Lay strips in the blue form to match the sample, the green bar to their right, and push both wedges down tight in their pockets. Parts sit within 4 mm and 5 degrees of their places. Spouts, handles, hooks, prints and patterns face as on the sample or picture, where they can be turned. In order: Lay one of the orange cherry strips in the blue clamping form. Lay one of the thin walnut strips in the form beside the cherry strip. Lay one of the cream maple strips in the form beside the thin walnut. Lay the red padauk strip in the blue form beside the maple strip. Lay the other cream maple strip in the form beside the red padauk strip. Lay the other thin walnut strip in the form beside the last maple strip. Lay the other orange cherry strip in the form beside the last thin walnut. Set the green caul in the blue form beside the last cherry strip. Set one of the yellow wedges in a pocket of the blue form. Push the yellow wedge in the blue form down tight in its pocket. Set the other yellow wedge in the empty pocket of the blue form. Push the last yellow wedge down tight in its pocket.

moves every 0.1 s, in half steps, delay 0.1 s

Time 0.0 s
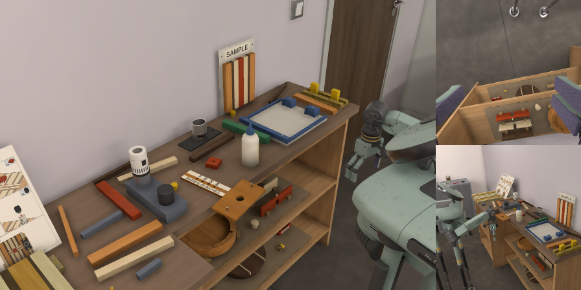C534 R625728542500600500414500448120e693693488

hold
R500494500
R500480500e500482500
R500466500e500466500
R500462500e500458500
R500474500e502470501
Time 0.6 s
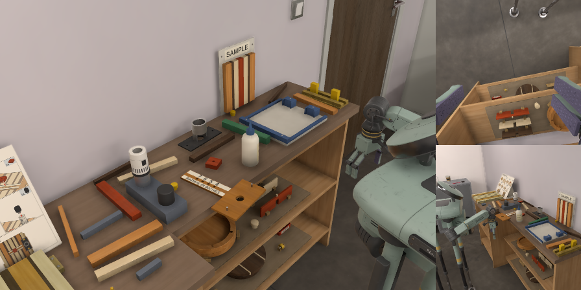C534 R625722542500600500414500448120e692687488

R500488500
hold
hold
hold
hold
R498484499500504500460
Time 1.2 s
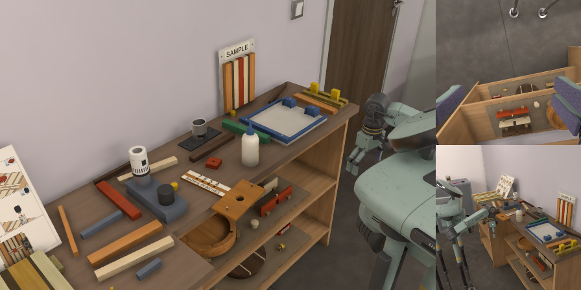C534 R625720542500600500414500448120e693686488

R490464498500508500460e492488510
R467444491500520500460e481480531
R443440487500532500460e472482556
R417452481500538500460e461486577
R400470474500540500460e454492589
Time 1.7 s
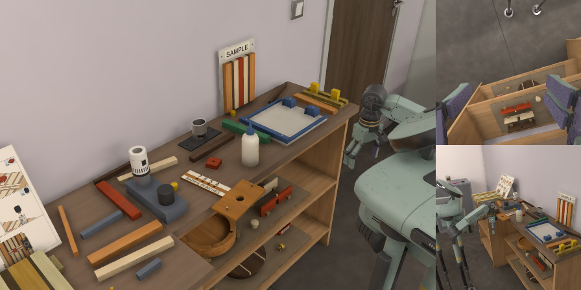C534 R617709540500600500407500464095e687682498

R396488474500540500460e446494592
R402498474500536500464e443498589
R422504478499526502500e450504572
R445506486499514502500e464500544
R476504494499506502500e485498515
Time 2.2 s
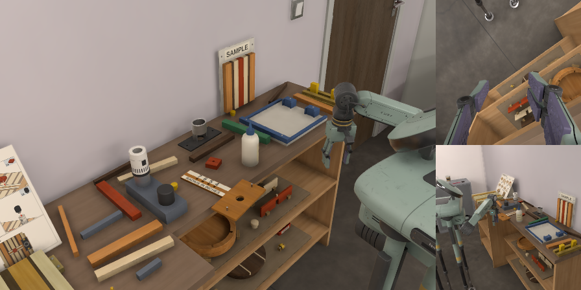C534 R593707533500600501400500492050e674680517

hold
R500500500
hold
hold
Re494518519
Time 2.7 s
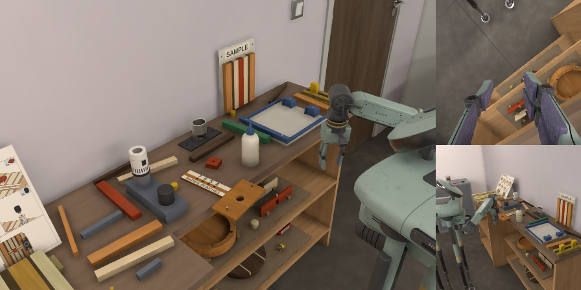C534 R591707533500600500400500494046e674680517

Re489536537
Re485542541
hold
hold
hold
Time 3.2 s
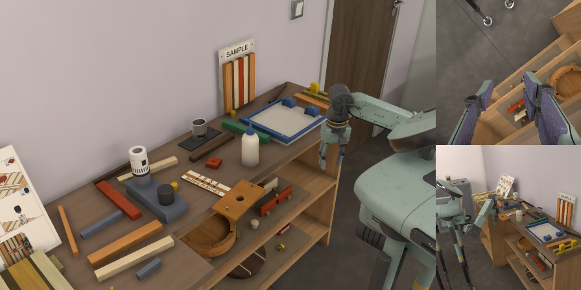C534 R591707533500600500400500494046e672687524

B504500504
B513500515
B527499530
B540499544
B551500556
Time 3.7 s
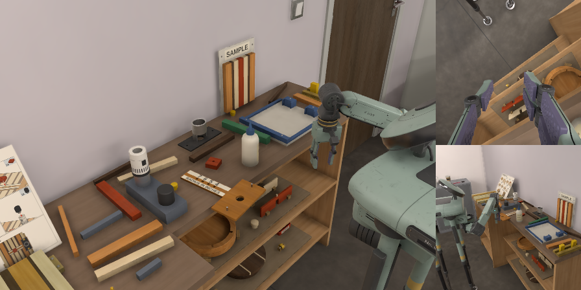C534 R581707536500600501401500488046e665687529

B558501565
B564501571
B565501573
B563501570
B557501564
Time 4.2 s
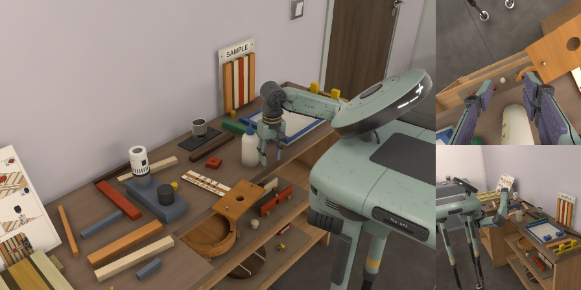C534 R531708544500600500407500462046e610687561

B550501557
B539501545
B527500531
B513500515
hold
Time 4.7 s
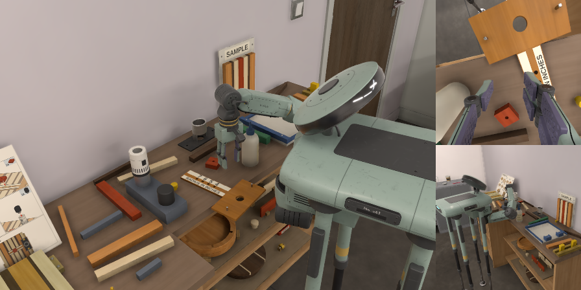C534 R503708542500600500414500449046e579687570

hold
hold
hold
hold
hold
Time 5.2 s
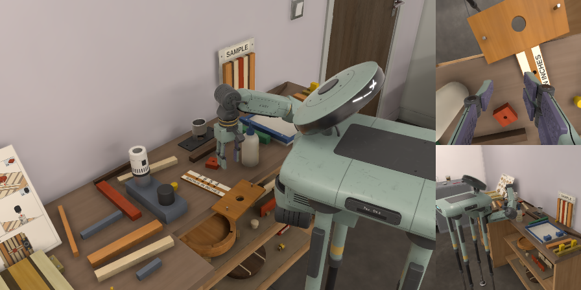C534 R504707542500600500414500449046e580687570

R499482497500502500500e505476487
R492464492500506500500e500458480
R473448476500516500500e476442479
R452442458500526500500e439446490
R436456445500534500500e418452494
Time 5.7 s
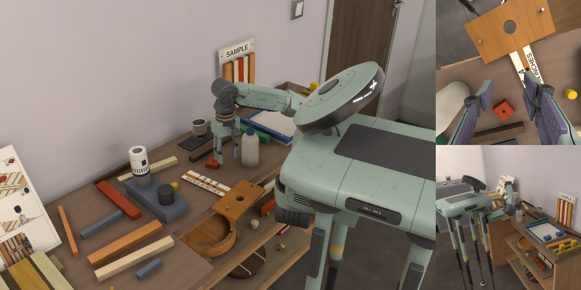C534 R499698537500600500409500459046e574677566

R427472437500538500500e409460495
R425488432500540500500e412460487
R423496431499540502500e414466483
R423502431499540502500e401484489
R423508431499540502500e388504494
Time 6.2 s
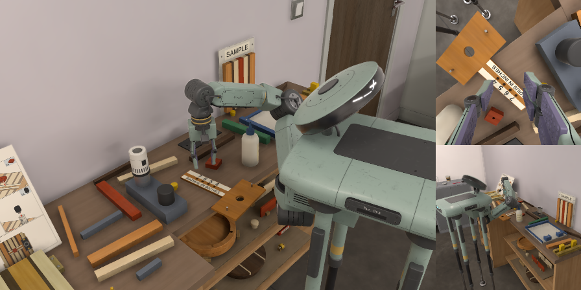C534 R479694519500600500400500494046e550667563

R422512433499540502500e381516494
R420514432499542502500e388512483
R423514431499540502500e397506472
R423514431499540502500e400508465
R424514433499540502500e407506459
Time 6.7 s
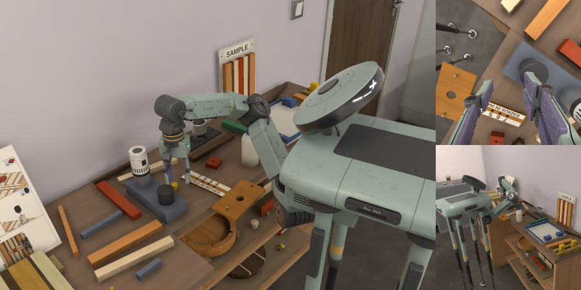C534 R459697501500600500404500530046e521670557

R420514432499542502500e407508453
R422516433499540502500e415510449
R424520433499540502500e422506443
R424526433499540502500e422518443
R424530433501540503500e425520441
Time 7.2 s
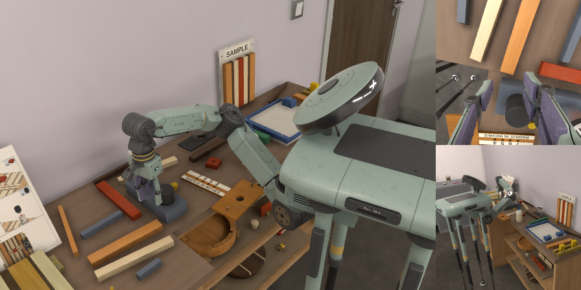C534 R441701485501600500419501559046e503671546

R427542437499536502500
R433550442499532502500
R454550464499520502500
R475542481
R491526496499502502500
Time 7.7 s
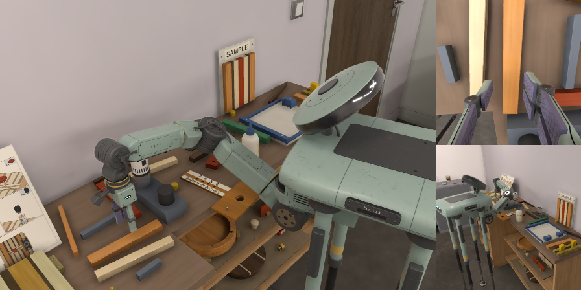C534 R425712471501600500438500578046e487676532

hold
hold
hold
R494516500
R488532497
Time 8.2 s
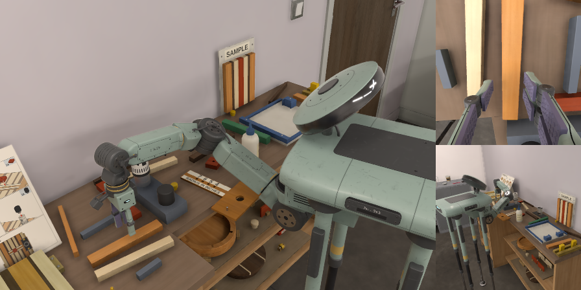C534 R425714471500600500438500578046e487677532

R486542498
R487538499
R492522499
hold
R500502500
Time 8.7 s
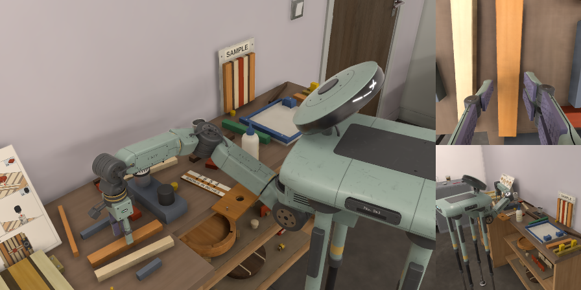C534 R422722470500600500438500578046e485680532

hold
hold
R500508500
R500518500500502500500
R500524500
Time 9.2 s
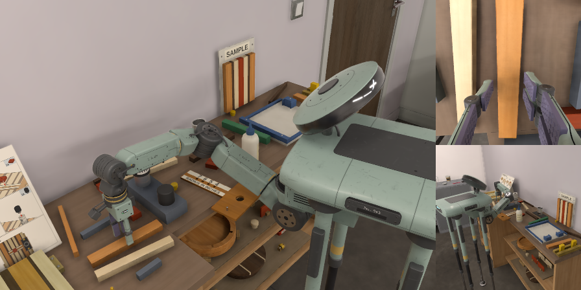C534 R422723470500600500438500578046e485681533

R500526500
R502522501
R502518501500500500460
R500512500500500500460
R498508499500500500460
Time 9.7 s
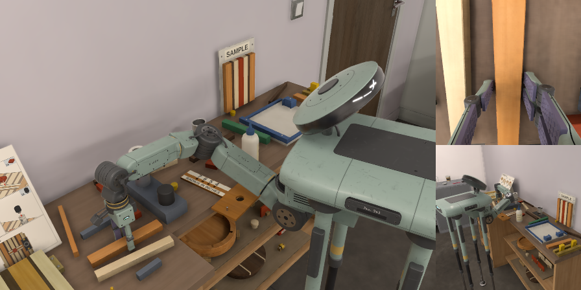C534 R423729470500600500439500579044e484683534

R500504500500500500460
hold
R500502500
hold
hold
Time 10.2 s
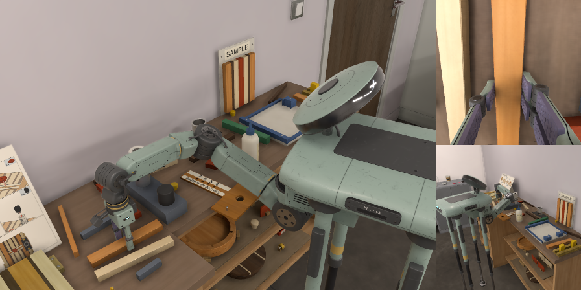C534 R422729470500600500439500579035e484683534

hold
R500486500
R500466500
R504432502500504500500
R510408506500508500500
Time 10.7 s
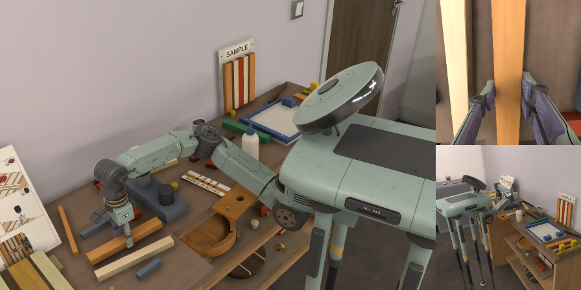C534 R423722470500600500439500579035e485681533

R521396517500512500500
R534400527500518500500
R554422542500520500500e535480530
R568446555501520498500e543496553
R578474567501520498500e560498569
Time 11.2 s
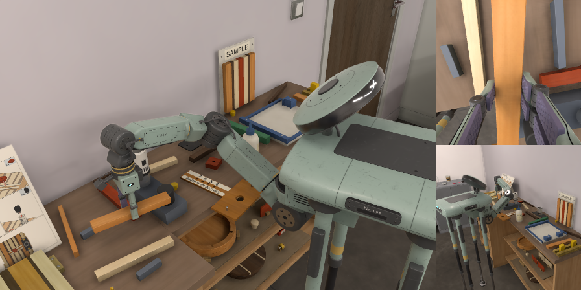C534 R432701477499600500450500587035e492672535

R582492573501520498500e574496572
R584502579501520498500e581504575
R579504581501520498500
R574504587501522498500
R568504591499522497500
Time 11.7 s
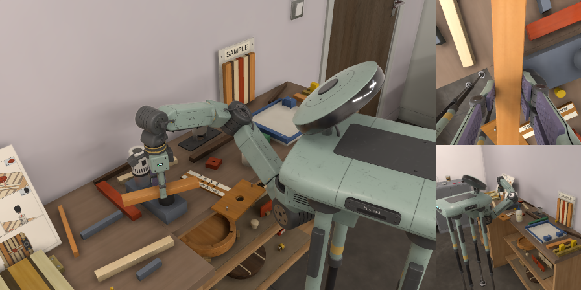C534 R452700497499600500467499594035e510673553

R559504596499520497500
R549504601501520498500e590510540
R539504603501520498500e584510533
R530504610501520498500
R519502610501520498500
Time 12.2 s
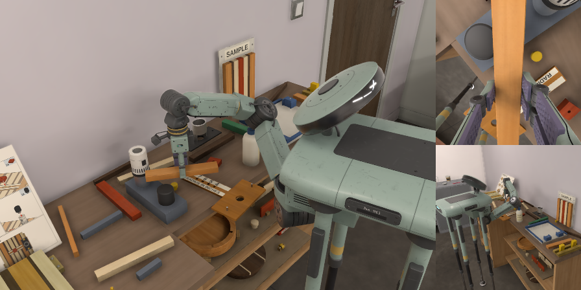C534 R466700526500600500487500599035e536677567

R512502611500522500500
R511504609500522500500
R516504613503522499500e546506509
R520504612503522499500e548500505
R523502611502520501500
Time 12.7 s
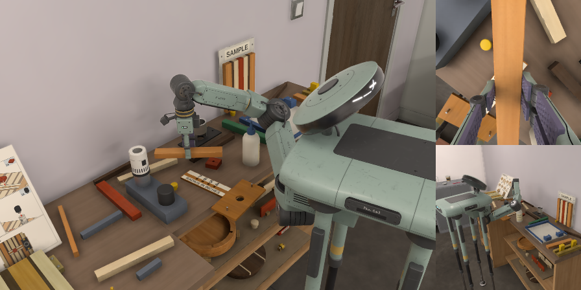C534 R469701552501600500505500600035e546681571

R525504610502520501500e544496499
R530504610502522501500e542484492
R532502604502522501500e535490493
R536502606502520501500
R537504604502518501500
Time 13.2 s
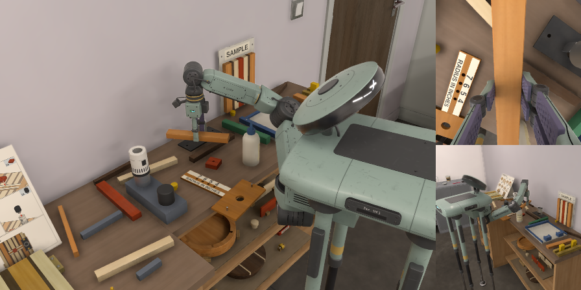C534 R477702583500600500525500597035e558680571

R539504605500516500500
R538504601501512498500
R536504595
R529504571
R518502544502500501500
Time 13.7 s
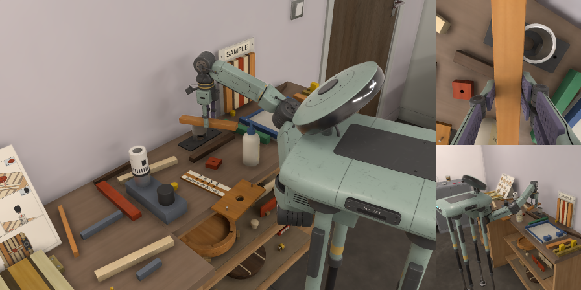C534 R487703607500600499533501594035e559682571

R509500521
R501500507
hold
hold
B499500499
B500502492
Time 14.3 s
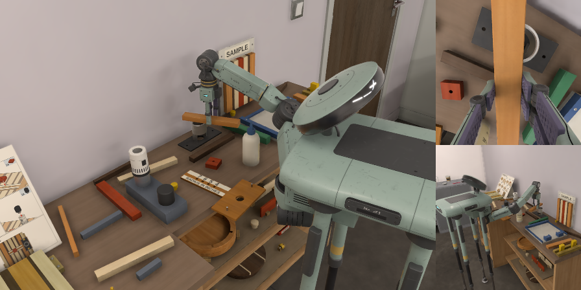C534 R488704610500600500534500594035e559682571

B501507479
B502511464
B503515450
B503518439
B504521431
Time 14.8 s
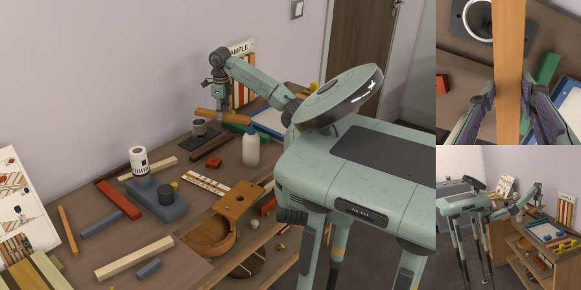C534 R506703621500600500547500588035e571682572

B504522429
B505522429
B504521432
B504518439
B503515449
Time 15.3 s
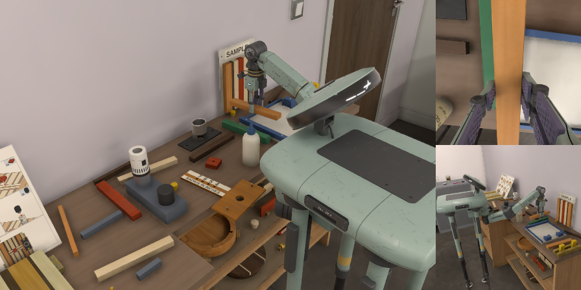C534 R540703632500600500567500574035e591682569

B502511461
B501507476
R500498500501500498500
R500500500
hold
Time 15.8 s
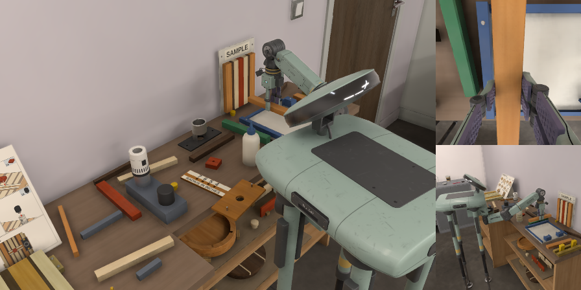C534 R552703633500600500573500569035e598682566

hold
hold
R500510500
R498526499
R498546499
R498560499
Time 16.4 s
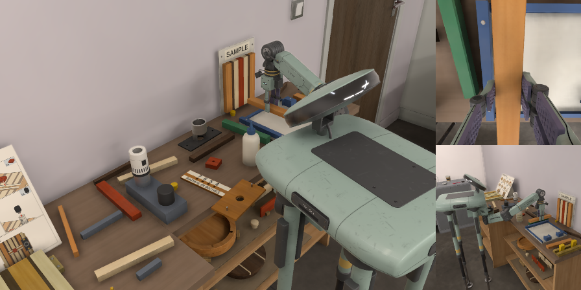C534 R552707633501600500572499569035e600685567

R498552499499500502500
R500536500
R500516500
hold
hold
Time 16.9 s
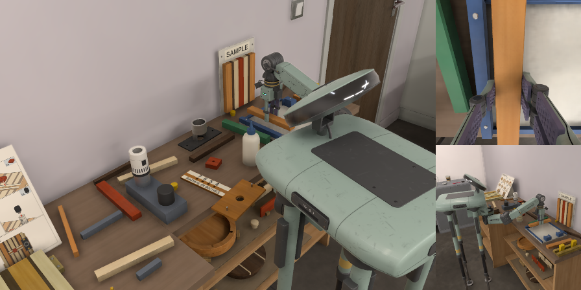C534 R551717633500600500573500569035e603689567

hold
R500510500
R501524498e506496496
R501534498e511494489
R501534498e509498493
R500528500500500500500
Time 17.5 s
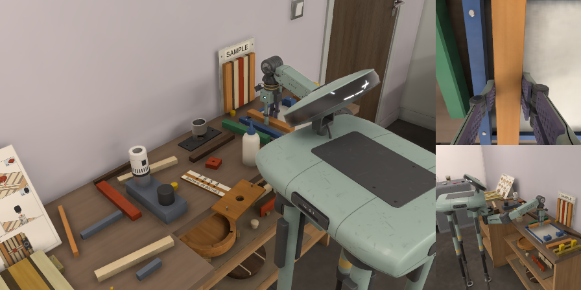C534 R551721633500600500573500569035e604689566

R500520500
R500514500
hold
hold
hold
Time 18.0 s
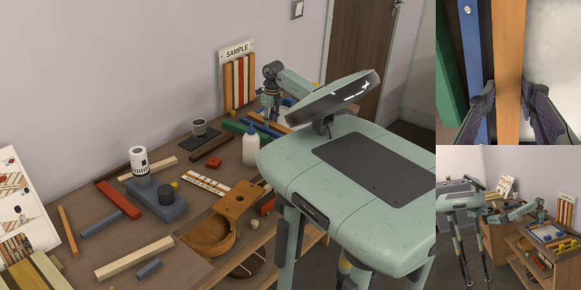C534 R551725633498600502573500569035e607690564

R500500500
R502492501
R503484497
R504480495
hold
hold
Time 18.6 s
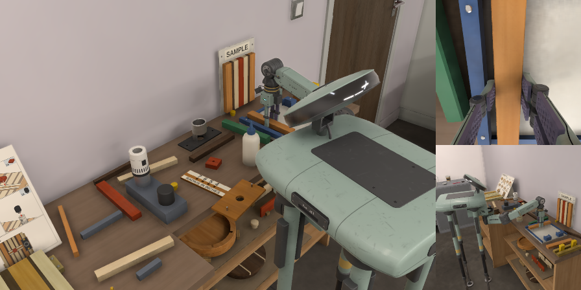C534 R552722633500600500573500569035e605688565

hold
R500496500
hold
R498506499
R498520499
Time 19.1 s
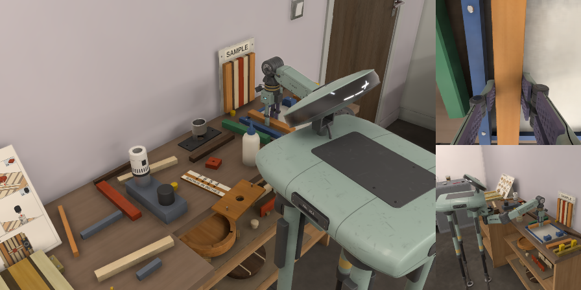C534 R552722632500600500572500569035e605688565

R500526500
R502520501
R502510501
hold
hold
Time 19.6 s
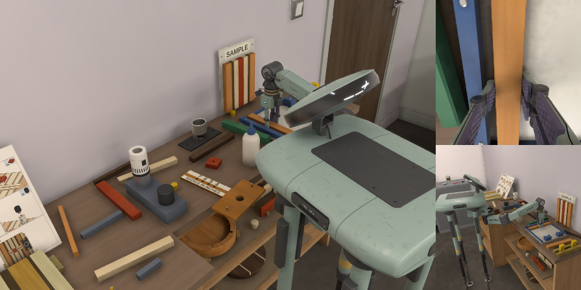C534 R552726633500600500573500569035e606690565

R500500500500500500510
R500500500500500500506
hold
hold
R500498500
R500486500
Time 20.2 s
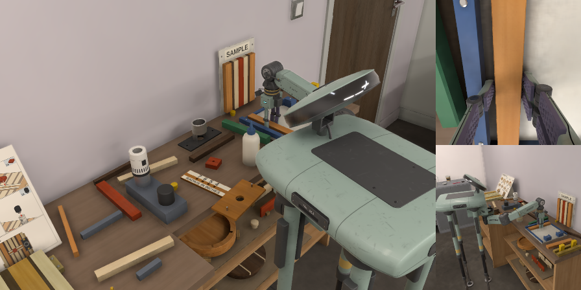C534 R552726633500600500573500569041e606690565

R500468500
R498440499
R498422499500500500485
R500430500
R502452501
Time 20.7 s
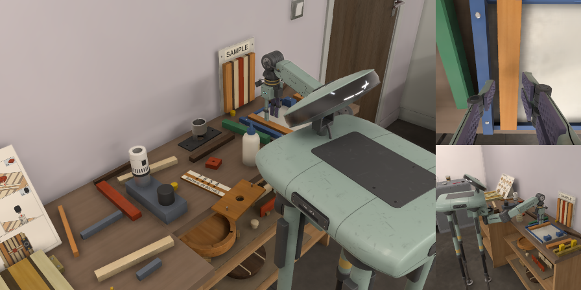C534 R552712632500600500573500569035e601683565

R500478500
hold
R500500500
hold
B500500501
B500500511
B500500527
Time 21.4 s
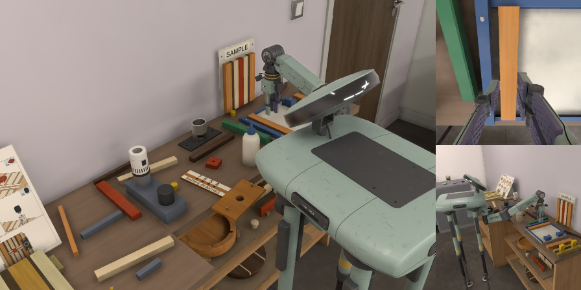C534 R551709632500600500572500569026e599682565

B500500545
B500501555
B500501559
B500501552
B500500537
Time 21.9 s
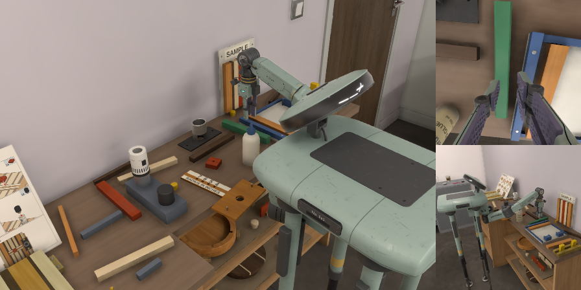C534 R520709624500600500559500580026e577682565

B500500517
hold
hold
hold
hold
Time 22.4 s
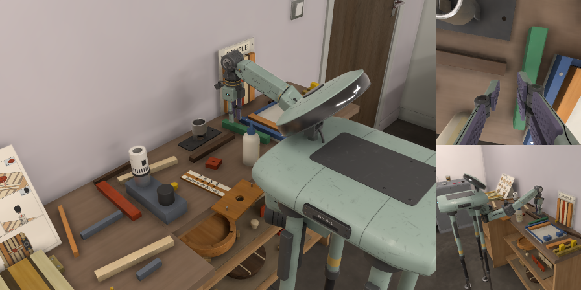C534 R512709620501600500556500583026e574682565

R491488496
R479476489500496500500
R452470475501488498500
R425472462501478498500
R406480454503470499500
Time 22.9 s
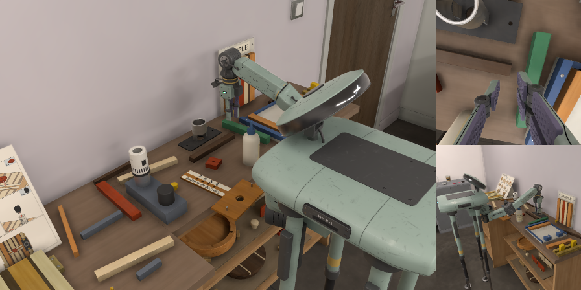C534 R505704617501600500551500586026e567679565

R402486450503466499500
R398492449502464501500
R398496449502464501500
R400498449502464501500
R400498449502464501500
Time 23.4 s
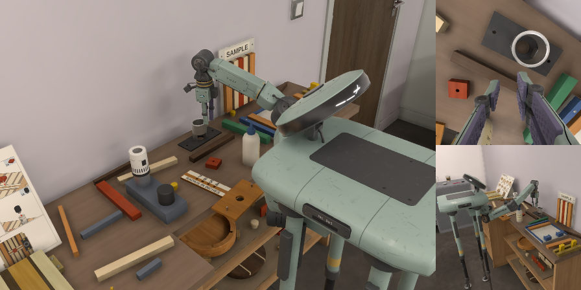C534 R482701605501600502525498597026e555677567

R401500452502464501500
R400500449502462501500
R402500450502464501500
R398500449504464502500
R399500451504464502500
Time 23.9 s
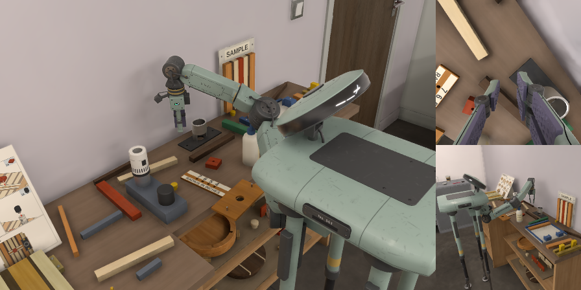C534 R453701590500600504488496599026e530677565

R402500450504464502500
R400502449502464501500
R400506449501464503500
R399514451503464503500
R401522452503464503500
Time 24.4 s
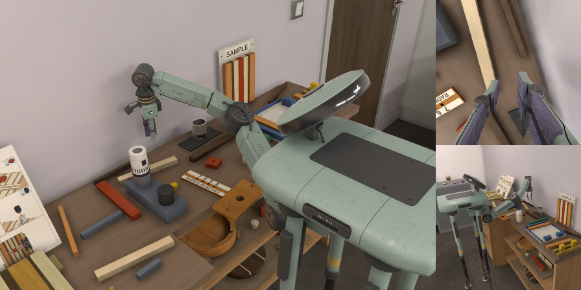C534 R426702577498600506457494590026e507678558

R402534455504462502500
R407546459503464503500
R424562470501470503500
R441574480501476503500
R463570491501486503500
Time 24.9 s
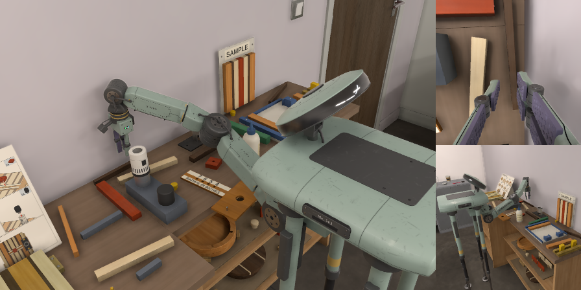C534 R404713566495600506432492573026e490685549

R484550498
R497522501
hold
R500500500500500500500
hold
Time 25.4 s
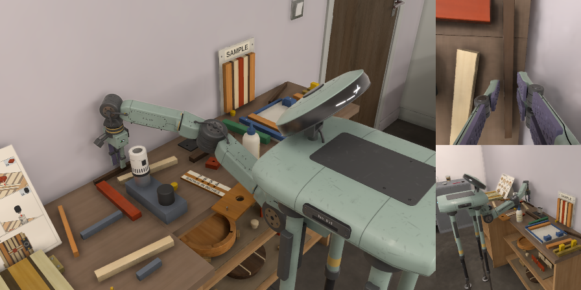C534 R400722565494600506429491570026e490689551

R501502503
R501514503
R503526503500498500500
R501532503
R499526502500500500474
R498516499
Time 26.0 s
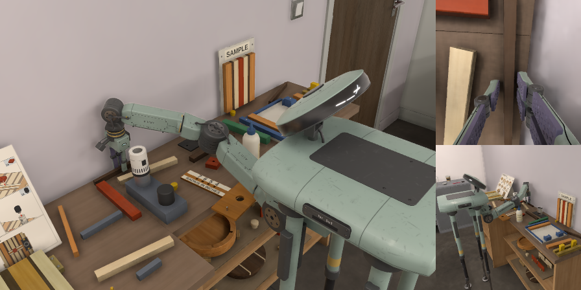C534 R400728566494600506429491569026e491691553

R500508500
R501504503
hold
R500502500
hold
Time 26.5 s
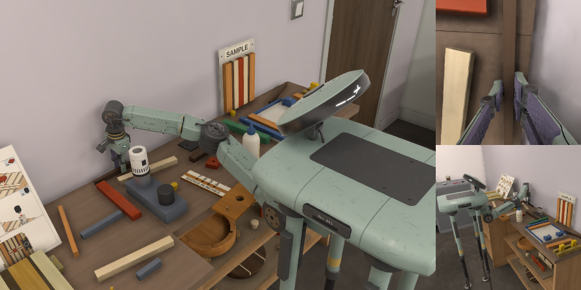C534 R400729566494600507429491570015e491692554

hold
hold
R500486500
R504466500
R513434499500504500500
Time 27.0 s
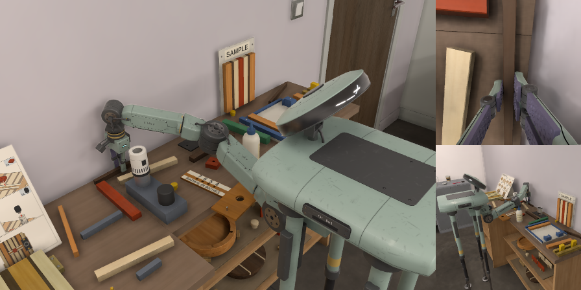C534 R401726566494600506429491570014e491690553

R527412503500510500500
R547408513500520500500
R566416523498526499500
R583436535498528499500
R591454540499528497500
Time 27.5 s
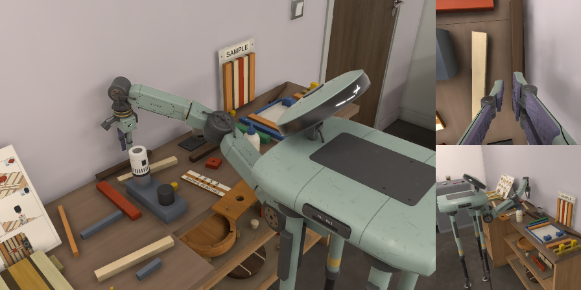C534 R414705571494600507442491581007e500679554

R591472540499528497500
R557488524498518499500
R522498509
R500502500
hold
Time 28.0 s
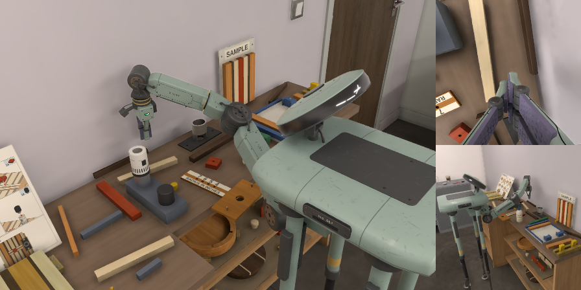C534 R427701576496600507453492588000e511677559

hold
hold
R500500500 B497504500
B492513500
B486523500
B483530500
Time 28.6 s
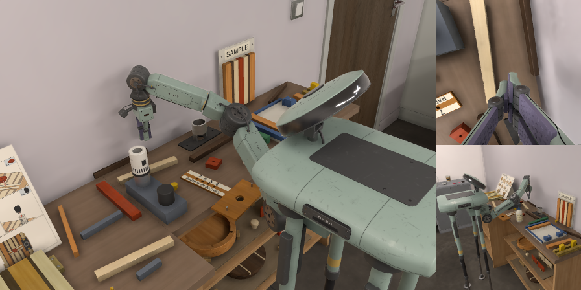C534 R426701575496600507453492588000e510677557

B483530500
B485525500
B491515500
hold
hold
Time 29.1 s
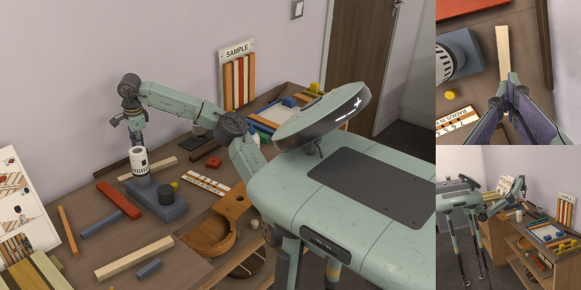C534 R422701558496600507453492588000e506677542

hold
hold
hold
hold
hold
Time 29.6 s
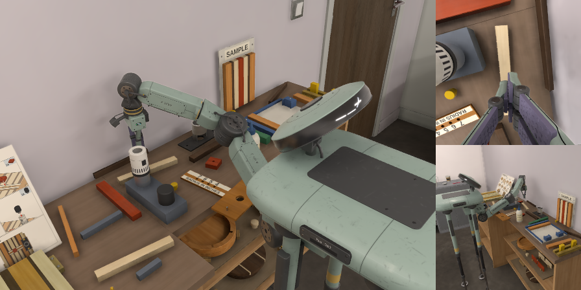C534 R422701560496600507453492588000e506677542

hold
R498508514502496501520
R497520533506492502500
R493540562508484506500
R489554582512478507500
R489560593514474508500
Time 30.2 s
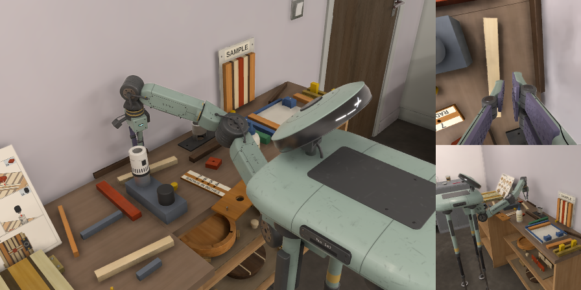C534 R421708571492599512445486582020e508681545

R489556589513474510500
R493544573510480508500
R495530548506488507500
R497514523
R499504508502498501500
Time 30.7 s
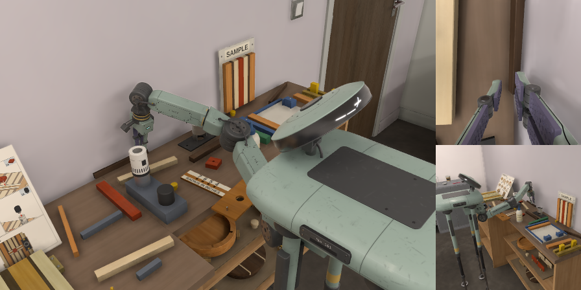C534 R419718586484597517434477572020e510688549

hold
hold
R497514503
R493528506
R493534506
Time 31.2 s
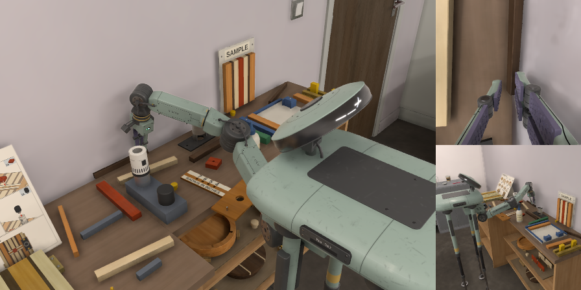C534 R418720587484597517434477571020e510688550

R495530502
R500520500
R501514498
R501508492
R499508487500500500500
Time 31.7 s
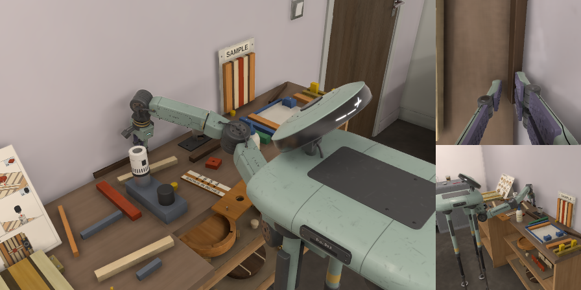C534 R418725587484597517434476571020e511691551

R499506482
R500506478
R500506478
R500506480
R500506480
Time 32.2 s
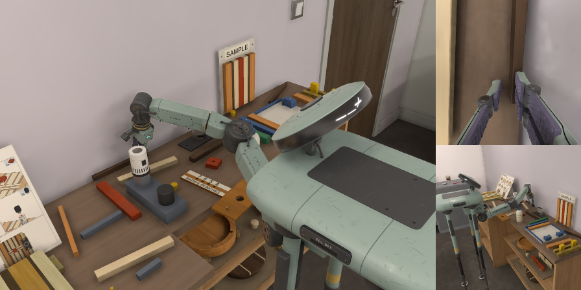C534 R418725582483597518434475571020e513690552

R500506478
R502506479
R501504483
R498492488
R494480489
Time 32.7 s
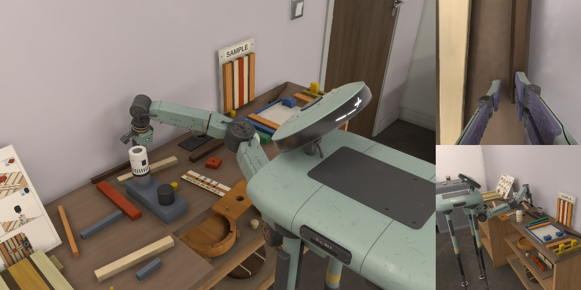C534 R418725578484597518434476571020e514690552

R476476479498502499500
R457484467497504497500
R454496465497504497500
R460500470497504497500
R478500484
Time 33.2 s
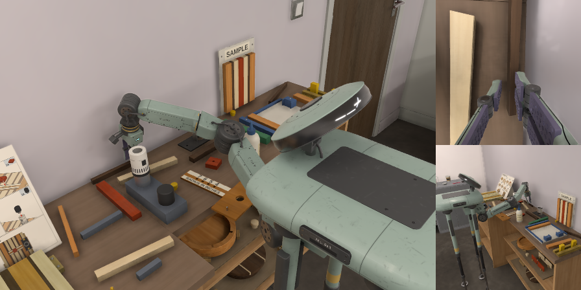C534 R409722571486598516436479574020e503688546

hold
hold
hold
R491496496496498498507
R478494491493498495500
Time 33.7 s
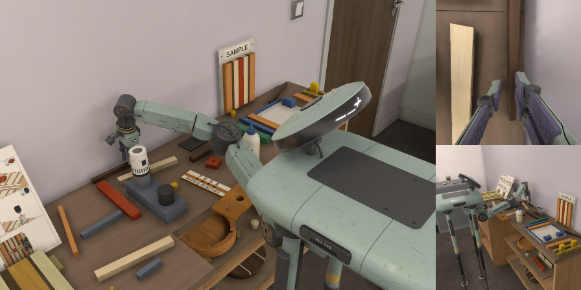C534 R408722570487598516436480574020e502688546

R463498485489498491500
R459504483488498488500
R469514487490500492500
R483524493497500497500
R496526500
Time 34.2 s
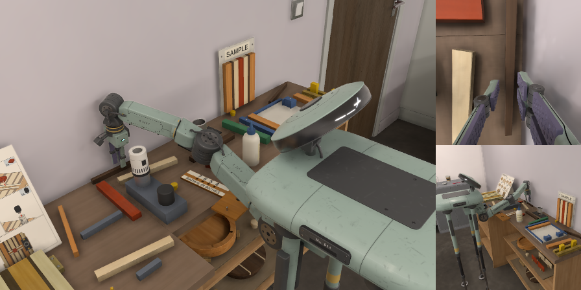C534 R400723567494600506434491574027e485690535

R499524502
R499520502
R497516501500500500473
R497512501
R499508502
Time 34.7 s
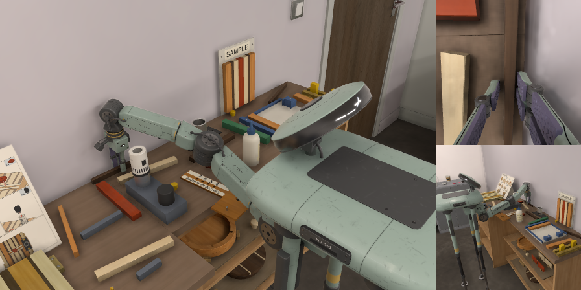C534 R399728567494600507434491574019e486692537

R500504500
hold
hold
R503486499
R504466500
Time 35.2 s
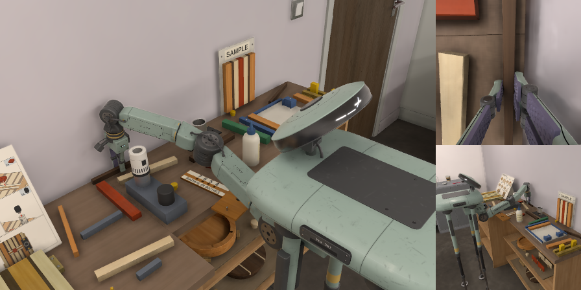C534 R399728567494600507434491574015e486692537

R517432501
R534412506500502500500
R563418520500508500500
R586444534498516499500
R601472544499526497500
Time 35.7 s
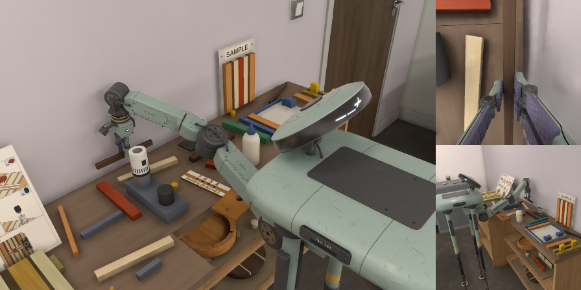C534 R409711570494600507437490577014e490685536

R604492548499534497500
R608500547498538499500
R608500547496540498500
R606496547496540498500
R606492547498540499500
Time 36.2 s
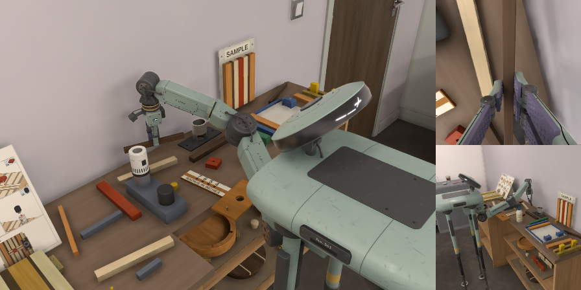C534 R439709583497600507467492594014e519681550

R607490545498540499500
R608486543498538499500
R608482543498540499500
R605478539498538499500
R605478539498538499500
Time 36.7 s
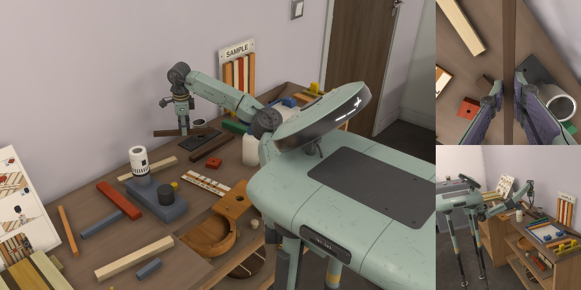C534 R464705594499600507499493600014e537679552

R607480540499538497500
R610486544498538499500
R607492545500536500500
R605500544500536500500
R607506545500538500500
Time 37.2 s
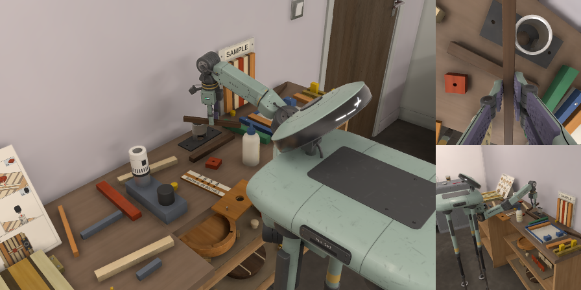C534 R495702606501600506536494593014e557677549

R604510546498536499500
R607516549498536499500
R604520548500536500500
R604524548500538500500
R599524548500532500500
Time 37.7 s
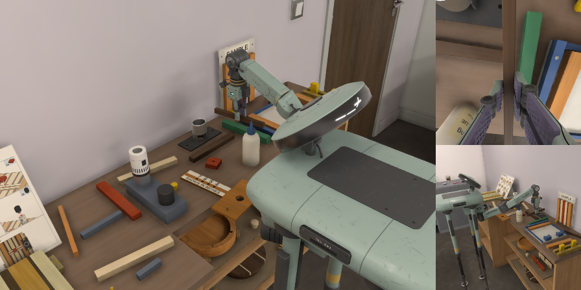C534 R522706619502600504564496577014e568680548

R594524546501524498500
R572518535501514498500
R547512522
R522504509
R507500503
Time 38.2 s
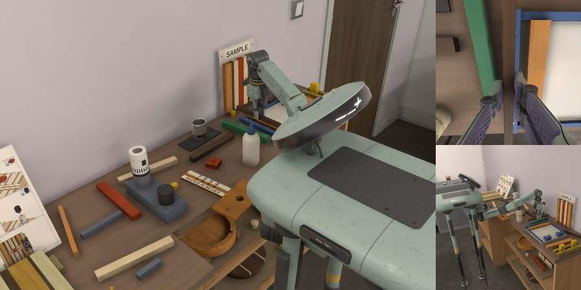C534 R539710627503600503573496568014e571682548

hold
hold
B500499500
B499495500
B497486500
B495477500
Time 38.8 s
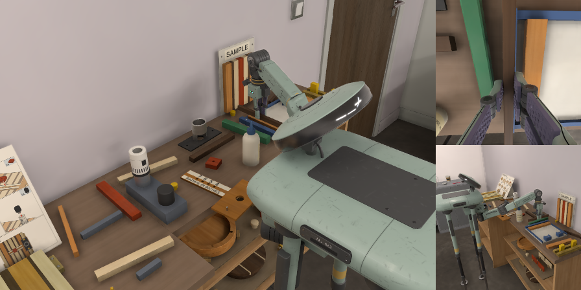C534 R539710627504600503573495569014e571682548

B494469499
B493465499
B492465499
B493468500
B495474500
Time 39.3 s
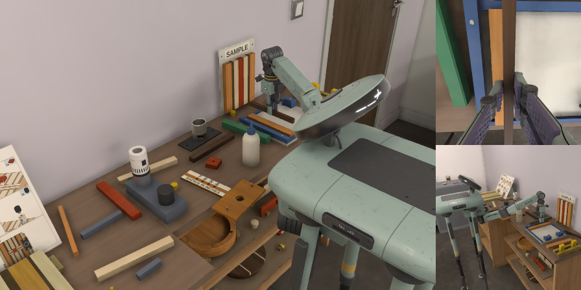C534 R555710636503600503573495568014e585682557

B497482500
hold
hold
hold
hold
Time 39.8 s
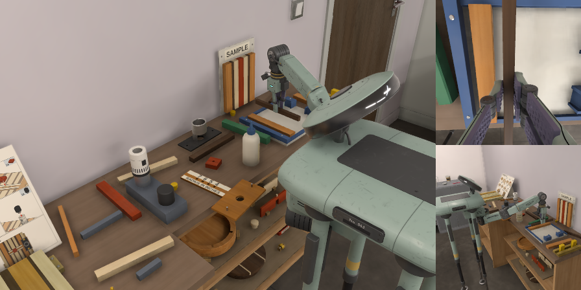C534 R559710640503600503573495568014e592682561

hold
hold
hold
R500512500
R500524500
R500532500
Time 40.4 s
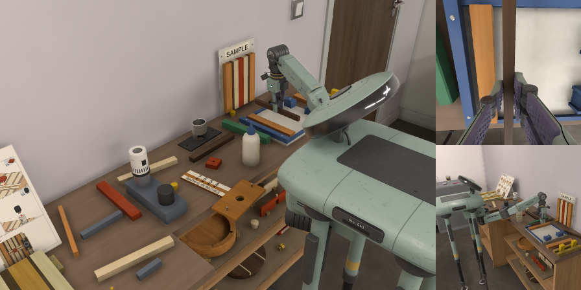C534 R559712640503600503573495568014e593683561

R500528500
R500518500
hold
hold
hold
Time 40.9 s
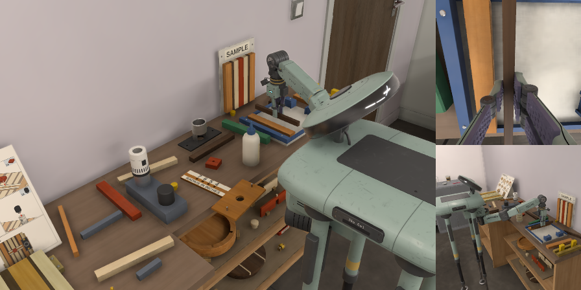C534 R559717640503600503573495568014e595685561

R501514498503500497500
R501528498506498496500
R501538498
R498536499501500498500
R495528496
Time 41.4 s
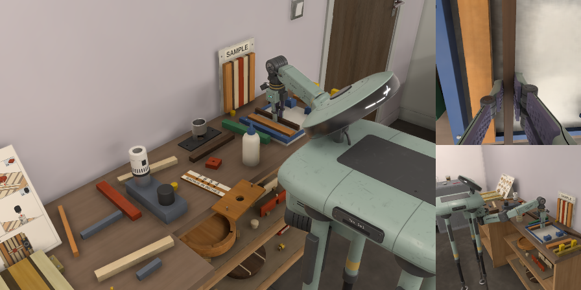C534 R560723639505600506572492569014e599688560

R491518490
R486506486
R484502487
R490500492
hold
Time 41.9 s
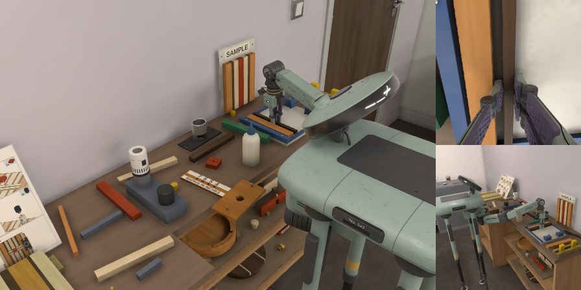C534 R557726637506600506572492569014e600688560

hold
R500500500
R500500500500500500510
R500500500500500500506
hold
hold
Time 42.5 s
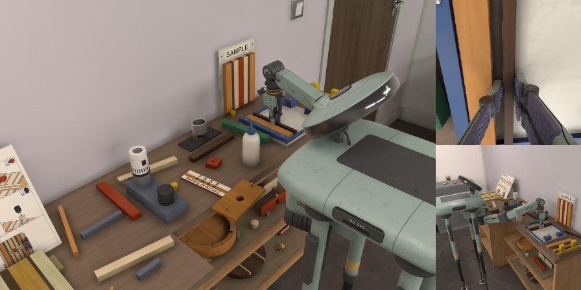C534 R557726636506600506572492569021e600688560

R500498500
R498482499
R496462498
R490430494500504500500
R480408485500510500518
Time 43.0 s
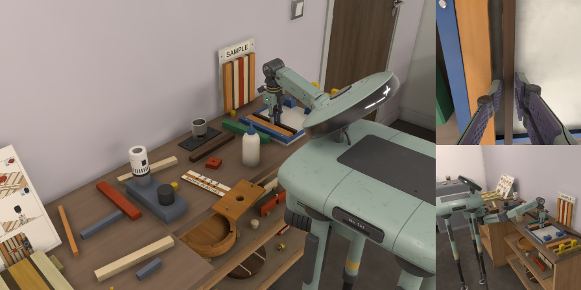C534 R556722636506600506572492568020e599686559

R459406474500520500500
R439428464499530502500
R415460454499536502500
R403490447499536502500
R397504442497538501500
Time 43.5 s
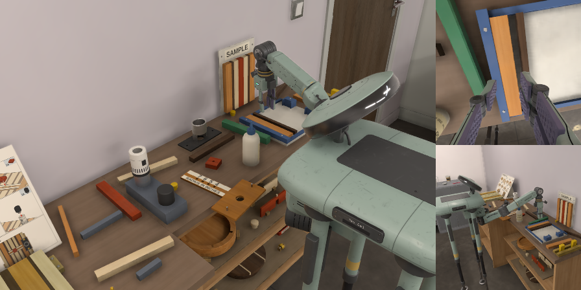C534 R544703629506600504585493552039e589676558

R398508442497538501500
R397508442499538502500
R398506444499538502500
R398506444498538504500
R397508442498538504500
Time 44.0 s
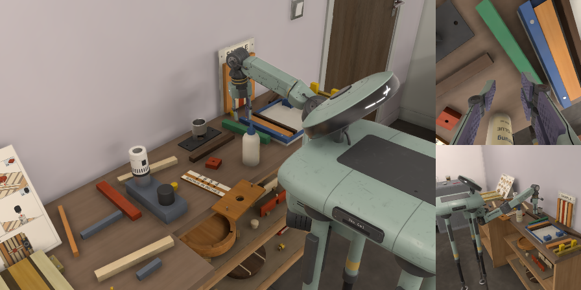C534 R514704612506600501598494517038e577673560

R397508442499538502500e446502510
R397506442501540503500e442512515
R398508444501540503500
R396508443501538503500
R397506442499538502500
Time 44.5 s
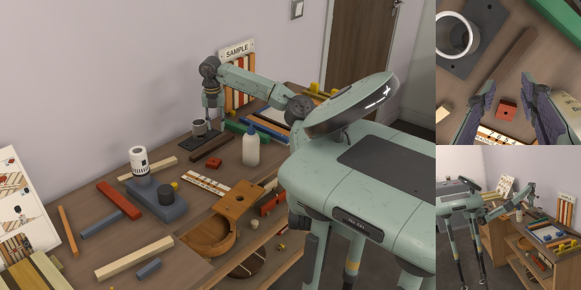C534 R490706598505600500599495486038e565673561

R397506442498538504500e426506500
R396508443500540504500e421516502
R398508444501538503500e418514494
R398508442501538503500
R397506442501538503500
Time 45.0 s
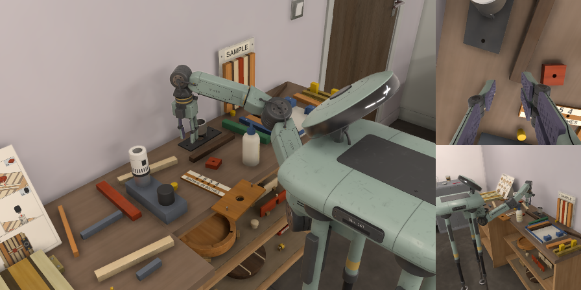C534 R461708581503600499587497450038e540675559

R398506444501538503500
R396508443501538503500
R397510442503538503500
R400514443504536502500
R413532453502530501500
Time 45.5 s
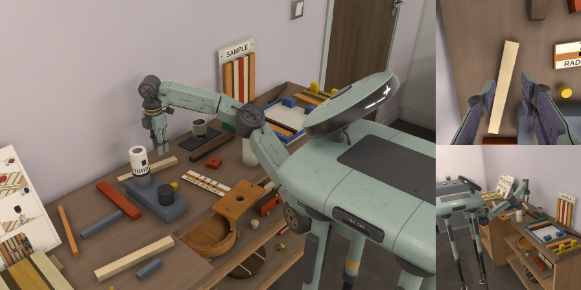C534 R434710566501600499565499424038e515677548

R427552461501522503500
R457558478501512503500
R483544493
R498526499
hold
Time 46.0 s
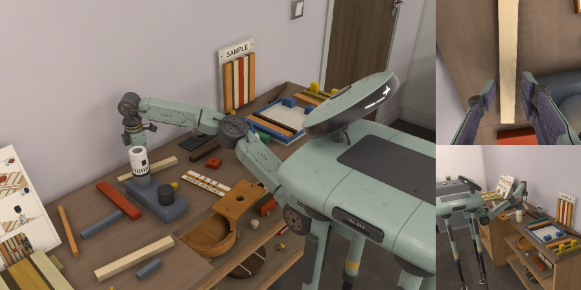C534 R421721559500600500554500416038e508682546

hold
R500498500500500500500
hold
hold
R499516502
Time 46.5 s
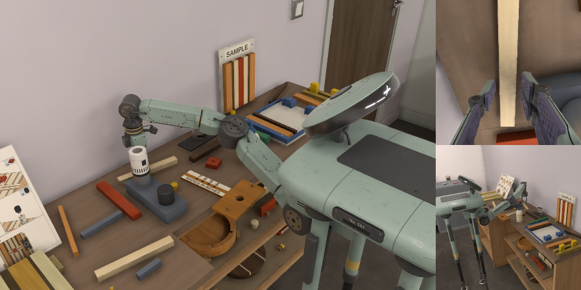C534 R421722559500600500554500416038e508682546

R499532502
R499536502
R500528500500500500462
R500518500
R502510501
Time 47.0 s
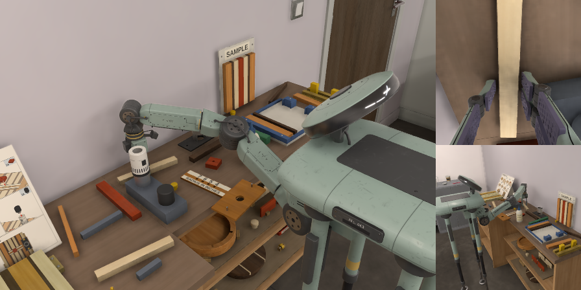C534 R421728559500600500554500416036e509684548

hold
R500502500
hold
hold
hold
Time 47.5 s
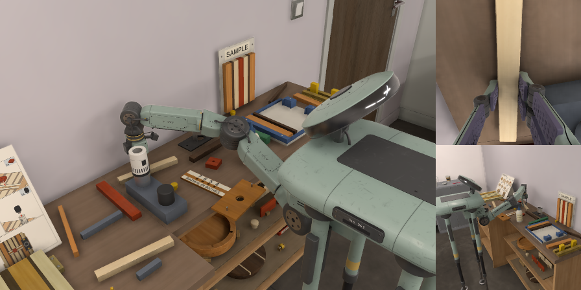C534 R421729559500600500554500416027e509684548

hold
R500486500
R502466501
R509434504500494500500
R520410510500488500500
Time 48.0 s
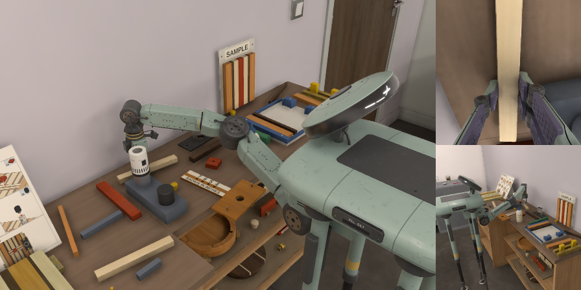C534 R421726559500600500554500416027e509683547

R539404521500480500500
R557414530500474500500
R575428542500468500500
R587444547500466500500
R592464549501468498500
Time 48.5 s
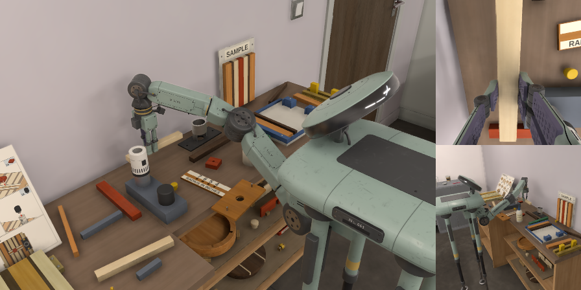C534 R433704566499600500569501428027e516674547

R596474551501468498500
R598484552499468497500
R598490552498468499500
R601496553498466499500
R599498552500468500500
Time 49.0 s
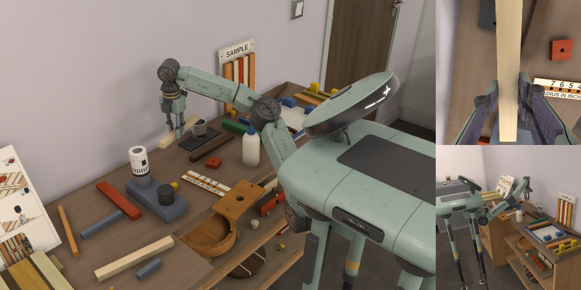C534 R460698580499600500589501454027e543670557

R597498553501468498500
R598498552501468498500
R601498553499466497500
R597498553498468499500
R597498553500468500500
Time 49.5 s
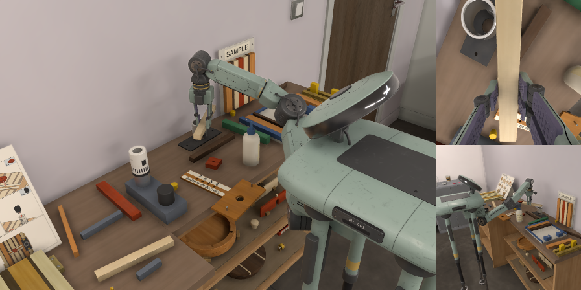C534 R486697594500600500598500482027e564672561

R601498553501466498500
R599498552501466498500
R597498553500468500500
R599498554500468500500
R598498552501468498500
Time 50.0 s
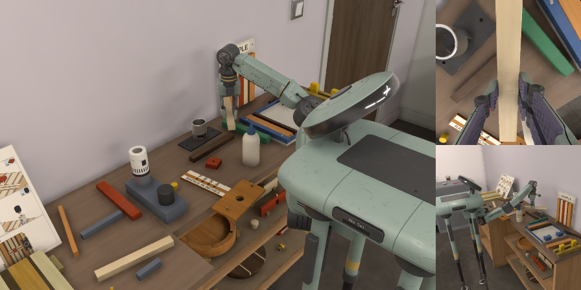C534 R512697609499600500599501512027e579675561

R599498552501466498500
R598498552501466498500e534502490
R599500554500466500500e529498488
R597504553502468501500e525500491
R598510552503468499500e524508495
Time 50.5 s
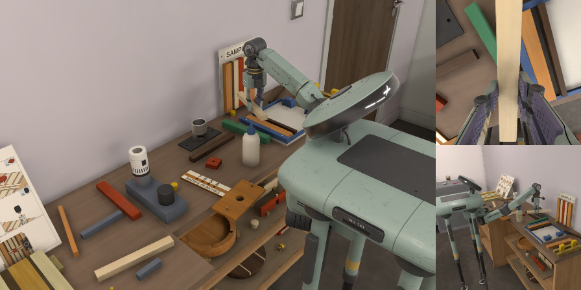C534 R535697621500600499592501538027e586676560

R598518552501468498500e520512500
R594530550501468498500e520518504
R587544547500470500500
R573562539501476498500
R555574529503482499500
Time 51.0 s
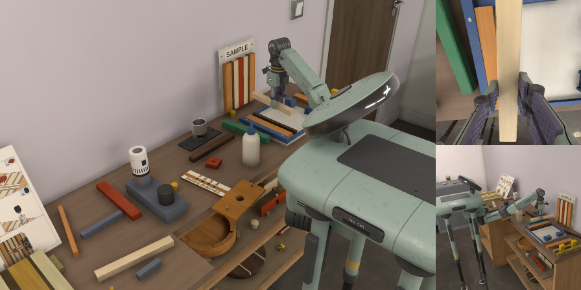C534 R562704636499600499577501564027e593682560

R532568518
R512546507500496500500
R500522500
hold
R500500500
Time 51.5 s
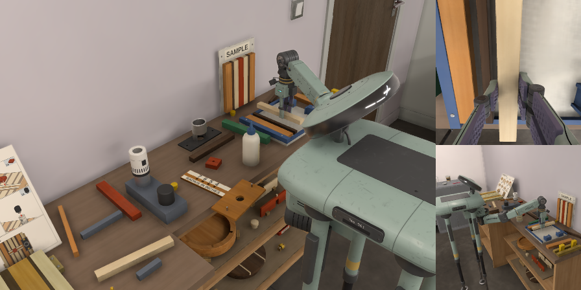C534 R567717639500600500572500569027e599688560

hold
R500502500
R501514498
R503528499
R503536499
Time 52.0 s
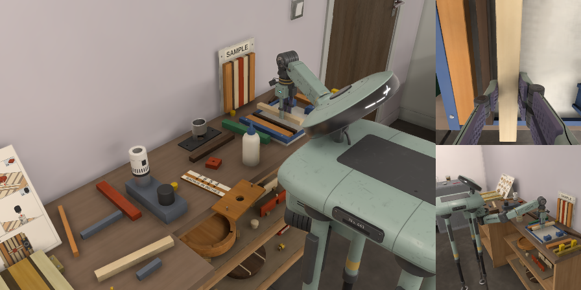C534 R568719639500600500572500569027e600689560

R500536500
R493526495
R489514489
R485504485501500503500
R486502486
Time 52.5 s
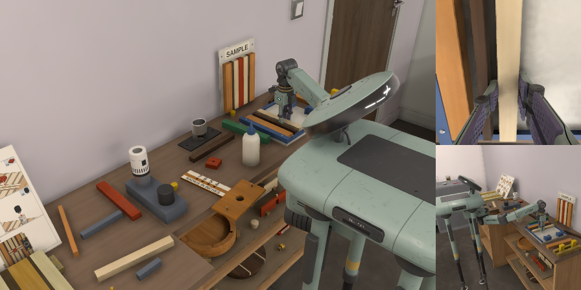C534 R566726637500600500572500569027e604692559

R492500492
R496500498
R498500499500500500500
R500500500
R500500500500500500510
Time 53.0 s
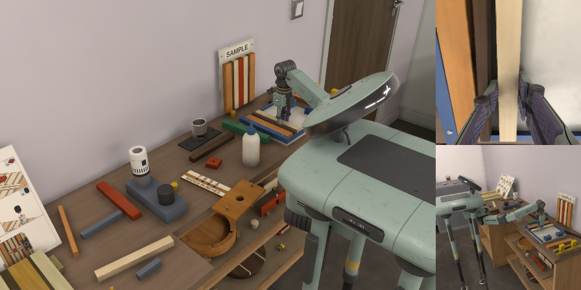C534 R565726636500600500572500569027e604692559

R500500500500500500506
R500500500
hold
R500496500
R500482500
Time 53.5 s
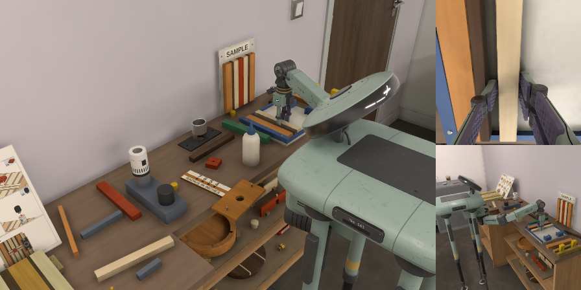C534 R565726636500600500572500569033e604692559

R498462499
R484436491
R467420480500500500513
R442422463
R423440451
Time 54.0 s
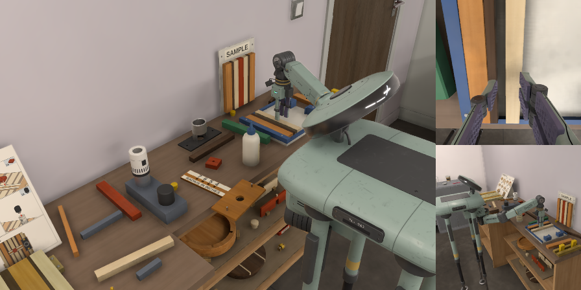C534 R560712633499600500572500569036e599684559

R409460443
R404474438
R401480435
R401486435
R402488433
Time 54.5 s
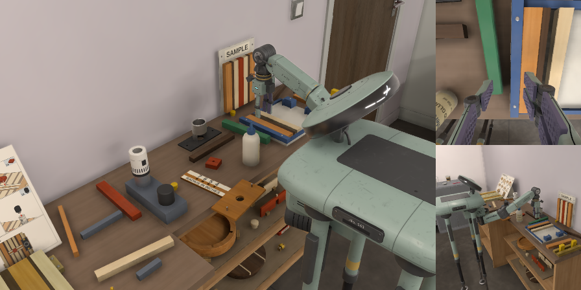C534 R539703619500600501572500569046e595679558

R404490429
R407490427
R412492426
R411492422
R412492420499502502500
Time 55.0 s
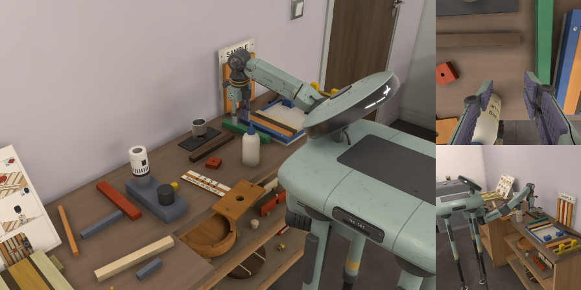C534 R512700598500600501572500569046e584674559

R417494420
R417496418
R420496417e446498510
R419496414e437508515
R421498413e436502508
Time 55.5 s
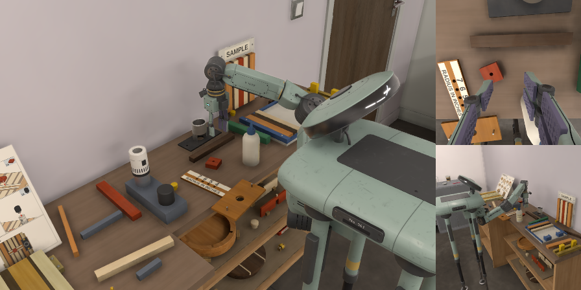C534 R490699576500600501573500568046e571672560

R424498412e435492499
R426498408e427502504
R426500408e423504503
R427502411e426494491
R426500408e417498487
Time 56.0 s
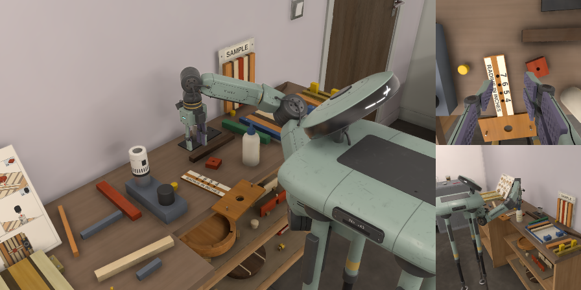C534 R471699553500600500573500568046e552671559

R426500408500502500500e410508488
R425502410e411504480
R422504411
R424504412
R423504414e407514463
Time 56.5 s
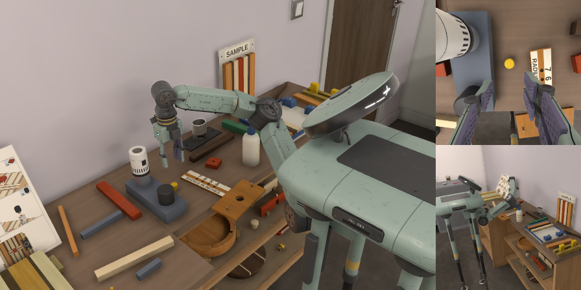C534 R451699529501600501574499568046e529670552

R419508414e400522458
R415514417e407518448
R414516425
R407524448
R402532476
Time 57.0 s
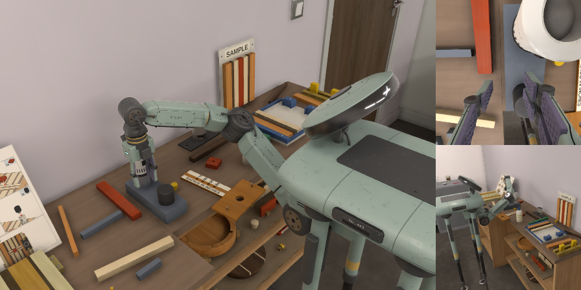C534 R432701509501600501574499568046e509674541

R406540522
R419544559
R435556577
R448566572
R468562550
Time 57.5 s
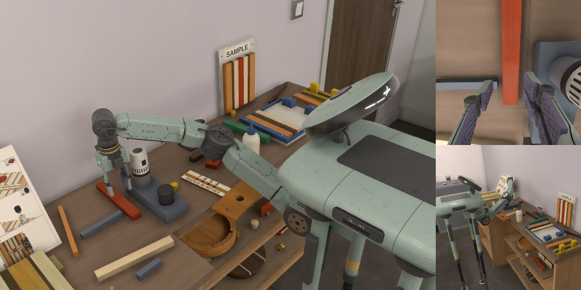C534 R409714516501600500574499568046e492684528

R487546525
R497524512
hold
hold
hold
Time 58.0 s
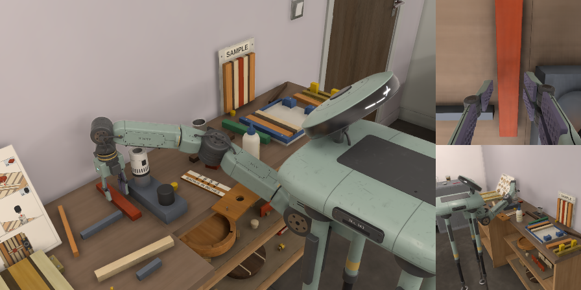C534 R406722520500600500574500568046e492687530

R500514500
R500530500
R499536502
R499528502498500499460
R500518500498500499460
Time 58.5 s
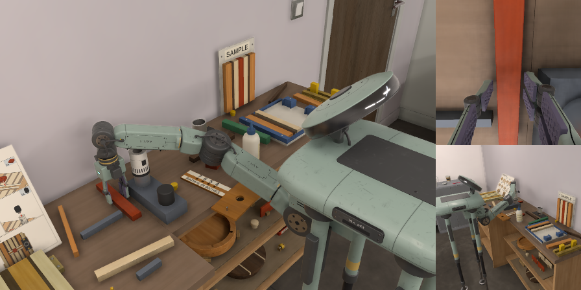C534 R405727521500600500573500568046e492689533

R500508500500500500460
R500504500500500500460
hold
hold
R500486500
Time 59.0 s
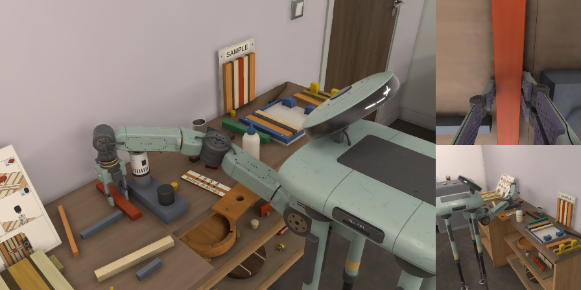C534 R405729521500600500574500568035e492690533

R501464498
R506430492
R516410483
R532414464
R548432447
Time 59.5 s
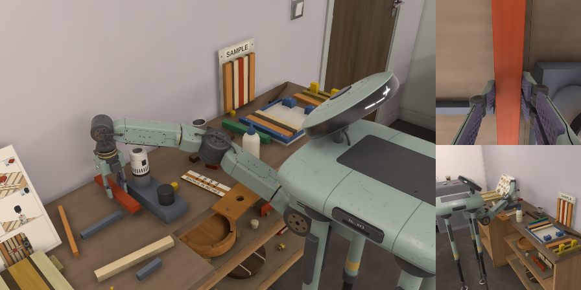C534 R407717519500600500573500568035e492684529

R563452433
R572464426
R580472423
R585472427
R592472436
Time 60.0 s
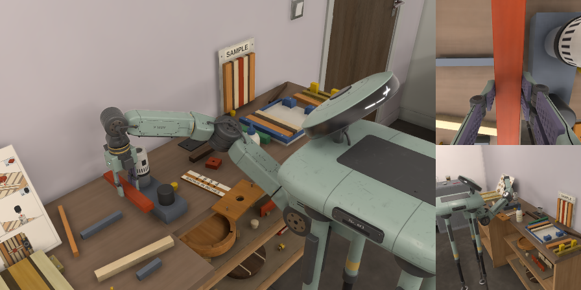C534 R425704500499600501574500568035e504673535

R600474448e542490535
R605478472e542508546
R605484498e552508552
R602490532e569508559
R591496562
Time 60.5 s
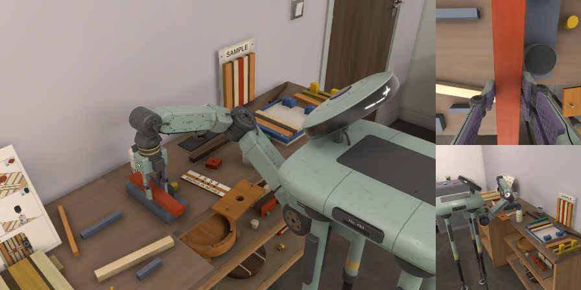C534 R451698493499600500573501568035e518672547

R576500584
R561500597e586512549
R549498605
R541496608
R534494612
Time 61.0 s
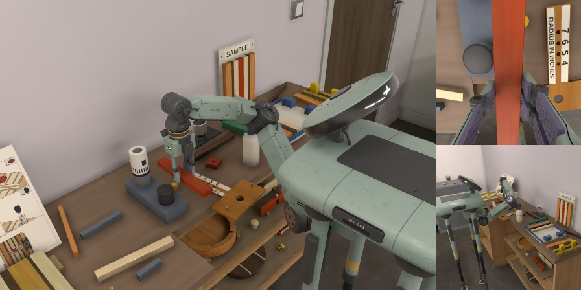C534 R467698513500600500573500568035e535676558

R526494613e563506520
R519492614e562494508
R515492615502498501500e555490503
R512492616e543490501
R510492615e532486496
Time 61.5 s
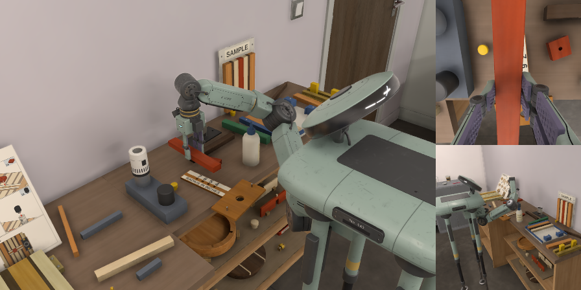C534 R474696542500600499573501568035e551677563

R509492614e522488494
R508492616e511488494
R513494614e509490495
R521496615e506492496
R530498610e507496499
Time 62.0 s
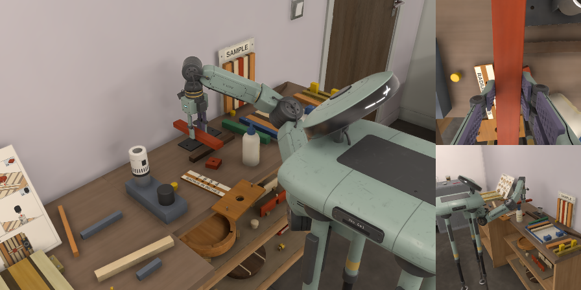C534 R477694575500600499573501569035e556675562

R539500609e507496499
R546504604e511500500
R555508601e514502504
R564510592e519506506
R571512588e522508505
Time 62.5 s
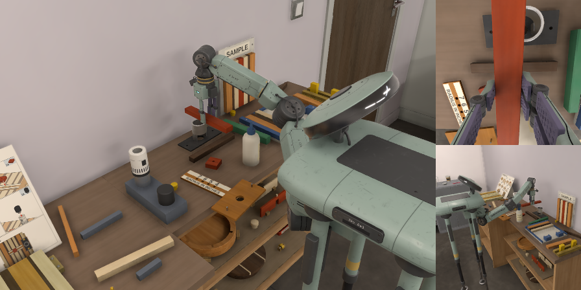C534 R488695602500600499573501569035e559675563

R577514580
R584516574
R589518567
R593520563
R596520555
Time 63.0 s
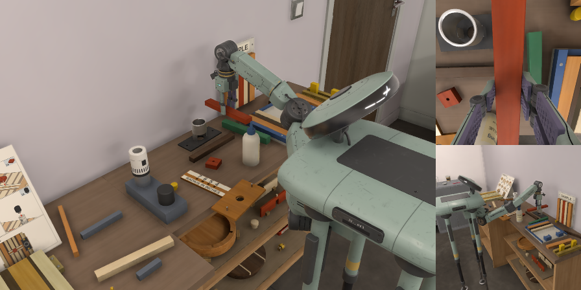C534 R507699620499600500573501569035e565678564

R598522550
R600522546
R603522545
R603522543
R601524542
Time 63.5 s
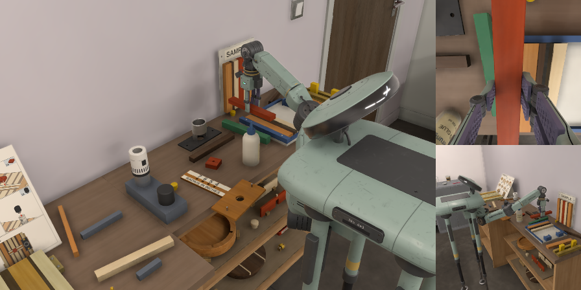C534 R536705635499600500573501569035e579682564

R601524544
R601524544
R600526542
R590530538
R562532528
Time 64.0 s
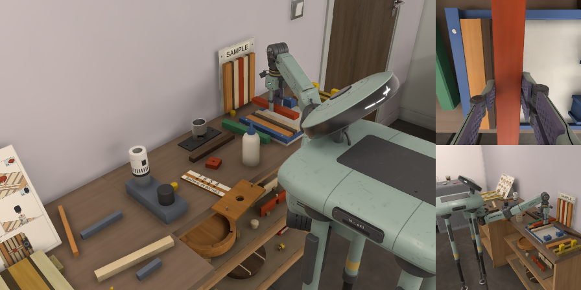C534 R560711645499600499573501569035e582685565

R532530516
R508518506
R502506501
hold
hold
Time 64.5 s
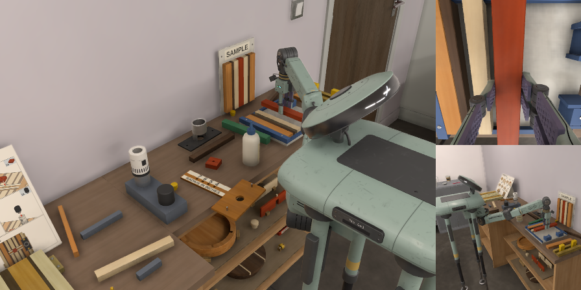C534 R569717649500600500573500569035e583688566

R498512499
R499528497500498500500
R501538498
R501536498
R495526496
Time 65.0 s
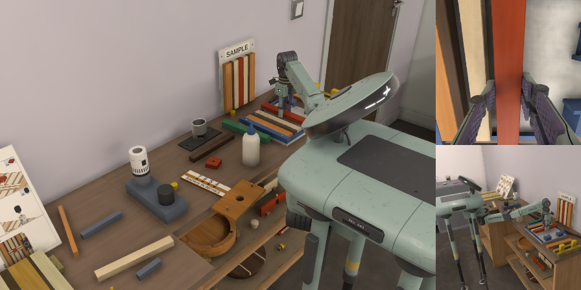C534 R569723649500600500572500569035e589691566

R489514489
R486506486
R486502486
R490500492
hold
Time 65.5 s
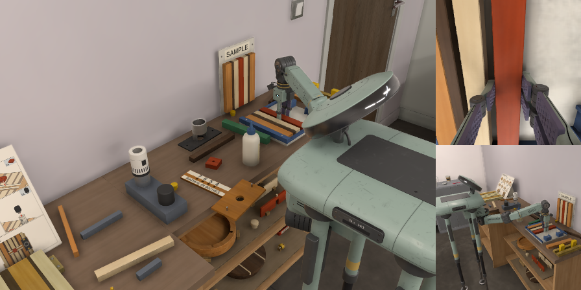C534 R566726646500600500572500569035e593692564

hold
hold
R500500500500500500510
R500500500500500500506
hold
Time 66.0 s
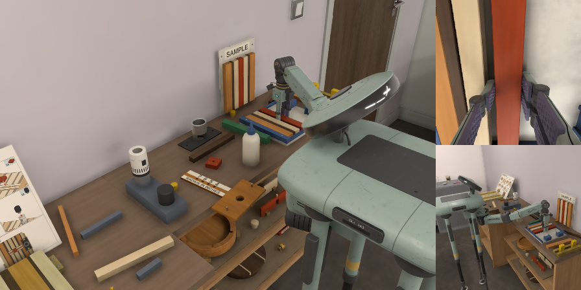C534 R566726646500600500572500569039e593692564

hold
R500490500
R500474500
R493448495
R484422487
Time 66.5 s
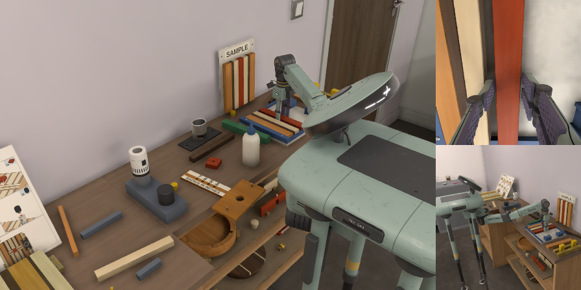C534 R566721646500600500572500569041e590690564

R465414470500498500497
R441428449500494500500
R428454433500490500500
R419474425500486500500
R413488423498482499500
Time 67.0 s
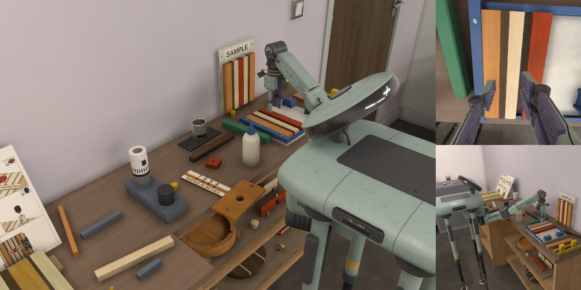C534 R551705632500600501567500574038e591681560

R413496423498480499500
R414502421497478501500
R415504417499478502500
R417504418499480502500
R418502416497480501500
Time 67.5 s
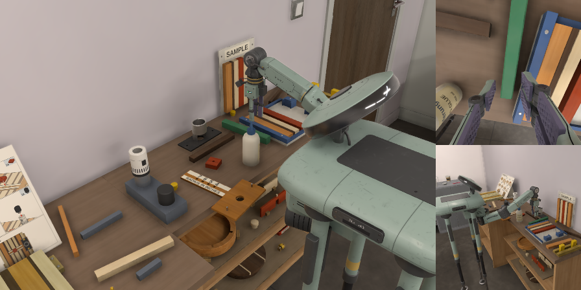C534 R529705611501600501553499585038e593680559

R420502412497478501500
R425500410497478501500
R426498406497478501500
R431498406499478502500
R433496405499480502500
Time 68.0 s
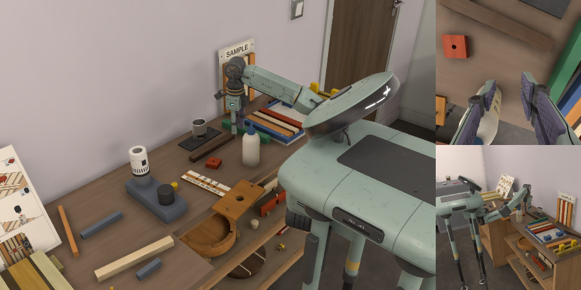C534 R509704588500600500535499594038e588678559

R437494402499480502500
R438494398497478501500
R443492398498478499500
R449490399498480499500
R450490392499480502500
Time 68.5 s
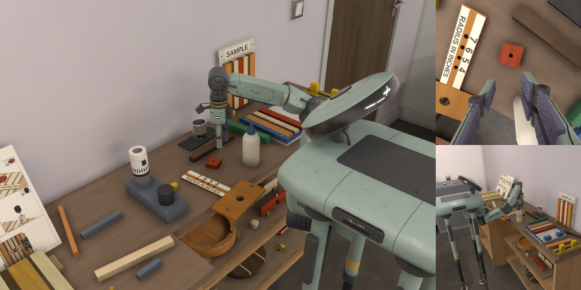C534 R494702561501600500517499599038e578673559

R453490394499480502500e452488501
R453490396497478501500e434506513
R449490394497478501500e424504511
R448492396498480499500e419494501
R448492396500480500500e408500498
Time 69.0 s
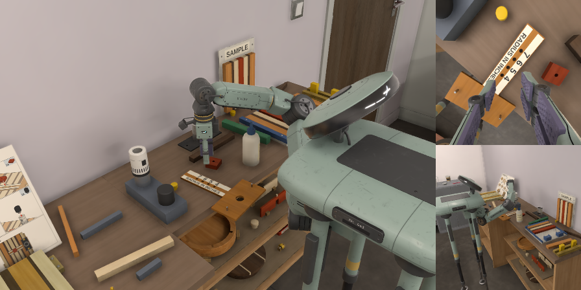C534 R482700533500600500498500600038e561671560

R445492399500480500500e405502493
R442494400497480501500e407494483
R442494400497480501500e398502479
R440494399499480502500e395504471
R437496402500480500500
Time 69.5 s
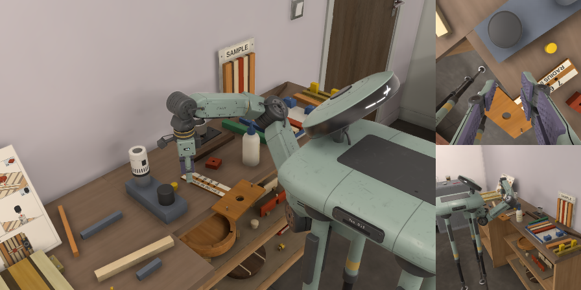C534 R469698509500600500482500598038e541671557

R437496402500480500500e401500452
R437496402499480502500e393512449
R433500405499480502500e403510442
R432502404499480502500e415500430
R433506405499480502500
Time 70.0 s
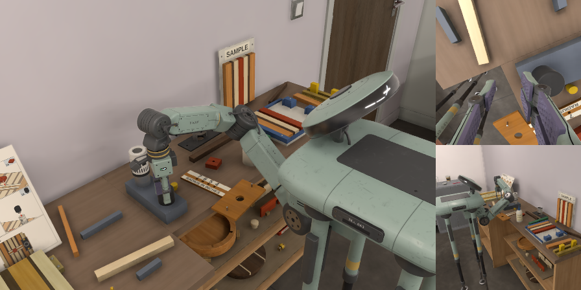C534 R452697484501600500464500593038e514671543

R433514405499478502500
R437530413499480502500
R439550418499484502500
R449570431499488502500
R464588452499492502500
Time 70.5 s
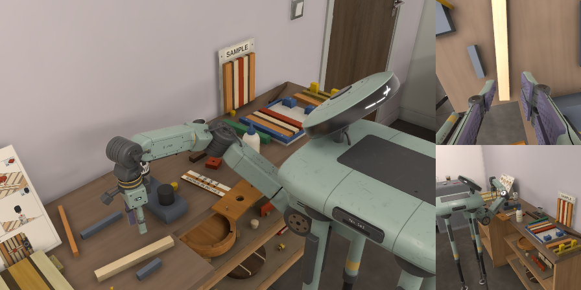C534 R435707459501600500448500586038e493675521

R478584474499496502500
R489566489
R496538498
R499518502
hold
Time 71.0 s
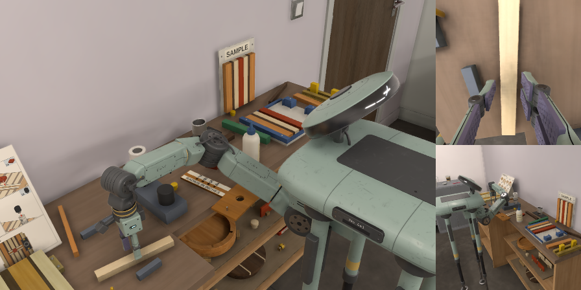C534 R432722455500600500447500585038e489682521

hold
hold
R500514500
R500530500
R500534500
R502528501500500500462
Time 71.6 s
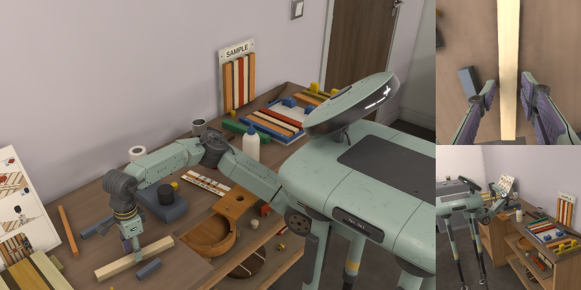C534 R432725455500600500447500585038e489683522

R500518500
R500510500
hold
hold
hold
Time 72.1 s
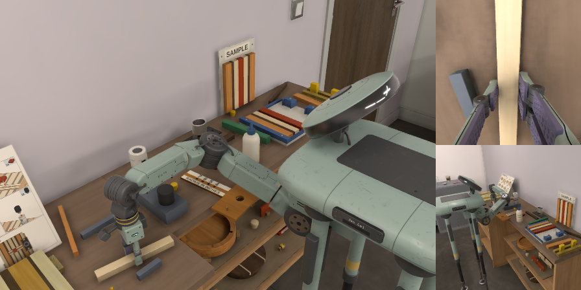C534 R432729455500600500447500585028e489685523

hold
hold
R500484500
R502462501
R507430509500498500500
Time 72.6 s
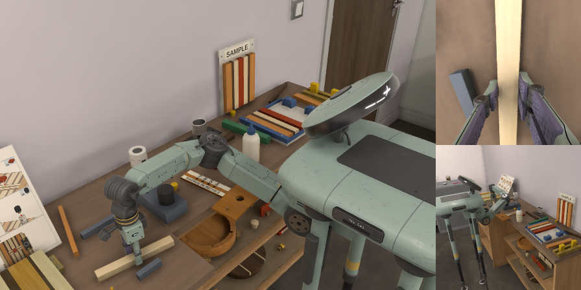C534 R432727455500600500447500585027e489683523

R518410520500496500500
R531408539500494500500
R547422559500492500500
R557446576500490500500
R566464586501488498500
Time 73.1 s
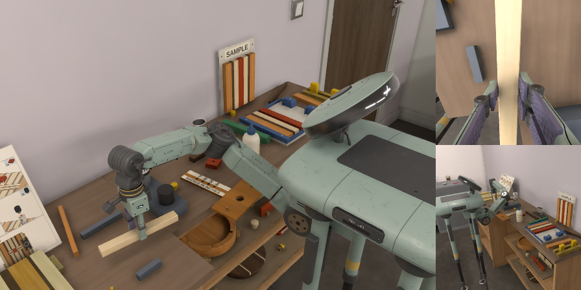C534 R438708463499600500443500582027e496676527

R567476593501486498500e561508577
R564482596501484498500
R556484599499484497500
R553484602501484498500
R547484606501484498500
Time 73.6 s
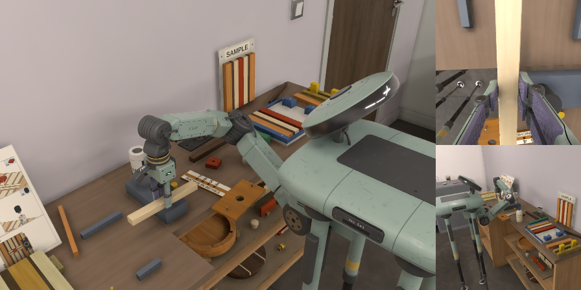C534 R456700489499600499432500573027e516678549

R538486607501484498500e569508546
R529486612501486498500e578492537
R524484614501488498500e579484529
R516484613501490498500e570484519
R509486614503490499500e560484512
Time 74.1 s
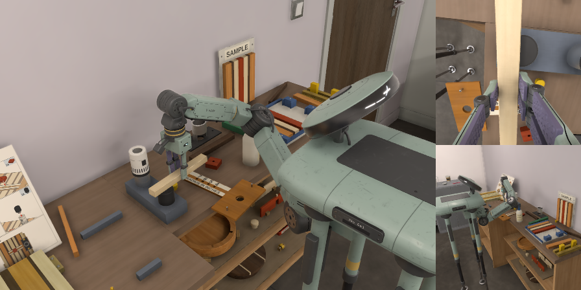C534 R464696518500600499423501564027e534677559

R502486616502496501500e548484505
R497486616502506501500e537484500
R492490612502518501500e523486497
R493490614502528501500e515486495
R502494616502534501500e514490497
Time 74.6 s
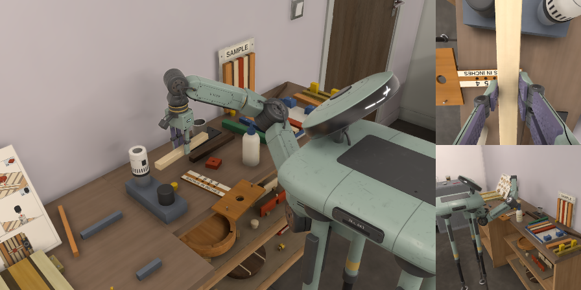C534 R464693545500600499425501566027e542674559

R513496614502538501500e517492501
R529502603502540501500e526498504
R542506598502542501500
R555512586502540501500
R562514574500540500500
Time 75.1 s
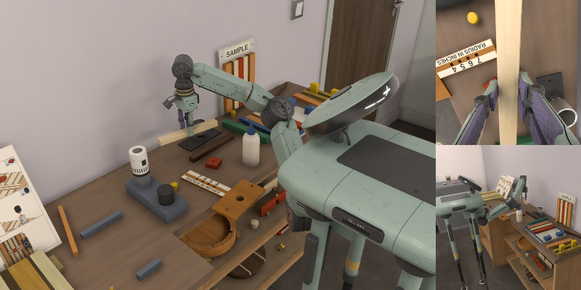C534 R470693576500600500454500589027e551673561

R570516562500540500500
R575518555501538498500
R581520549501540498500
R584522544500540500500
R587522536500540500500
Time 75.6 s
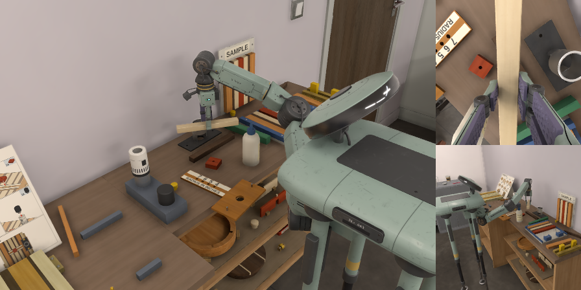C534 R489698591500600500488500599027e568675562

R589524531500540500500
R592524528500540500500
R596526525498540499500
R598526524498538499500
R601528523500538500500
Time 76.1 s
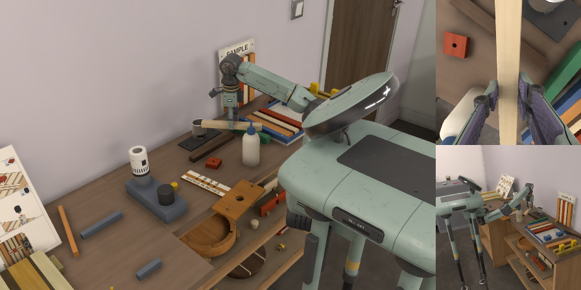C534 R513704599500600500524500597027e590678559

R603528523501532498500
R597526521499524497500
R576522516498514499500
R551514513
R524506506
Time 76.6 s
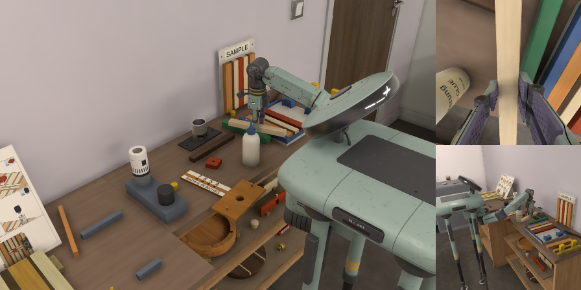C534 R537711604500600500545501589027e605682554

hold
hold
hold
R498498499
R492498492 B501497499
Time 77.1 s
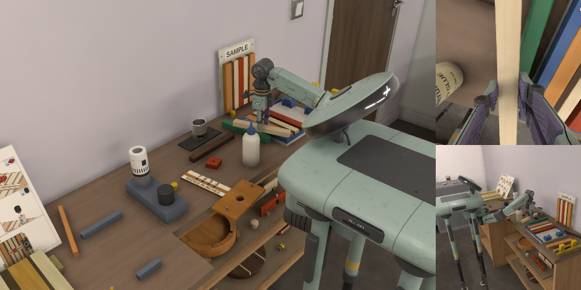C534 R539712605500600500545500589027e606683554

R486500486 B501493498
R482500482 B502490497
R478500480500498500500 B502488497
R474498474 B502487496
R476500475 B502487496
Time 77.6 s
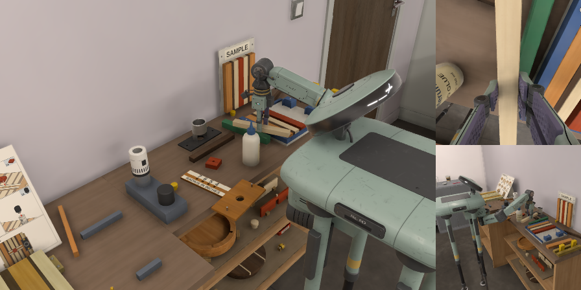C534 R538712604500600500545500589027e608682557

R479498478 B502488496
R482498482499498502500 B502490497
R488500488 B501493498
hold
hold
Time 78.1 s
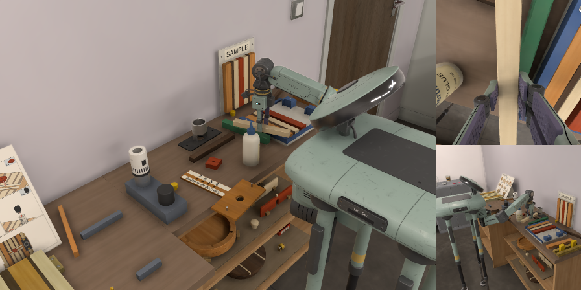C534 R539712605499600500545500589027e612681562

hold
hold
hold
R510498513
R521496528500502500500
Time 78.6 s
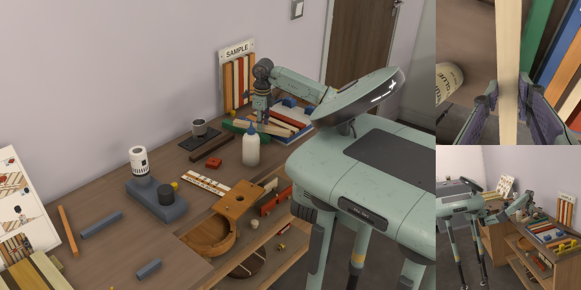C534 R539711605500600500545500589027e612681561

R539494553500508500500
R553490574500514500500
R561490586500518500500
R566490591503520499500
R566492591503520499500
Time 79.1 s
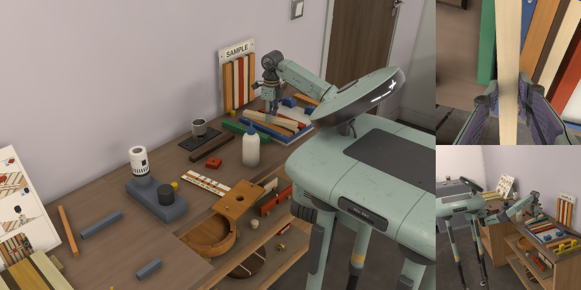C534 R553709624499600499556501583027e610682563

R564494590503518499500
R567500593502520496500
R566506591502520496500
R561518586503518499500
R555530577503516499500
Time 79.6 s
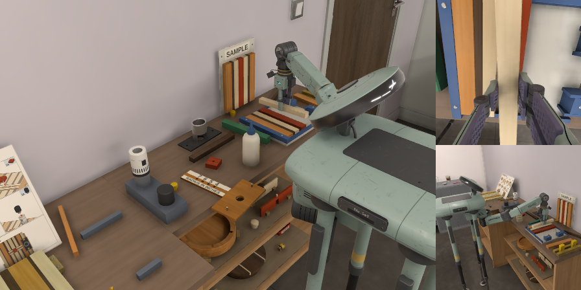C534 R569710647500600499569501573027e599684570

R538536555503510499500
R517534527503504497500
R505518509
R501506503
hold
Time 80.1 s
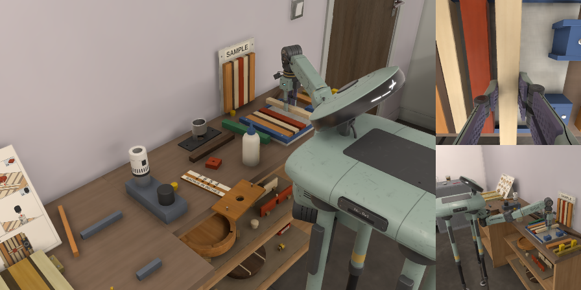C534 R574717655501600500572499569027e595687572

hold
R501514498
R501530498499502502500
R503538499
R500534500
R494526493
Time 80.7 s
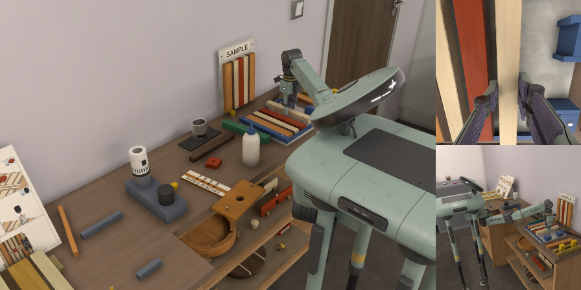C534 R575723655500600500573500569027e599690572

R491516490
R488506488
R486500488
R490500492
hold
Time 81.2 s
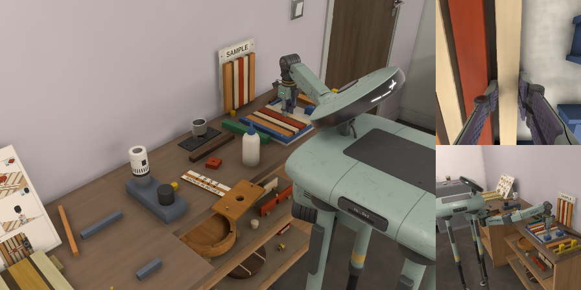C534 R572726652500600500573500569027e602691571

hold
R500500500
R500500500500500500510
R500500500500500500506
hold
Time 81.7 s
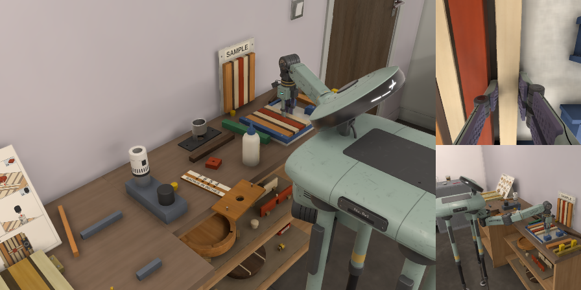C534 R572726652500600500573500569031e603691571

hold
R500498500
R500488500
R498474499
R498466499500504500500
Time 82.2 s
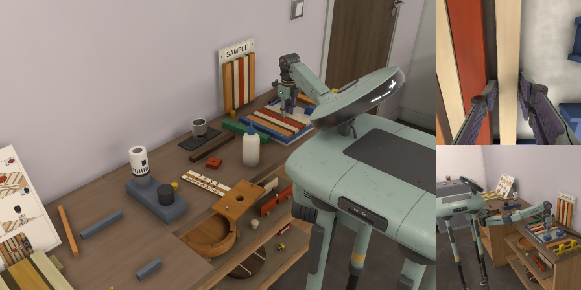C534 R572723652500600500573500569033e602690571

R497464501500510500492
R494468500500522500500
R487470499500532500500
R485474500500536500500
R482478501500534500500
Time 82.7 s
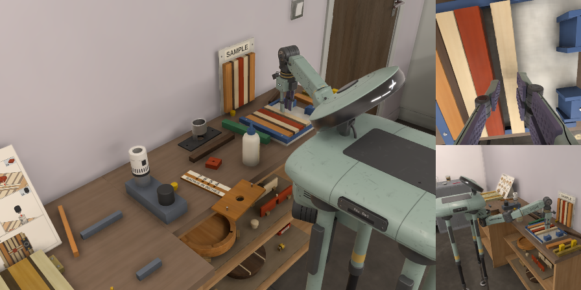C534 R570715652500600500585500552025e596686571

R480480500500534500500
R478480500500534500500
R476482501500536500500
R476484501500534500500
R478486500500528500500
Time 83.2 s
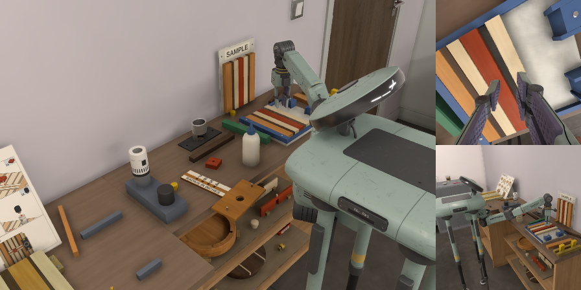C534 R564711652499600500597501526025e591684572

R483486499501520498500
R489492500
R496498500500502500500
hold
hold
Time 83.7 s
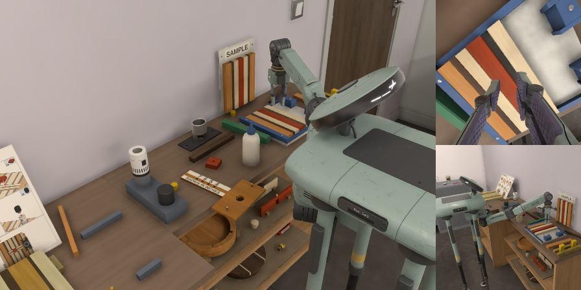C534 R561708652500600500599500514025e587682572

hold
B502497500
B505492500
B509485500
B512478500
B515473500
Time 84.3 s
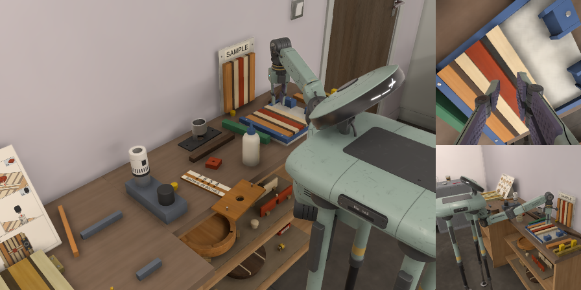C534 R562708655500600500599500514025e588682576

B518468500
B520464500
B523460500
B524458500
B524458500
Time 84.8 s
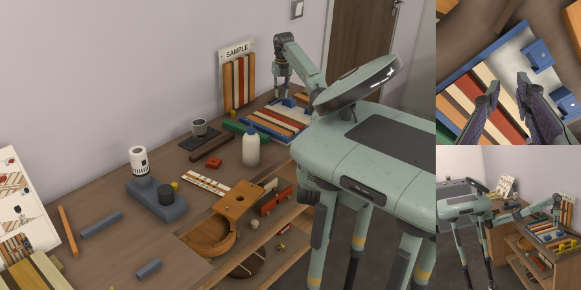C534 R569709676500600500599500514025e596682599

B524458501
B524457501
B523459500
B522461500
B520465500
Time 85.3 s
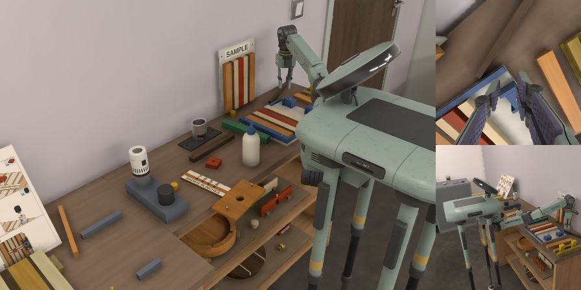C534 R577709700500600500599500514025e603682623

B518469500
B514474500
B511480500
B508486500
B505492500
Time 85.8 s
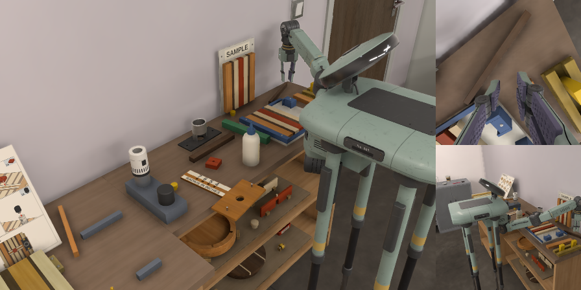C534 R582709716500600500599500514025e608682637

hold
hold
hold
hold
hold
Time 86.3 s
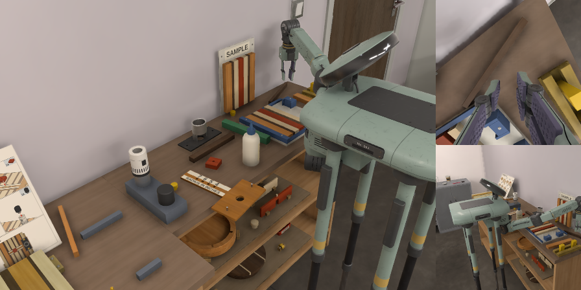C534 R582708717500600500599500514025e608682638

hold
R491502501500506500500
R482506501500514500500
R474510500500524500500
R472514499500532500500
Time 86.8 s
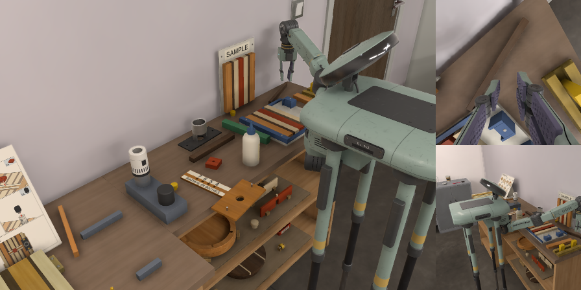C534 R579710717500600500600500505025e607683638

R474518500500534500500
R478522502500534500500
R480524502500534500500
R484526502500536500500
R489530500500534500500
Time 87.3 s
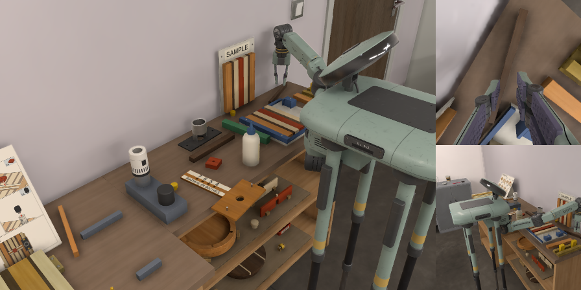C534 R573715717500600500596500474025e607685639

R494532500500534500500
R496528500500528500500
R498522499500520500500
R500514500
R500506500
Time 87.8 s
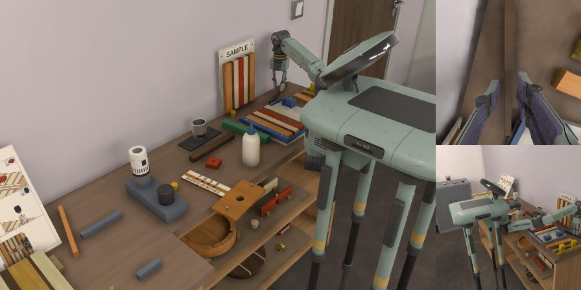C534 R572722717500600500589500454025e609687639

hold
hold
R500514500
R501530498
R501534498
R500528500499498502475
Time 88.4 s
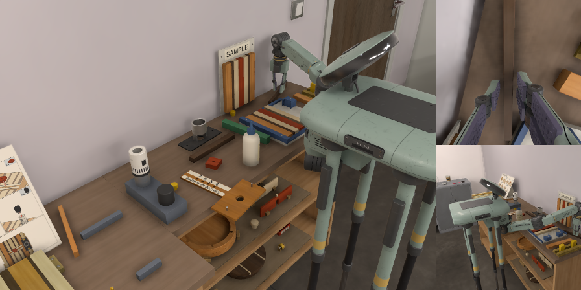C534 R572726717500600500589500454025e612689640

R500518500
R500510500500500500500
hold
hold
hold
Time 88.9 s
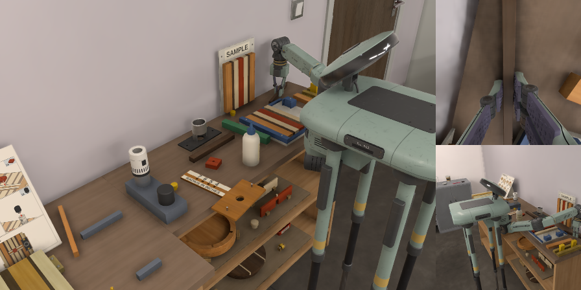C534 R572729717500600500589500454015e613691640

hold
hold
R500484500
R501466498
R501436483
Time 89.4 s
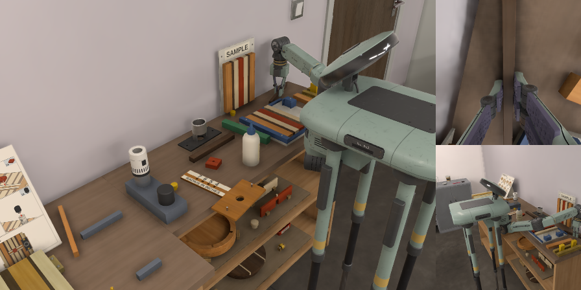C534 R572727717500600500589500455014e612689640

R504420465500498500500
R506426448500490500500
R507446442500480500500
R508466440498472499500
R507478442497466501500
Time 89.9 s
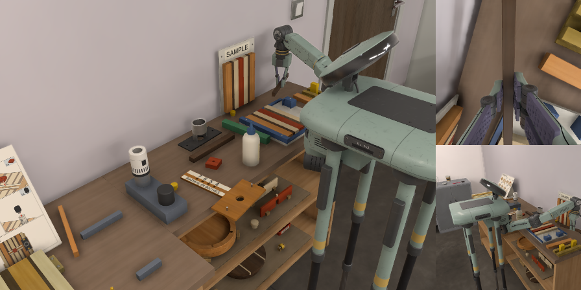C534 R573711706500600501593500463014e620681633

R506486444497462501500
R506488444500460500500
R504492443498460499500e540508482
R505494441498460499500e540516487
R507498442497460501500
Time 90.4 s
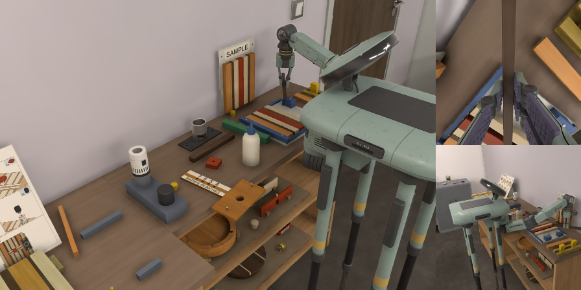C534 R575707693500600501600500493014e629680628

R506498444497462501500
R507500442498460499500
R505502441498460499500
R507504442498462499500
R506506444497462501500e532504476
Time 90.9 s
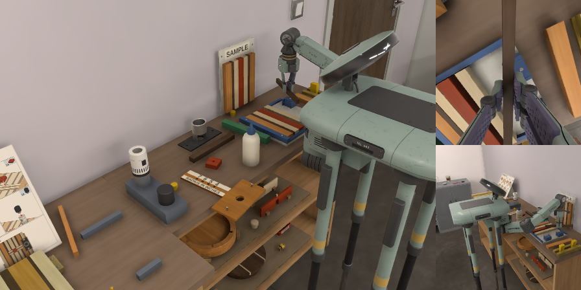C534 R576707676500600500595500532014e641683623

R506510444499462502500e532504474
R506514444500460500500e532500470
R505522448498462499500e532502470
R504532454498464499500e527506477
R502538468497474501500e523516486
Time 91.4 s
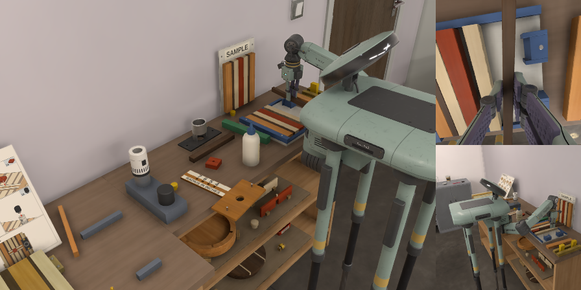C534 R578710663500600501580499559014e647684617

R503534482499486502500e518522494
R500520494e507512499
hold
hold
hold
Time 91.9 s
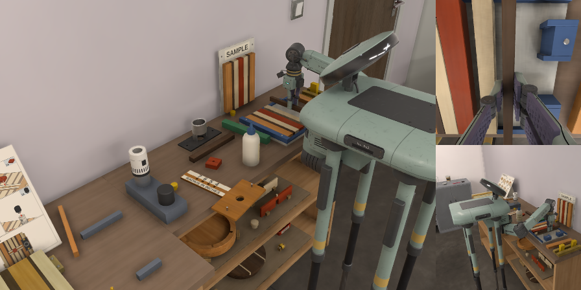C534 R578717658500600500572500569014e651687615

R502514501
R503530499
R503538499
R500534500
R495526496
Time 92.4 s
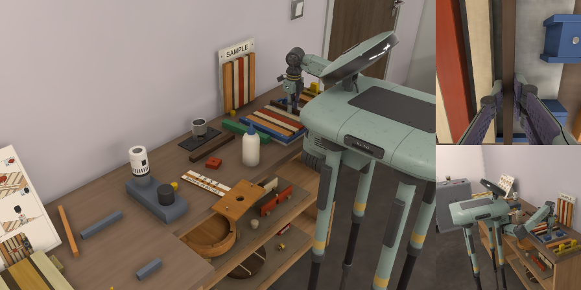C534 R579724658500600500572500569014e653690615

R491516490
R486508486
R485502485
R490500492500500500500
hold
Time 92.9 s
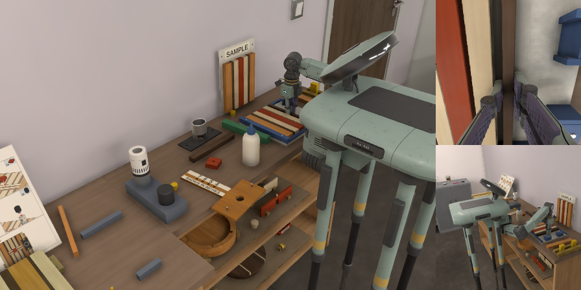C534 R576726655500600500572500569014e653690615

R500500500
hold
R500500500500500500510
R500500500500500500506
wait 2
R500498500
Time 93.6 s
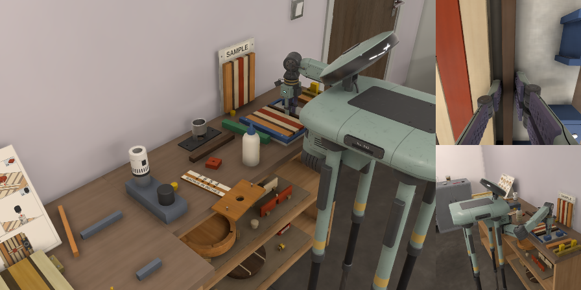C534 R576726655500600500572500569020e653690615

R500486500
R502470501
R508446508
R517428516500500500526
R539428531500502500500
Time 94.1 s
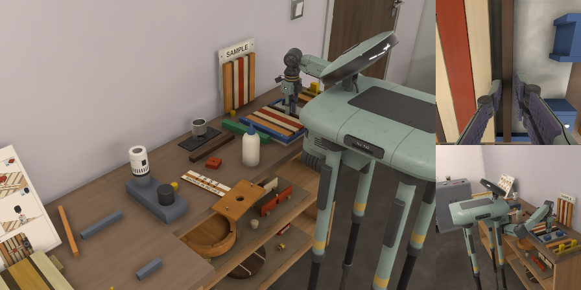C534 R577718656500600500572500569020e651686614

R559440546
R573456559500504500500
R578468563
R578482563501504498500
R581494564501504498500e502498496
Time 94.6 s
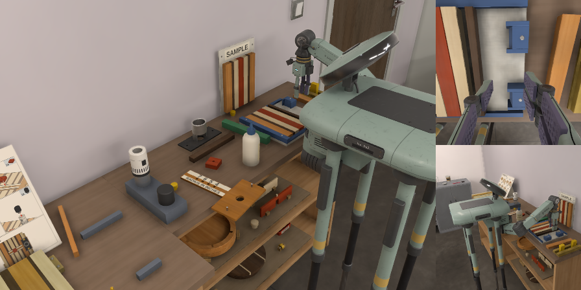C534 R593705670499600500574501567046e651684613

R579516561501504498500e505498493
R570538555501504498500e508500490
R555564545e516516492
R536578528503502499500
R518568514
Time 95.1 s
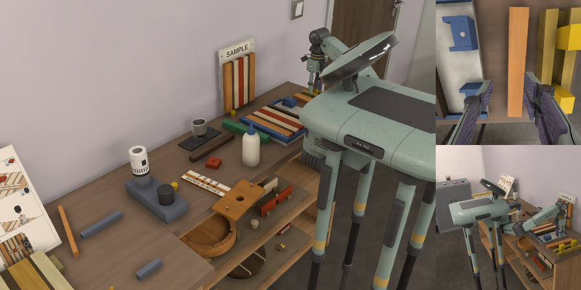C534 R609711683500600499576501565046e652685612

R507546505
R500520500
R500508500
hold
hold
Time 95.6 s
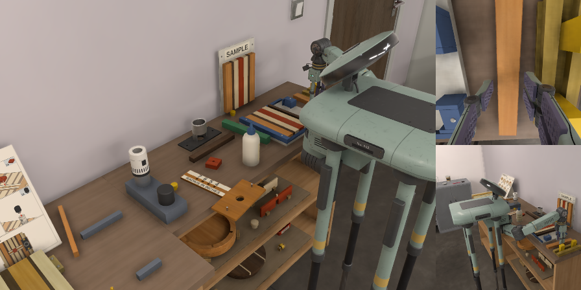C534 R612722685500600500576500565046e656690611

R497508501
R495518502
R497524503
R499526502
R500522500
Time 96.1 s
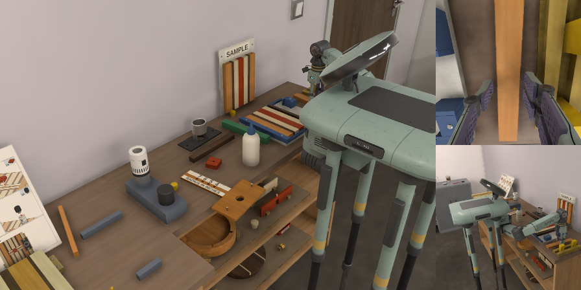C534 R611725685500600500576500565046e656692612

R500516500500500500460
R500512500500502500460
R500508500500502500460
R500504500500500500460
hold
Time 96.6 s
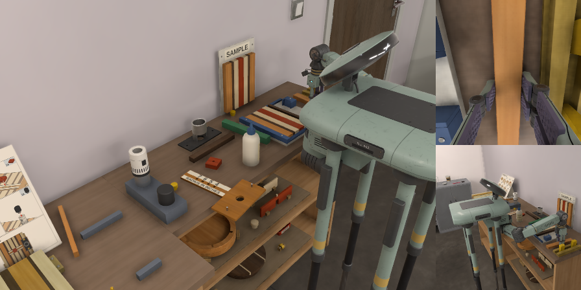C534 R611729685500600500577500564036e657694612

hold
R500488500
R499468497
R492438492500498500500
R482416486
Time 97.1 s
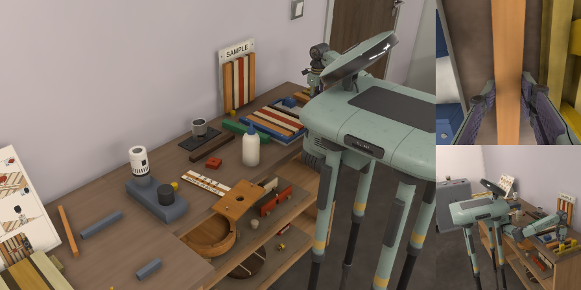C534 R611725685500600500576500565035e656691612

R460418472500496500500
R440436457500496500500e482474506
R424466444498496499500e489490506
R419496440497496501500
R419518440497496501500
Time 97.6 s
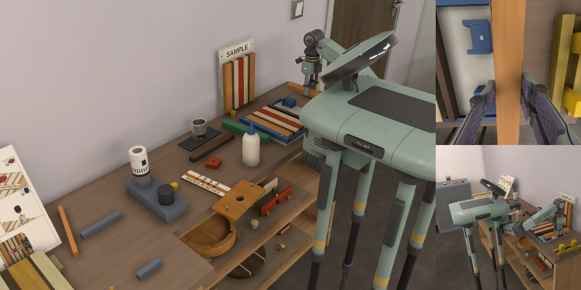C534 R597709675501600500574499567035e652684612

R424526444499496502500
R442526456
R464520472
R483510489
hold
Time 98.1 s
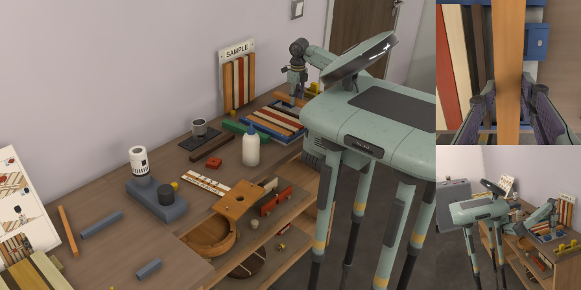C534 R583715663500600500573500569035e651685613

R500500500
hold
R501502498
R503510497501498498500
R504522495
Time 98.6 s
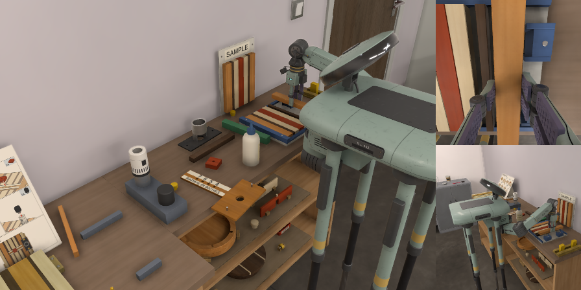C534 R582715663500600500573500569035e651685613

R503534497
R501542498
R500536500
R498528499
R493516495
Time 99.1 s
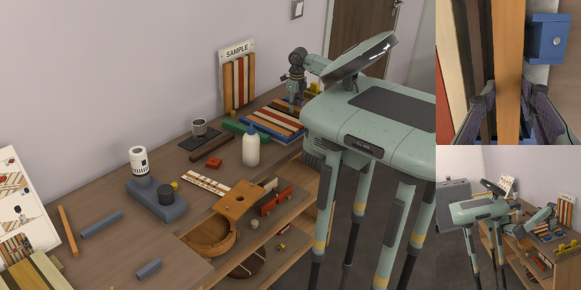C534 R583725663500600500572500569035e654689613

R489508489
R486502486
R488500488
R490500492
hold
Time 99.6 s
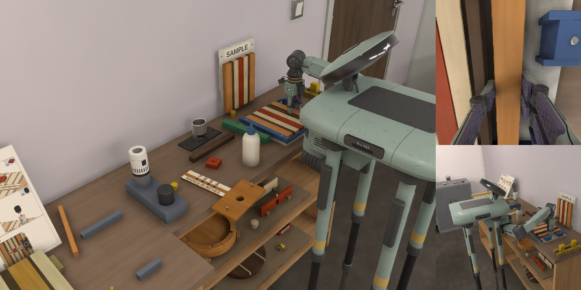C534 R580726660500600500572500569035e654689613

hold
hold
R500500500500500500510
R500500500500500500506
hold
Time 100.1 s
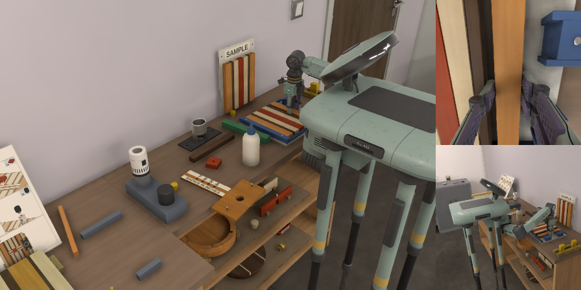C534 R580726660500600500572500569041e654689613

hold
R500492500
R500476500
R503462503
R510458508
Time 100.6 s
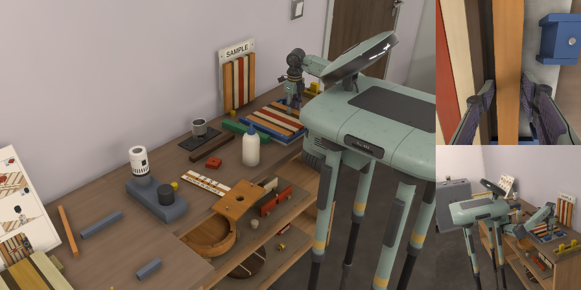C534 R580723660500600500572500569041e653688613

R523466523
R542484539
R549506544
R541526537
R523536523
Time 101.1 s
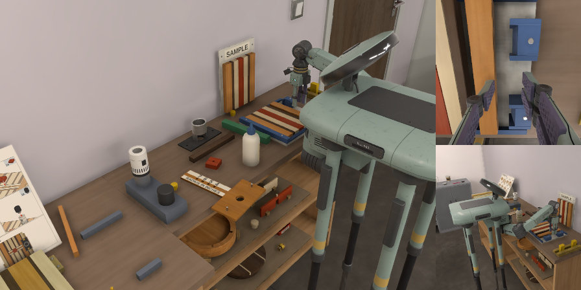C534 R589719668500600500572500569041e654689613

R506538507
R494530493
R486514486
R483504484
R483500484
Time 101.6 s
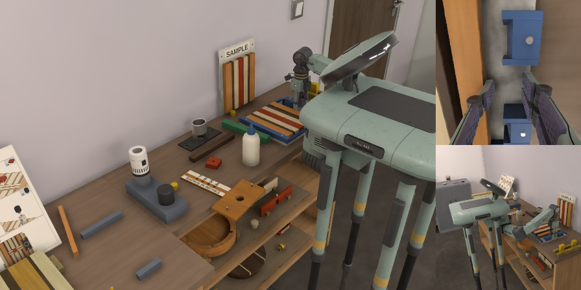C534 R588725667500600500572500569041e655691613

R486500488
hold
hold
hold
R502496501
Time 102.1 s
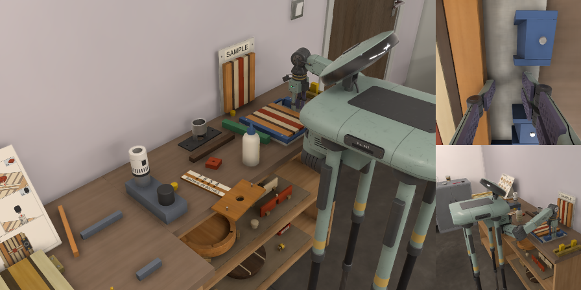C534 R586725666500600500572500569041e655691613

R503492503
R503478503
R498466499
R479450487
R455442473500498500500
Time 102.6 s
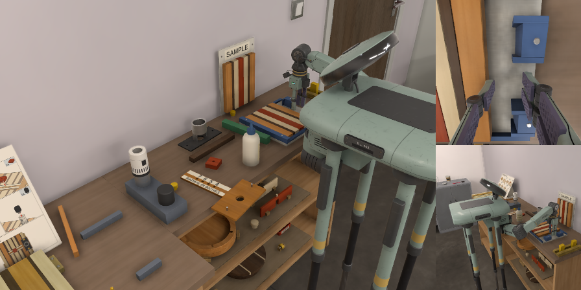C534 R585719665500600500572500569041e653687613

R432448456500496500500e466472520
R417462446498496499500e459490535
R411478443498496499500e454496542
R409486443500496500500e451494540
R406492439499496502500e448490537
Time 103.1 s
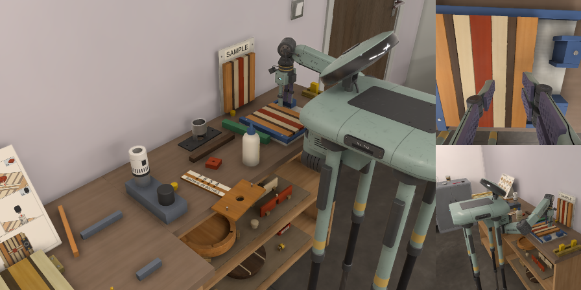C534 R567710653501600500570499571041e644683619

R403496436499496502500e441490538
R406498439500496500500e436482534
R407500442500496500500e435474527
R407506442499496502500
R410514441499496502500
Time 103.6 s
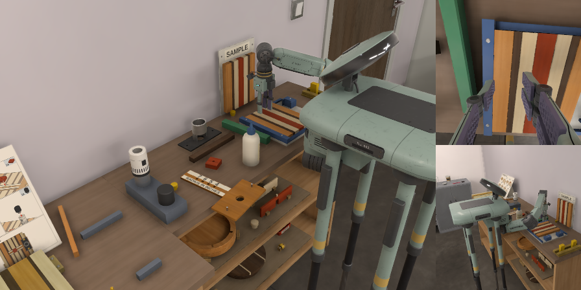C534 R540709636501600501567499574041e625677629

R413528444499496502500
R425538451499496502500e431518536
R448542468e450536537
R476536486
R494522498
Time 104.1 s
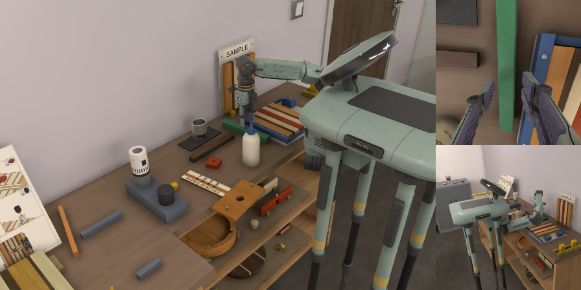C534 R524718625501600500565499576041e610679636

R500508500
hold
hold
R500508500
R500516500
R500522500
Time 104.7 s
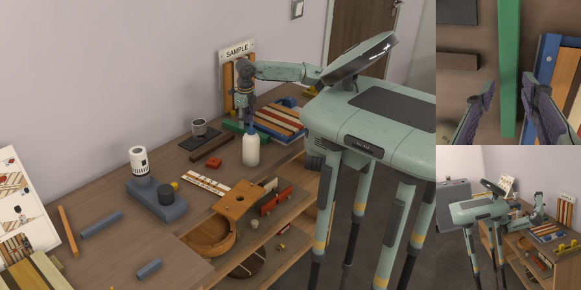C534 R524720625500600500565500576041e611680636

R500520500500500500460
R502514501
R500508500
hold
hold
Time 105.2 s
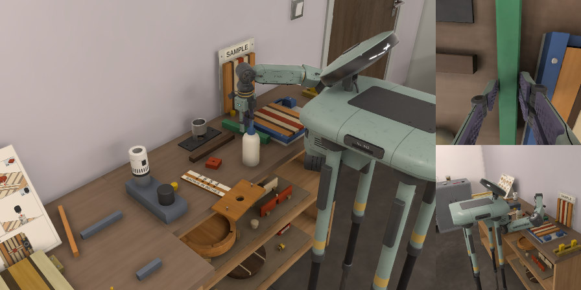C534 R524724625500600500565500576030e611682637

hold
hold
hold
R500488500
R500468500500498500500
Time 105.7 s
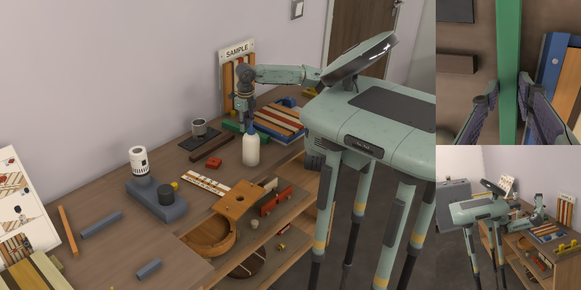C534 R524723625500600500565500576029e611681636

R492440503500494500500
R484420506500492500500
R464426513500492500500
R448448520500492500500
R448476520500494500500
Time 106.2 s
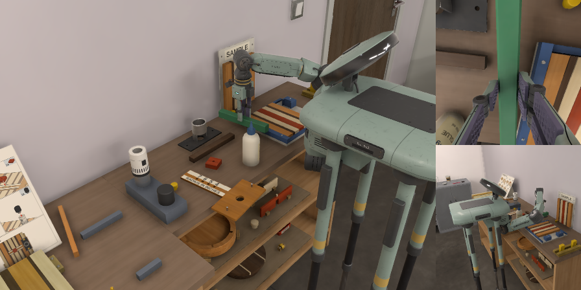C534 R519708627500600500561500579029e602675635

R463496515
R482502508502498501500
R494502504
hold
R500500500
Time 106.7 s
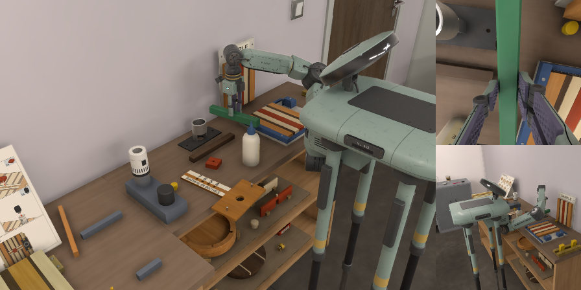C534 R512706630500600500559500581029e597674635

hold
B498497498
B495490494
B492482489
B488475484
B485470481
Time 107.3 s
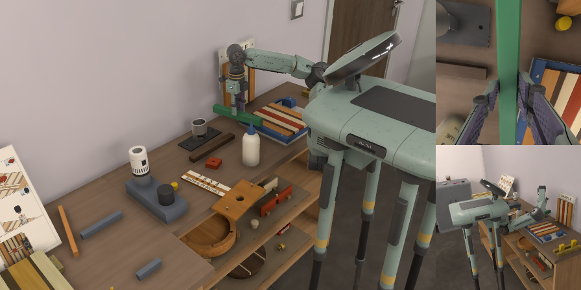C534 R517706632500600500560500580029e603674637

B483465478
B481462476
B480460475
B480460475
B480459474
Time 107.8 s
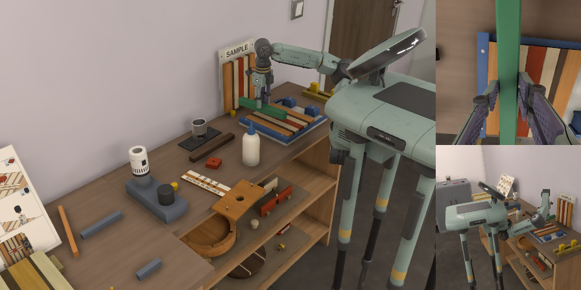C534 R550706648500600500567500574029e639674645

B481462476
B483465478
B485470481
B488475484
B492482488
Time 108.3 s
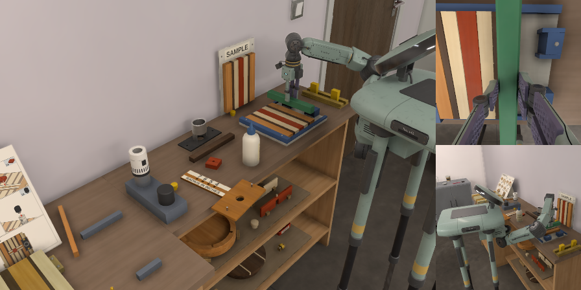C534 R581706659500600500573500569029e668674649

B495489493
hold
hold
hold
hold
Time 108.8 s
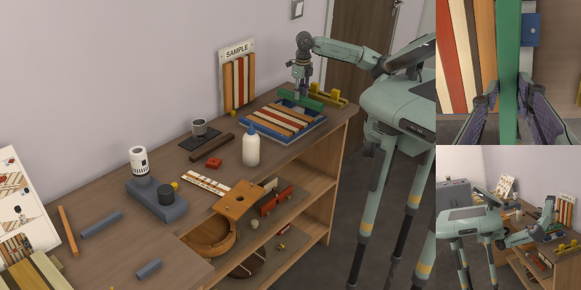C534 R587706661500600500574500567029e672674649

hold
hold
R494506504500498500500
R487512510
R482516512500498500500
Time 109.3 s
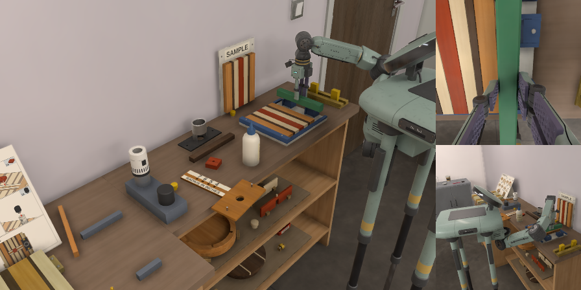C534 R587707662500600500573500568029e671675650

R485516511500498500500
R491508507
hold
hold
hold
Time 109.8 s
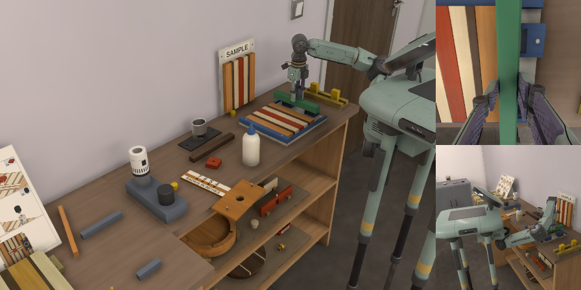C534 R584710663500600500573500569029e669676651

R500516500
R500534500
R500546500500498500500
R500544500
R497532497
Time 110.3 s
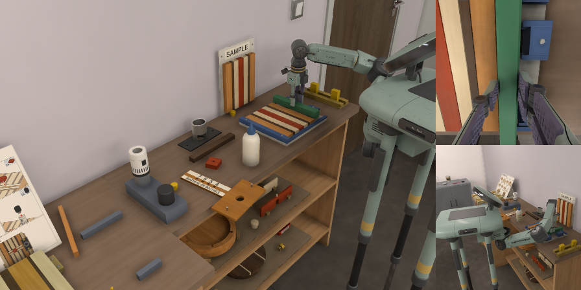C534 R584718664500600500572500569029e671679653

R493520495
R493508495
hold
R501500498499500502500
hold
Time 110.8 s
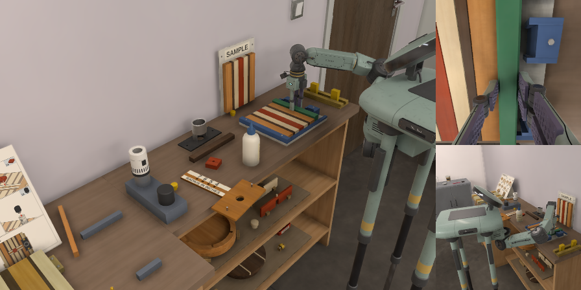C534 R583721663500600500572500569029e670680653

hold
R498500499500500500510
R498500499500500500509
hold
hold
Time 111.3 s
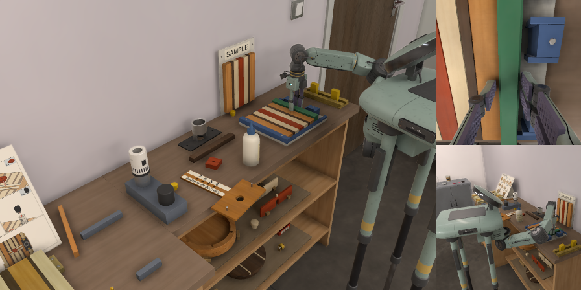C534 R583721663500600500572500569038e670680653

R502498501
R502486501
R504474502500496500500
R518468510500486500500
R532472518500476500512
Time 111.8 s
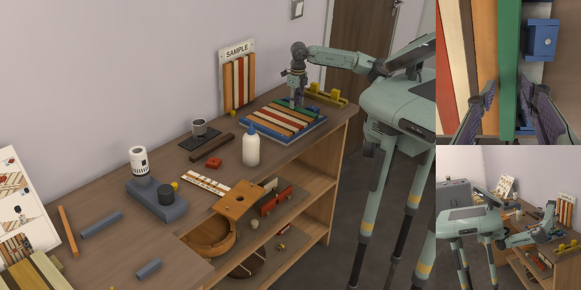C534 R584717663500600500571500571038e670679653

R543478522500468500500
R543486522500462500500
R543490522500460500500
R544494520500460500500
R544496520500460500500
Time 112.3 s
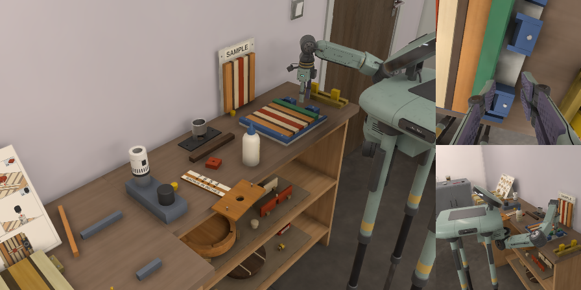C534 R595712669499600500542500591041e678684653

R543496522501460498500e529510493
R543496522501462498500e530494484
R543498522501462498500e530496484
R543498522500460500500e532492481
R543498522500460500500e530494480
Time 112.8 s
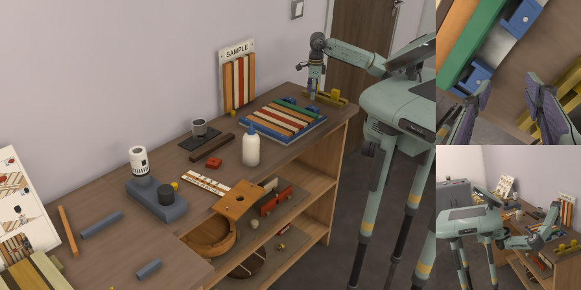C534 R606712675499600500508500600050e686685649

R545496521500460500500
R544498520500462500500e525504487
R543500522500460500500e527494481
R543498522501460498500e524496484
R543498522501460498500e523492481
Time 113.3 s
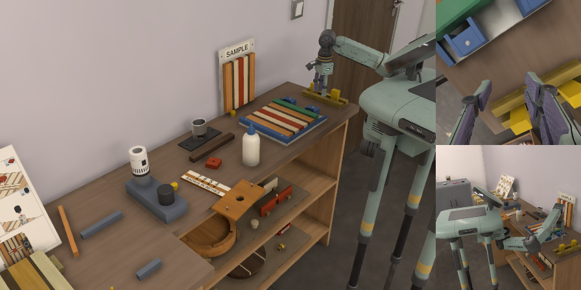C534 R618711681500600500472500596050e694685645

R543498522500460500500e523494481
R543498522500462500500e521504487
R543498522500462500500e519502486
R545500523500462500500e518494482
R545498521501464498500e520498484
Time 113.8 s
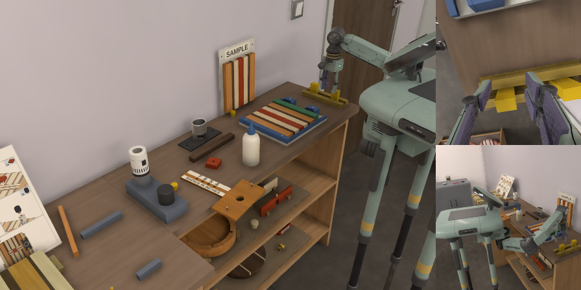C534 R629711687499600500441500581050e699684641

R544498520501472498500
R535498519500484500500
R521500511500494500500
hold
hold
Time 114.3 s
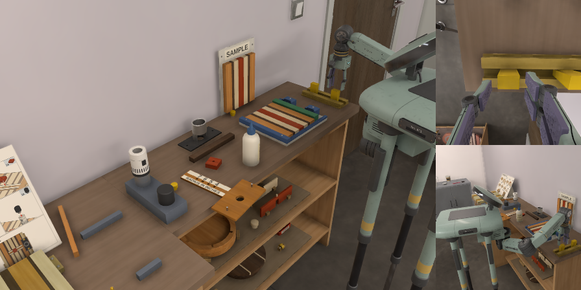C534 R637710690500600500430500571050e702686640

hold
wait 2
R500514500
R500526500500502500500
R500530500
R498526499500502500460
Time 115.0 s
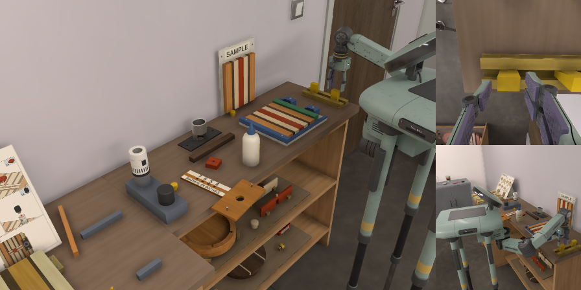C534 R637713690500600500430500572050e703687640

R498518499500500500460e504498495
R500510500500500500460e504488491
R502502501500500500460
R500500500500500500461
hold
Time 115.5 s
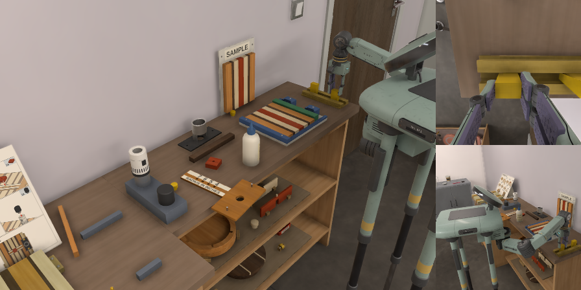C534 R637717690500600500431500572035e704687639

hold
hold
hold
R500484500
R498466499
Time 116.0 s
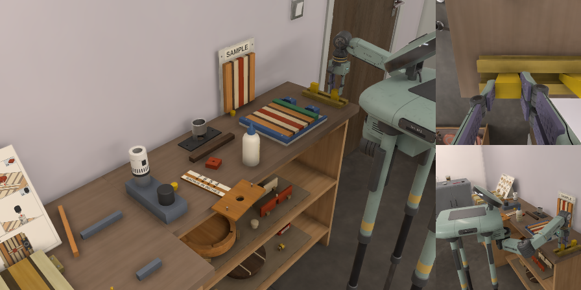C534 R636717690500600500431500572035e704687639

R494444493
R485432485499500502500
R463438465
R440458447497500503500
R425480432497500503500
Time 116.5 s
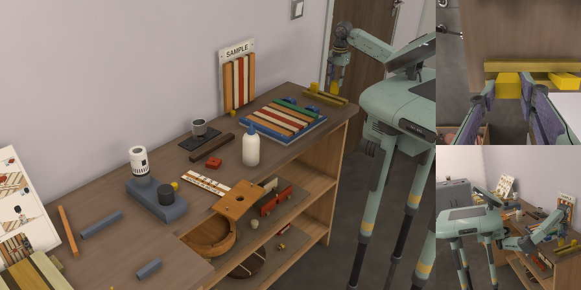C534 R631703685499600499431500572035e698678639

R420496427496500505500
R421506426494500504500e476484505
R420508427493500506500e474484506
R422510428495500507500e473486508
R426510432496500505500e469502522
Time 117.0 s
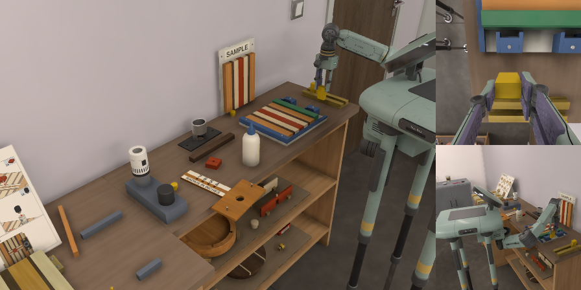C534 R613702668496600496431500572035e693675640

R444510448e470516531
R463506469e477514523
R482502486
R494500493499500502500
hold
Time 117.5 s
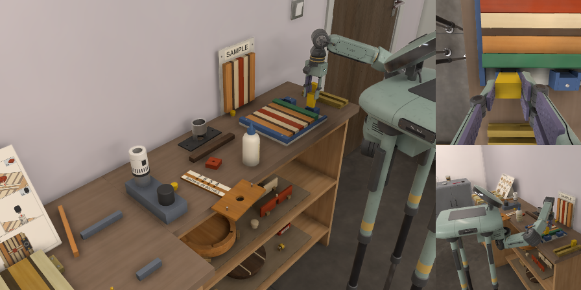C534 R600704656494600494431500572035e686676644

hold
R499512502
R500522500
R500528500
R500526500
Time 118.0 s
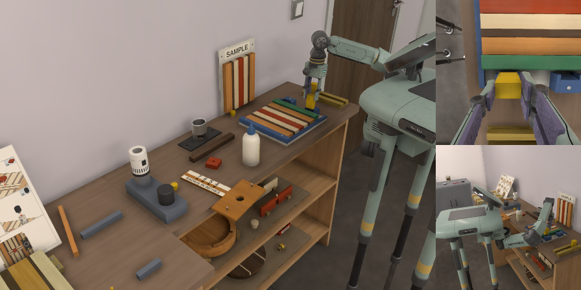C534 R600707656494600494431500572035e687677645

R500524500
R500522500
R500518500
R500514500
hold
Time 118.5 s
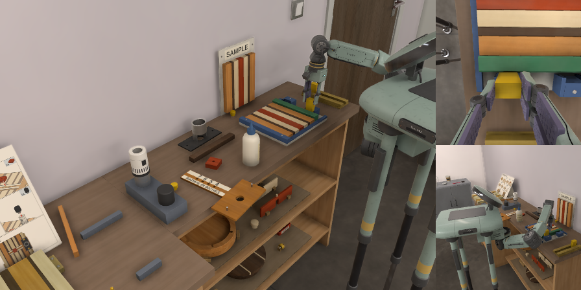C534 R600710656493600494431500572035e688679645

hold
R500510500501500498510
hold
hold
hold
R502496501
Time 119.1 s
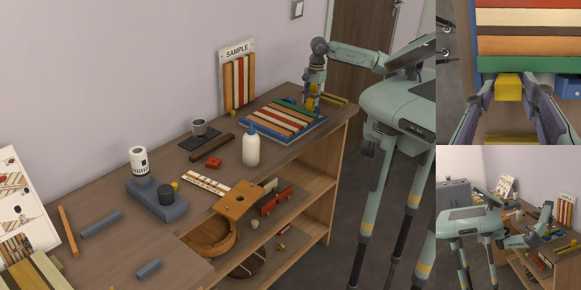C534 R600712656494600495431500572045e688679646

R502484501
R501470503
R501462503497500501500
R502462501497500501462
R502476501
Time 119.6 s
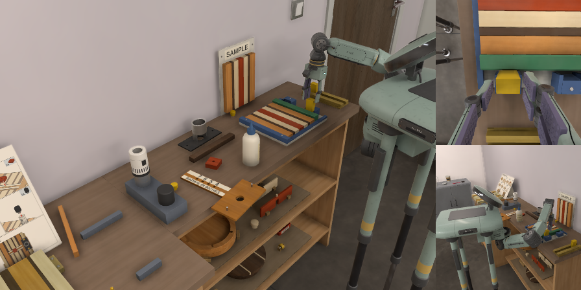C534 R600706656494600494431500572045e687677645

hold
hold
R500504500
R500510500
R500516500
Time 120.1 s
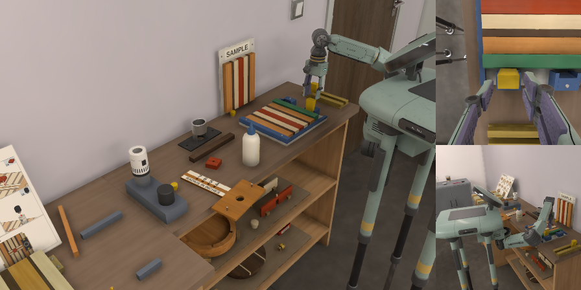C534 R600704656494600493431500572040e686677645

R498522499
R498524499
R499526497
R500534496
R502536496
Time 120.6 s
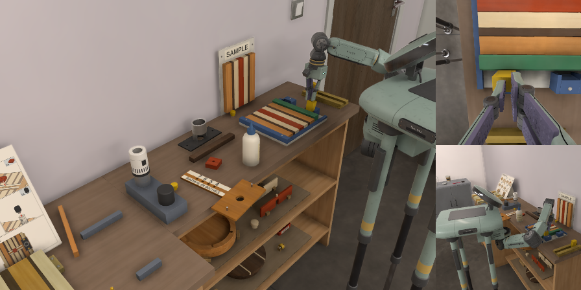C534 R600708657493600494431499572004e687678645

R502538496
R502538494
R503538493
hold
R506538492
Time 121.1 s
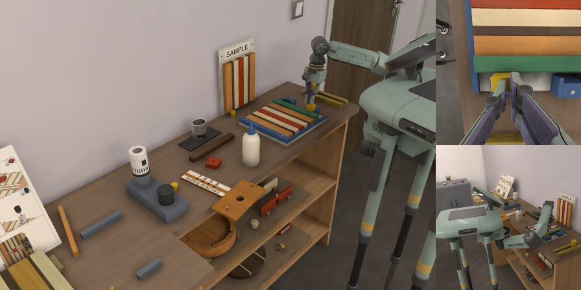C534 R599711657492600496431497573004e688680646

hold
hold
R499502502500500500500
hold
hold
hold
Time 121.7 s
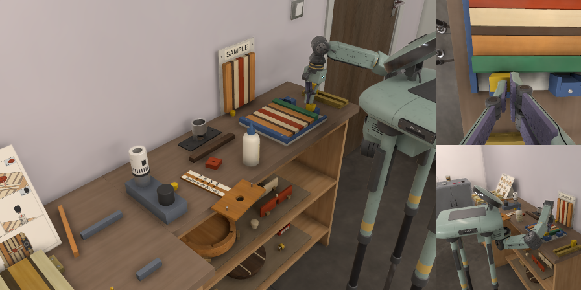C534 R598711657491600497431496573004e688680646

hold
R500506500
R500510500496500498500
R498514499
R498516499497500497500
R498520499497500497500
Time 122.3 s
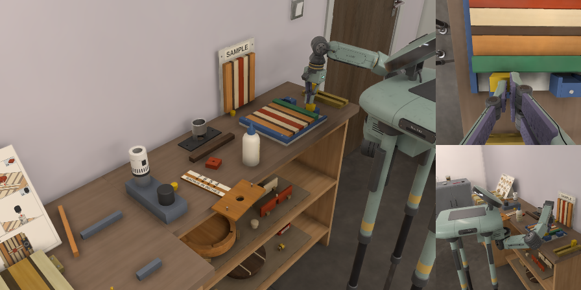C534 R598711658491600496431497573003e688680646

R498524499
R498526499496500498500
R496530498494500498500
R496532500
R496536500497500497500
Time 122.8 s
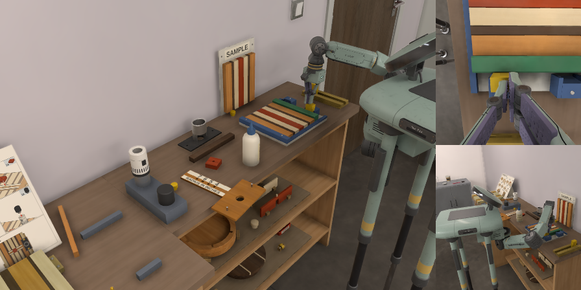C534 R598712658493600495431499573001e686680647

hold
R496536500496500498500
hold
hold
R496516500
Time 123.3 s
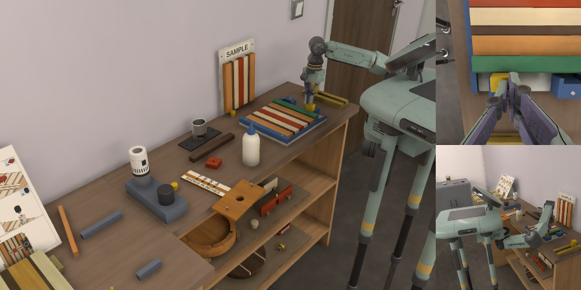C534 R598712658494600495431500573001e686680647

R496500500
R498486504
R502476510499500502540
R513476536500498500540
R523482564501498498540
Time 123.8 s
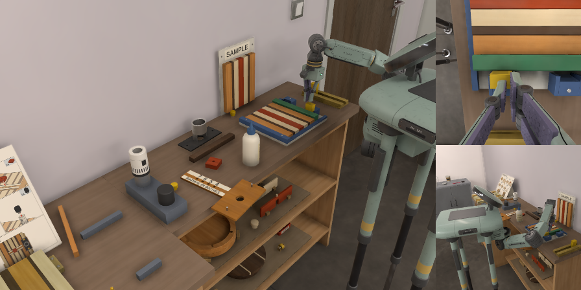C534 R599708661495600494431501572011e685679647

R529492586503498497539
R532500596
R535504599504498495500
R536508602504498495500
R536510602506498496500
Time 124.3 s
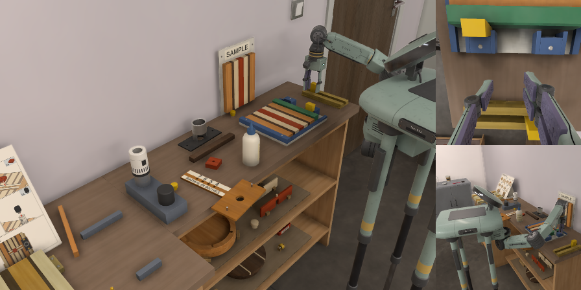C534 R607708685498600495430502571050e682682650

R534512601506498496500
R533512598506498496500
R529510590506498496500
R525508571
R516504546
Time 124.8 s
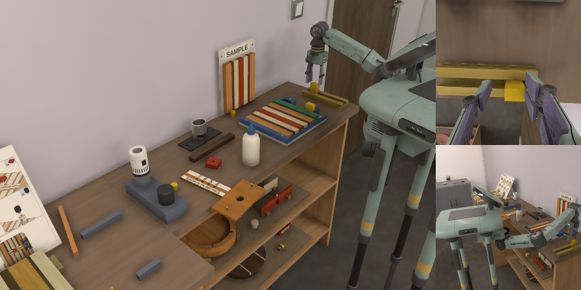C534 R615710709500600498429502570050e676684654

R508502523
hold
hold
hold
R500514500500502500500
R501526498500504500500
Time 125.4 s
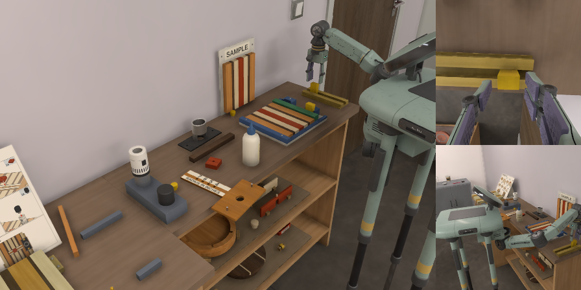C534 R616711712500600499429501570050e675685654

R501532498
R498526499500500500460
R498516499500500500460
R500508500500500500460
R502504501500500500460
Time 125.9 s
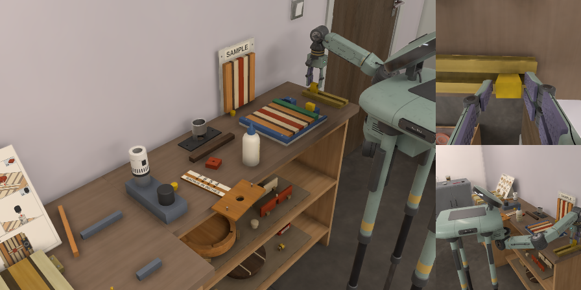C534 R616717711501600499430501571044e677688654

R502502501500500500463
R500502500
hold
hold
hold
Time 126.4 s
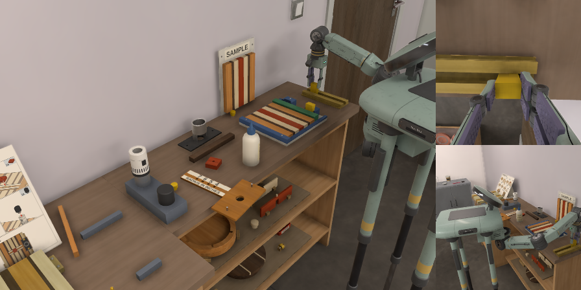C534 R616717711501600499430501571035e678688654

R500486500
R498468499
R493444495
R482430486
R459438468499500502500
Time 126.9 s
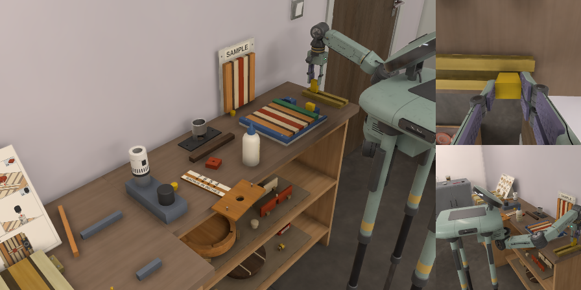C534 R615709711500600499430501571035e674683654

R435456447497502503500
R420480436496502505500e475482498
R416496432494500504500
R416506430494500504500
R415510430496502505500
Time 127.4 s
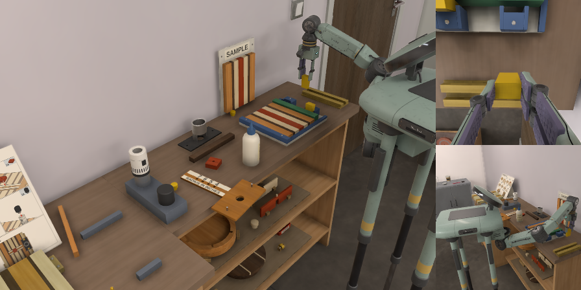C534 R599701698498600497430501572035e668679653

R417512433496502505500
R423510440496500505500
R443506455496500505500
R463504469
R482502486
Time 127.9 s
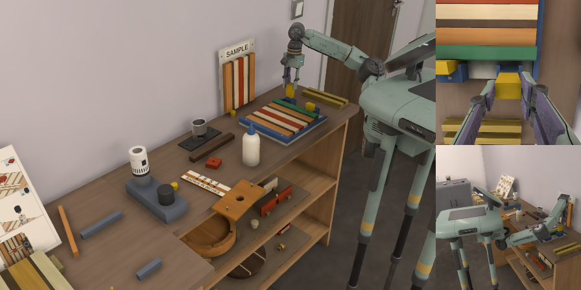C534 R580704682495600494431501572035e660679655

R493502495
hold
hold
R500510500
R500520500501500498500
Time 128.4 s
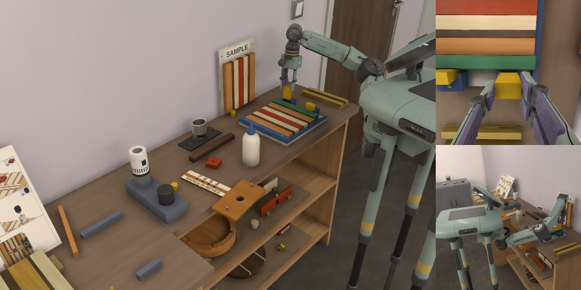C534 R577704680494600493431501572035e659679655

R500526500
R500526500
R500524500
R500524500
hold
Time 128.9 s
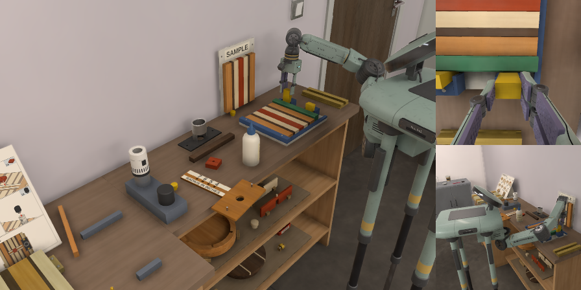C534 R577709679494600494431501572035e660681656

hold
hold
R500510500500500500510
hold
hold
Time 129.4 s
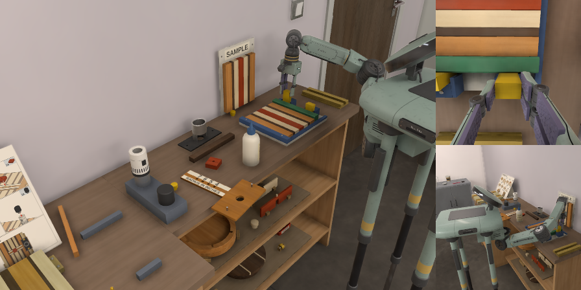C534 R577711679494600494431501572040e661682656

hold
R502496501
R501484503
R501470503
R502462501
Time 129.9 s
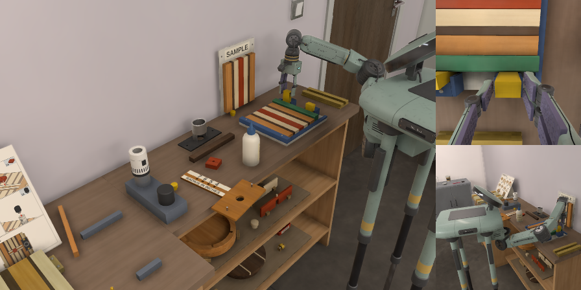C534 R577708680494600493431501572045e660681656

R502464501500500500462
R502476501
R499488502
hold
R500500500
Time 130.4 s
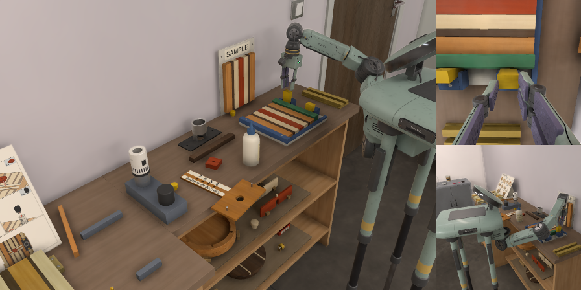C534 R577703680494600493431501572026e658678655

R501504498
R500506500
R500508500
R500510500
R500510500
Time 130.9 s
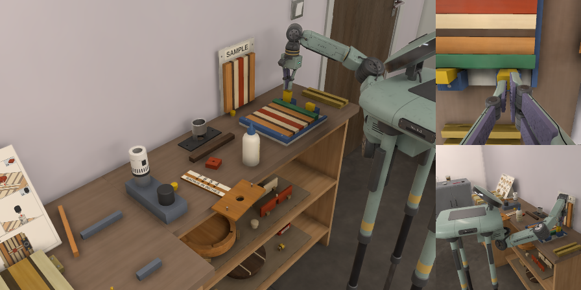C534 R577704680494600493431501572004e659679655

R500512500
R500518500
R500522500
R498526499
R498532499
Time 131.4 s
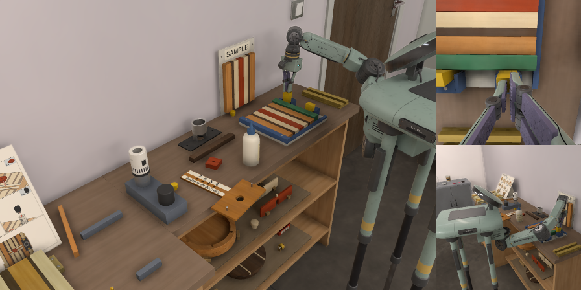C534 R577708680494600494431500572003e660681656

R498534499
R499534497
R499534497
R499534497
hold
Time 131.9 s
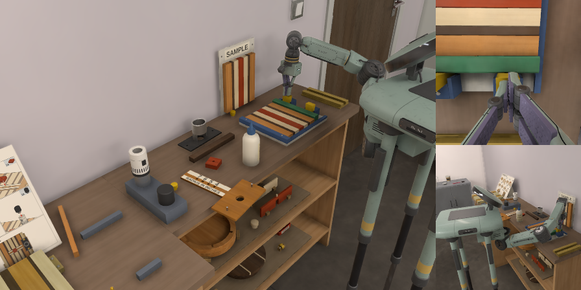C534 R577712680493600495431499572000e661683657

R498534499
hold
hold
R498514499
R498496499
R498478499
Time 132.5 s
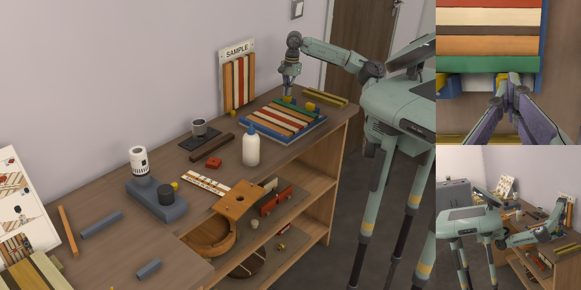C534 R577712679494600495431500572000e661683656

R499458497499500502540
R501434498499500502540
R500420500500500500540
R500426500500500500540
R498448499500500500534
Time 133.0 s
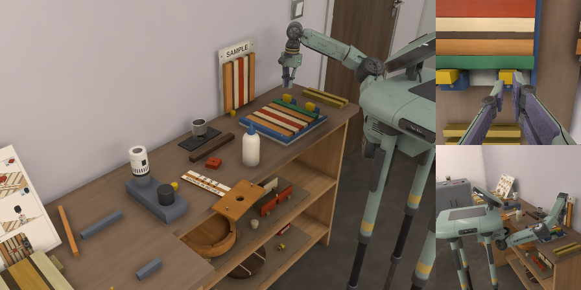C534 R577697679494600493431500572020e656675653

R500474500
hold
hold
hold
hold
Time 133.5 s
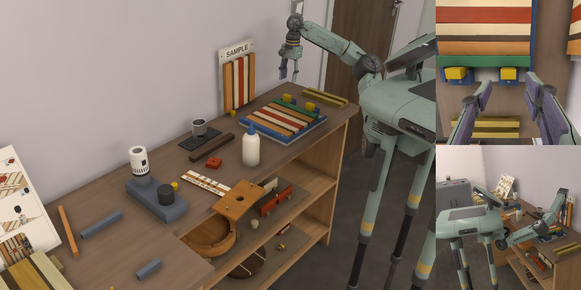C534 R577692679494600493431500572050e654674653

hold
hold
hold
hold
hold
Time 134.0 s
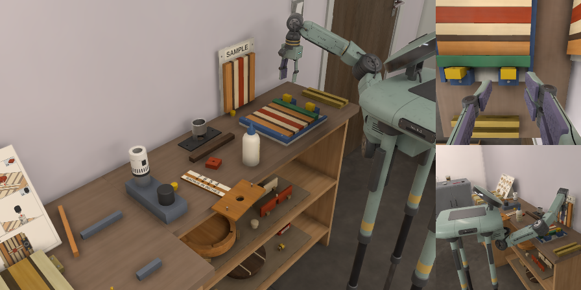C534 R577692679494600493431500572050e654674653

hold
hold
hold
hold
hold
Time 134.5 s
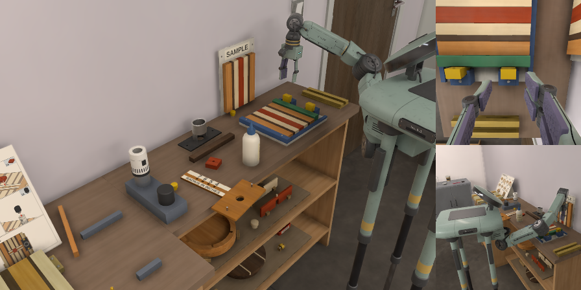C534 R577692679494600493431500572050e654674653

done
